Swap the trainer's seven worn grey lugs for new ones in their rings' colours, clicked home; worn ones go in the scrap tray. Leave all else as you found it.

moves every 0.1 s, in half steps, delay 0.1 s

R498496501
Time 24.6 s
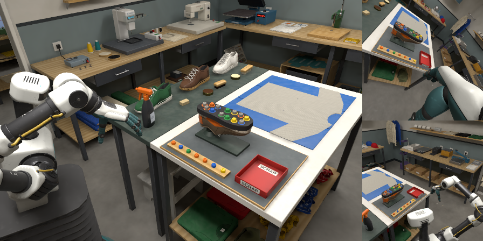C532 R447620424500600500590500544096t515488623i521606624m504606625r487607622l472604602e373599361

hold
Ri501500500r500489501l500498501
R498498504i502500500m501500500r500458494l502476507
Rm502500500r502437467l506446496
Rm502500500r503449447l507439468
Ri501500500r502476456l505461455
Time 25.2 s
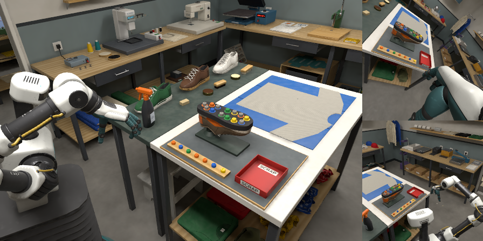C532 R447620425500600500590500544096t515488623i523605624m505606625r488551603l476563606e373599362

Rr501496479l501489465
Rl500501483
Rt500501500i500499500m500499500r500501495
R503496505t500512501i500485501m500488500l501500497
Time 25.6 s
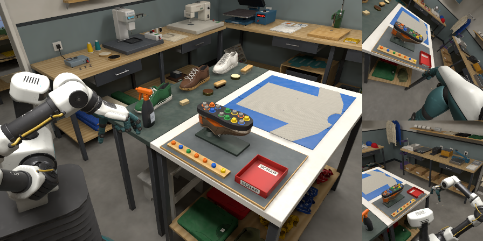C532 R447621424500600500590500544096t515488623i524605624m506606625r490539570l478539562e373599362

R512498514i500485501
R515498514t500514501i500487500m500488500
Rt500512500i500489500m500488500
Rt500513500i500488500m500488500
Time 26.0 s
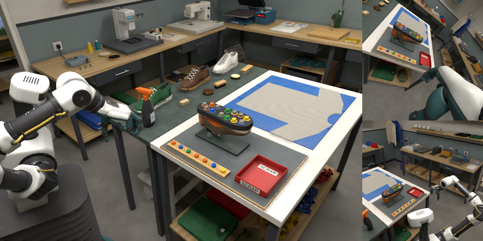C532 R449621426500600500590500544074t515502624i524589625m506593625r490540566l479539560e374597364

Rt500513500i500488500m500488500
Rt500512500i500488500m500488500
Rt500510500i500488500m500488500
Rt500509500i500495500m500488500
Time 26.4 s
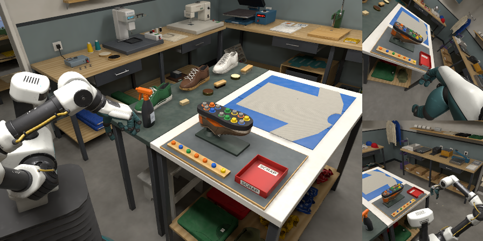C532 R449621426500600500590500544043t515517624i524574625m506577625r490540566l479539560e374597364

R498496504t500507500i500496500m500495500
R496494505t500503500i500498500m500496500
Rt500499500i500499500m500499500
Rt501507498i500495499m500494498r500500499l500500499
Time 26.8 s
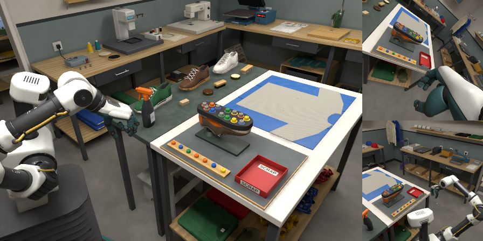C532 R449620427500600500590500544029t515525625i524568626m506569626r490540566l479539560e373597364

Rt500502500i500499500m500499500r500499500
Rt500508498i500496499m500496499r500500499l500500499
Rt499498501i500502501m500502501r500500501l500500501
R497492502i500502500
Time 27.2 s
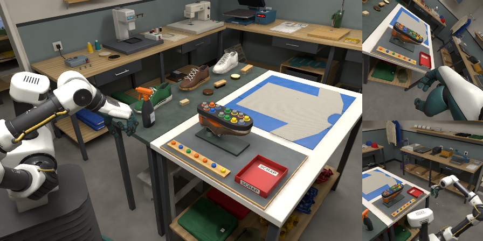C532 R449620427500600500590500544021t515529623i524565625m506565625r490540566l479539559e373597364

R494482501e499490494
R493470499e498476492
R493460499501500497500l500500499e497462490
R496454500e496454493
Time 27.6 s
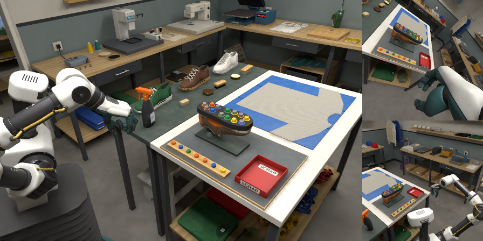C532 R449616426500600500590500544026t515526625i524567625m506567625r490540567l479539560e372592364

R497446502e496448498
R497442502500502500500e496446500
R493442499502502499500e491450496
R486442496501500497500e489456488
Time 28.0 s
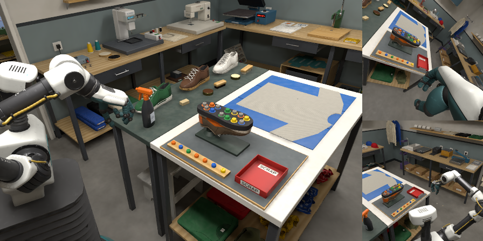C532 R448606426501600501590499543026t515526625i524567625m506567625r490540567l478539559e370581364

R483436494502500495500e483458487
R481438495502500495500e483460487
R481438495502500496500e485462486
R484442495502500496500e487462485
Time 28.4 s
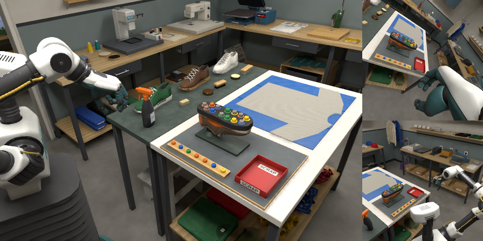C532 R445594424504600502590496543026t515526625i524567625m506567625r490540567l478539559e366572362

R486440496502500496500e488460486
R487444498e489460488
R487446498501500497500e490462487
R487444498501500497500e489462488
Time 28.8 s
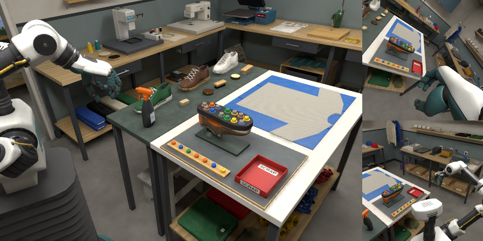C532 R442582423506600503590493543026t515526625i524567625m506567625r490540567l478539559e363563361

R489446497501500497500e490462487
R489446497501500497500e491460489
R490446499501500497500e493460488
R491444500501500497500e493458488
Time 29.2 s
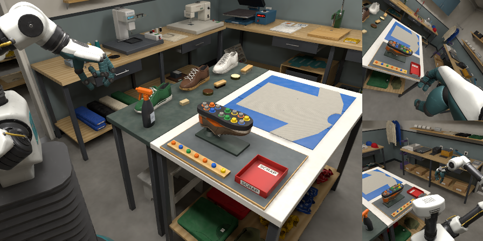C532 R440572422508600504590491543026t515526625i524567625m506567625r490540567l478539559e361555360

R491442500501500497500e492456491
R493444499e495458491
R494448501e497460490
R497450502502500499500e500460491
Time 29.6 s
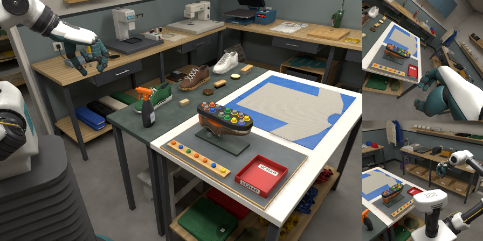C532 R438561421510599505590489543026t515526625i524567625m506567625r490540567l478539559e359545359

R497450502e500460491
R498456501e500462488
R499466503e504466486
R500478504499500498500e505478488
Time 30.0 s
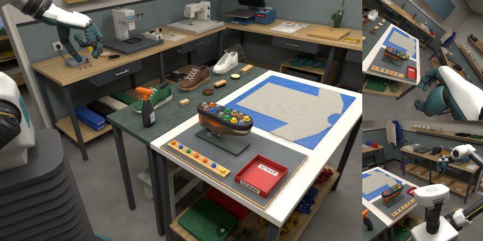C532 R437552421510599506590489543026t515526625i524567625m506567625r490540567l478539559e358537358

R500488504
R500496504
hold
hold
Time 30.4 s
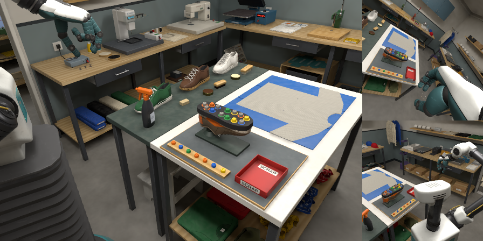C532 R437550421511599505589488543026t515526625i524567625m506567625r490540567l478539559e358536357

hold
hold
B500499502
B502496510
B504490523
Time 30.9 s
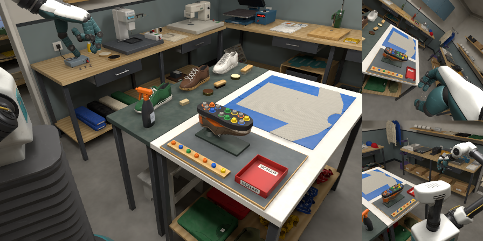C532 R437550421511599505589488544026t515526625i524567625m506567625r490540567l478539559e360536357

B507485535
B509480547
B511475556
B513472564
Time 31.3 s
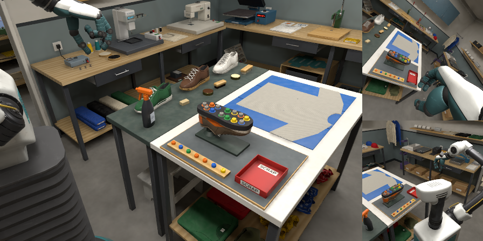C532 R446550427510599507584488554026t515526625i524567625m506567625r490540567l478539559e380536355

B515470571
B516468576
B516467578
B516468577
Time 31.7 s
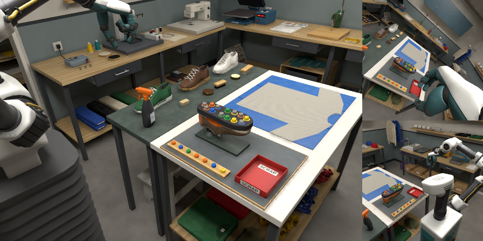C532 R461550442509599509570488570026t515526625i524567625m506567625r490540567l478539559e412535357

B516469575
B515470571
B513473564
B511477555
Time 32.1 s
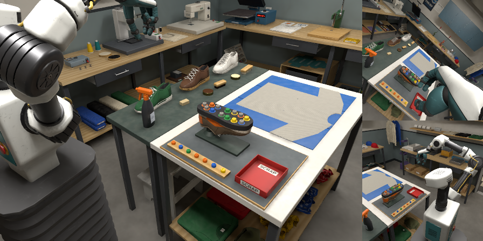C532 R472550460506599510553488584026t515526625i524567625m506567625r490540567l478539559e441535366

B509481545
B506486533
B504491521
B501496509
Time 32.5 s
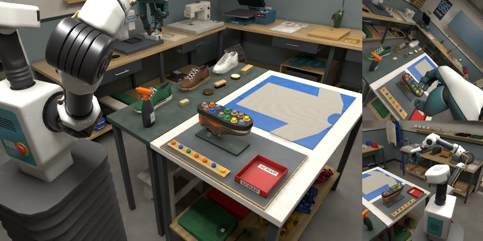C532 R477550472505599511543488590026t515526625i524567625m506567625r490540567l478539559e455535373

hold
hold
hold
hold
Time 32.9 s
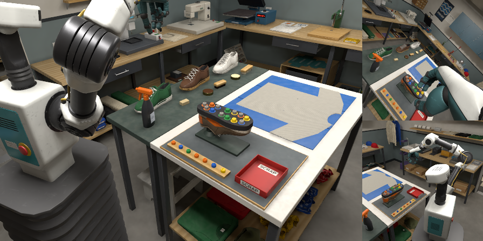C532 R476550472505599511542488590026t515526625i524567625m506567625r490540567l478539559e456535373

hold
hold
hold
hold
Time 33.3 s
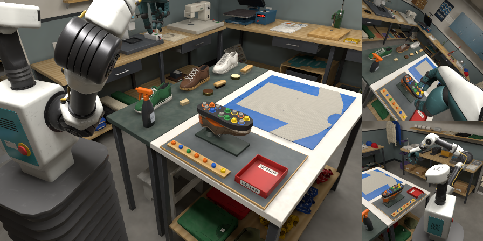C532 R477550472505599511542488590026t515526625i524567625m506567625r490540567l478539559e456536373

hold
hold
hold
hold
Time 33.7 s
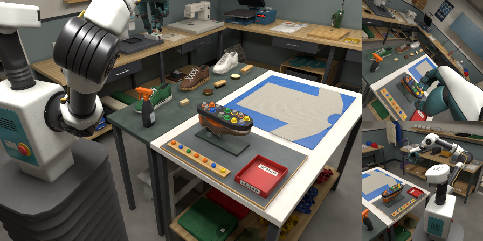C532 R477550472505599511542488590026t515526625i524567625m506567625r490540567l478539559e456536373

R499498507502500503500
R500498512503500505500
R501500518505502509500
R503500521509502511500
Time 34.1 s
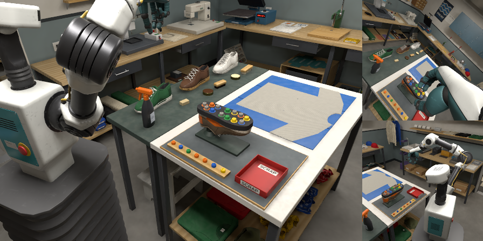C532 R477550473502599513543488590026t515526625i524567625m506567625r490540567l478539559e457536373

R503500526511502515500
R505500529513504518500
R504502532513504523500
R505502536515504526500
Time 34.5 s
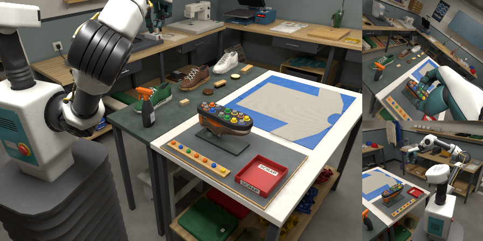C532 R478551478490597521546486587026t515526625i524567625m506567625r490540567l478539559e463538375

R508500539517506530500
R510500542519508533500
R514500545521508537500
R517500546521510541500
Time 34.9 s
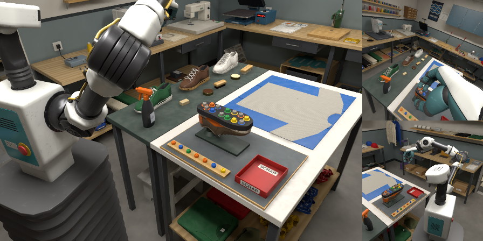C532 R479551486470589534553486583026t515526625i524567625m506567625r490540567l478539559e471542377

R519500546521512545500
R523502549521514550500
R530502549521514553500
R537504548522516559500
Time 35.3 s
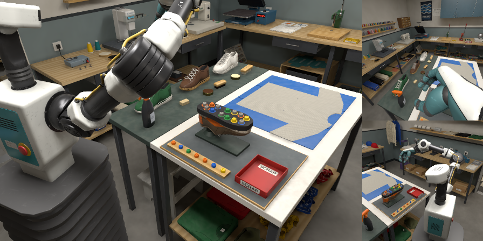C532 R483551496447569549564495577026t515526625i524567625m506567625r490540567l478539559e481549381

R543506547522518563500
R550510548521520566500
R560514544519522570500
R569520541520524576500
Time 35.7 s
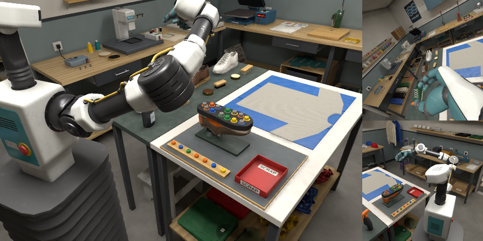C532 R493552506431532565571516568026t515526625i524567625m506567625r490540567l478539559e492562385

R579528538519526579500
R589540535518526584500
R597552530516528585500
R602564522518530589500
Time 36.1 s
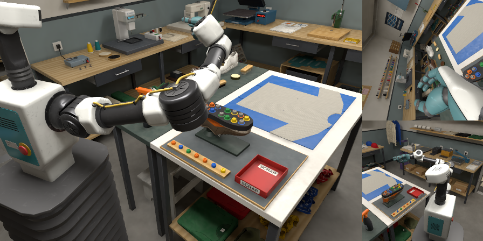C532 R511558513439484578564548560026t515526625i524567625m506567625r490540567l478539559e500578389

R606568516522534588500
R594554509526534577500
R572524501528534558500
R545490495528534537500
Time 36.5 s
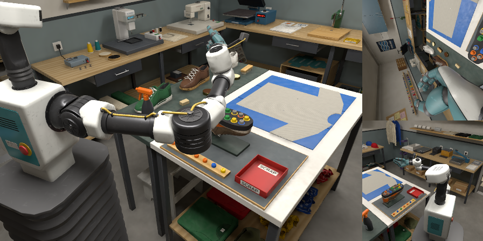C532 R532567515477447581545568558026t515526625i524567625m506567625r490540567l478539559e503597390

R525468491525532520500
R512458489520532511500e501526502
R508462486514532508500e500524504
R506472485508532509500e502522503
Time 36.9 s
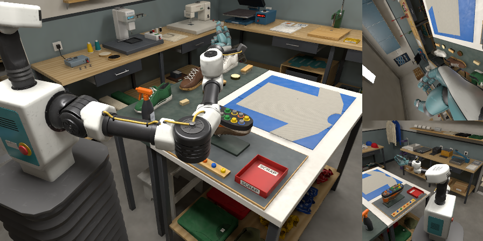C532 R537560512501434575550565557026t515526625i524567625m506567625r490540567l478539559e503602391

R508486482502532512500e500524509
R513494479502532520500e501526506
R528508473503532533500e501532511
R552524461511534551500e501540518
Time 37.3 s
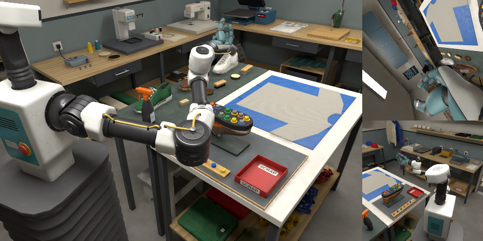C532 R542560507526435571552571547026t515526625i524567625m506567625r490540567l478539559e503606392

R578548451522536575500e501554527
R599574444535540595500e500564537
R604596444548542609500e497562548
R586614453552544608500e497560552
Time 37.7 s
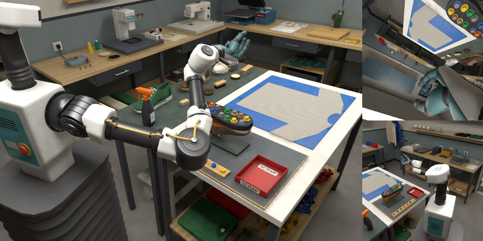C532 R562574495577454545517582554026t515526625i524567625m506567625r490540567l478539559e503618399

R562624467552544608500
R531626482548542606500
R507626496544542602500
R488618507539542597500
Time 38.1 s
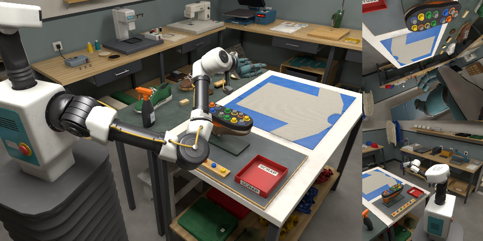C532 R572602489598513512483558579026t515526625i524567625m506567625r490540567l478539559e502628411

R473608518536544592500
R469590522532544581500
R470572524529548571500
R477558520527552560500
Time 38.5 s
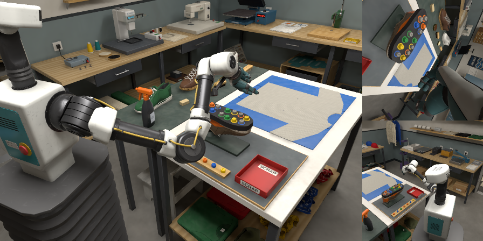C532 R566624492576565494485527595026t515526625i524567625m506567625r490540567l478539559e499634425

R486546520527556551500
R495538516524558542500
R501532513522560536500
R505528513523560528500
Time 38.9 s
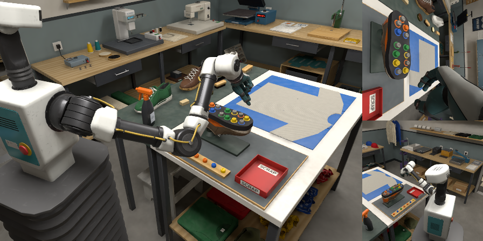C532 R564634495547587482518511598026t515526625i524567625m506567625r490540567l478539559e496636435

R507524512520560523500
R507522512518558520500
R505520513519556517500
R503520514517554513500
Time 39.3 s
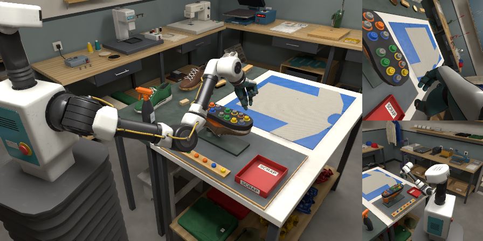C532 R565640498524595480554503584026t515526625i524567625m506567625r490540567l478539559e493637443

R502518515516550512500
R502516515515548510500
R500514516515546510500
R498512517512542509500
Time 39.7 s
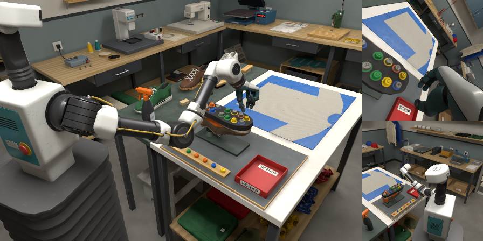C532 R565645502510598485579501561026t515526625i524567625m506567625r490540567l478539559e490638449

R497510515511540507500
R496510514509536504500
R496508514510534501500
R496508514510532501500
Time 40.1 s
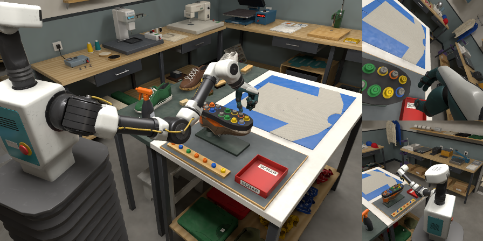C532 R565647505503600490592501539026t515526625i524567625m506567625r490540567l478539559e488637455

R494506515508528502500
R495504512508526502500
R494502510507522501500
R494502510506520499500
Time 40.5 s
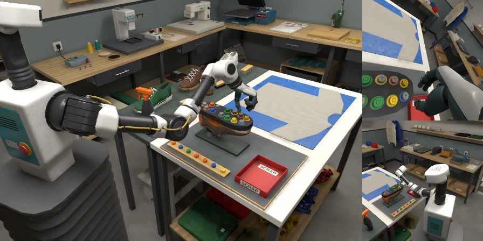C532 R565649508500600496598501521026t515526625i524567625m506567625r490540567l478539559e486637458

R495500507504518500500
R494500506503514501500
R494498506503512501500
R496498505502510499500
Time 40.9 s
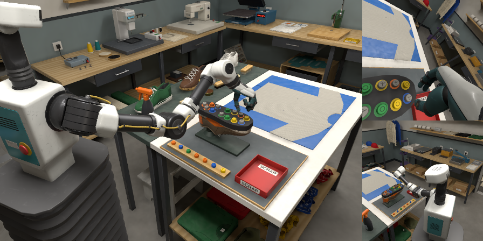C532 R564650510500600499599501511026t515526625i524567625m506567625r490540567l478539559e484636461

R497496502502506499500
R496498500502504499500
hold
hold
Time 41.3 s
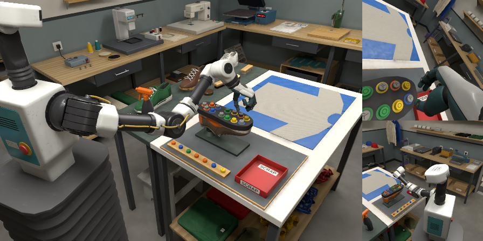C532 R564650510500600500600500507026t515526625i524567625m506567625r490540567l478539559e484636462

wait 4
R496494498
hold
hold
hold
R496518498
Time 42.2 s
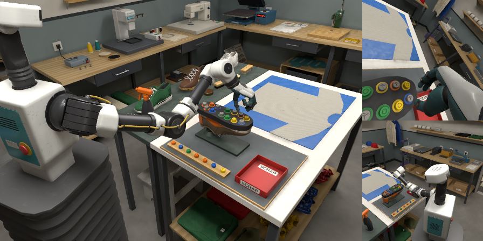C532 R564650510500600500600500507026t515526625i524567625m506567625r490540567l478539559e484636462

R498542497
R497556495
R498554497
R496540498
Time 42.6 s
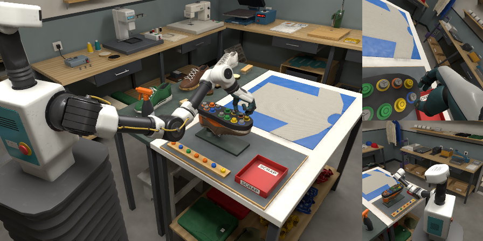C532 R564659510500600500600500507026t515526625i524567625m506567625r490540567l478539559e483641459

R495528498
R495520498
R496516500
R497508499
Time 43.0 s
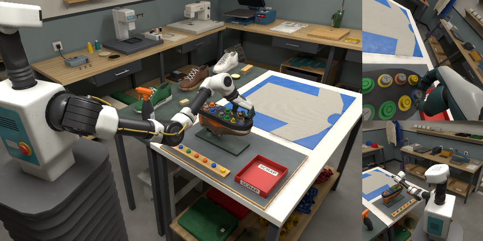C532 R564665510500600500600500507026t515526625i524567625m506567625r490540567l478539559e482643458

hold
hold
hold
Rt500506500i500496500m500495500
hold
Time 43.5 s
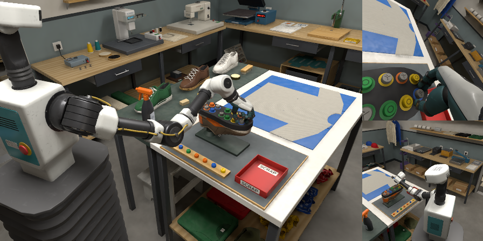C532 R564666510500600500600500507025t515526625i524567625m506566625r490540567l478539559e482643458

Rt500506500i500496500m500495500
Rt500506499i500496500m500495499
Rt500506499i500496500m500495500
Rt500502499i499500500m501500500
Rt501513496i499496498m500496498r500500498l501500499
Rt502523491i498490496m500491495r500500497l501500497
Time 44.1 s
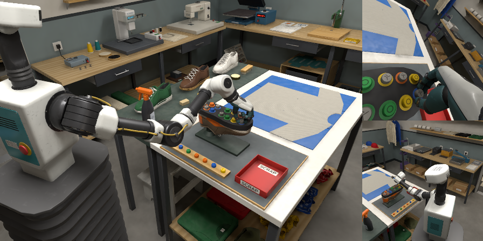C532 R564666510500600500600500507016t515531625i523563625m506561625r490540566l478539559e482643458

Rt503531487i498486495m499487493
R497488499t503529488r500500497l501500497
R497480499m499487494r500500497
R497472499r500500497l501500498
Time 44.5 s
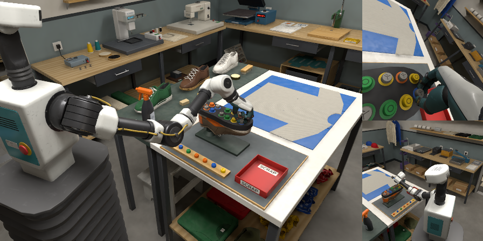C532 R564665510500600500600500507013t515533624i523562625m506560625r490540562l479539556e482643458

R496466498r500500497l500500498
R496470498
R497472499i498486495r500501497l500500498
R497482499
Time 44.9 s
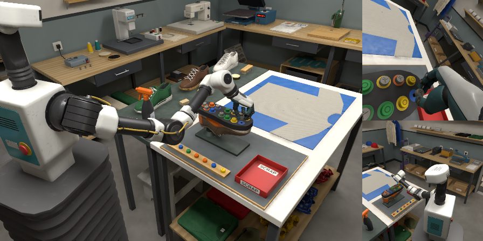C532 R564660510500600500600500507013t515533624i523562625m506560625r490540559l479539553e483641459

hold
Rr500501498l500501499
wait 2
R496486493500498500500t502523491i498488496m499489495r499501499l500501499
R496480481500496500500t502520493i498489497m499490496
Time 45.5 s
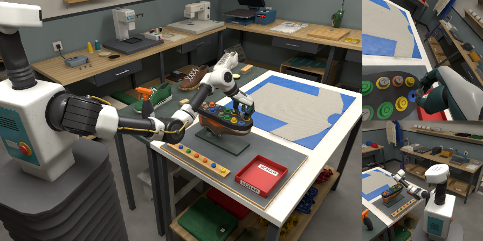C532 R564659510500600500600500507013t515533624i524562625m506560625r490541557l479540552e483641459

R500484452500490500500t501518494i499490497m500491496r499501499l500501499
R502496423500484500500t501517495i499491497m500492497r500501499
R502510414500482500500t501516495m500493497
R500524419500482500500t501515495i498493497r500501500
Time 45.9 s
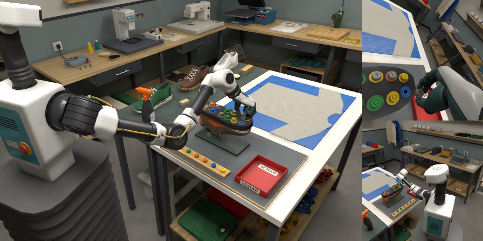C532 R565658499500600500599500515013t515533624i524562625m506560625r490542556l478542551e488646443

R500552427500478500500i499493498
R499576429500476500500t502514495m500494497
R499588429501474502500i499493498
R499590429501474502500t501513496
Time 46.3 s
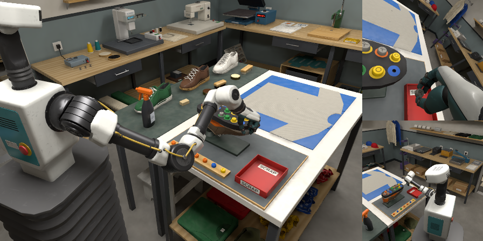C532 R565670484500600499595500530013t515533624i524563625m506560625r490543556l478542551e491648417

R501592428500474500500
R500590431502476499500
R500582440502480499500
R500572452500484500500
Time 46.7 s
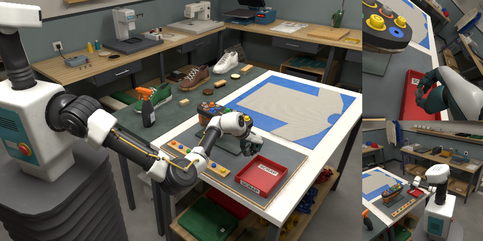C532 R566689471500600500589500546013t515533624i524563625m506560624r490543556l478542551e491642396

R499566473500490500500
R499562489
R497550499
R498534501
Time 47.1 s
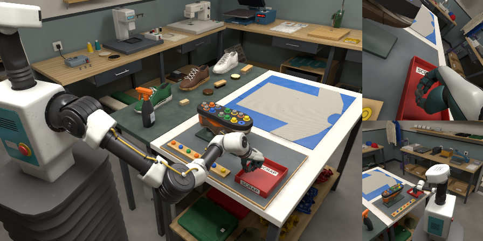C532 R566702465500600500586500551013t515533624i524563625m506560624r490543556l478542551e488647396

R498518501
Ri498492497m500495498
hold
hold
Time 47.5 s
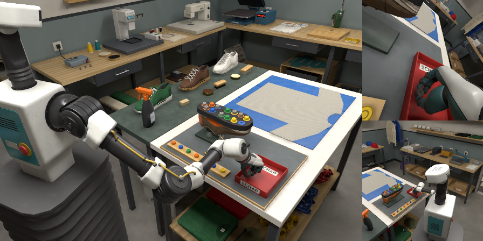C532 R566706466500600500586500551013t515533624i524563625m505560624r490543556l478542551e487649397

hold
hold
R497496502
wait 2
R498496501
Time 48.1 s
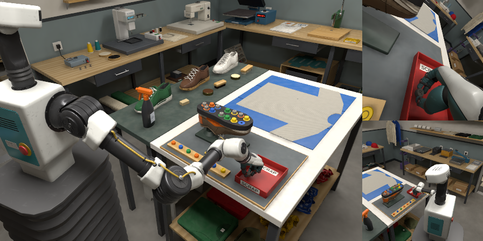C532 R566706466500600500586500551013t515533624i524563625m505560624r490543556l478542551e487649397

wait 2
Rt501506498i499496499m500498499
Rt500501500i500499500m500499500
Rt500498500i500502500m500502500
Rt500496500i500504500m500504500
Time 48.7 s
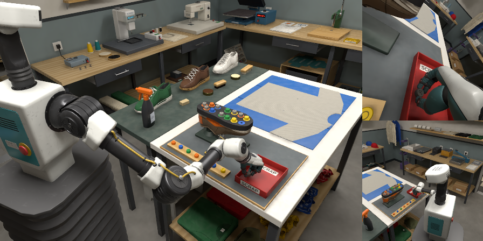C532 R566706466500600500586500551016t515532624i524564625m505561625r490543556l478542551e487649397

Rt500494500i500506500m500507500r500499502l500499501
Rt500494500i500505500m501507500r500497503l501498505
Rt500496500i500501500r500499505l500499504
Rr500499503l501498504
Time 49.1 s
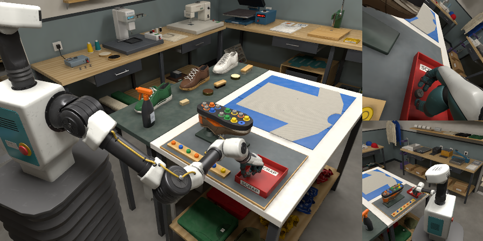C532 R566706466500600500586500551028t514525624i524569625m506568625r490541559l478540554e487649397

Rr500500502l501499504
Rr500500502l501499504
Rr500500502l500501503
R498494501r500500502l500500502
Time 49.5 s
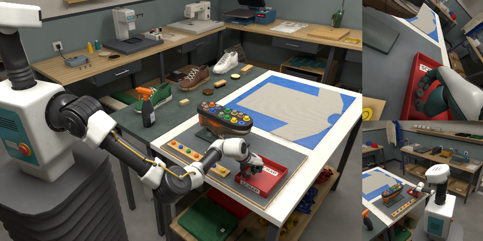C532 R566706466500600500586500551028t514525624i524568625m506569625r490541562l479539558e487649397

R498480501r500500502l500500501
R498460501r500500502
R492452502r500500502
R481460506500498500500
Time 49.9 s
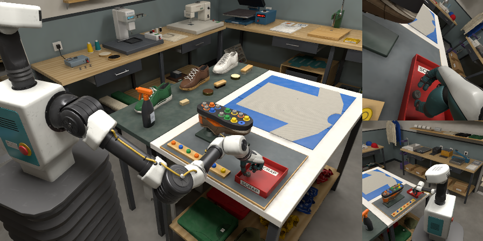C532 R566701466500600500586500551028t514525624i524568625m506569625r490541565l478539559e489645395

R457476517500494500500
R428488531500492500500r500499501
R408494541500490500500
R396500547500488500500
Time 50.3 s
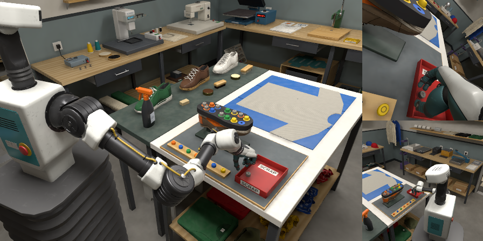C532 R554698471501600500583500555028t514525624i524568625m506569625r490540566l478539559e488644390

R396502547500488500500
R401506545501488502500
R418508537499490503500
R440512527498492501500
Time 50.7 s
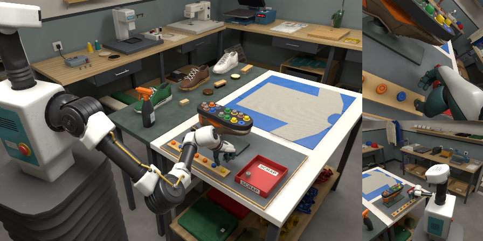C532 R535699480500600500579500562028t514525624i524568625m506569625r490540566l478539559e480654392

R464516518
R483522510500498500500
R495524503
R498522501
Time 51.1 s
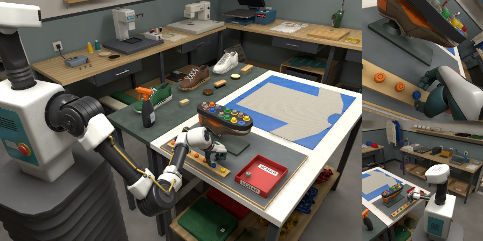C532 R530704482500600500577500563028t514525624i524568625m506569625r490540566l478539559e474660395

R498516501
hold
hold
Rt501501500
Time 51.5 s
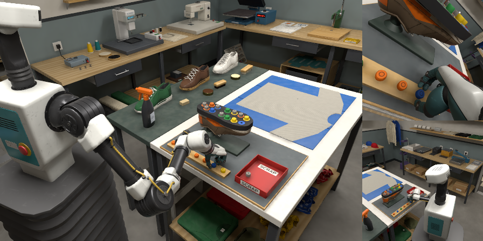C532 R530706482500600500577500563028t515525624i524568625m506569625r490540566l478539559e473662396

Rt501506499i499498500m500498500r500501499l501500499
Rt501512498i499495499m500496499r500500497l501500497
Rt501508499i499497500m500498500
Rt500505499i500497499m500498499r500500497
Rt500503499i500497500m500497500r500500497l500500498
R498492501t500502500i500498500m500498500r500500497l501501498
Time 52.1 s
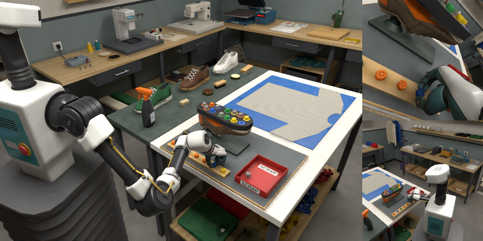C532 R530706482500600500577500563017t515533623i523564625m506566624r490540563l479539557e473662395

R498480501t500501500i500499500r500500497l500501498
R501460502t500502500i500499500r500501498l500501498
R503440505500498500500t501504499i500498500r500501498
R511422512t501505499m500498500r500501498l500501498
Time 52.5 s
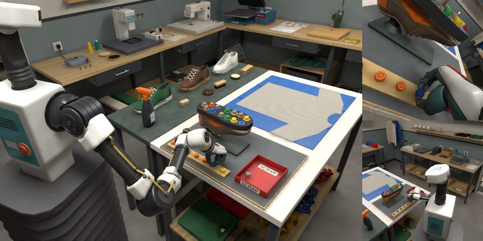C532 R531701482500600500577500563017t515532623i524564625m506565624r490540560l479540554e477658394

R524406523500496500500t501506498i499496499m500496499r500501498
R534398531500494500500i499495499l500501498
R539394536500494500500t501506499r499501498
R541394536500494500500l500501499
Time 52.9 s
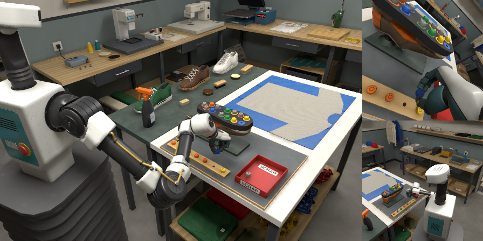C532 R536683486500600500575500566015t515533623i523563625m506564624r490541557l478541552e487649399

R541392536500494500500t501507498r499501499
R546400541500494500500t501508498i500495499m500496499r500501499
R554414547500494500500t501509498
R565438558500494500500
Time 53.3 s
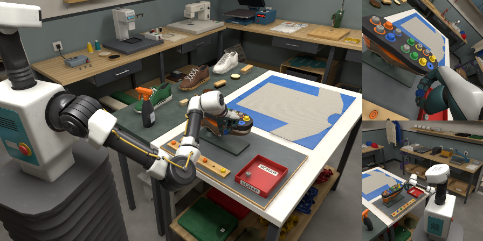C532 R545663494500600500573500569015t515533624i524563626m506563625r490542556l478542551e492647416

R576464565t501510497i499494498m499495498
R573486564499496498500
R559496556501496497500t501511497i498493498m500494498
R539502536501496497500
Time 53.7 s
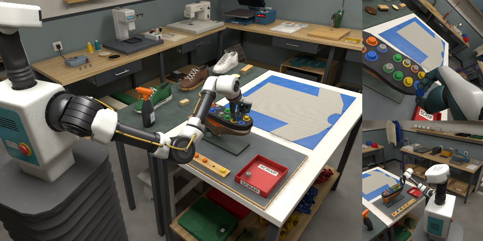C532 R560657506499600500570501571014t515534624i524563625m506563624r490543556l478542551e491642441

R521510516i499493498
R505514502
R499508498
hold
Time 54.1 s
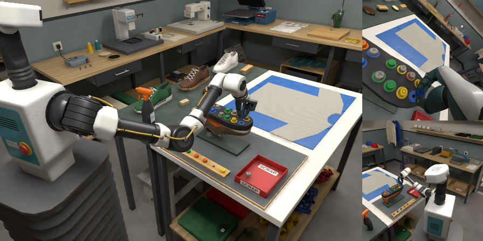C532 R564660510499600500569501572014t515533624i524562625m507563625r490543556l478542551e490641445

hold
hold
R497506499
R497516499
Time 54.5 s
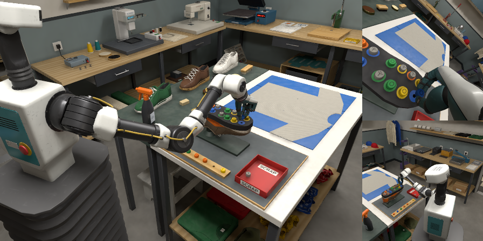C532 R564660510500600500569500572014t515533624i524562625m507563625r490543556l478542551e490641445

R496520498
R497516499
R497512499t502512496
R497510499
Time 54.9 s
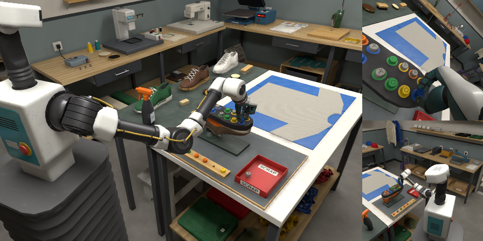C532 R564664510500600500569500572014t515533624i524562625m507563625r490543556l478542551e490642444

R496508498
hold
hold
hold
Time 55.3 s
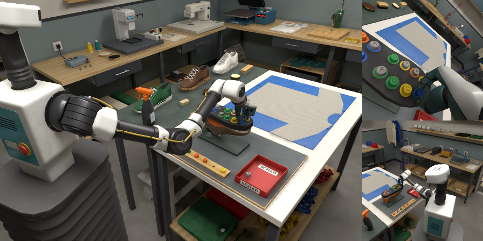C532 R564666510500600500569500572014t516533624i524562625m507562624r490543556l478542551e489643444

Rt501509498i499495499m500497499
Rt500503500i500498500m500499500
Rt500499500i500501500m500501500
Rt500497500i500503500m500503500
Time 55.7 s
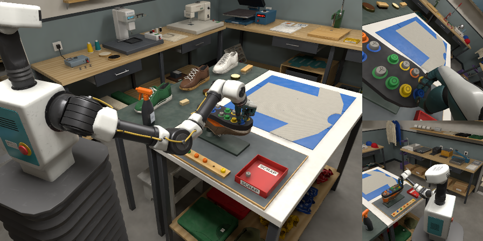C532 R564666510500600500569500572016t515532625i524562626m507563625r490543556l478542551e489643444

Rt500497500i500504500m500504500
hold
Rt500499500i500502500
Rm500504501
hold
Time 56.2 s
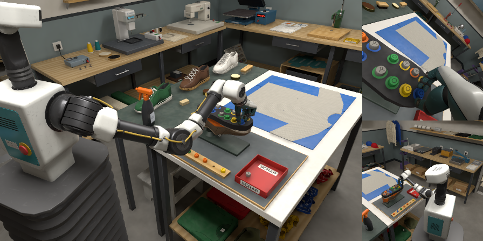C532 R564666510500600500569500572022t515529624i524566626m506566624r490543556l478542551e489643444

hold
Rm500504501
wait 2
R496494500
R497490499m501503500
R497476499
R499462503t500499500m500499500r500499502l500499501
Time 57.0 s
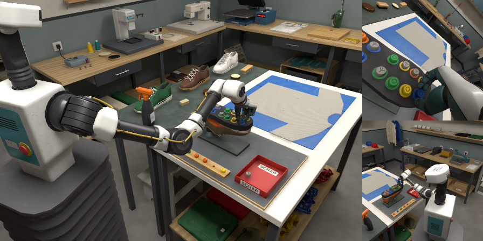C532 R564664510500600500569500572024t515529624i524566626m507569625r490543556l478542551e490642444

R500464516500498500500t500498500i500501500r500499504l501498503
R501476534500496500500l501498506
R505488557500494500500m500499500r500499506l500500504
R507494569499494498500t500499500l500499502
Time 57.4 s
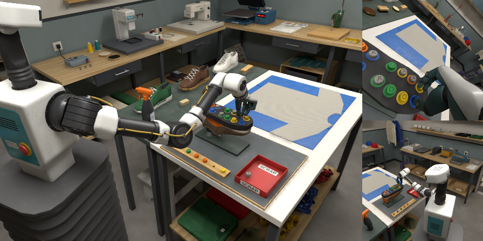C532 R565660516499600500568500574026t515527624i524567626m506568625r490541561l478540556e489637453

R504502560499494498500r500499505l500500502
R501510538r500500502
R499516514r500500502
R497520502l500500502
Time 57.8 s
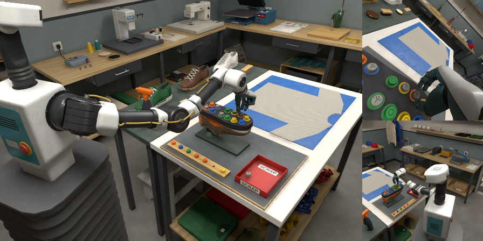C532 R567662526500600499566501575026t515526624i524567626m507567625r490541565l478540558e487630462

R496520498
R496518498
R497508499l501499501
hold
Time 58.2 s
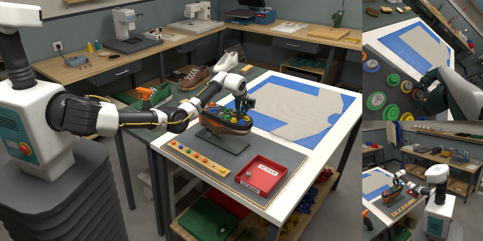C532 R567666526500600500566500575026t515526624i524567625m507567625r490540566l478539559e487631462

R495498498
hold
hold
Rt500505500i500494500m500496500
hold
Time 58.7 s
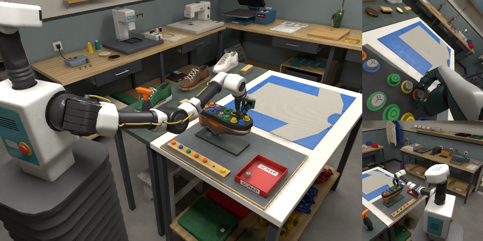C532 R567666526500600500566500575026t515527624i524567626m507567625r490540566l479539560e487631462

Rt500505500i499494500m500495500
R496498498t500500499i499493499m500495500
Rt500499500i500494500
Ri500499500m500495500
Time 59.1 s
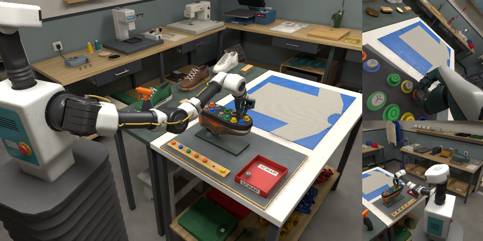C532 R567666526500600500566500575018t515528624i524561626m507561625r490540566l479539560e487631462

Rm500495500
Rm500495500
Rt501509498i499494498m499498498l500500499
Rt502520494i498488497m499493496r500500498l500500498
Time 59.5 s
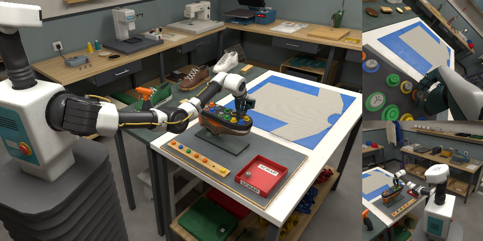C532 R567666526500600500566500575017t515527625i524560626m507558626r490540566l479539560e487631462

Rt503530489i497484494m499488493r500500497l501500497
Rt503530488i497484494m499488494
R496494498t503530488i497483493m499488494r500500497l501501497
R497486499r500500497
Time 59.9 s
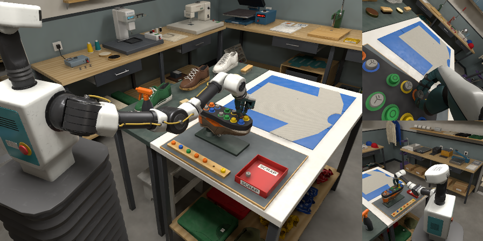C532 R566666525500600500566500575012t515530624i524559626m505556624r490540563l479539556e487631462

R497476499l500500498
R497468499r500500497l500500498
R496468498
R496470498r500501497l500501498
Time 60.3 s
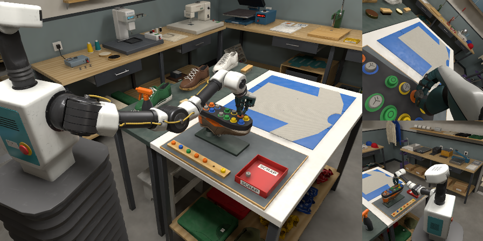C532 R567662526500600500566500575012t515531624i524559626m505556624r490540559l479540554e487630462

R496474498
hold
Ri496482493r499501498l500501499
hold
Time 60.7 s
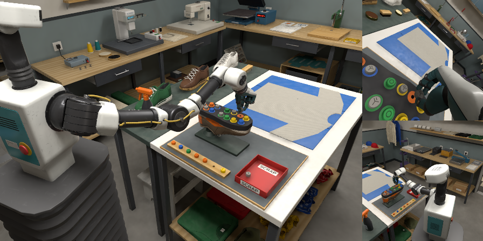C532 R567659525500600500566500575012t515531624i524559626m505556624r490541557l479541552e487629462

hold
Rr500502499l500501499
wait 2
R494496497
hold
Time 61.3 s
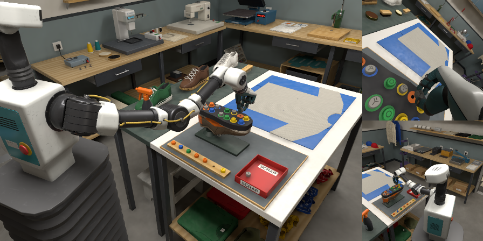C532 R567659525500600500566500575012t515531624i523560626m505556624r490543556l478542551e487629462

hold
R497494499
Rt502528489i498481492m501490495
R497490495t502524491i498483493m501492496
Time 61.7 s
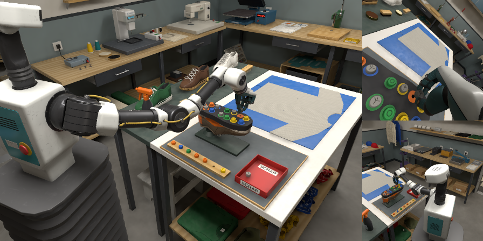C532 R567659525500600500566500575012t515531624i523560626m505556624r490543556l478542551e487629462

R497484490t501521493i498485494m501493497
R502482467500504500500t501519494i497486495m500493497
R506488437500508500500t502517495i498487495m500494497
R511496409500510500500t502514496i498489496m500495498
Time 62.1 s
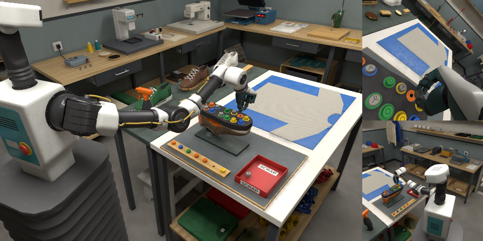C532 R567657521500600500567500574013t513530624i524559626m506557625r490543556l478542551e489632457

R513498394500512500500t503512497i498491497m500497499
R511500390500514500500
R510508396501514502500
R509530410501512502500
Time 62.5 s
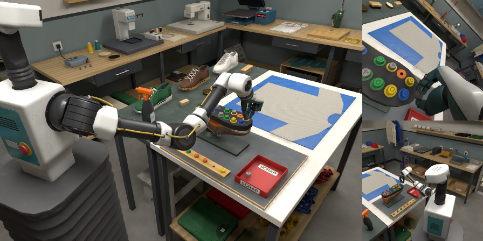C532 R570658501500600500573500568014t513529624i525559626m507557625r490543556l478542551e494639435

R507560427500512500500
R505584440500514500500
R503594445500514500500
R504596447500514500500
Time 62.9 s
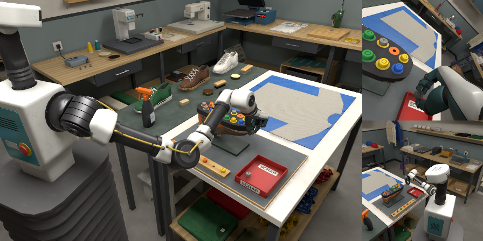C532 R572671487500600500579500561014t513529624i525559626m507557625r490543556l478542551e494643418

R506596446500514500500t504512497
R505594449500514500500
R504582459500512500500
R500574472
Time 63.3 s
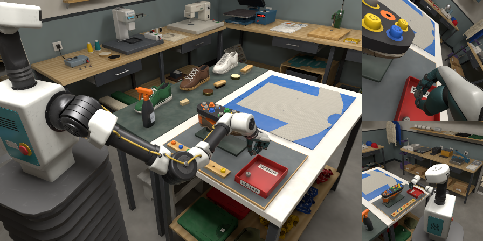C532 R574691476500600500585500553014t515529624i525559626m507557625r490543556l478542551e491648411

R499566487499504498500t503513497i497490497
R496556498
R496540500
R496522500t502514496i498489495
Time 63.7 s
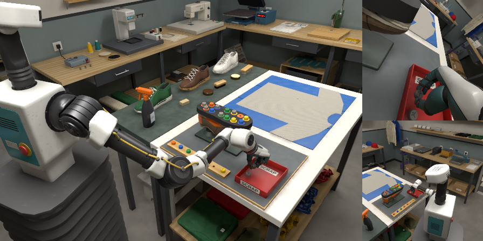C532 R574704474500600500586500551014t515529625i524559626m507557625r490543556l478542551e488652414

hold
hold
Ri498488496
Rt502515496m499496498
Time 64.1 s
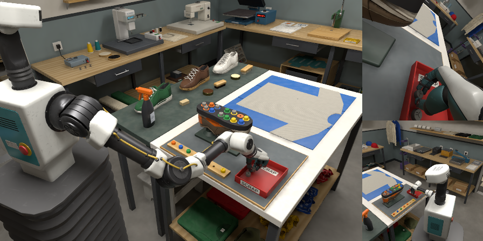C532 R574706474500600500586500551014t515529624i524559625m507557625r490543556l478542551e487652414

hold
hold
R498496501
hold
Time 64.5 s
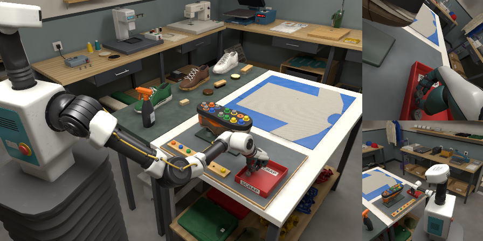C532 R574706474500600500586500551013t515529624i525559626m506557625r490543556l478542551e487652414

R498496501
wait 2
Rt501508498i498494498m500498499
Rt501500500i500499500m500499500
Rt500498500i500502500m500502500
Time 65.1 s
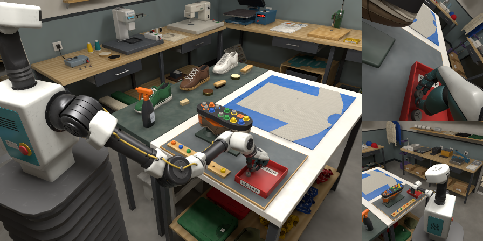C532 R574706474500600500586500551014t515529625i524559626m506557625r490543556l478542551e487652415

Rt500496500i500504500m500505500
Rt500494499i500510499m500511500r500499502l500499501
Ri499509499m500510500r500496504l501498505
Rt501500500i499505500r500499505l500499503
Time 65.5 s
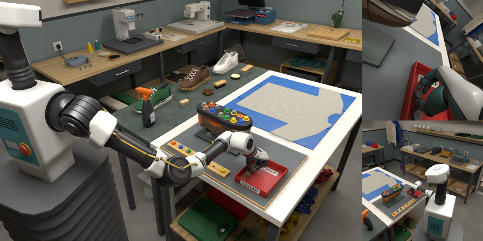C532 R574706474500600500586500551026t515524624i524566626m506564625r490543557l478542551e487652415

Rt500502500r500499503l501498506
Ri500499500r500501504
hold
R497494499r500501503l500500502
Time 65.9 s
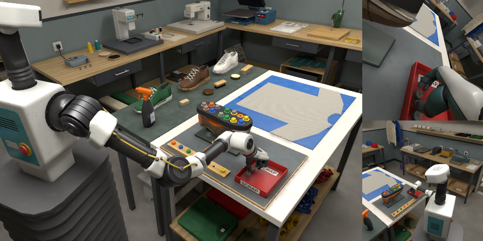C532 R574706474500600500586500551029t515525624i524568625m506568625r490541562l479539558e487652415

Rr500500502
R497480499
R497460499r500499501
R490450503500498500500r500499501
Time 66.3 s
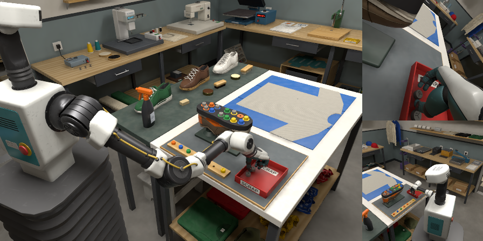C532 R574704474500600500586500551029t515525624i524568625m506568625r490541565l478539559e488651413

R476458507500496500500
R449476515500494500500
R419488523500490500500r500500501
R394496532500486500500
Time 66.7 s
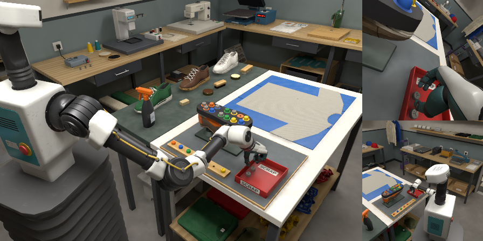C532 R568698476500600500584500554029t515525624i524568625m506569625r490540565l478539559e487651406

R385498536501484502500
R383500537501484502500
R383504537501484502500
R384506538500484500500
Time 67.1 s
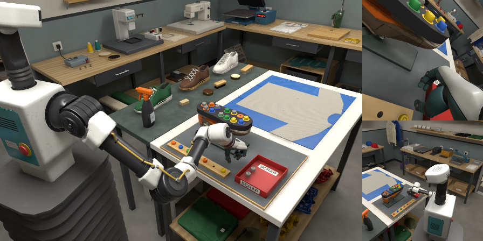C532 R546698483500600500578500562029t515525624i524568625m506569625r490540566l478539559e481656399

R388504538500486500500
R403504532498488501500
R426506524499490503500
R453514515
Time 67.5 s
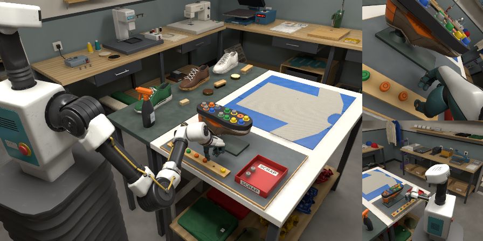C532 R525699489500600500572500569029t515525624i524568625m506569625r490540566l478539559e470665402

R477522508500496500500
R495526503
R498524501
R497516499
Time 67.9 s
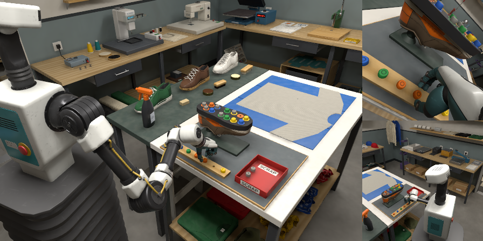C532 R521704491500600500571500571029t515525624i524568625m506569625r490540566l478539559e466668403

R498506501
hold
R498498501
hold
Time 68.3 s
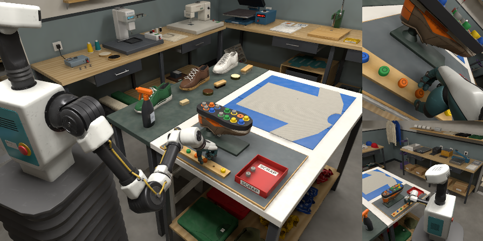C532 R521706491500600500571500571029t515525624i524568625m506569625r490540566l478539559e465669403

hold
hold
R498498501
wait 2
Rt500504500i500496500m501496500
hold
Rt500504500i500495500
R498500501t500503500i500495500m500496500
Rt500504500i500495500m500496500
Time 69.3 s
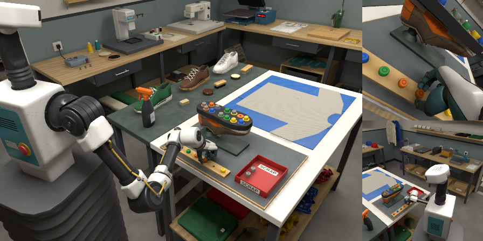C532 R521706491500600500571500571022t515528624i524564625m507565625r490540566l478539559e465669403

Ri500494500m500496501
Rt500499500i500494499m500496500
Rt500501500i500498499m499500500
Rt501507499i499497499m499498499r500500499
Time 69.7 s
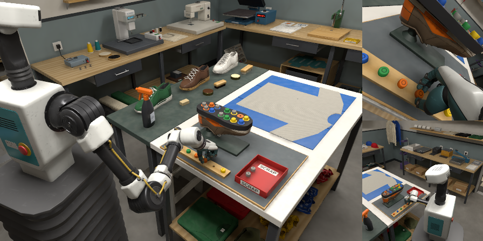C532 R521706491500600500571500571017t515528624i524561626m507561626r490540566l478539559e465669404

R497500499t501512497i499496499m500497498r500500497l501500497
Rt502514496i498494498m500495498
Ri498493497r500500497
R498494501i498492498m500494498r500500497l501501498
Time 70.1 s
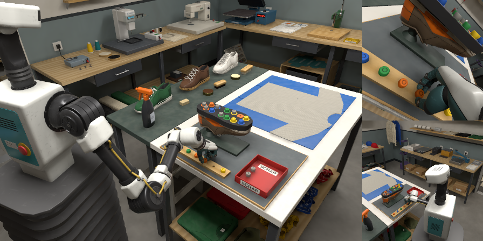C532 R521706491500600500570500571015t515532624i524561626m506561625r490540563l479539557e465669403

R498480501l501501498
R501460502i499491498r500500497l500500498
R503438505r500500497l500500498
R512420514
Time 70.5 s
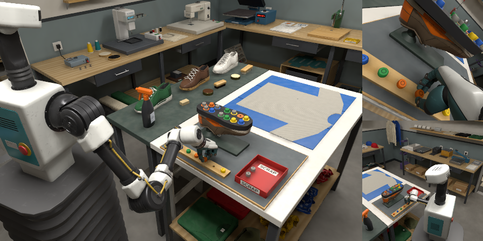C532 R521701491500600500571500571014t515531624i524561626m507560625r490540560l479540554e469667403

R527406524500498500500t501513497r500501497l500501498
R538398531
R542394534500496500500
R541394536t502513496i498493497r499501499l500501499
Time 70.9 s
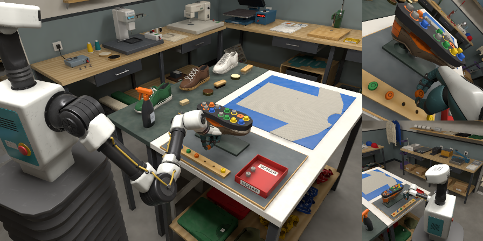C532 R527683495500600500570500572014t514531624i524560626m507560625r490541557l479541552e479660410

R543392535500496500500
R548400540
R558414545500496500500t503513496r500501499
R570440555
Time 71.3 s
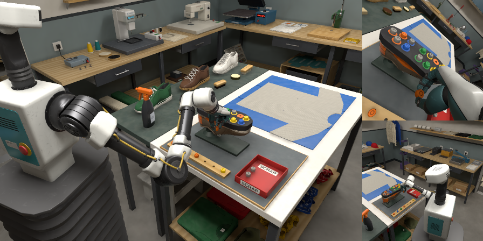C532 R537663503500600500568500573014t514531624i524561625m507560625r490542557l478542551e486653427

R583466566
R585486569501498497500
R580494565501496497500
R573496555
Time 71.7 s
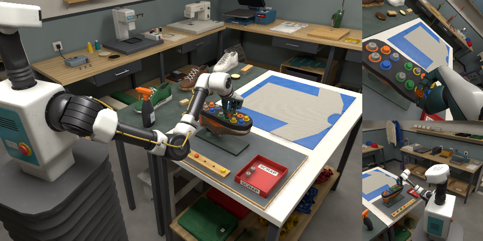C532 R554657516499600500567501575014t515531624i524561625m507560625r490542556l478542551e487642450

R562498548
R548500537501500497500
R529508523
R510514510
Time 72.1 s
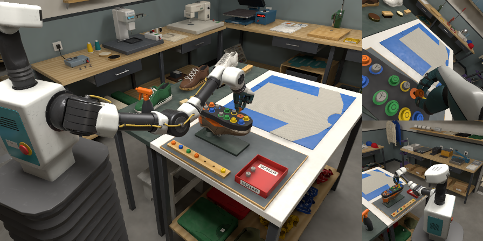C532 R566658525499600500566501575014t515531624i524561625m507560625r490542556l478542551e488629462

R500514500
hold
hold
hold
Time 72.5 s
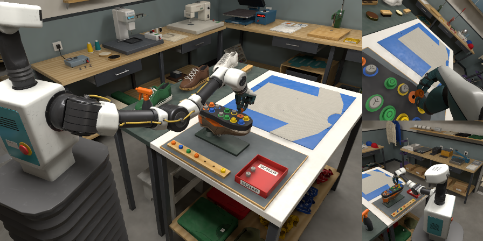C532 R567660526500600500566500575014t515531624i524561625m507560625r490542556l478542551e487629462

hold
hold
hold
R494494497
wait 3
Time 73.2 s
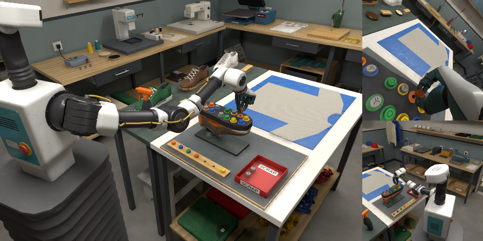C532 R566660525500600500566500575014t515531624i524561625m507560625r490542556l478542551e487630462

R496506498
R496516498
R494520497
R495516498
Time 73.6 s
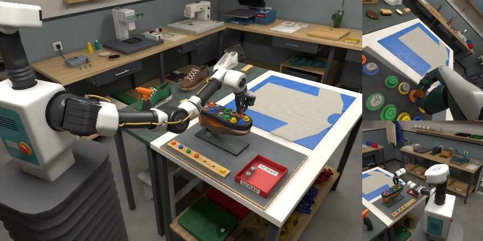C532 R566663525500600500566500575014t515531624i524561625m507560625r490542556l478542551e487631461

R495512498
R496510498
hold
R497500499
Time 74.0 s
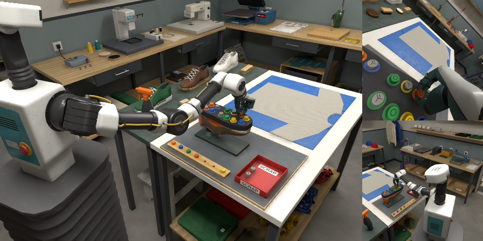C532 R566666525500600500566500575014t515531624i524561625m507560625r490542556l478542551e487632461

hold
Rt501513496i499493498m499494497r500501500
hold
R496496498t501507498i500497499m500497499
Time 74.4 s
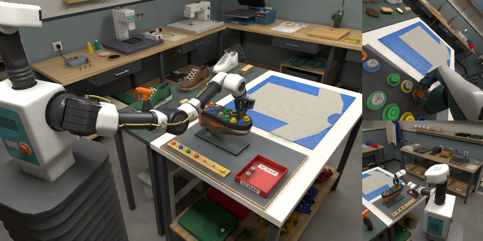C532 R566666525500600500566500575014t515531624i524561625m506560625r490543556l478542551e487632461

Rt501500500i499500500m501500500r500499500
Rt500498500i500502500m501503500
Rt500496500i500504500m500504500
Rt500496500i500504500m500505500
Ri500504500m500505500
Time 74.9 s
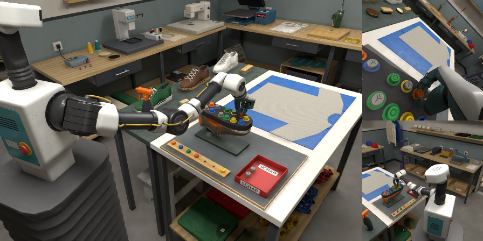C532 R566666525500600500566500575021t515528624i524564626m507563625r490542556l478542551e487632461

Rt500499500r500499504l500498504
Rl500499503
Rr500499507l501498506
hold
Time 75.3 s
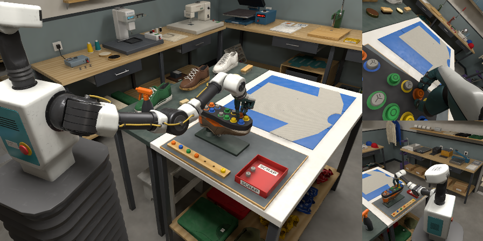C532 R566666525500600500566500575026t515526624i524567626m507567625r490541560l478540554e487632461

R497494499r500499504l501499504
R497492499r500500502
R495482498r500500502l500500502
R495466498l500500501
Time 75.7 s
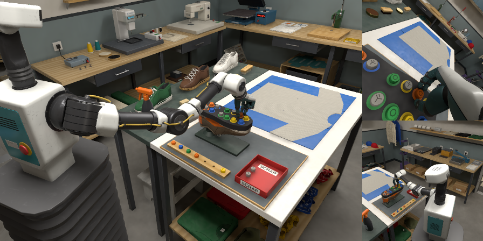C532 R566665525500600500566500575026t515526624i524567626m507567625r490540565l479539559e487632461

R488460507500496500500
R474470519500490500500
R464486530500484500500
R462500531500484500500
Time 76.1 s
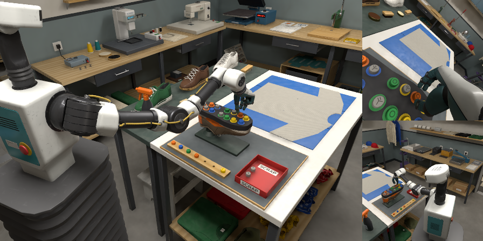C532 R563660528500600500563500578026t515526624i524567626m507567625r490540566l479539560e486631463

R472510523500490500500
R484520509500494500500
R494524501
R496522498500500500500
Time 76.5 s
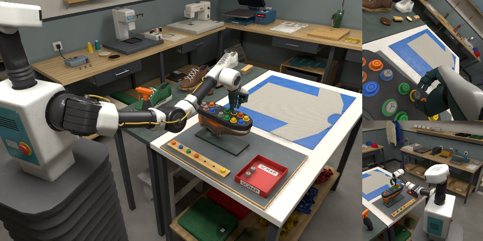C532 R559663532500600500557500582026t515526624i524567626m507567625r490540566l479539560e485632464

R496514498
R497504499
R496498500
hold
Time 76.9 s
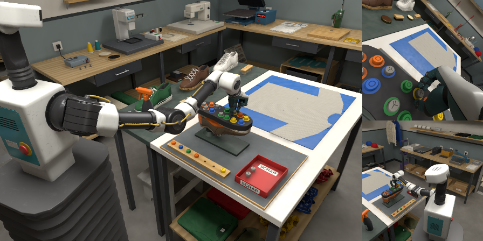C532 R560666532500600500557500582026t515526624i524567626m507567625r490540566l479539560e484633464

hold
Rt500505500i500494500m500496500
hold
Rt500505500i500494500m500496500
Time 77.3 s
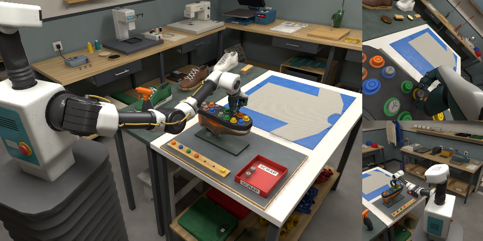C532 R559666532500600500557500582020t515529624i524564626m507565625r490540566l479539560e484633464

Rt500504500i500493499m500496500
Rt500499500i500493500m500496501
Ri500499499m500495500
R496498498t500507498i499496498m499498499
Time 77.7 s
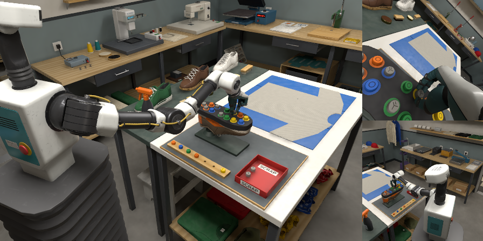C532 R559666532500600500557500582017t515529625i525560626m507561626r490540566l479539560e484633464

Rt501520494i498492496m499494496r500500498l500501498
Rt503530489i497486495m499490494r500500497l501500497
Rt503527490l501500497
Rt502520493i498488496m500492496r500500497l501501497
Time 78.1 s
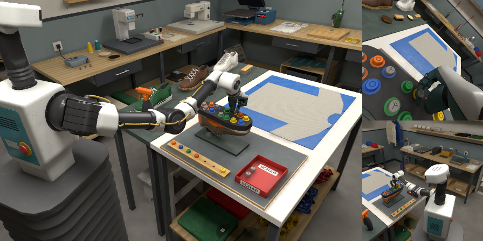C532 R559666532500600500557500582013t515532624i524560625m506561625r490540563l479539557e484633464

R499488498r500500497l501500498
R497480499l500500498
R497472499t502522492i497488496m499491496r500500497l500500498
R497462499t503525490i496487495m499490495l500500498
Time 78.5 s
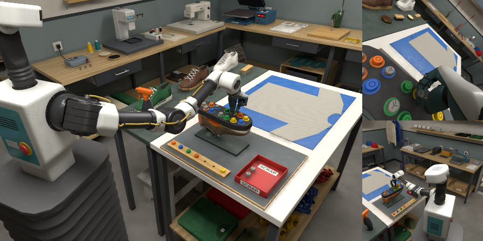C532 R560664532500600500557500582013t515532624i525560625m507561624r490540560l479540554e485632464

R495468498t503520493i497489496m499492497r500501497l500501498
R495472498l500501498
Ri498488496
Rr499501499l500501499
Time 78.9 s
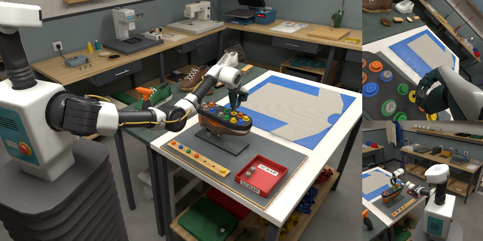C532 R559659532500600500557500582013t515532624i524560626m506561625r491541557l479541552e485631465

R496496498
hold
Rr500501499
R497492495t502517494i498489496m500493497
R499484489t502515496i498490497m500494498r500501499
R502482467500504500500t502513496i498491497
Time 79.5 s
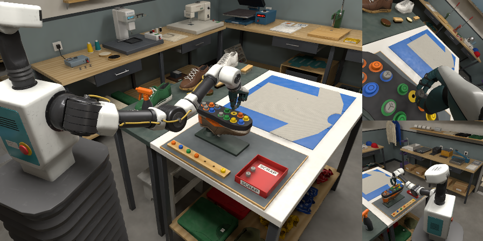C532 R559659531500600500557500582013t515532624i525560626m506561625r490542556l478541551e485631464

R506486434500510500500t502512496m500495498
R510496405500514500500i498492497
R515496388500516500500t501511497m500496498
R515498384500516500500t501513496
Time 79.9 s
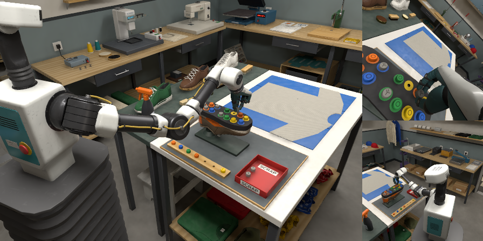C532 R562657518500600500563500578014t515531624i524560625m506561625r490543556l478541551e490639449

R515496384500516500500t501514496m500495498
R512510387500516500500t502516495i498491497
R512528395500516500500
R509552406499516503500t502510497i499494498m500497499
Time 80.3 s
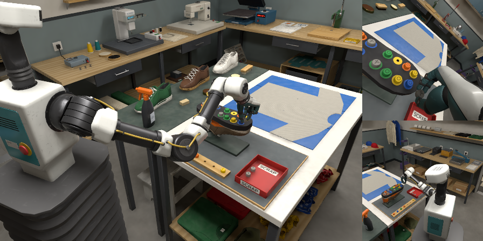C532 R565659495501600500571499570014t515532624i524560625m506561625r490543556l478541551e495641422

R509570419501516502500
R509584426500516500500
R510590428500516500500
R508588429500516500500
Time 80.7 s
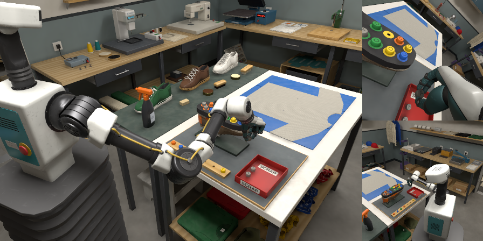C532 R568674479500600500579500562014t515531624i524560625m506561625r490543556l478541551e495638402

R508586429500516500500
R506580434500514500500
R504572447500512500500
R504564466499508498500
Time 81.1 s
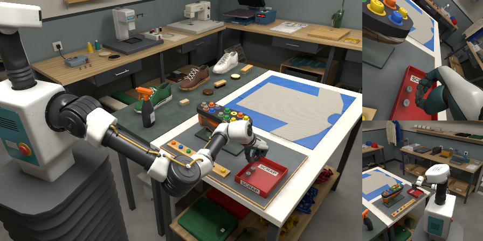C532 R570692465500600500585500553014t515531624i524560625m506561625r490543556l478541551e493638392

R500562484
R498556497
R497542502
R497524502
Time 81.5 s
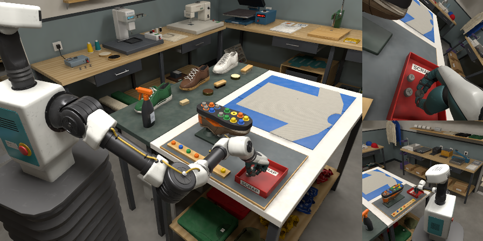C532 R570704462500600500586500551014t515531624i524560625m506561625r490543556l478541551e489646396

hold
hold
hold
hold
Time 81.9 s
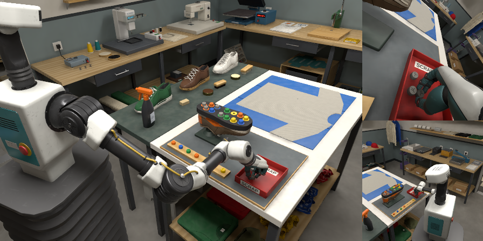C532 R570706462500600500586500551014t515531624i524560625m506561625r490543556l478541551e488647396

hold
R498496501
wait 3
R498496501t500505499i499496499m500498499
Rt500501500i500499500m500499500
Rt500498500i500502500m500502500
Rt500496500i500504500m500505500
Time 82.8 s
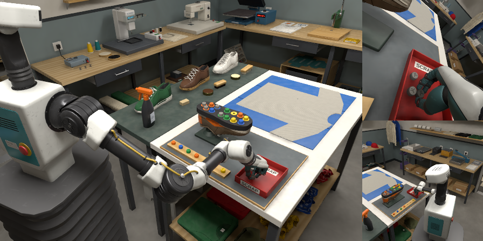C532 R570706462500600500586500551016t515530624i524561626m506561625r490543556l478541551e488647397

Rt500494500i500508500m500507500r500499502l500499502
Rt500496500r500497503l500499504
Ri499504500r500498506l500499503
Rr500499504l501499505
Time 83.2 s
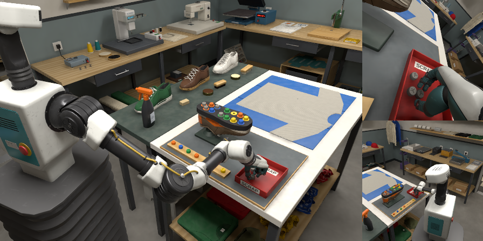C532 R570706462500600500586500551028t515525624i524568626m506568625r490541559l478540554e488647397

hold
Rr500500502l501499504
Rr500500502l500500502
R497494499r500500502
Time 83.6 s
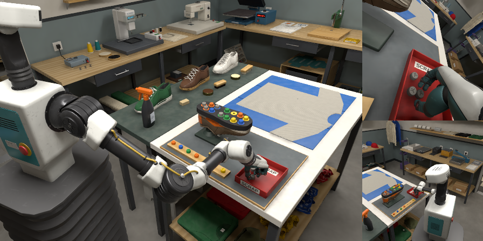C532 R570706462500600500586500551029t515525624i523569626m506568625r490540563l479539558e488647397

R497480499r500500502l500500501
R498458501r500500502
R489450504
R475460509
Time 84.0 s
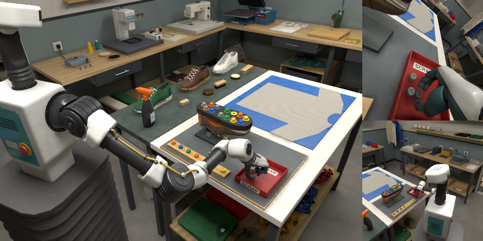C532 R570701462500600500586500551029t515525624i523569626m506568625r490540565l478539560e490643394

R448476518500498500500
R419488527500496500500
R396496536
R393498538501496502500
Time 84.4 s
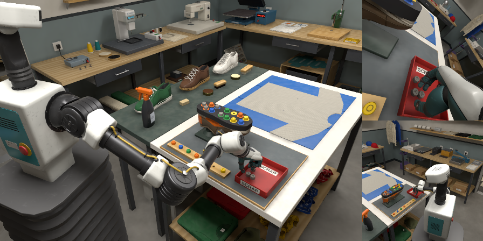C532 R559698466501600500585499553029t515525624i523569626m506568625r490540566l478539560e489640387

R405504535501496502500
R425514526
R451522519498498501500
R475526509
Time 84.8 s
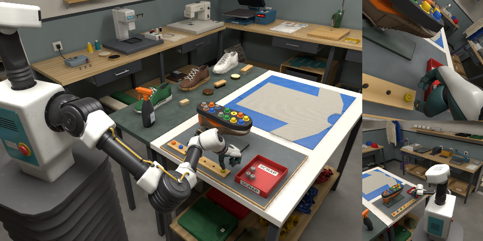C532 R541700472500600500584500554029t515525624i523569626m506568625r490540566l478539560e483647386

R491526505500498500500
R498526501
R498518501
hold
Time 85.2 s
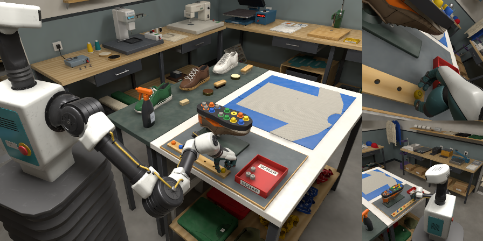C532 R540705473500600500583500555029t515525624i523569626m506568625r490540566l478539560e479653388

hold
Ri500494500m500495500
hold
Ri500494500
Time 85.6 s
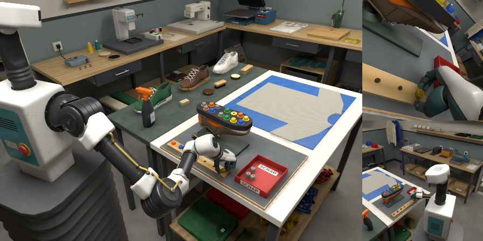C532 R540706473500600500583499555026t515525624i523566626m506565625r490540566l478539560e479653388

Ri500493499m500495500
Ri500493499m500495500
Ri500493499m500495500
Ri500499500m500495500
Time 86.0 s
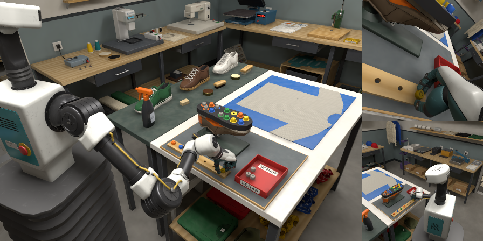C532 R540706473500600500583500555020t515525624i524560626m506560625r490540566l478539560e479653388

Rt501505499i500498499m500499499
Rt501510498i499496498m500497498r500500498l501500498
Rt501513497i499494498m500495497r500500497
Rl501500497
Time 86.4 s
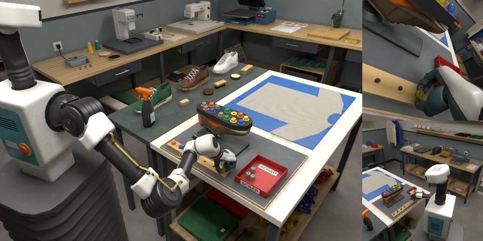C532 R540706473500600500583500555015t515529624i524559625m506559625r490540564l479539558e479653388

Rt501510498i499493498m500494498r500500497
R498496501r500500497l501500497
R498486501
R498472501r500500497l500500498
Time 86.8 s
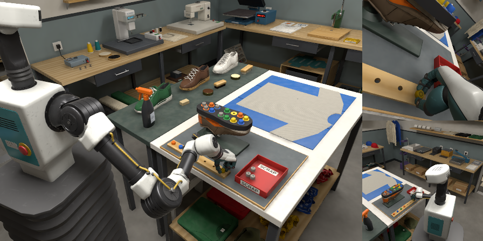C532 R540705473500600500584500555014t515530624i524559625m507559625r490540561l479539555e480652388

R499452503t501510497l500500498
R500436509500498500500
R507422524500494500500r500501498l500501498
R510412538500490500500
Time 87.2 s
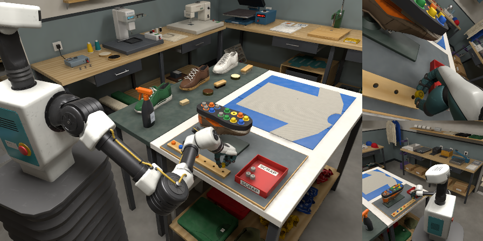C532 R540694474500600500583500556014t515529624i524558625m507558625r490540558l479540553e486644386

R514404549500486500500
R516402553498486501500t501511497r499501499l500501499
R517400555500486500500
R515400556500486500500
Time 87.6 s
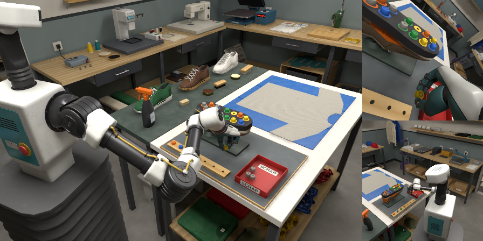C532 R544676484500600500577500564014t515529624i524558625m507558625r490541557l478541552e492641396

R516406557500486500500r500502499l500501499
R519414565500484500500
R525438580500484500500
R529460596500486500500
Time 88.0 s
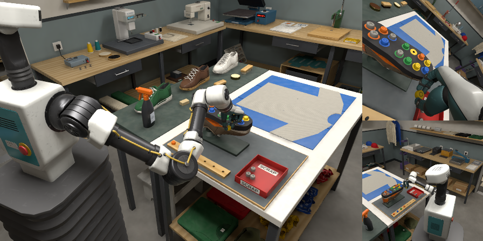C532 R548659497500600500570500572014t515529624i524558625m507558625r490543556l478542551e492646419

R531480604500486500500
R532490606501486497500
R531496604501486497500
R530498598501488497500
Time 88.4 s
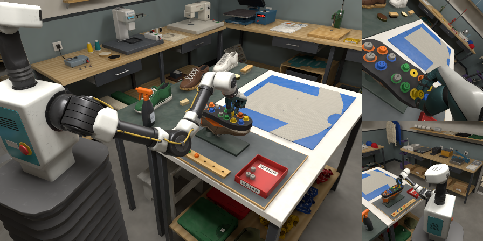C532 R555657518499600500562501578014t515529624i524558625m507558625r490543556l478542551e487642450

R525496580501490497500
R519498558501492497500
R512506533
R504514511
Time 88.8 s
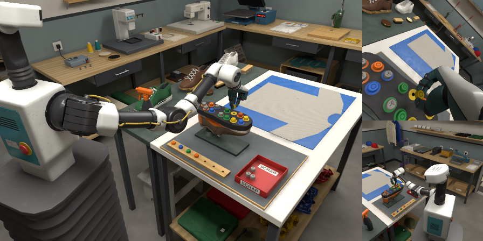C532 R559658532499600500557501582014t515529624i524558625m507558625r490543556l478542551e485630465

R500512500501500497500
hold
hold
hold
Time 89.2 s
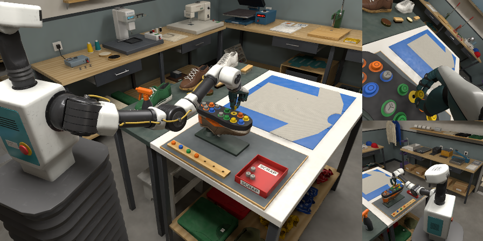C532 R559660532500600500557500582014t515529624i524558625m507558625r490543556l478542551e485630465

hold
hold
hold
R495496496
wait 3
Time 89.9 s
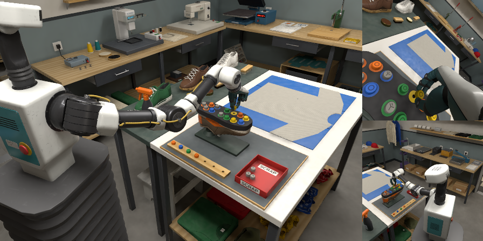C532 R559660532500600500557500582014t515529624i524558625m507558625r490543556l478542551e485631464

R497506499
R497518502
R497522502
R496516500
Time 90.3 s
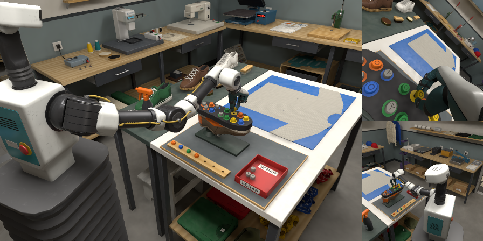C532 R559663532500600500557500582014t515529624i524558625m507558625r490543556l478542551e485631465

R496512498
R496510498
R496504498
hold
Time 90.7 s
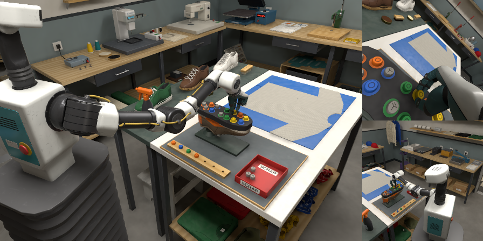C532 R560666532500600500557500582014t515529624i524558625m507559625r490543556l478542551e484633464

hold
Rt501508498i499496499m499496498
Rt500503500i500499500m500499500
Rt500499500i500501500m500501500
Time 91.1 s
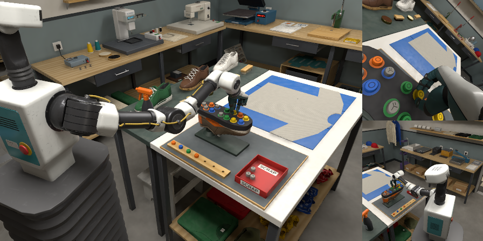C532 R559666532500600500557500582015t515529624i524559625m506559625r490543556l478542551e484633464

Rt500497500i500503500m501503500
Rt500495500i500504500m500504500
hold
Rt500499500i500505500m500505500r500499501l500499501
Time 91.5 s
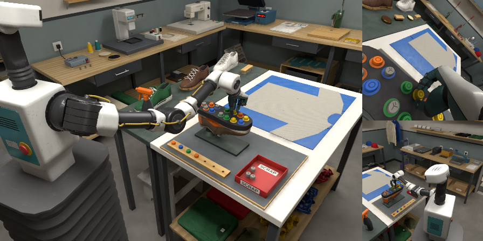C532 R559666532500600500557500582023t515525624i524563625m507563625r490543556l478542551e484633464

Rt500502500m500504500r500499502
Rt500502500r500498506l501498505
Rr500499504l501499503
R497494499m500501500r500497504l501499506
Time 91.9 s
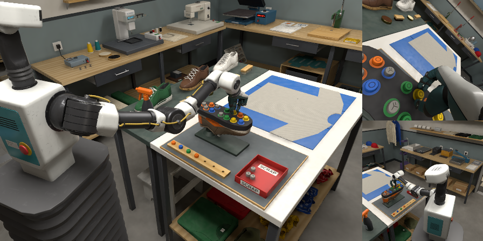C532 R559666532500600500557500582026t515526624i524566625m507567625r490541561l478540555e484633464

Rr500498503
R496488500i499501500r500499503l500499504
R495474498l500500502
R492460498r500501502
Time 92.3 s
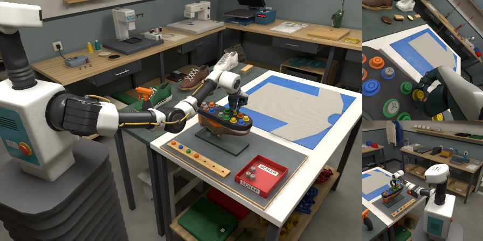C532 R559664532500600500557500582026t515526624i524567625m507567625r490539564l478539559e484632464

R480464493
R459478489500496500500
R436490484500494500500r500500501
R425494481500494500500
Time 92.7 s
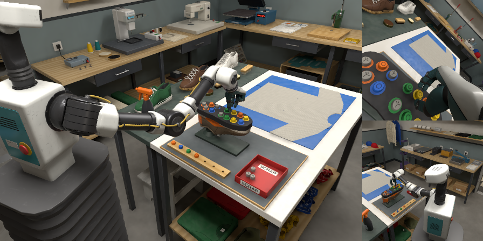C532 R553660531500600500555500583026t515526624i523567625m507568625r490540565l478539560e483638461

R433504483500494500500
R454510487
R476518495499498503500
R490522499
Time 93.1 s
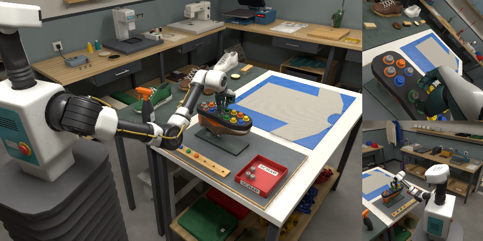C532 R543662528500600500553500585026t515526624i523567625m507568625r490540566l478539560e480647455

R497522499
R497518499
R496510498
hold
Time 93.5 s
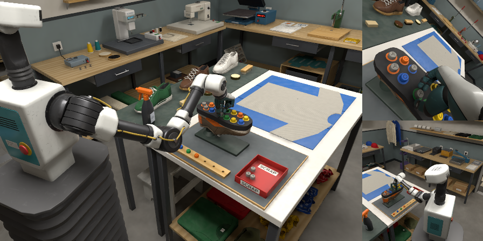C532 R543666528500600500553500585026t515526624i523567625m507567625r490540566l478539560e480648454

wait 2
Ri501499500
hold
Rt500504500i500495500m500495500
Ri500495500
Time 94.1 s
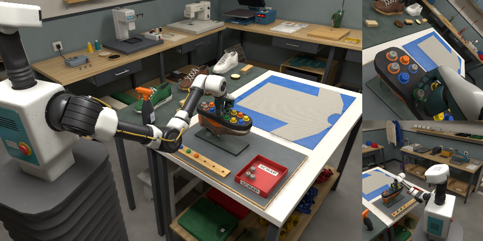C532 R543666528500600500553500585025t515527624i524567626m507567625r490540566l478539560e480648454

Rt500504500i500494500m500495500
Rt500503500i500494500m500495500
Rt500503501i500494500m500499500
Rt500501500
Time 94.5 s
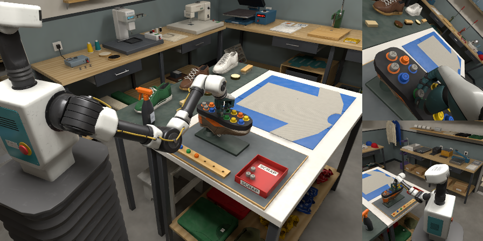C532 R543666528500600500553500585017t515530625i524562626m507562626r490540566l478539560e480648454

Rt501509497i499493497m499494497r500501499l500500499
Rt502520492i497489495m499488495r500500497l500500497
Rt503528488i497484493m499484493l501500497
Rm499486493r500500497
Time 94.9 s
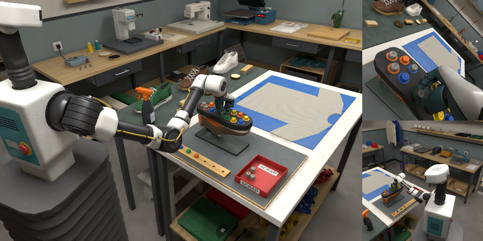C532 R543666528500600500553500585013t515533624i524561625m506561625r490540563l478540557e480648454

R496492498m499485493r500500497l501501498
R496484498r500500497l501500498
R497476499i496484494r500500497l500500498
R496466498r500500497l500500498
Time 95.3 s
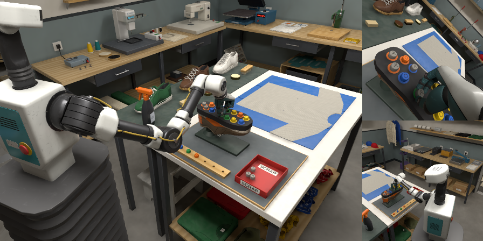C532 R543665528499600500553501585012t515534623i525561625m505560625r490540560l479540555e480648455

R495462498
R495470498m500487494r500501498l500501498
R498478501
hold
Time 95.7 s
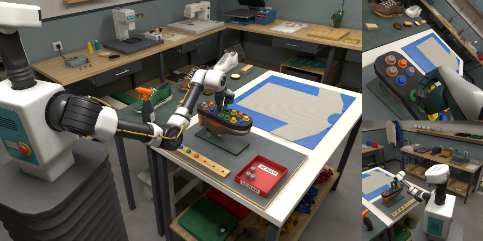C532 R543659528500600500553500585012t516534623i524561625m505560625r491540558l479541552e481646456

R499494498t502525489r499501499l500501499
hold
hold
R499488494t502523491i497485495m501488495r500501499l500500499
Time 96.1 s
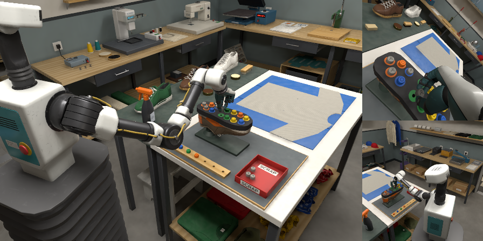C532 R543659528500600500553500585012t515534623i524561625m505560625r490541557l478542552e481645456

R506482485500502500500t501520493i497487496m501489496
R521482460500508500500t501517494i497488496m501491496r500502499
R537490431500512500500t501516495m500491496
R550496410500516500500t501515495i498489496m500492496
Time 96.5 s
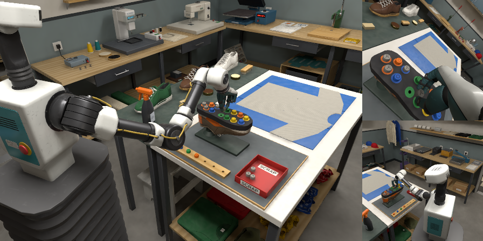C532 R547657521500600500557501582013t515532624i524561626m506560625r490543556l478542551e485645450

R554496400502518499500i498490497m500493497
R556496399500518500500t501514495i498491497
R554498400500518500500t500514496
R552510406500518500500t500513496
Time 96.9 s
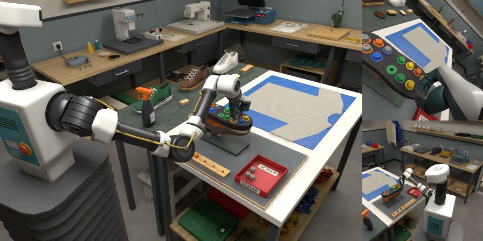C532 R559657501500600500566500575013t515532624i524561626m506560625r490543556l478542551e493643431

R548528411500518500500m500494498
R542554424500518500500i499492497
R536576434500518500500
R532590443499518498500
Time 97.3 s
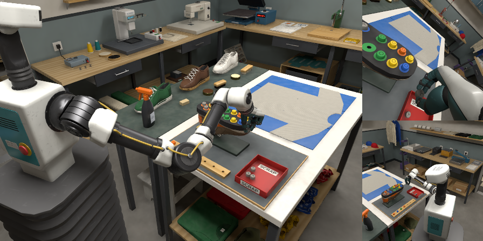C532 R568668486499600500575500566014t514532624i524560625m506560625r490543556l478542551e496641414

R528592445499518498500
R528594445500518500500
R528592445500518500500
R524584454499516498500
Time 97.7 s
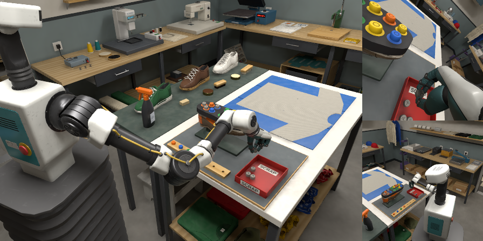C532 R575687475499600500583501556013t514532624i524560625m506560625r490543556l478542551e493644409

R517572465499512498500
R508566482
R501560493
R496548500t502513496m500494497
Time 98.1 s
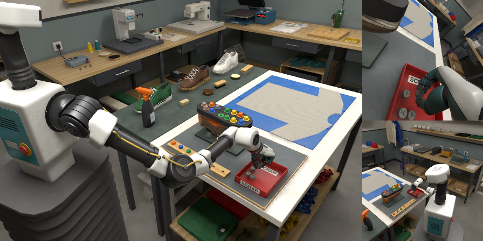C532 R578701470499600500586501552013t514532624i524560625m506560625r490543556l478542551e490649412

R497530502
R497514502
R497502499
hold
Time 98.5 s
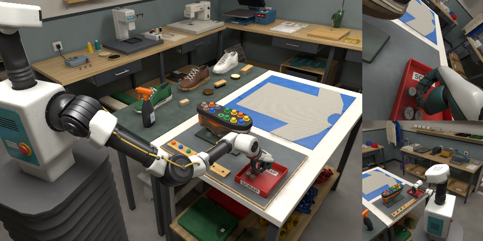C532 R578706470500600500586500552013t515532624i525560625m506560625r490543556l478542551e489650414

hold
hold
Rt501507498i499496499m500497499
Rt499500500i500499500m500499500
Rt500498500i500502500m500502500
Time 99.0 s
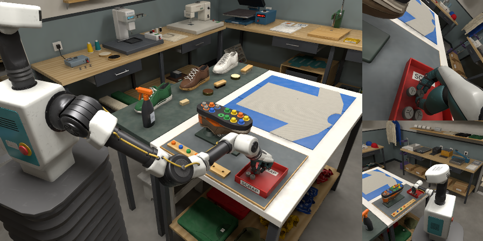C532 R578706470500600500586500552015t515531624i525561626m506561625r490543556l478542551e489650414

Rt500496500i500504500m500504500
Rt500494500i500508500m500508500r500499502l500499501
Ri499507500r500497504l501497503
Rt500498500i499504500m500504500r500499505l501498505
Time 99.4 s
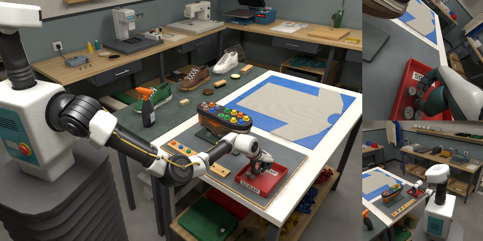C532 R578706470500600500586500552027t515525624i525568626m506568625r490542558l478540552e489650414

Rr500499503
Rr500501504l500500502
Rl500501503
R497494499r500500503
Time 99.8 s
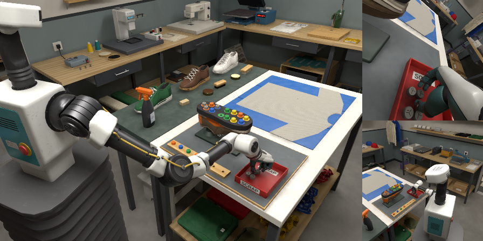C532 R578706470500600500586500552029t515525624i524569626m506569625r490542563l478539556e489650414

R497492499r500500502l500500503
R497480499
R496462500r500499501
R490452503r500499501l501500501
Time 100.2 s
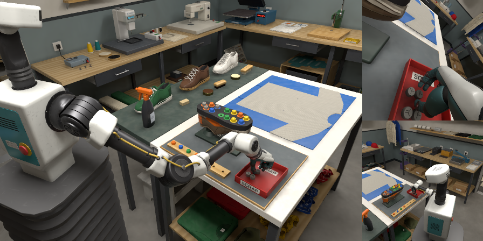C532 R578703470500600500586500552028t515525624i524569626m506569625r490541565l478539559e490649412

R482458508500498500500
R461474520500494500500r500499501
R432486534500488500500
R408494545500484500500
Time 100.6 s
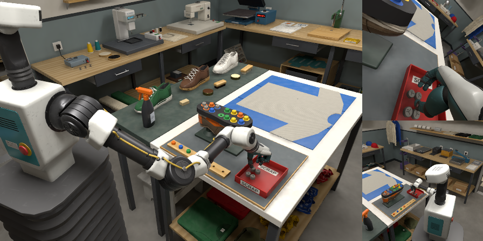C532 R571698474500600500584500555028t515525624i524569626m506569625r490540566l479539560e489649407

R400496550500484500500
R396498552501484502500
R397498554501482502500
R395502555501482502500
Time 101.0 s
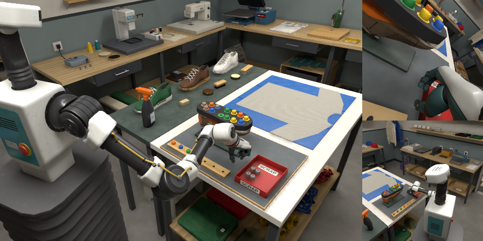C532 R550698484500600500577500564028t515525624i524569626m506569625r490540566l479539560e483655403

R397502554500482500500
R396502552500482500500
R397500554500482500500
R397500554500482500500
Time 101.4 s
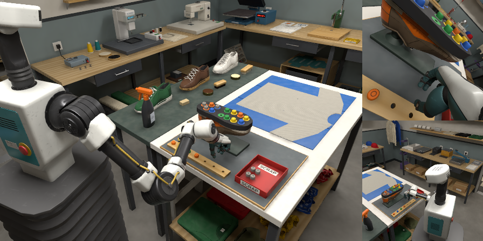C532 R530699494500600500568500573028t515525624i524569626m506569625r490540566l479539560e473664408

R397500554500482500500
R399502553501482502500
R404502550501484502500
R420502541500486500500
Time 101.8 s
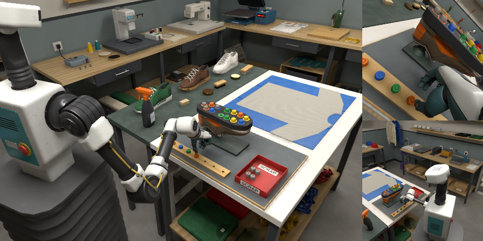C532 R510699504500600500559500581028t515525624i524569626m506569625r490540566l479539560e458674418

R442506531498490501500
R466512517498494501500
R485520506
R496524500
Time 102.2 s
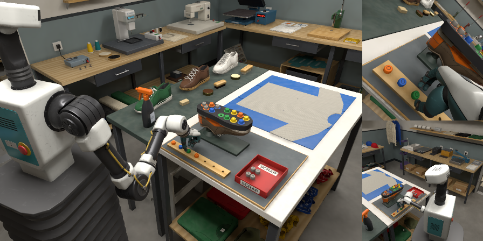C532 R502702509500600500555500584028t515525624i524569626m506569625r490540566l479539560e449677424

R497524499
R498516501
hold
hold
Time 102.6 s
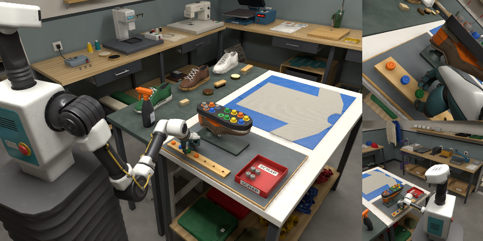C532 R502706509500600500555500584028t515525624i524568626m506569625r490540566l479539560e448677423

hold
hold
hold
R499498503
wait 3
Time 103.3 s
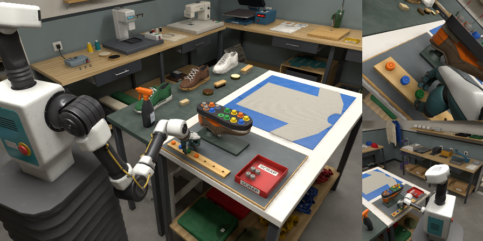C532 R502706509500600500555500584028t515525624i524568625m506569625r490540566l479539560e448677423

Rt500504500i500495500m500495500
hold
Ri500494500m500495500
Rt500503501i500494500m500495500
Rt500503501i500494500m500495500
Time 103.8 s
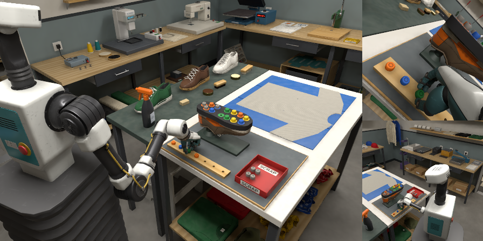C532 R502706509500600500555500584019t515529624i524563626m506563625r490540566l479539560e448677423

Rt500504500i500493499m500495500
Rt500502499i500496499m500499499
R499500498t501507498i499496499m500497499r500500499l500500499
Rt501512497i498495498m500496498r500500497l500500497
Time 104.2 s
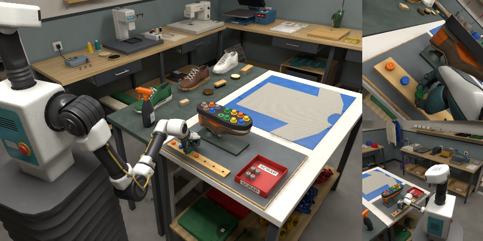C532 R502706509500600500555500584016t515529625i524560626m506560625r490540566l479539560e448677423

Rt502516495i498493497m500494497
R497492499t501515496r500500497
R498480501i499492497m500493497r500500497l501501498
R501460502l501501498
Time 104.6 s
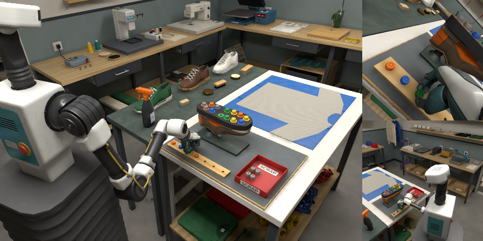C532 R502705509500600500555500584014t515531624i524560625m506560625r490540562l479540557e449677423

R505440504r500500497l501501498
R514422508i498492498r500500497l500500498
R530406517500498500500
R542396522r500501497l500500498
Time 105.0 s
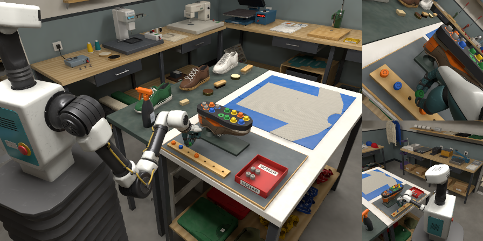C532 R506691510500600500555500584014t515531624i524560626m506560625r490540559l479540554e456674427

R548394523
R548394523
R548394523500498500500r499501499l500501498
R554400527
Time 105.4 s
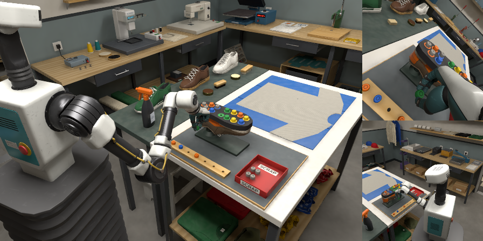C532 R516670515500600500554501584014t515531624i524559626m506560625r490541557l479541552e469665438

R566414532
R579438538r500502499
R592466545
R588484542502498499500
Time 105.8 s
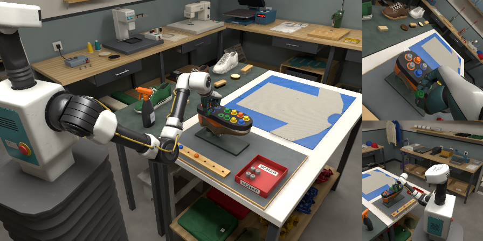C532 R532658523499600499553501584014t515531624i524559626m506560625r490543556l478541551e478652450

R573494535
R548502523
R523512512
R506514503
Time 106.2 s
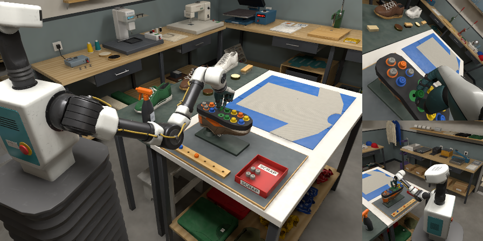C532 R543658528499600500553501585014t515531624i524559626m506560625r490543556l478541551e481645456

hold
hold
hold
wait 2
R495496498
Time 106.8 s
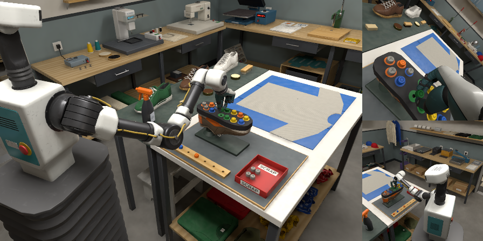C532 R543660528500600500553500585014t515531625i524559626m506560625r490543556l478541551e481645456

hold
hold
hold
R496508500
R497518502
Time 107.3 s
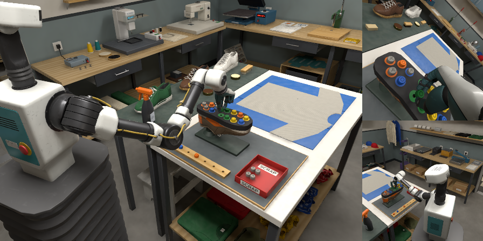C532 R543660528500600500553500585014t515531625i524560626m506560625r490543556l478541551e481646456

R498522501
R498514501
R497512499
R496510498
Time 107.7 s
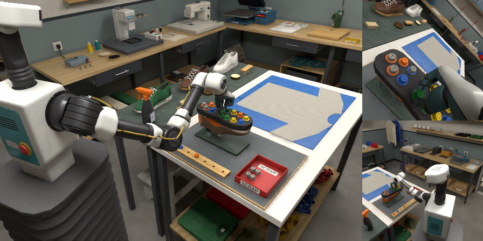C532 R543665529500600500553500585014t515531625i524560626m506560625r490543556l478541551e480647455

R496506498
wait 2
Rt501507498i499496499m500497499
Rt500499500i500499500m500499500
Rt500498500i500502500m500502500
Rt500496500i500504500m500504500
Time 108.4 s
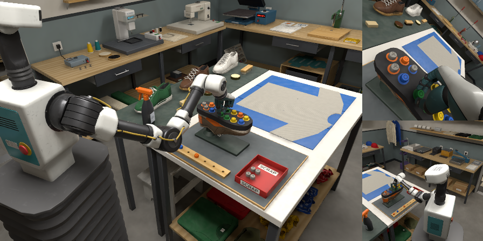C532 R543666529500600500553500585017t515529625i524561626m506561625r490543556l478541551e480648455

Rt500494500i500509500m500507500r500499502l500499501
Rt500496500i500507500m500506500r500497503l501498505
Rt500499500i500506499m500503500r500498506l500499504
Ri500503499r500499504l500499503
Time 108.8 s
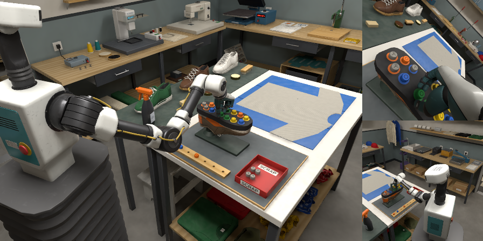C532 R543666529500600500553500585028t514525625i524568626m506567625r490540559l478540554e480648455

Ri500500499l500499504
R497494499t500501500i500499500r500501504l501499504
Rl501500504
R497492499r500500502
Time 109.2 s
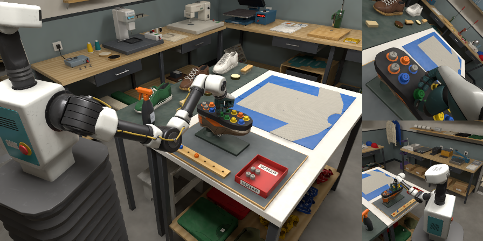C532 R543666529500600500553500585027t515526625i524568625m506567625r490541564l479539559e480648455

R497482499i500499500r500500502
R497466499r500499501
R496460509499498498500
R493470529499496498500
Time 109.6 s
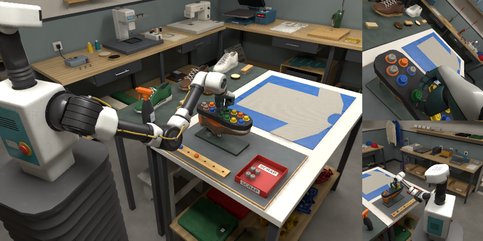C532 R543661529500600500552500585026t515526625i524567625m506567625r490540566l479539560e480646457

R489484554500492500500
R486492577500488500500
R486498577500486500500
R489504561502490499500
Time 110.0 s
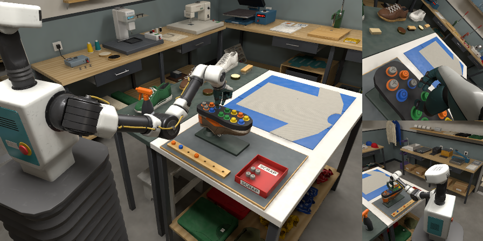C532 R541660543500600500546501589026t515526625i524567625m506567625r490540566l479539560e477637469

R493512532502494499500
R495518512
R497522499
R496522498
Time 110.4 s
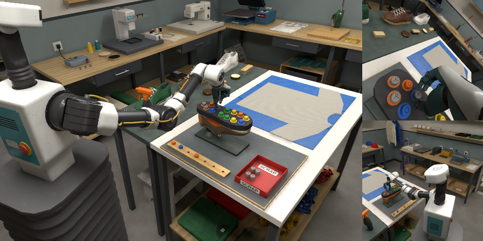C532 R541664547500600500544500590026t515526625i524567625m506567625r490540566l479539560e476635471

R497516499
hold
hold
hold
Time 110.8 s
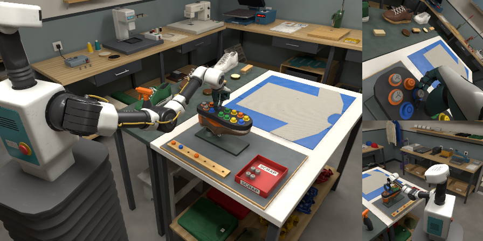C532 R541666547500600500544500590026t514526625i524567625m506567625r490540566l479539560e476636471

R496498498t501506500i500496500m500495500
hold
Rt500506500m500495500
Rt500507499i500496500m500495500
Rt500508499i500496500m500499499
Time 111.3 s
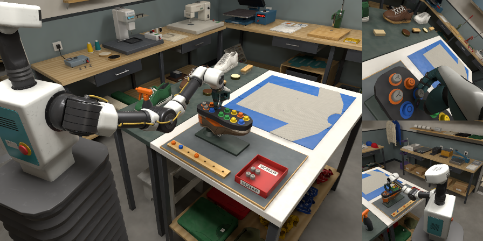C532 R541666547500600500544500590020t515529625i524564625m506563626r490540566l479539560e476636471

Ri500496500m500500499
Rt501507498i499498499m500496498
Rt502518494i498493498m499490497r500500498l500500498
Rt504528488i498488495m499485494r500500497
Rt504530487i498486495m499485494l501500497
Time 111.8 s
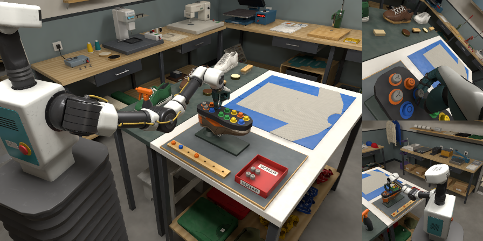C532 R541666547500600500544500590014t514532625i523562625m506561625r490540565l479539559e476636471

R497494499r500500497
R497486499r500500497l501501497
R497476499
R496468500m499485493r500500497l500500498
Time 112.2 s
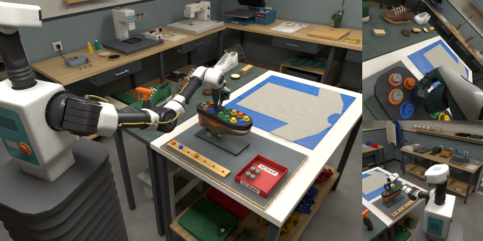C532 R541666547500600500544500590013t515533624i524561625m506560625r490540561l479540555e476636471

R495468498l500500498
R496470498i497486495r500501497l500500498
R499474498
Rt503528488l500501498
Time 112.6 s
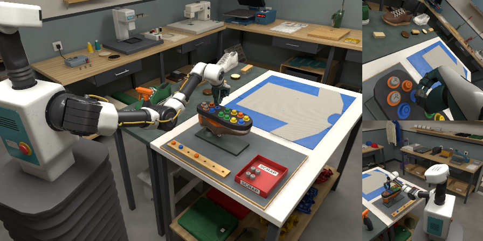C532 R541660547500600500544500590012t515534624i523562625m505560625r490541558l479540553e476634472

hold
Rr499501499
R495496498
hold
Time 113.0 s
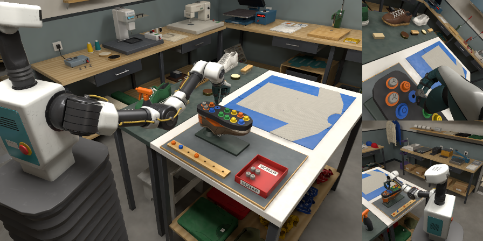C532 R541659547500600500544500590013t515534624i523562625m505560625r490542557l478541551e477634472

Rt502528488i498485494r500502499l500501499
R496496498t502526490i498487495m500487494
R501488493t501522492i499488496m501488495
R504482482500502500500t501520493i499490497m501490496
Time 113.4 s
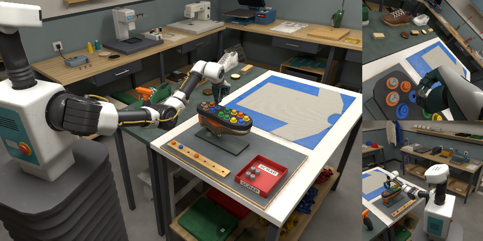C532 R541659547500600500544500590013t514533624i523561625m506560625r490543556l478542551e477634472

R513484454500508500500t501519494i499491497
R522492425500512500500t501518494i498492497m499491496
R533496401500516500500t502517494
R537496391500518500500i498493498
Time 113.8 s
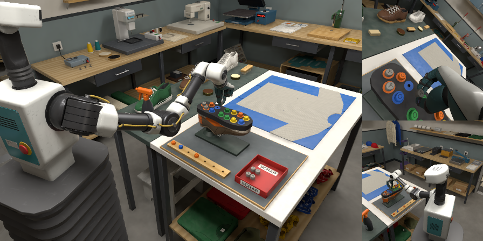C532 R546657534500600500550500587013t514533624i524561625m506561626r490543556l478542550e481640462

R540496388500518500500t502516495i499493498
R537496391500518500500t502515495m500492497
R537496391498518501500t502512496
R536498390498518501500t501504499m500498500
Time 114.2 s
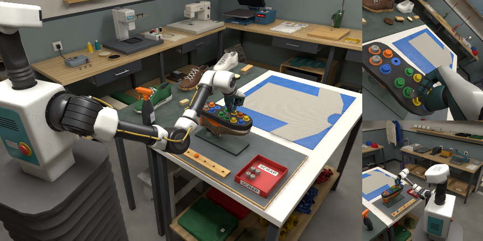C532 R554658512500600500561500580000t515545621i523555623m506554623r490543556l478542550e489644442

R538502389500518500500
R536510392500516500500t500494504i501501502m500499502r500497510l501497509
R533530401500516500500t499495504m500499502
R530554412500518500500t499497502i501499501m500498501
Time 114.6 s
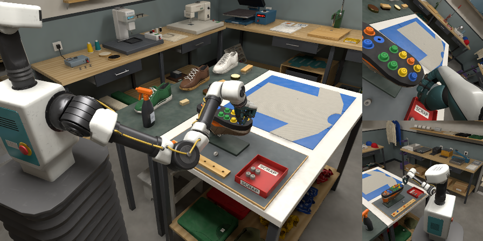C532 R562661491500600500570500572000t515541624i524556625m506553625r490541563l479539557e496641416

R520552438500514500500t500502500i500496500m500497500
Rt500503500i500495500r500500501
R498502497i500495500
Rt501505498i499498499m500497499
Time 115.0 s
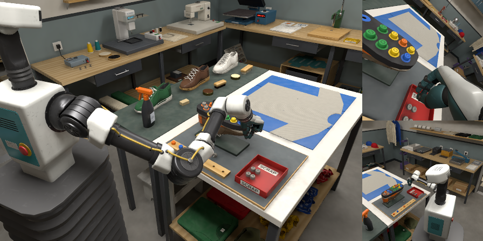C532 R565668483500600500574500567000t515541625i524552626m506551625r490540566l479539559e496638406

Rt501512496i498496498m500494497r500500497l500500498
Rt500505498i499499499m500497499l501500497
R494500501500502500500t500502499i500501500m500499499r500500498l501500498
R485506506500508500500t500493501i501507501m500507501r500500501l501500500
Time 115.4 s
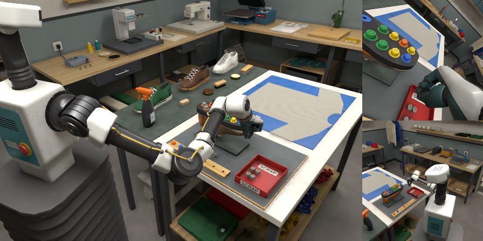C532 R565668483500600500574500567000t515543624i523552625m506551625r490540563l479539557e496638406

R472516516500518500500t500484501i501515501m500517500r500500502l500500502
R459526525500528500500t500480500i500518500m500520500r500500502
R452532532500536500500r500500502
R448536534500538500500l500500501
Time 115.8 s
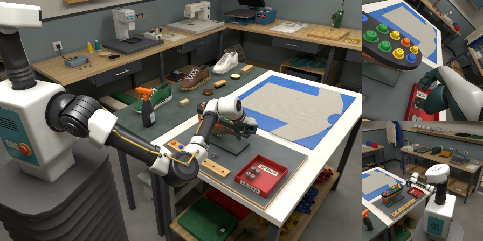C532 R558673487500600500585500553030t515525624i524570625m507570625r490540565l479539559e491647412

R448536534499538498500
R447538532499538498500
R447536532500538500500
R447538532500538500500
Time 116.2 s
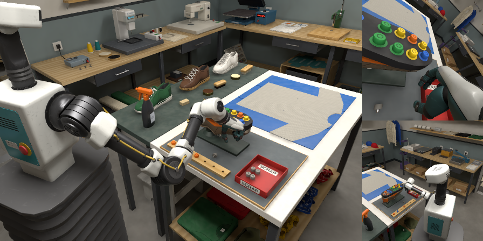C532 R548681494500600500596500529035t515522624i524572625m507572625r490540566l479539560e479660425

R447538532498538501500
R447536532498538501500
R451538530499536498500
R459540525499530498500
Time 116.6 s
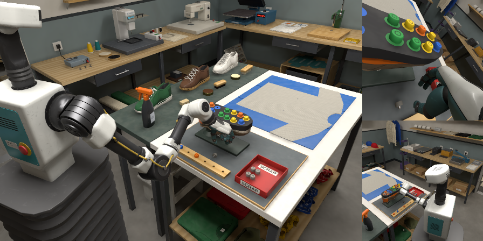C532 R538689500500600500600500503035t515522624i524572625m507572625r490540566l479539560e466667439

R469550518500522500500
R484562509500512500500
R494568501
R497556499
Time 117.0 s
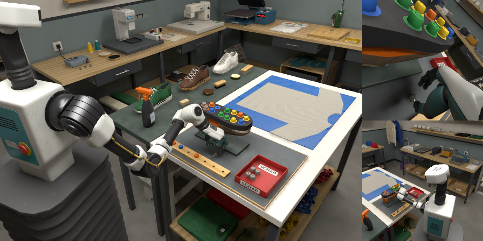C532 R534701503500600500600500493035t515522624i524572625m507572625r490540566l479539560e460669442

R497536499
R497524499
R497516499
hold
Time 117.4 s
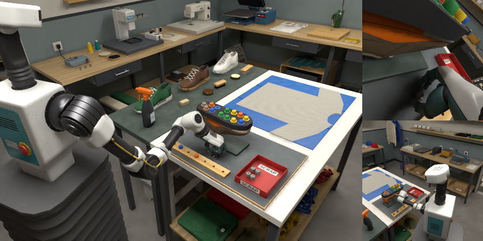C532 R534708503500600500600500493035t515522624i524572625m507572625r490540566l479539560e459670442

hold
hold
Rt500505500i500495500m500495500
hold
Ri500495500m500495500
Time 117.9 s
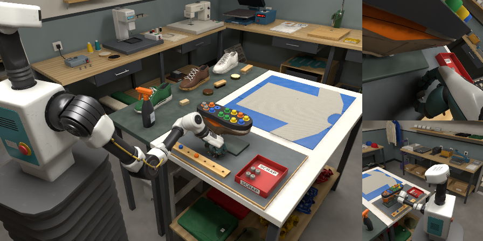C532 R534708503500600500600500493028t515525624i524568625m507568625r490540566l479539560e459670442

Rt500504500i500495500m500495500
Ri500495500m500495500
Rt500503500i500495500m500495500
Rt500503500i500495500m500494500
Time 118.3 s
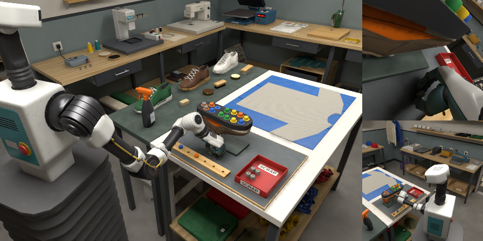C532 R534708503500600500600500493020t516528624i524562625m507564626r490540566l479539560e459670442

Rt499499500i500495500m500500499
Ri500495500
R497498499i500495500m500501499
Ri500495500
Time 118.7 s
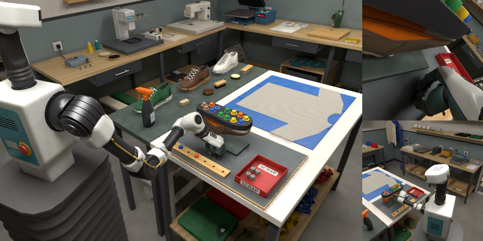C532 R534708503500600500600500493018t515527624i524557626m507564625r490540566l479539560e459670442

Ri500494500
Rt500504500i500499500m500499500
Rt501509498i499498498m500496499r500500498l500500499
Rt500506500i500498499m500495500r499500500l500501500
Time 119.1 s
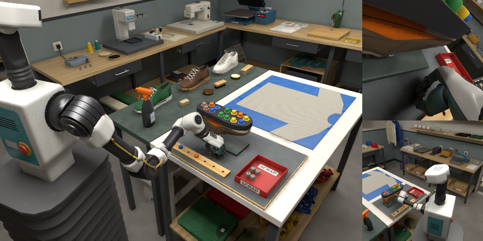C532 R534708503500600500600500493013t515530624i524552625m507563625r490540566l479539559e459670442

Rt500502500i500498500m500499500
Rt500505499i499496500m499497499r500500499l500500499
Rt501510497i498495498m499495497r501500497l500500497
R497494499t501511497l501500497
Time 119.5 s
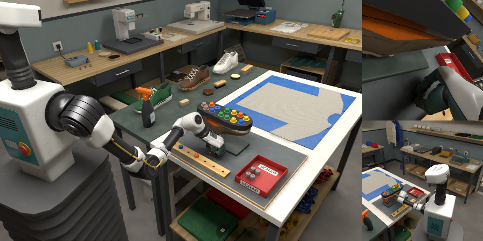C532 R534708503500600500600500493010t515531624i523550625m506563625r490540564l478539558e459670442

R497488499t501512497i499495498m500493497r500500497l501501497
R497480499t501511497r500500497l501501498
R497472499l500500498
R497464499t500510497i499497499r500500497l500500498
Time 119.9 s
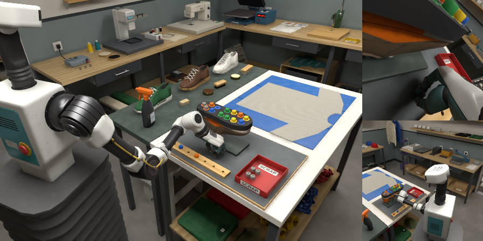C532 R534706503500600500600500493009t515532624i523549625m506563625r490540561l479540555e459670442

R499458498
R499460498r500501497l500501498
hold
R497490499
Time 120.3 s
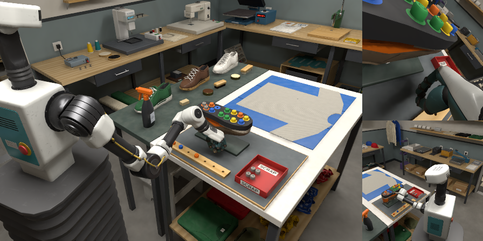C532 R534699503500600500600500493009t515532624i523549625m506563625r490541558l479541553e460669442

Rm500492497r499501498l500501498
hold
hold
R497486499r500502499
R497474499
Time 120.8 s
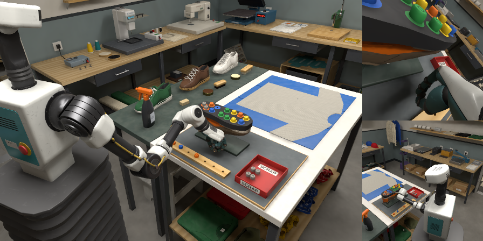C532 R534699503500600500600500493009t515532624i523549625m507563625r490542556l478542551e460669442

R502466495500498500500
R509468488500494500500
R530480464500486500500
R551490439500478500500
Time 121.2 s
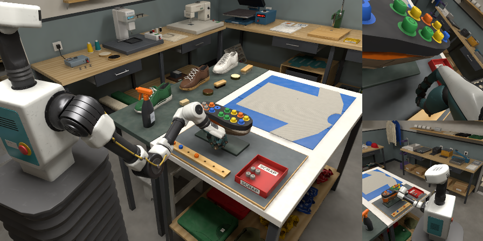C532 R537694500500600500600500497009t515532624i523549625m507563625r490543556l478542551e464668439

R566496421500472500500
R572496416500468500500
R571496414502468499500
R571494414502468499500
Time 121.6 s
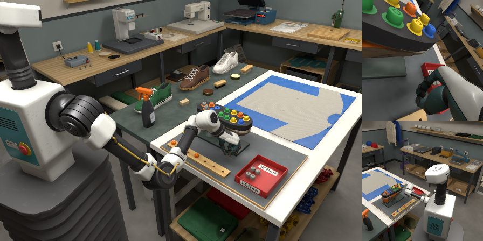C532 R551694484500600500598500518009t514532624i523549625m507563625r490543556l478542551e478661416

R572494416500466500500
R573494417500466500500
R569496419500468500500
R563496425502472499500
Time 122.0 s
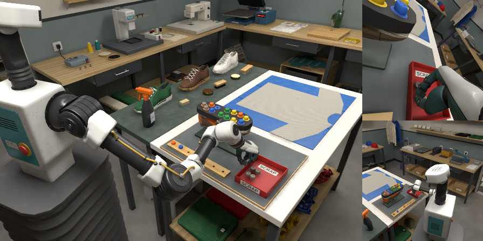C532 R566694467500600499591500540009t514532624i523549625m507563625r490543556l478542551e490644396

R548500443502480499500
R533508461500486500500
R516528479500492500500
R507546492500496500500
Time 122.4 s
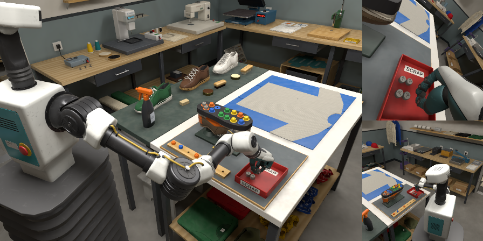C532 R574696458500600500586500551009t514532624i523549625m507563625r490543556l478542551e493637392

R499550498
R497540499
R496528500
R496522500i500498499
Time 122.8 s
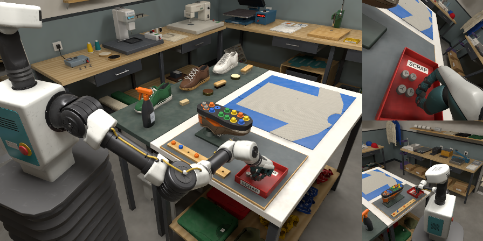C532 R574705458500600500586500551009t514532624i523549625m507563625r490543556l478542551e490644396

R497510502
hold
hold
hold
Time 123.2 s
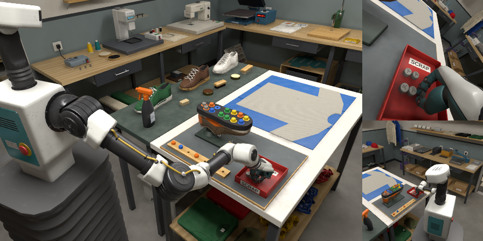C532 R574707458500600500586500551009t515532624i523549625m507563625r490543556l478542551e489646397

hold
hold
hold
R500494500
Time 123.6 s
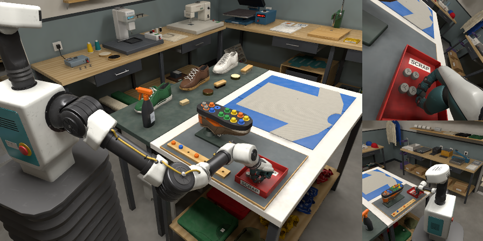C532 R574707458500600500586500551009t515532624i523549625m507563625r490543556l478542551e489646397

hold
R498496501
hold
hold
Rt500506498i500499500m499495498
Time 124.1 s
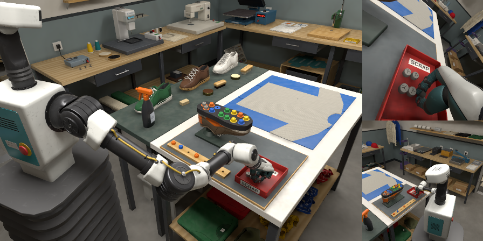C532 R575707458500600500586500551009t515532624i523549625m507563625r490543556l478542551e489646398

Rt500501500i500499500m500499500
Rt500498500i500502500m500502500
Rt500496500i500504500m501504500
Rt500492500i501513500m500508500r500499502l500499501
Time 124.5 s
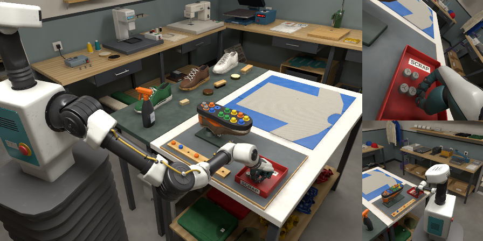C532 R575707458500600500586500551013t514530624i524550625m507565625r490543556l478542551e489646398

Ri501518500m500507500r500498504l500498504
Rt501497500i500515500m500502500r500497505l500499503
Rt501501500i499508501m500498500r500498506l501499505
R497494499r500499503
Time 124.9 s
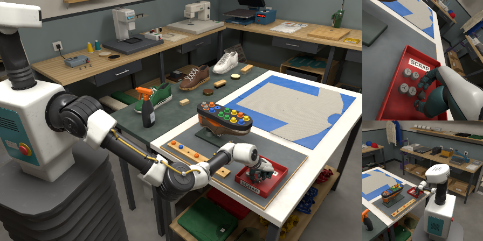C532 R575707458500600500586500551029t515524624i524568625m507570625r490540561l478540554e489646398

Rt500501500r500500502l500500503
Rr500500502l500500502
R497494502
R498482501r500500502l500500501
R497460499r500500502l500500501
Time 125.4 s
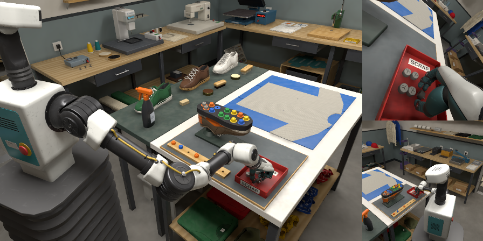C532 R575707458500600500586500551028t515525624i523568626m507568625r490540564l478540558e490645397

R494448501
R484456509500496500500
R466470521500494500500
R440484541500488500500l501499501
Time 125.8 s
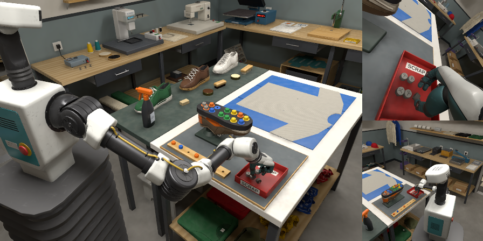C532 R573699459500600500585500552028t515525624i523568626m507568625r490540566l478540559e492639392

R420492557500486500500
R408496568500482500500
R404496570500482500500
R401498572500480500500
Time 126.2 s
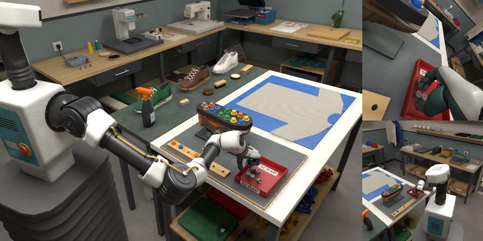C532 R558698470501600500580500561028t515525624i523568626m507568625r490540566l479539560e488644391

R402500571501480502500
R402500574501480502500
R401500572500482500500
R401500572500482500500
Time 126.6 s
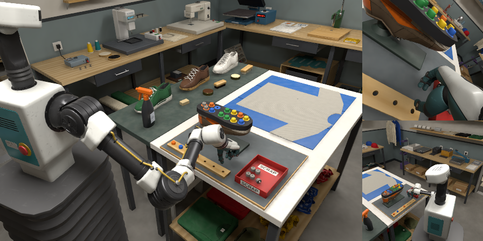C532 R538698485500600500571500571028t515525624i523568626m507568625r490540566l479539560e479657398

R401502572500480500500
R403502573498480501500
R402502574500480500500
R401500572500482500500
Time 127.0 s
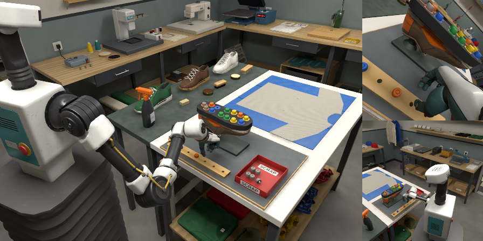C532 R519699499500600500561500579028t515525624i523568626m507568625r490540566l479539560e464671414

R403500569500482500500
R408500568500482500500
R419502560501484502500
R438506544500488500500
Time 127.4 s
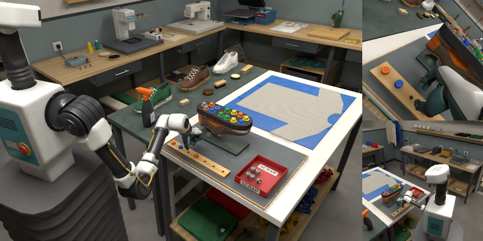C532 R500699513501600500550499586028t515525624i523568626m507568625r490540566l479539560e446677430

R460510527500492500500
R479520512
R493524504
R497526499
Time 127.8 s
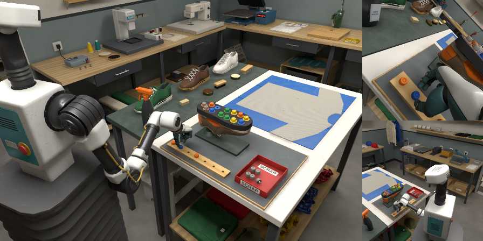C532 R493703518500600500546500589028t515525624i523568626m507568625r490540566l479539560e440678433

R499516498
R497508499
hold
hold
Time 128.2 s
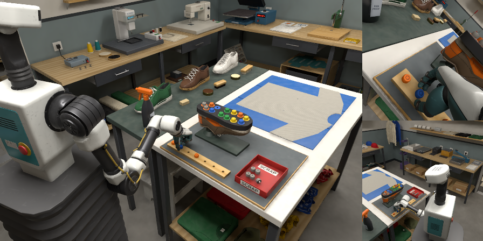C532 R493706518500600500546500589028t515525624i523568626m507568625r490540566l479539560e440678432

hold
hold
R498498501i501501500
R498500501
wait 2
Rt500504500i500495500m500495500
hold
Rt500505500i500494500m500495500
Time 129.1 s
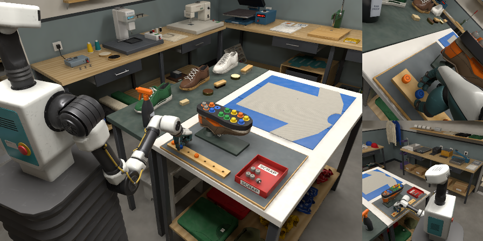C532 R493706518500600500546500589024t515526624i524565626m507565625r490540566l479539560e440678432

Rt500505500i500494500m500494500
Rt500506500i500494500m500495500
Rt500506500i500494500m500494500
Rt500507499i499499499m500500499
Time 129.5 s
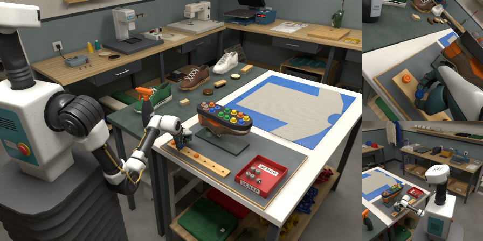C532 R493706518500600500546500589017t515528625i525559626m507560626r490540566l479539560e440678432

Rt500504499i499497499m500498499
Rt501509497i499495498m499496498l500500499
Rt501513496i499493498m499493498r500500497l500500498
Rt502517495i498492497m499492497l501500497
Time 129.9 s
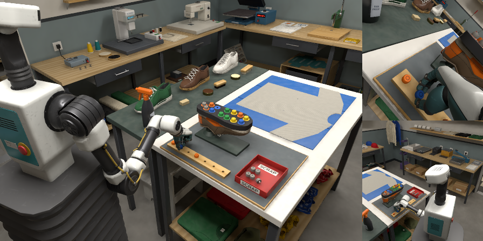C532 R493706518500600500546500589015t515529625i524559626m506559625r490540565l479539559e440678432

Rr500500497
R498494501t501516496r500500497l501501497
R498482501i499492498m500494498r500500497
R500462500t501515496r500500497l500500498
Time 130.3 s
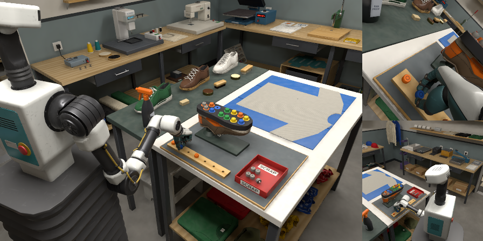C532 R493705518500600500546500589014t515530625i524558625m506558625r490540561l479540555e440678433

R504442502m500494497r500500497l500500498
R511424507
R526410517m500493497r500501497l500501498
R539400524500498500500
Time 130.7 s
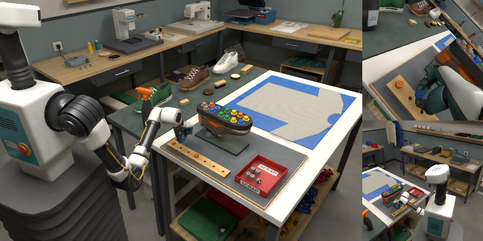C532 R496691519500600501546499589013t514530625i524558626m506559625r490540558l479540553e445676437

R544396528
R544394528r499501499l500501499
R544392528
R549398530500498500500
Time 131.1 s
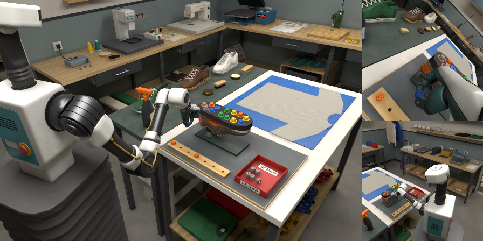C532 R505671525500600500546500589013t514530625i524558626m507559626r490541557l478541552e458667449

R560410537r500502499l500501499
R574434545
R585462553
R594484557
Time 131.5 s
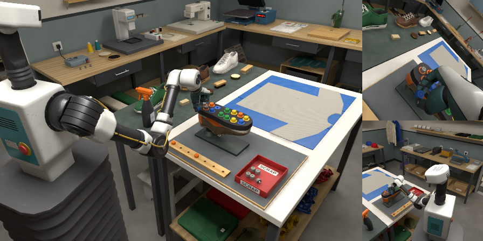C532 R520658534500600500545500589013t514530625i524558626m507559626r490543556l478542551e469653460

R594494557499498498500
R587496552
R570496543
R549502530
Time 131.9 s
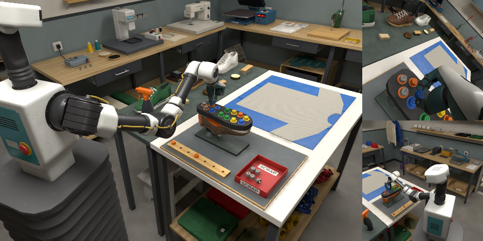C532 R537657545499600499544501590013t514530625i524558626m507559626r490543556l478542551e476637471

R525512516
R507516505
hold
R497500499502500499500
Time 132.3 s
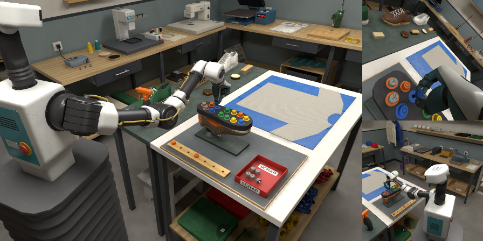C532 R541660547500600499544501590013t514530625i524558626m507559626r490543556l478542551e476633472

hold
hold
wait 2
R495496498
R494496497
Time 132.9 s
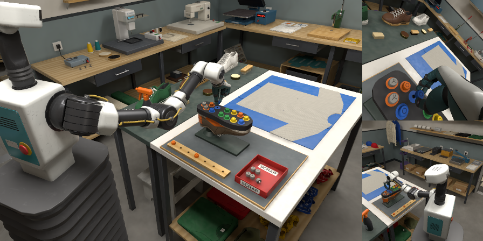C532 R541660547500600500544500590014t514530625i524558626m507559626r490543556l478542551e476634472

hold
R496494498
hold
hold
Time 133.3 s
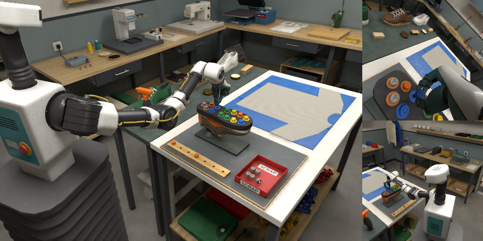C532 R541660547500600500544500590014t514530625i524558626m507559626r490543556l478542551e476634472

R497508499
R498518501
R498522501
R497514499
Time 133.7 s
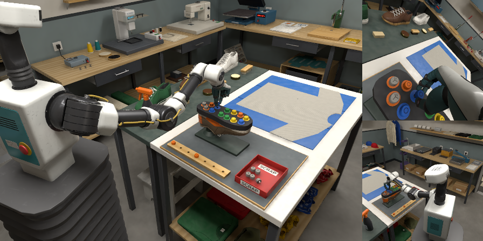C532 R541663547500600500544500590014t514530625i524558626m507559626r490543556l478542551e476635472

R497512499
R495510498
hold
hold
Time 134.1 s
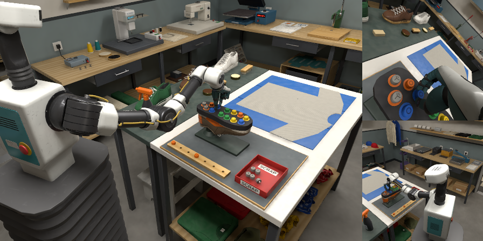C532 R541666547500600500544500590014t514530625i524558626m507559626r490543556l478542551e476636471

hold
Rt502511497i498494497m499494497
Rt501504499i499498499m500498499
R497496499t500499500i500501500m500501500
Rt500497500i500503500m500504500
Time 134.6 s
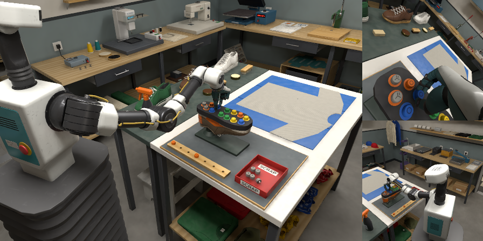C532 R541666547500600500544500590015t515529625i524559626m506559626r490543556l478542551e476636471

Rt500495500i500505500m500505500
Rt500495500i500509500m500508500r500498504l500498503
Rt500499500i500506500m500505500r500499504l500499503
Rt501502500m500502500r500498507l501498505
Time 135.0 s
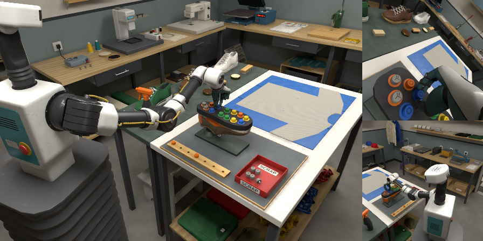C532 R541666547500600500544500590027t514524625i524566626m507566626r490542558l478541552e476636471

Rl501499502
Ri500499500r500500504l501498504
Rr500500502
R496494498r500500502
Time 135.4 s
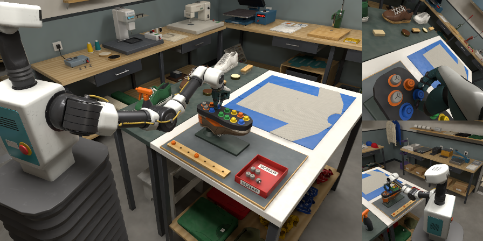C532 R541666547500600500544500590025t515527625i524567626m506567626r490541564l479539557e476636471

R496490498l500500502
R496474498r500500501
R495460498500502500500r500500501
R480462497500510500500
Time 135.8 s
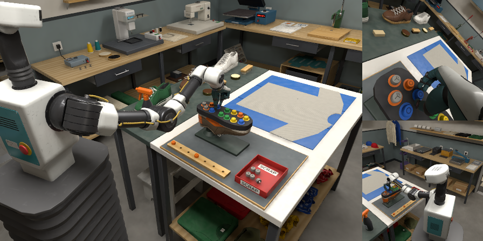C532 R541663547500600500544500590025t515527625i524566626m506567626r490540565l479539559e476635472

R462478494500522500500
R444490490500532500500
R438496492500536500500
R442502491500532500500
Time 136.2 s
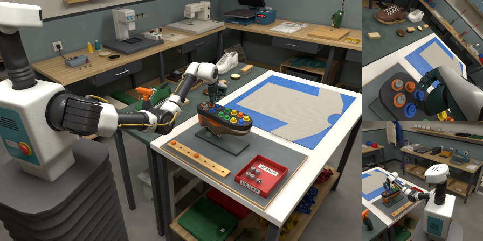C532 R534659546500600500558500582025t515527625i524566626m506567626r490540566l478539559e469643471

R455508493500524500500
R475516496498514501500
R490522499
R499524498
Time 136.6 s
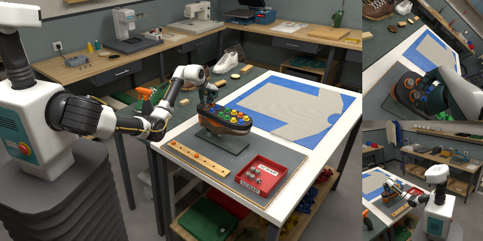C532 R526662545500600500569500572025t515527625i524566626m506567626r490540566l478539559e464648471

R499522498
hold
R495500498
hold
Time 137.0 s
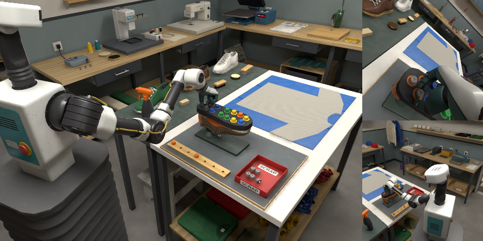C532 R527666545500600500569500572025t515527625i524566626m506566626r490540566l478539559e464649470

hold
hold
Rt500506500i500494500m500494500
hold
Rt500506500i500493500m500494500
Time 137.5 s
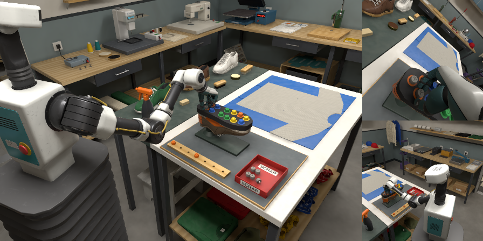C532 R526666545500600500569500572018t515531625i524563626m506563626r490540566l478539559e464649470

R497498499i499498499m500500499
Rt501512496i499493497m500494497r500500499l500501499
Rt502523492i498488496m499489495r500500497l501501498
Rt503530487i497484494m499485493l501501497
Rr500500497
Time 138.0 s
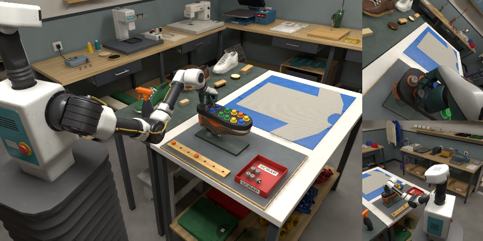C532 R526666545499600500569500572013t515533624i524561625m506561625r490540563l479540557e464649471

R497492499i497484494m499486493r500500497l500500498
R497486499r500500497l500500498
R497476499r500500497l500500498
R497466499
R496466498t504528488m501486494r500501497l500501498
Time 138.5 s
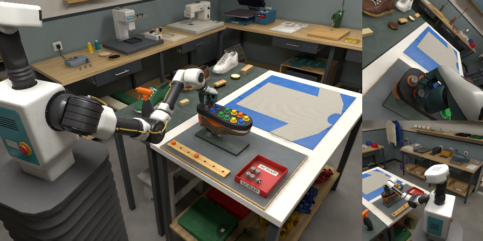C532 R527664545500600500569500572012t515534624i525561625m505561625r490540560l479540554e464648471

R496472498
R497478499
R499486498r500501498l500501498
hold
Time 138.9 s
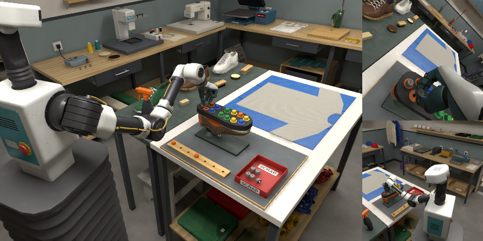C532 R526659545500600500569500572012t515534624i525561625m507561625r490541558l478541553e465646472

hold
Rr499501499
Rt503526489m499487494
R499488494t503522491i496487495m499489495
R507482484499502498500t503520493i496488496m499490496
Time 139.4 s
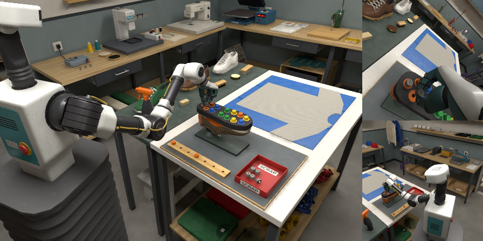C532 R527659545500600500569500572012t515534624i525561625m506561625r490543556l478542551e465646472

R525484458501504497500t502518493i497489496m500491496
R541492431500506500500t502517494i498489497m500492497
R554498409500506500500t502516495i498489497
R562496403500508500500m500493497
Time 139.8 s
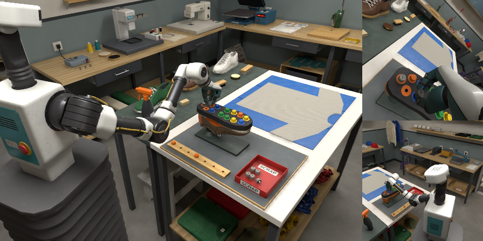C532 R533657535500600500571500570013t515533624i525562626m506561625r490543556l478542551e472649464

R563496400500508500500t501515495
R561494401500508500500i497490497
R559496402500508500500
R561496401500508500500t501515495
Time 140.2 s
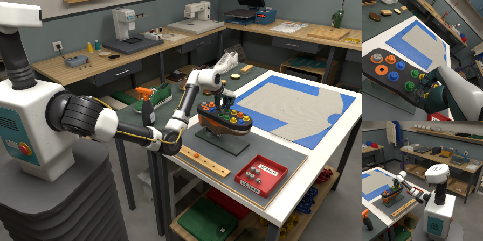C532 R546657516500600500575500566013t515533624i524562626m506561625r490543556l478542551e484649445

R563496400500508500500
R563502400500508500500
R557520406500508500500m500494498
R554542412500508500500
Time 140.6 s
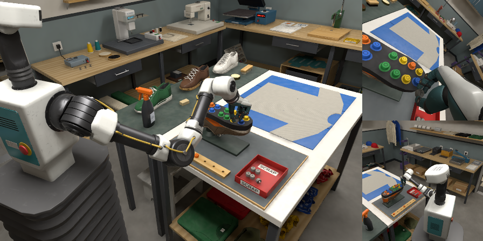C532 R559658496500600500579500562013t515533624i524562626m506560625r490543556l478542551e493644423

R548564422500508500500
R543578430500508500500
R539586434500508500500
R539588434501510497500
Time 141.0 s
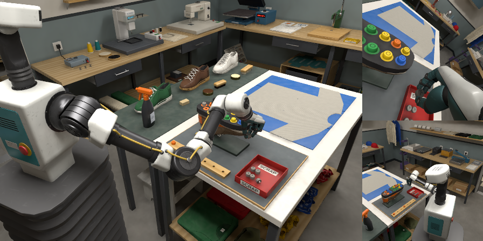C532 R569672481499600500582501558013t515533624i524562626m505561625r490543556l478542551e495641408

R540586436501510497500
R538584437500508500500t500514496
R530574448500506500500
R523566459
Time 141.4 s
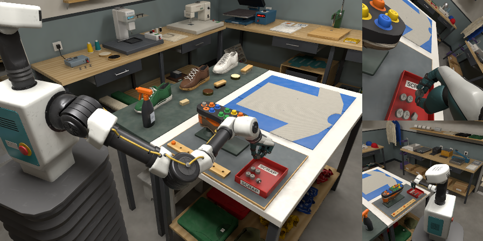C532 R577690468500600500585500553014t515533624i524562626m505560625r490543556l478542551e493643405

R511560478499502498500m501495498
R502558492
R497548499
R497532502
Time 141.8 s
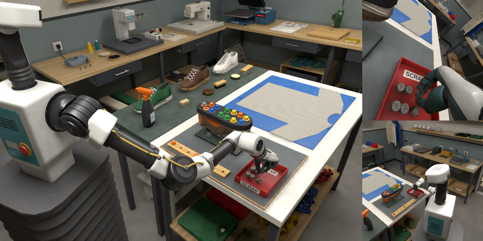C532 R580703464500600500586500551014t515532624i524561626m506561625r490543556l478542551e491647409

R497514502
R496504500
hold
hold
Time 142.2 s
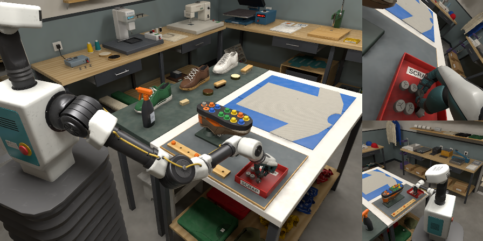C532 R580706464500600500586500551014t515532624i524561626m506561625r490543556l478542551e490648410

R497496499t500508498i499495498m500497499
Rt500499500i500499500m500499500
Rt500498500i500502500m500502500
R497496499t500496500i500504500m500504500
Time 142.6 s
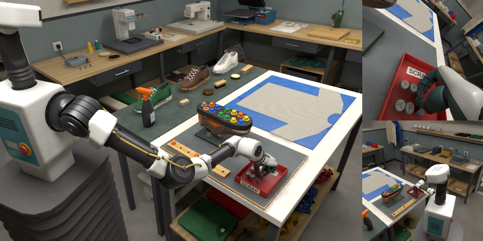C532 R580706464500600500586500551017t515530625i524562626m506561626r490543556l478542551e490648410

Rt500494500i499508500m500508500r500499502l500499501
Ri500507500r501497503l500499503
Rt500497500i500503500m500504500r500498506
Rr500499504l501498505
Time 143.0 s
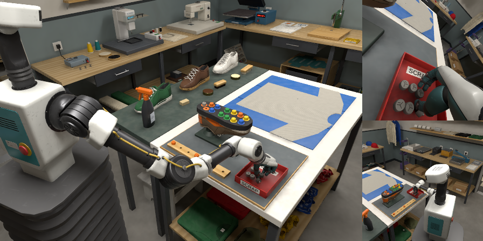C532 R580706464500600500586500551030t515525625i524570626m506569626r490540559l478541553e490648410

Rt500501500r500500503l501500503
Rr500500502l500500503
Rr500500502l500500502
Rr500500502
R497494499r500500502l500500501
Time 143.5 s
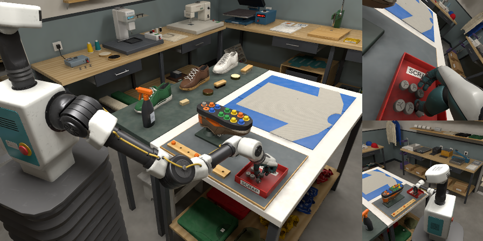C532 R580706464500600500586500551028t515525625i524569626m506569626r490540564l478540558e490648410

R497492499r500500502l501500501
R497480499r500500502
R496460500
R490452503l500499501
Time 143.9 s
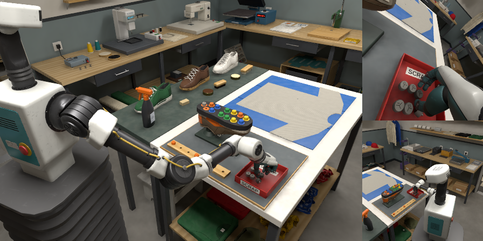C532 R580703464500600500586500551028t515525625i524569626m506569626r490540566l479540559e491647409

R478460510500498500500
R455476521500494500500
R427486537500490500500
R407494546500486500500
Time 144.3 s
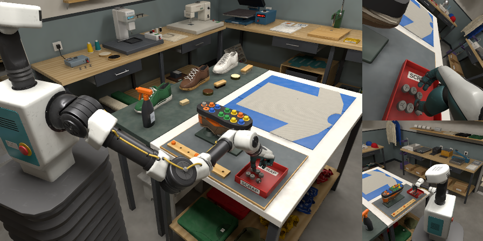C532 R572698468501600500584500554028t515525625i524569626m506569626r490540566l479539560e490646402

R396496552501484502500
R393498554501484502500
R392498557501484502500
R394502556500486500500
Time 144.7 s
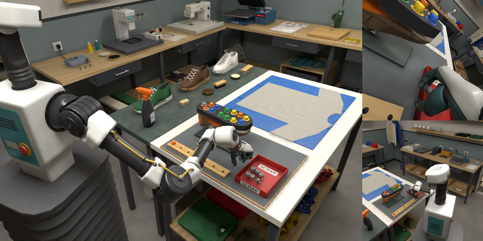C532 R552698479500600500578500563028t515525625i524569626m506569626r490540566l479539560e485651397

R395502555500484500500
R395502555500484500500
R394502556498484501500
R395502555499486503500
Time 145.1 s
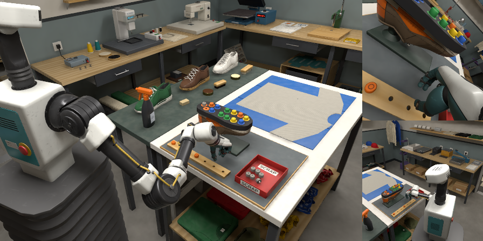C532 R531699490501600500571500571028t515525625i524569626m506569626r490540566l479539560e475662402

R399502553501486502500
R414504544500486500500
R436508534500490500500
R461512520500494500500
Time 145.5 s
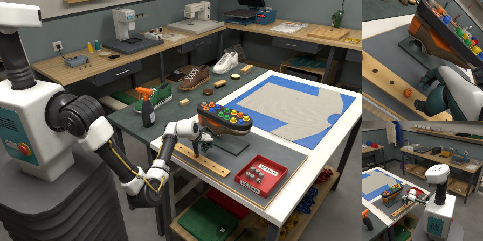C532 R514700498500600500564500577028t515525625i524569626m506569626r490540566l479539560e461672411

R482520508
R494524501
R498524501
R498518501
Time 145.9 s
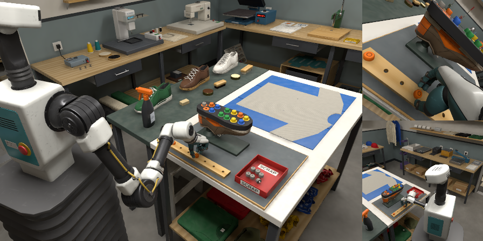C532 R511705499500600500563500577028t515525625i524569626m506569626r490540566l479539560e457674413

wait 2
Ri500500499
hold
Rt500506500i500493500m500494500
Ri500496500m500495500
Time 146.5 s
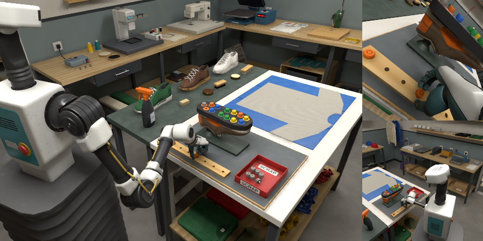C532 R511706500500600500563500577027t515526625i524567625m506568626r490540566l479539560e457674413

Rt500501500i500495500m500494500
Ri500494500m500494500
Ri500495500m500494500
Rm500500499
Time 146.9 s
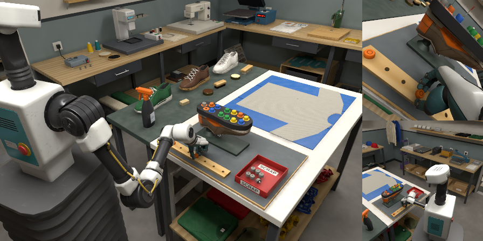C532 R512706500500600500563500577019t514527625i524561626m506562626r490540566l479539560e457674413

Rt501508498m500498498
Rt501513497i499497498m500496498r500500497l501501498
Rt502516496i499495498m500494498l501500497
Rt501510497m500495498r500500497l501500497
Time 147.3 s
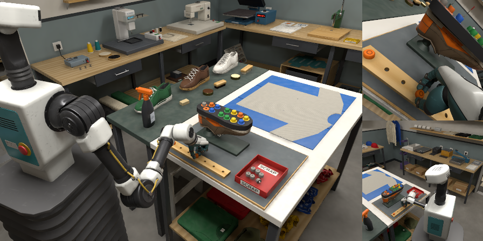C532 R511706499500600500563500577015t515531624i524561625m506561625r490540564l479539558e457674413

R498496501t501511497i499494498m500494498r500500497l501500497
R498484501r500500497
R498470501r500500497l500500498
R498446505t500511497m499494497r500500497l500500498
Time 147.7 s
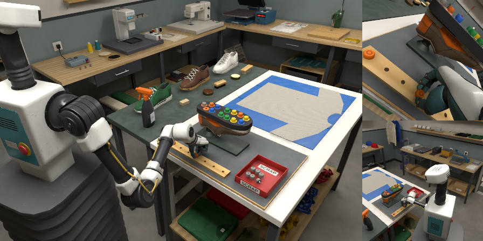C532 R512704499500600500563500577014t515531624i524560625m507561625r490540561l479539555e458674413

R501430513l500500498
R508412530500502500500
R514402545r500501498l500501498
R515392556500504500500
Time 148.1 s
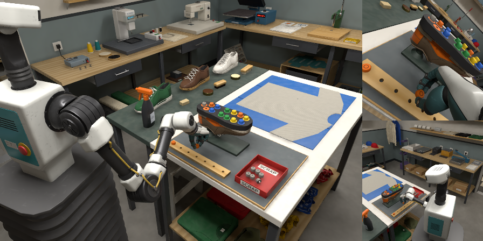C532 R513688504500600500564500577014t515531624i524560625m506560625r490540558l479540553e463672421

R516392557500504500500
R516392557500504500500r499501499l500501499
R517394559500504500500
R520408572500504500500
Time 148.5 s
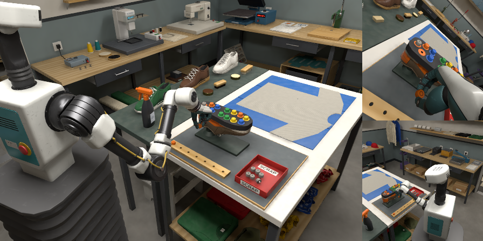C532 R517667516500600500566500575014t515531624i524560625m506560625r490541557l478541551e467665443

R526428586499504498500r500502499l500501500
R529456601499504498500
R531478604500504500500
R526492591500504500500
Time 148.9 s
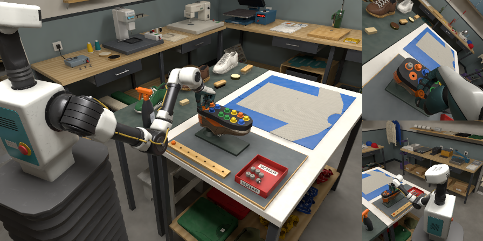C532 R523657535499600499568501573014t515531624i524560625m506560625r490543556l478542551e466652465

R522498571
R512508541
R504516516
R499512503
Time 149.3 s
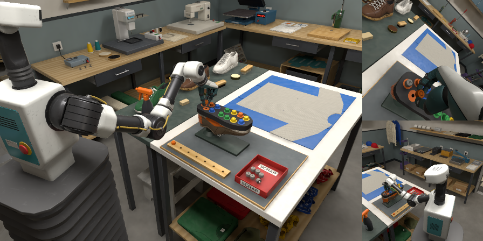C532 R526659545499600499569501572014t515531624i524560625m506560625r490543556l478542551e465646473

R497504499502502499500
R497498499
hold
hold
R497508499
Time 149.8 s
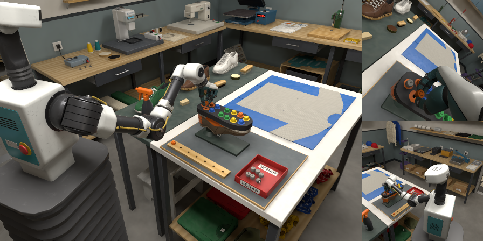C532 R527660546500600500570500572014t515531624i524560625m506560625r490543556l478542551e465646472

R497518499
R496520500t499511497
R496514500
R496512500
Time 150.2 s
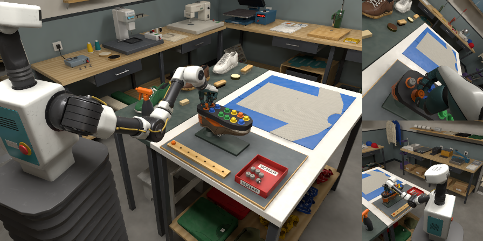C532 R526664546500600500570500572014t514531624i524560625m506560625r490543556l478542551e464648472

R496510498
R496506498
hold
R497496499
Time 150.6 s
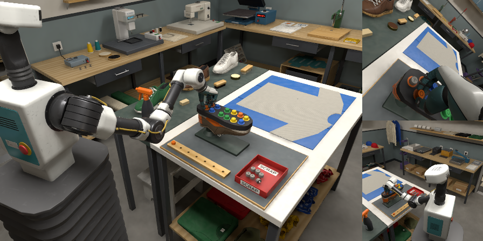C532 R526666546500600500570500572014t514531624i524560625m506561625r490543556l478542551e464649471

hold
hold
Rt500506499i499498500m500497499
Rt500501500i500499500m500499500
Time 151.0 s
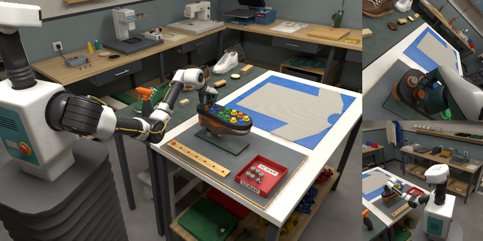C532 R526666546500600500570500572015t514531624i524560625m506561625r490543556l478542551e464649471

Rt500498500i500502500m500502500
Rt500496500i500504500m500504500
Rm500504500
Ri500504500m500503500
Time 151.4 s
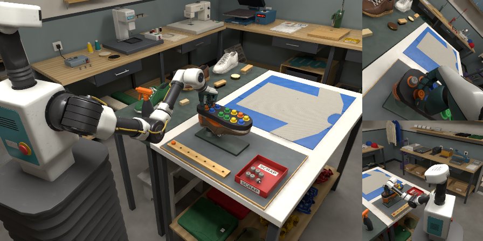C532 R526666546500600500570500572022t514527624i524564625m506564625r490543556l478542551e464649471

Rt501499500i500503500m500502500r500497503l500500503
hold
Rr500498503
Rm500501500r500500502l500500501
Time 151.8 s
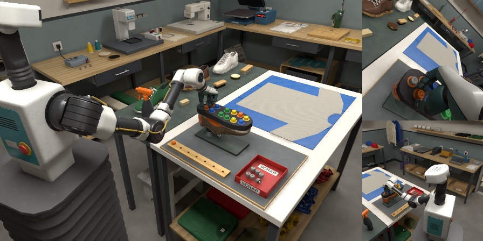C532 R526666546500600500570500572025t515527624i524567625m506566625r490540559l478542554e464649471

R497494499l500499501
Rm501501500r500500501
R497484499r500500502
R497468499l500500502
R498462504500494500500r500500502
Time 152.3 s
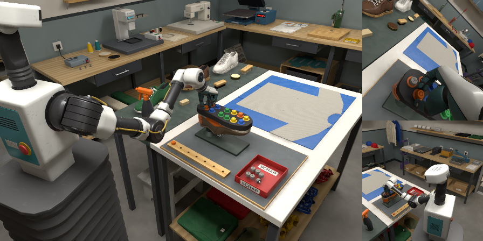C532 R526664546500600500570500572025t515527624i524567625m507567625r490540561l478541555e464648472

R494470510500484500500r500500502l501498503
R492482518500474500500r500500502l501498503
R492490523500468500500r500500502
R493494525502466499500r500500502
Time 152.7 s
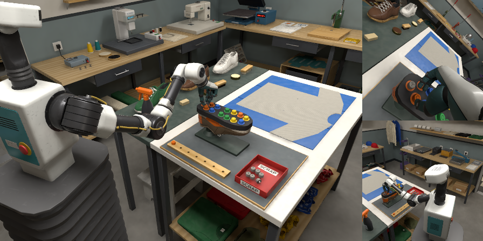C532 R526660548500600500560500580025t515527624i524567625m507567625r490540564l478539558e466644474

R493496525502464499500r500500502
R492502523500468500500
R495508519500472500500
R494516513500480500500
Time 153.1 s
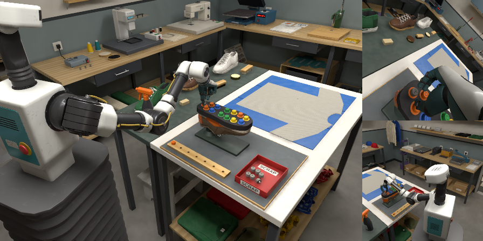C532 R525660553500600500540500592025t515527624i524567625m507567625r490540566l478539559e468640475

R496518505
R496520500
R497520499
R497514499
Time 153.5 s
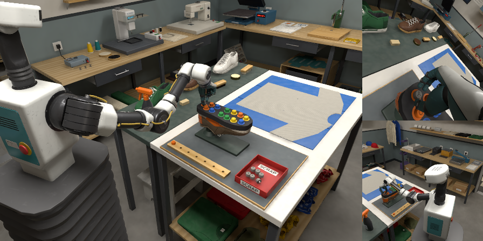C532 R525665555500600500534500594025t515527624i524567625m507567625r490540566l478539559e468640475

hold
hold
Rt500505500i500495500m500496500
hold
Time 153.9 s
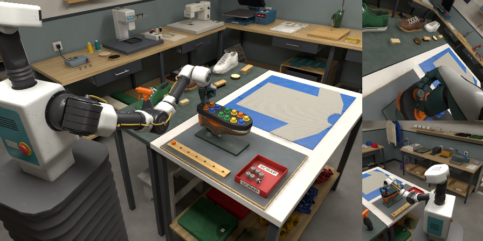C532 R525666555500600500534500594024t515527624i524566625m507566625r490540566l478539559e468640475

Ri500495500m500496500
Rt501505500i500495500m500496500
Rt501505500i500499500m500496500
Rt501502499i500498499m499500500
Rt501513496i499494498m499496498r500501499l501500499
Rt503523491i498488496m499491495r500500497l501500497
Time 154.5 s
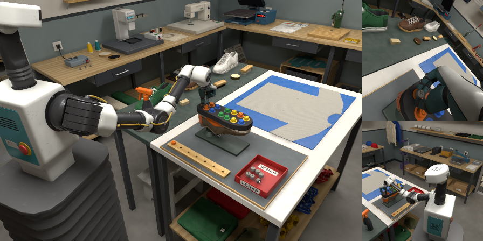C532 R525666555500600500534500594016t515531624i524561625m506562625r490540565l479539559e468640475

Rt503530488i497485495m500487494
R497490499i497485494r500500497
R497480499r500500497l501501498
R496472500l501501498
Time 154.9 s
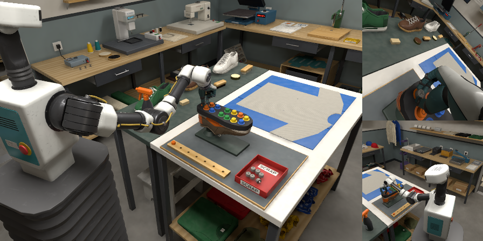C532 R525666555499600499534501594013t515532624i524561625m506561625r490540562l479539556e468640475

R496462500r500500497l500500498
R496468498m499487494l500500498
R498474497r500501497l500500498
R499482498
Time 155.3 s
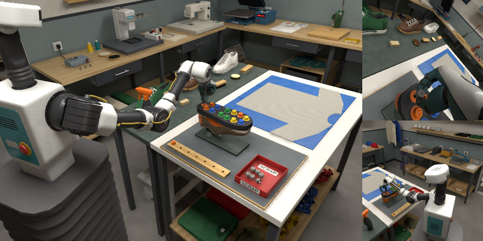C532 R525660555500600500534500594013t513533624i523560625m507561625r490540559l479540553e469638476

hold
Rt505528489r499501499l500501499
hold
hold
R499488494500502500500t505524491i498488496m499489495r500501499l500501499
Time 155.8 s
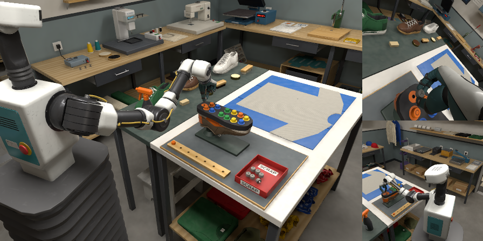C532 R525659555500600500534500594013t513533624i523560625m507561625r490541557l478541552e469638476

R507482484500504500500t504521492i498489496m499491496
R526484460502512499500t504519494i499490497r500501499
R544492436502520499500t504517495m500492497r500501499
R557496417500528500500t503516495i498491497m500493497
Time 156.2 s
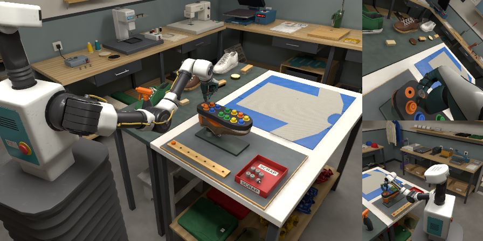C532 R530657548500600501541499591013t514532624i524561625m506561625r490542556l478542551e472640471

R564496411500530500500t503515495i498491497
R567496407500530500500
R565496408498530501500t502514495m500494497
R565496408497532499500i498492497
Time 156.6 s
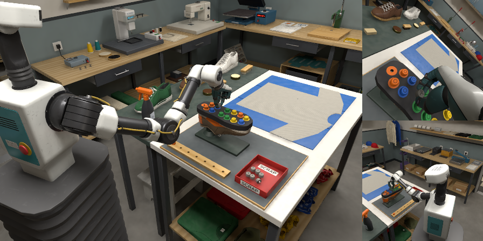C532 R544657530500600500559500581014t515532624i524561625m506561625r490543556l478542551e480644459

R565496408499532498500t502514496m500494498
R566496405500532500500
R566496405500530500500
R567496407500530500500
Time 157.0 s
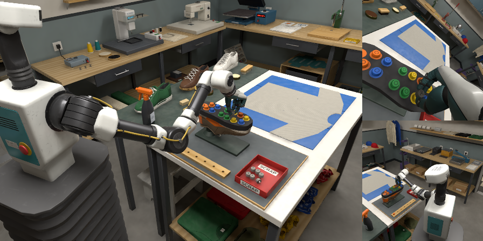C532 R558657512500600500575500566014t514532624i524561625m506561625r490543556l478542551e488644446

R565498408499530498500
R557510417499530498500
R549528428499528498500
R542556440500530500500
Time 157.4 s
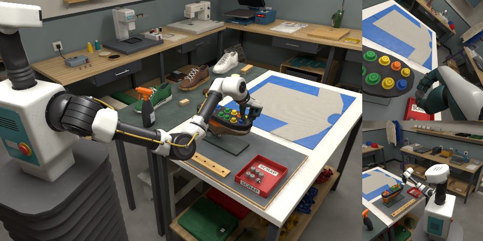C532 R570660495500600500587500549014t514532624i524561625m506561625r490543556l478542551e493643434

R538578446500530500500
R535590448500530500500
R533592449500530500500t503514496
R533592449499530498500
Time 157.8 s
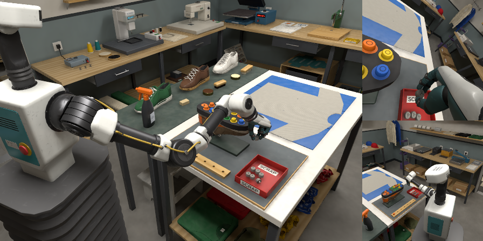C532 R578678485499600500595500530014t514532624i524561625m506561625r490543556l478542551e491646429

R532590452499530498500
R526580460499524498500
R516570472500518500500
R506564487
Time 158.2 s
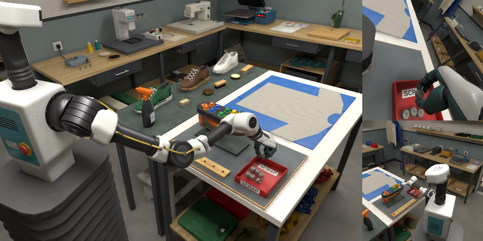C532 R584695477499600500599501513014t515532624i524561625m506561625r490543556l478542551e490647432

R500560496
R495548498
R496530500
R495514498
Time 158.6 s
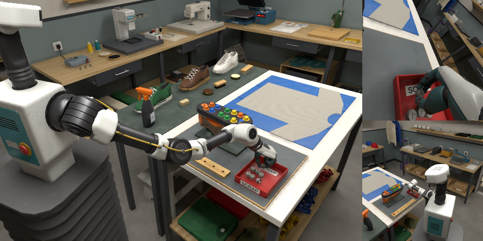C532 R585706476499600500599501512014t515532624i524561625m506561625r490543556l478542551e488648437

hold
R496494498
hold
hold
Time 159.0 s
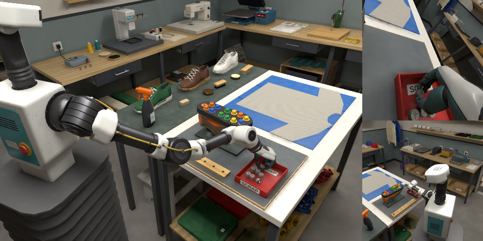C532 R585706476500600500599500512014t515532624i524561625m506561625r490543556l478542551e488648437

hold
hold
R497494499
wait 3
R496494498t501507498i499496499m500497499
Rt500501500i500499500m500499500
Rt500498500i500502500m500502500
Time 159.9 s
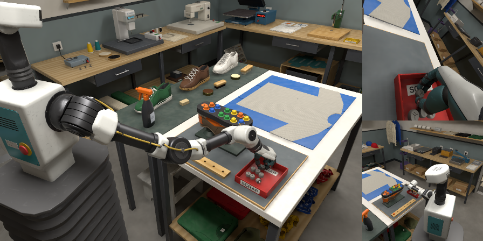C532 R585706476500600500599500512015t515531624i524561625m506561625r490543556l478542551e488648437

Rt500496500i500504500m500504500
Rt500495500i500507500m500507500r500499502l500499501
Rr500497503l501497503
Rr500498506l501498505
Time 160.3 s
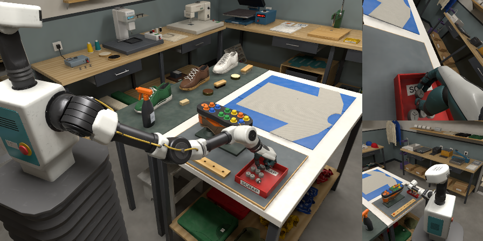C532 R585706476500600500599500512025t514527624i524566626m506566625r490542557l478541551e488648437

Rt501499500m500501500r500499504
Rr500500503l500500502
Rr500500502l500500502
R495492498r500500502
Rr500500502
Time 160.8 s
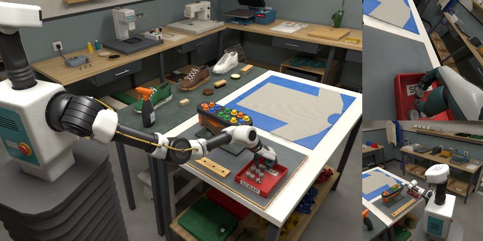C532 R585706476500600500599500512028t515525624i524568626m506568625r490540562l478539557e488648437

R496478498r500500502l500500502
R497454499r500500502
R494434501r500500502
R486428503500498500500l501500501
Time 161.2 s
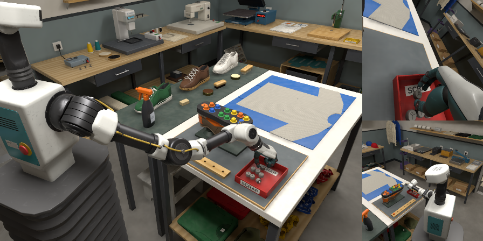C532 R585701476500600500599500512028t515525624i524568626m506568625r490540565l478539559e489648434

R473426509500492500500
R452422520500484500500
R434416530500478500500
R424412536500474500500
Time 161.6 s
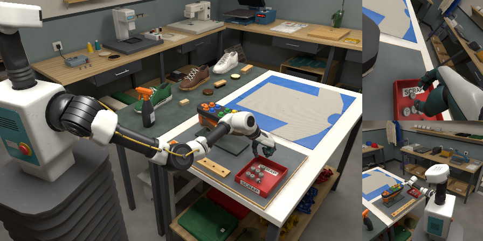C532 R579687479500600500598500519028t515525624i524568626m506568625r490540566l479539559e490649425

R422410537500472500500
R422410537501472502500
R423412539501472502500
R423420539501474502500
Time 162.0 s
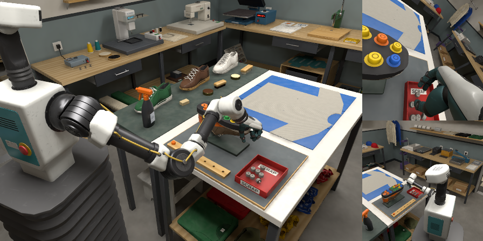C532 R564669486501600500593499537028t515525624i524568626m506568625r490540566l479539559e491648419

R416440543501474502500
R405468547500472500500
R396498552500472500500
R396522552498472501500
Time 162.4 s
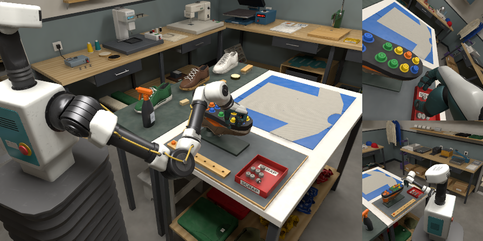C532 R546660495501600500585499553028t515525624i524568626m506568625r490540566l479539559e488652422

R399540553499474503500
R402552551501474502500
R405558547501472502500
R408560545500472500500
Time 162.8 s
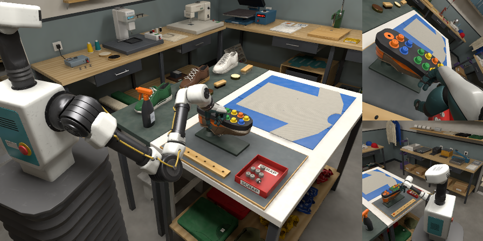C532 R527669505500600500574500568028t515525624i524568626m506568625r490540566l479539559e474664429

R407562546500472500500
R408562545500474500500
R407562546500474500500
R408560545500474500500
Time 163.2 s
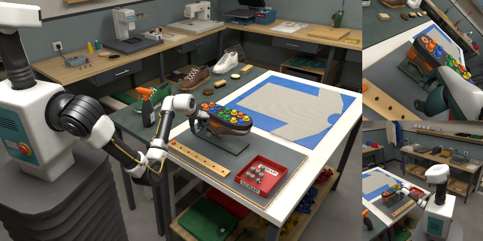C532 R509682514500600500559500580028t515525624i524568626m506568625r490540566l479539559e456673436

R408560545500474500500
R408560545500474500500
R419556539500476500500
R434548530500480500500
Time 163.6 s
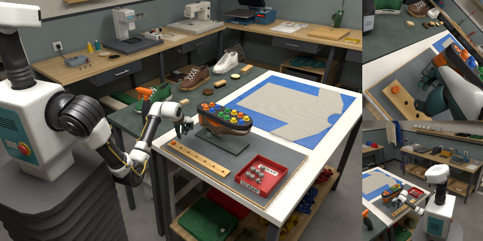C532 R491694523500600500544500590028t515525624i524568626m506568625r490540566l479539559e438676442

R456540520500488500500
R478532510501494502500
R494528501
R499524498
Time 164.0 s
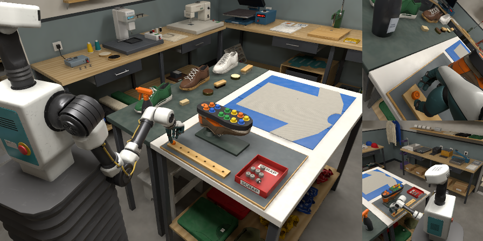C532 R483702527500600500537500593028t515525624i524568626m506568625r490540566l479539559e433677442

R497516499
R498506501
hold
hold
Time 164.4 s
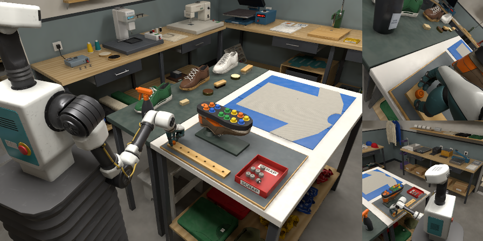C532 R484706527500600500537500593028t515525625i524568626m506568625r490540566l479539559e432677441

R497496499
Rt500505500i500494500m500495500
hold
Rt500505500i500494500m500495500
Rt500505500i500494500m500495500
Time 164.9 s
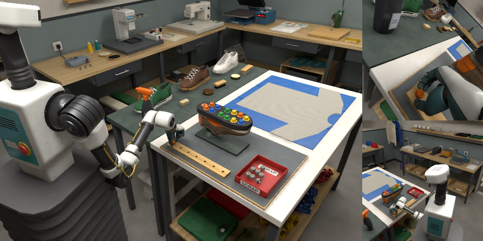C532 R484706527500600500537500593020t515529625i524563626m506564625r490540566l479539559e432677441

Ri500494500m500495500
Rt500500499i500499500m500495500
Rt500505499i499497499m500498499
Rt501511497i499495498m500497498r500500498l500500498
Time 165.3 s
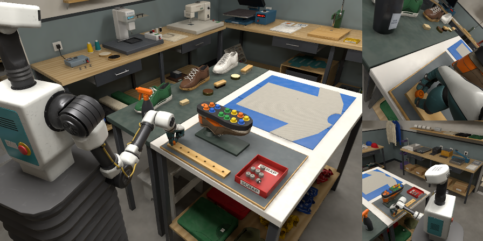C532 R483706527500600500537500593016t515529625i524560626m506561626r490540566l479539559e432677441

R497496499t501514497i499494498r500500497
R497486499t501510497i499495498l501500497
R498472501r500500497
R501454502m499496498r500500497l501501497
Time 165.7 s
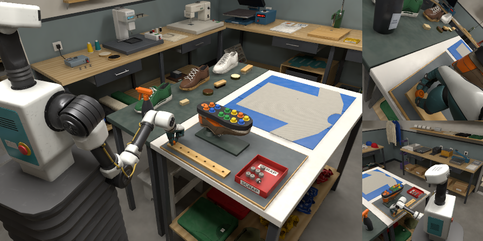C532 R483705527499600500537500593014t515532624i524560626m507561625r490540563l479539557e432677442

R505440504r500500497
R517426513
R531416522t502510497r500500497l500500498
R541410527499498498500i499494498l500500498
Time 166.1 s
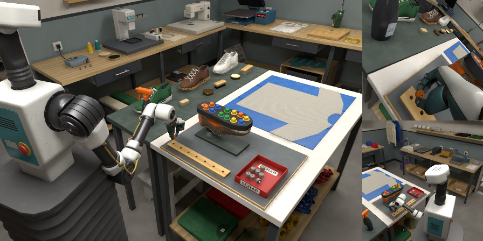C532 R486693528500600500537500593014t515531624i524560625m506561625r491540560l479540554e438674448

R545408530t502511497m500496498r500501497l500500498
R546406532l500501498
R547402533
R549406534500498500500r499501499
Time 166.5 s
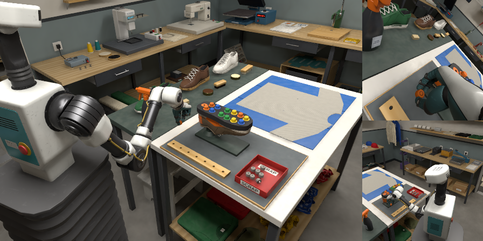C532 R495675535500600500536500593014t515532624i524560625m506561625r491541557l479541552e450666459

R553412537l500501500
R563430542t501512497i498493498m500495498r499502499
R573448548502500499500
R579470554
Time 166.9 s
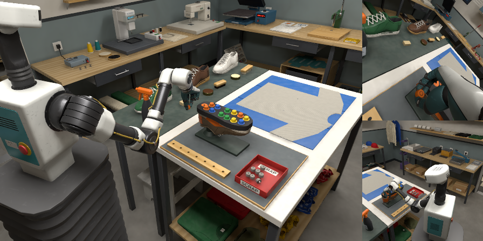C532 R507659543500600499535501594014t515532624i524560626m506561625r490542556l478542551e461652469

R579486554502498499500t502512496
R565496546
R548498532
R524508518
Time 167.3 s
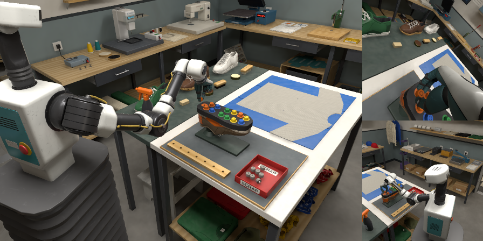C532 R522657553499600500534501594014t515532624i524560626m506561625r490543556l478542551e468639476

R508514507
R498512501
hold
hold
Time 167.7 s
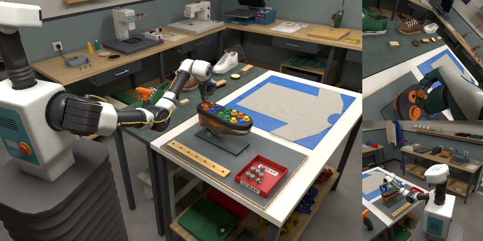C532 R525660555500600500534500594014t515532624i524560626m506561625r490543556l478542551e469638476

hold
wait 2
R496508498
R495520498
R495522498
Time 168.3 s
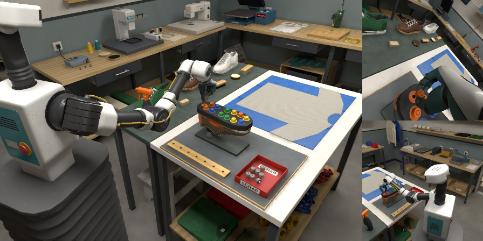C532 R525661555500600500534500594014t515532624i524560626m506561625r490543556l478542551e468639475

R497516499
R497512499
R496512498
R496506498
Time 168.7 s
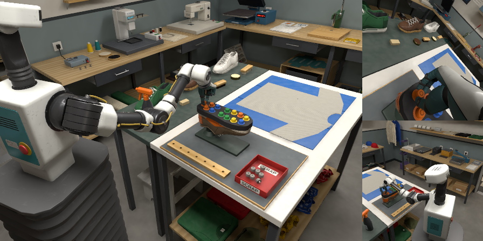C532 R525665555500600500534500594014t515532624i524560626m506561625r490543556l478542551e468641475

hold
hold
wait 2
R497498499
hold
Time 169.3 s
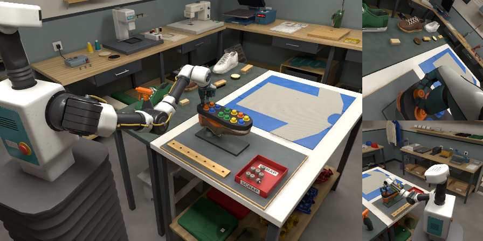C532 R525666555500600500534500594014t515532624i524560626m506561625r490543556l478542551e468641474

hold
Rt501506499i499496499m500498500
Rt500499500i500499500m500499500
Rt500498500i500502500m500502500
Rt500496500i500504500m500504500
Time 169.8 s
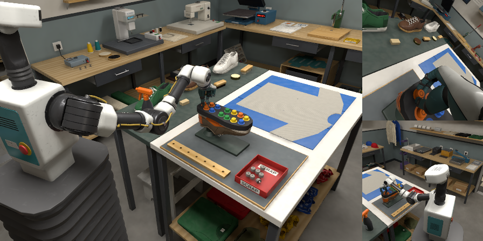C532 R525666555500600500534500594016t515530624i524561626m506561625r490543556l478542551e468641475

Ri500505500m500505500
Rm500503500
Ri500503500
hold
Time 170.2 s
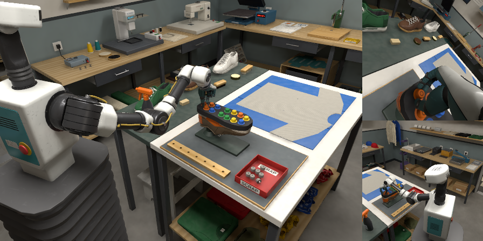C532 R525666555500600500534500594024t515527624i524566626m506566625r490543556l478542551e468641474

hold
Ri500502500m500501500r500500503l500498502
hold
R496494498i500501500r500499502
R496484498r500500502l501500502
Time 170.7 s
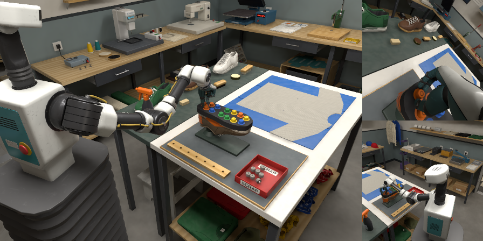C532 R525666555500600500534500594025t515527624i524568626m506567625r490542559l478540553e468641474

R497472499l501500503
R497462499r500501503l501500504
R497460499r500497504l500499504
R496468498r500497504l500499504
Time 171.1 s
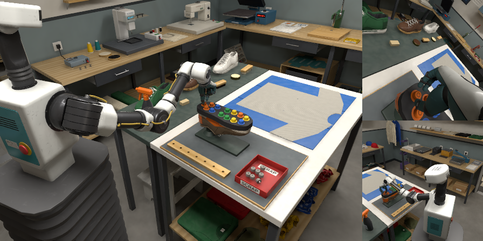C532 R525660555500600500534500594025t515527624i524568626m506567625r490542562l479539557e468639475

R497480499r500498503l500500502
Rr500500502
hold
hold
Rt505501500i500504500m500501501
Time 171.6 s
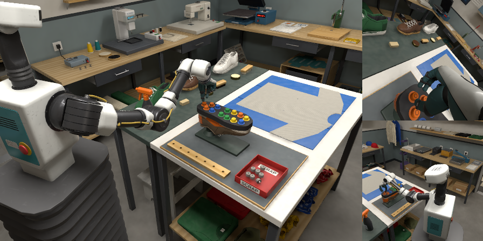C532 R525658555500600500534500594026t515527624i524568626m506567625r490540565l478539559e469638476

Rt527513498i502522500m501513504r500499505l500500501
Rt547533486i503552490m500536504r499508534l500500516
Rt546550469i502561480m499566491r494550554l493522541
Rt522559457i501550474m498566478r493594533l482564537
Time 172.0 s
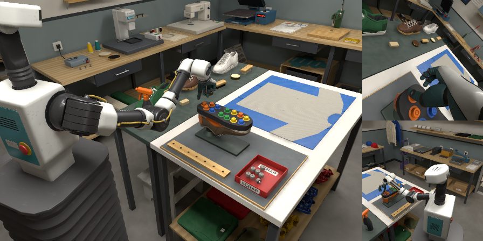C532 R525658555500600500534500594040t561555613i527616618m506604630r489548601l479540578e469638476

Rt496548462i500526480r494595497l479577512
Rt487528478m499518486r497558477l487558488
Rt491508495i499499501m499504497r500516489l497524487
Rt497494505i493477518m499483510r500496504l500505496
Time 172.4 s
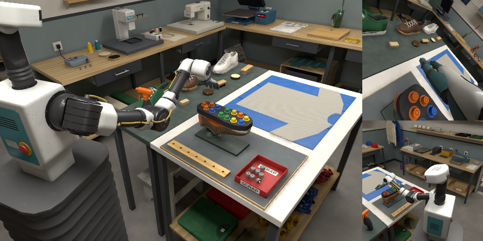C532 R525658555500600500534500594028t559602575i526641600m504648607r483642600l459618590e469638476

Rt494479512i490445529m499430515r502457520l502483510
Rt483465511i493420521m501403483r505414502l511440509
Rt471456502i497430507m503421456r507412465l517424479
Rt471462494i500459497m502464454r505445447l514443462
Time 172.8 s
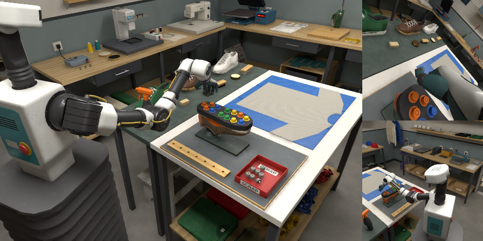C532 R525659555500600500534500594000t542569588i517564628m505551598r487557605l468559599e469638476

Rt481477494l509479462
Rt492491496i501495498m500499492
Rt497499497r500499496l501500493
R499502498t499499498m500500499
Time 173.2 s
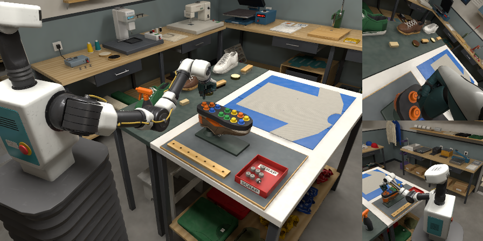C532 R525659555500600500534500594000t524544583i517548624m506543574r490540567l477538561e469638476

R503514498t499499498
R505526497
R502530496t499501498
R499530498i499502501
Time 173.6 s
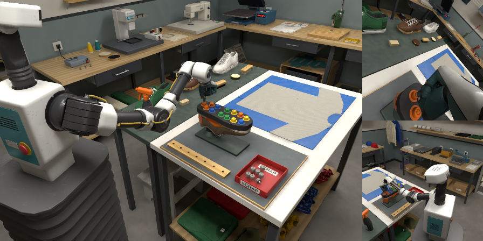C532 R526663555500600500534500594000t523543582i518545624m506543574r490540566l478538559e469639475

R496534498i499502501
R495542496t499501499i499502501
R497546495t499501499i499504501
R496532493
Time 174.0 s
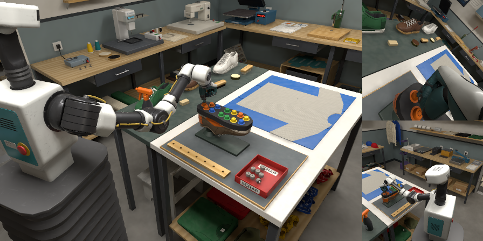C532 R526664555502600503534496594000t522543581i518543623m506543574r490540566l478538559e469639475

R495506491t499501499i499506502
R496488484
R500474472496502500500i499505502
R502472460500506500500
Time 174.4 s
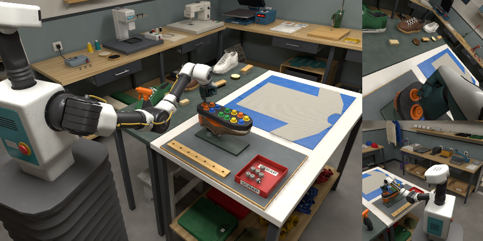C532 R527662553500600500535500594000t521544580i517549625m506543574r490540566l478538559e470640474

R503486448500508500500i500500501
R502508455500506500500i500498500
R501522477
R497532495
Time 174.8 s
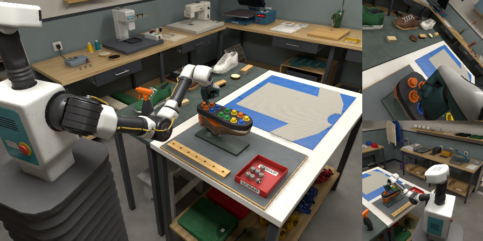C532 R528663545500600500538500592000t521544580i517548624m506543574r490540566l478538559e471646468

R497536502i500498500
R495544498
R495546496
R493532495
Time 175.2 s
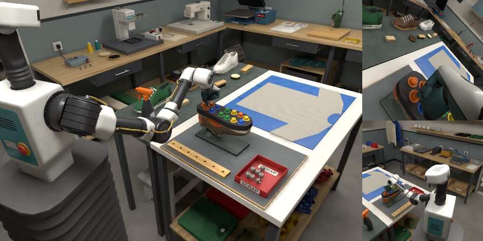C532 R528664546502600503539497592000t521544580i518543623m506543574r490540566l478538559e471646467

R493506495i499506502
R506488499i499506502
R530474504497502502500i499504501
R556472505499506498500i499504501
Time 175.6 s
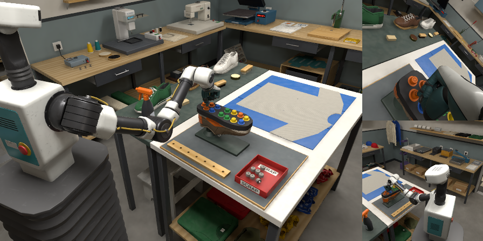C532 R531662546499600500539500592000t521544580i517547624m506543574r490540566l478538559e473643469

R569484504499506498500i500502501
R557506502500506500500i500502501
R531522501i500501500
R506532499
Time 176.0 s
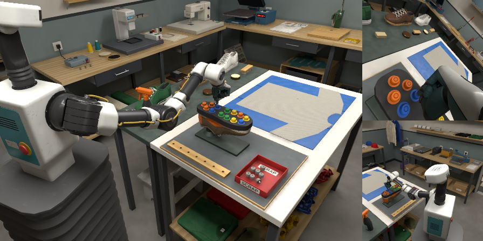C532 R542663547499600500542500591000t521544580i517548625m506543574r490540566l478538559e477634472

R497536499
R495542496i499502501
R494544494i499504501
R494532494i499506502
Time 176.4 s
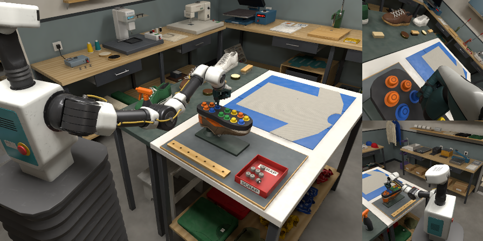C532 R542663547501600503543497590000t521544580i518544623m506543574r490540566l478538559e477634471

R493506492i499505502
R497488474494504501500i499502501
R501474442496512500500i500502501
R505472415499518498500i500502501
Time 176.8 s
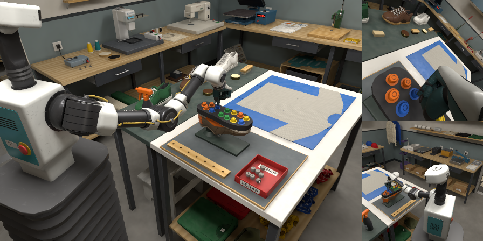C532 R543662543500600500546500589000t521544580i517548625m506543574r490540566l478538559e478637468

R504486401500520500500i500501500
R501508421500516500500i500499500
R500522459
R499532489
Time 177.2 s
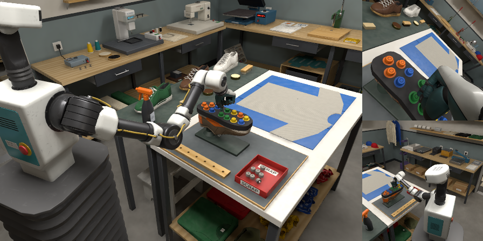C532 R544663527501600500555499584000t521544580i517547624m506543574r490540566l478538559e480647455

R497536502i500501500
R496544500
R494546497i499505502
R492532498496500505500
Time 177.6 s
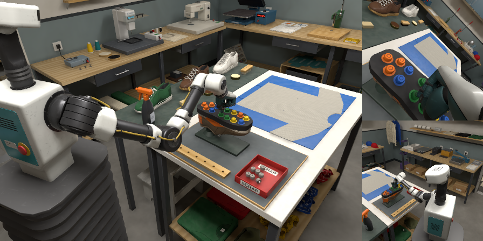C532 R545664528502600503555497583000t521544580i518543623m506543574r490540566l478538559e480647455

R491506496i499507503
R493486499
R496474500i499505502
R497470502
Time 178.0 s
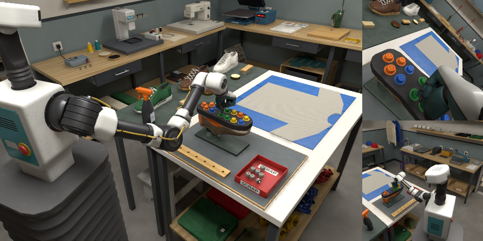C532 R545662528500600500555500583000t521544580i517550625m506543574r490540566l478538559e481646455

R493478499i500499500
hold
Ri500498499
hold
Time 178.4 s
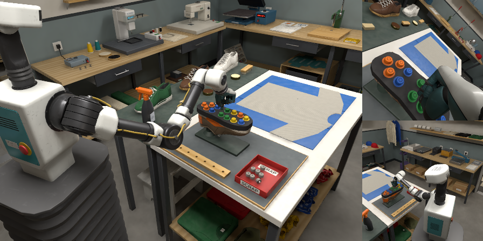C532 R544659528500600500555500584000t521544580i517547624m506543574r490540566l478538559e481645456

hold
Ri500502501
R514496501i500502501
R543496508500502500500
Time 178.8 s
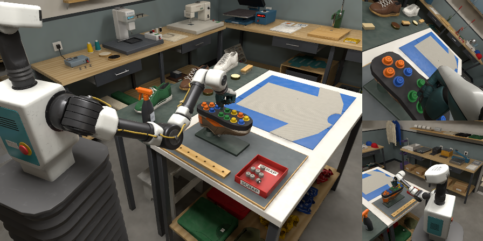C532 R545660528500600500555500584000t521544580i518547624m506543574r490540566l478538559e481645456

R570498513500506500500
R579504517
R562514513499504498500
R531524506
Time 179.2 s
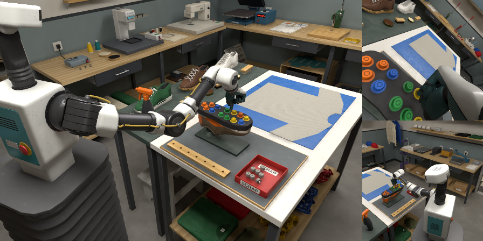C532 R559661531499600500557501582000t521544580i518548625m506543574r490540566l478538559e485631464

R504532500
R495536496
R493544495
R494548494i499503501
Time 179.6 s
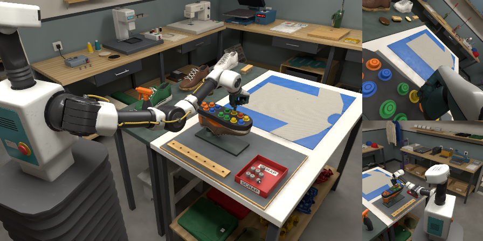C532 R561663532502600502558497581000t521544580i518545624m506543574r490540566l478538559e485631464

R494534494i499504501
R493508495
R499488489495502503500
R511474480498506501500i499504501
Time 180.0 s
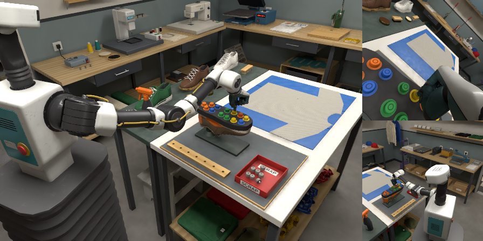C532 R561663531500600500558500581000t521544580i517546624m506543574r490540566l478538559e485631464

R522472469500508500500
R527484462500510500500i500502501
R521506468500508500500
R511522482
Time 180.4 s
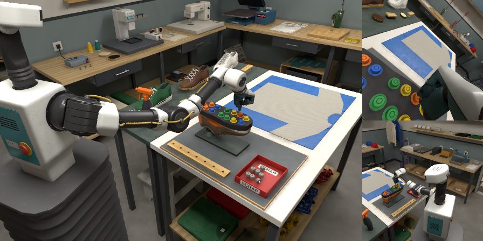C532 R566661525500600500563500578000t521544580i517548625m506543574r490540566l478538559e488630461

R500532496500502500500
R496536500
R494544497
R493546495i499503501
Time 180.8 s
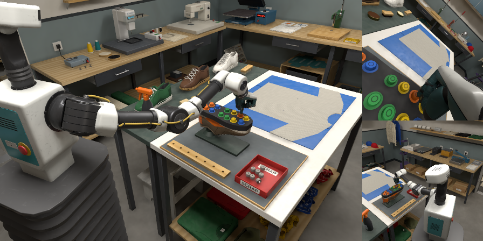C532 R568664525502600502564497577000t521544580i518545623m506543574r490540566l478538559e488630461

R491532496
R493508495i499505502
R492488482495502503500i499505502
R490474453496508500500
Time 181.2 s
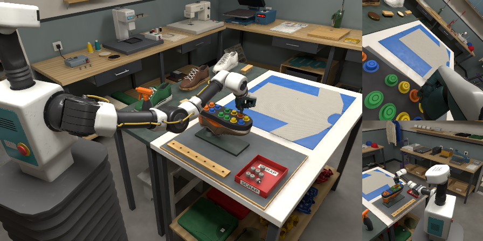C532 R567663524500600501564499577000t521544580i517548625m506543574r490540566l478538559e488631460

R486474430497514499500
R480486420500516500500i500499500
R481506435500512500500
R490522466i500498499
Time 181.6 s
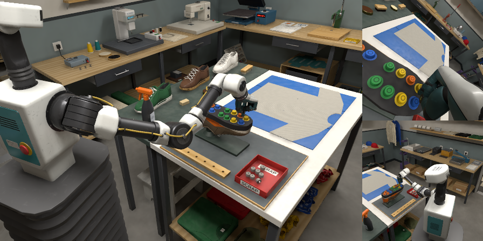C532 R565661510501600500571499570000t521544580i517549625m506543574r490540566l478538559e490642445

R496532493
R498536504
R494542501i500502501
R494546501i499504502
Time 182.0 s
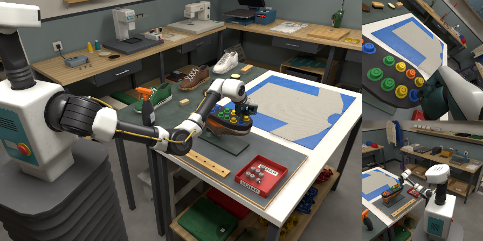C532 R565664509503600502572497570000t521543580i518544623m506543574r490540566l478538559e490643443

R493532499i499506502
R494506501
R494486501i499504501
R496472500i499504501
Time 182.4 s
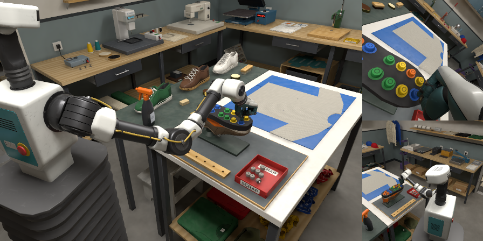C532 R565663509500600500571500570000t521544580i518546624m506543574r490540566l478538559e490642444

R497456486
R498448460i500502501
R500444436
R504440422
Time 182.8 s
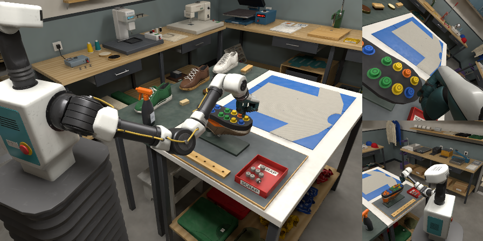C532 R565655503501600500571500570000t521544580i518547624m506543574r490540566l478538559e493640437

R507440420
R507442427
R504452442
R500464459
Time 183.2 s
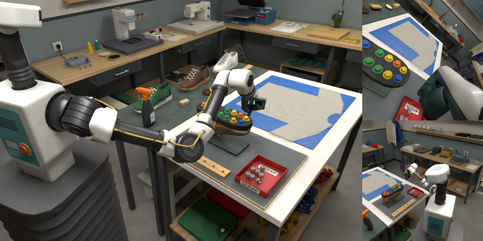C532 R567644488501600500571500570000t521544580i518548625m506543574r490540566l478538559e499634421

R498476476
hold
R498494497
hold
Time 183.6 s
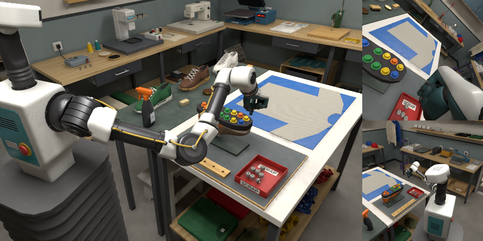C532 R567642485500600500571500570000t521544580i518548625m506543574r490540566l478538559e501631417

hold
hold
Rt500500508i499509502m500500504r500500501
Rt498492529i499528504m499505522r500499513l501499506
Rt496467543i501545503m498528544r499508537l500501527
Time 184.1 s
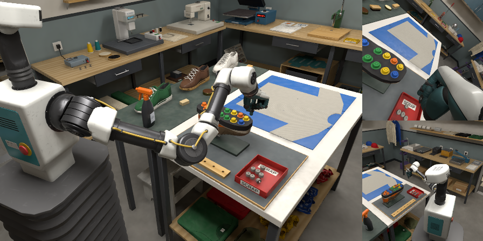C532 R567642485500600500571500570000t521544590i517555627m506543581r490539569l478538561e501631417

Rt495449534i503549498m498552544r498544553l497525546
Rt496453515m499552527r498561541l493559538
Rt498472500i503518496m500537508r499552517l494562516
Rt499489498m500518501r500529500l498539498
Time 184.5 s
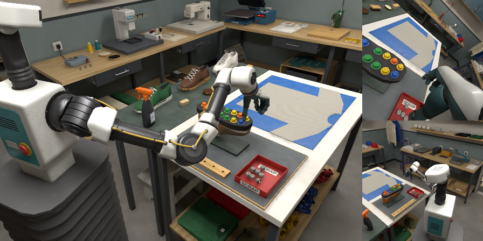C532 R567642485500600500571500570093t515492624i520602626m504598626r488594623l472588609e501631417

Rm500508500r500513498l501514495
Rm500503499l500506497
Rl500504498
hold
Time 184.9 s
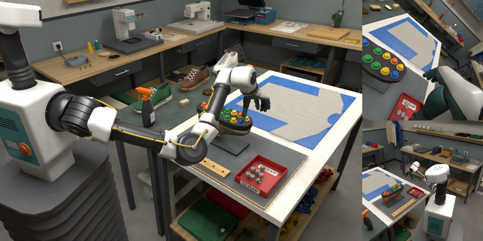C532 R567642485500600500571500570096t515488623i521605624m504606625r488606621l472604603e501631417

hold
hold
hold
hold
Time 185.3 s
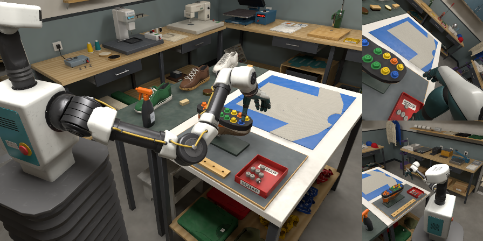C532 R567642485500600500571500570096t515488623i521605624m504606625r488606621l472604602e501631417

hold
hold
hold
hold
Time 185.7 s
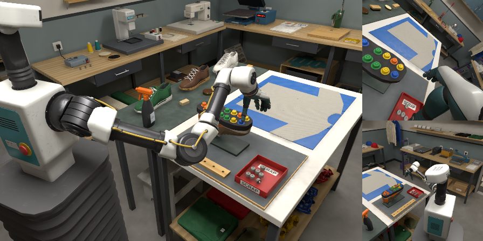C532 R567642485500600500571500570096t515488623i521605624m504606625r488606621l472604602e501631417

done
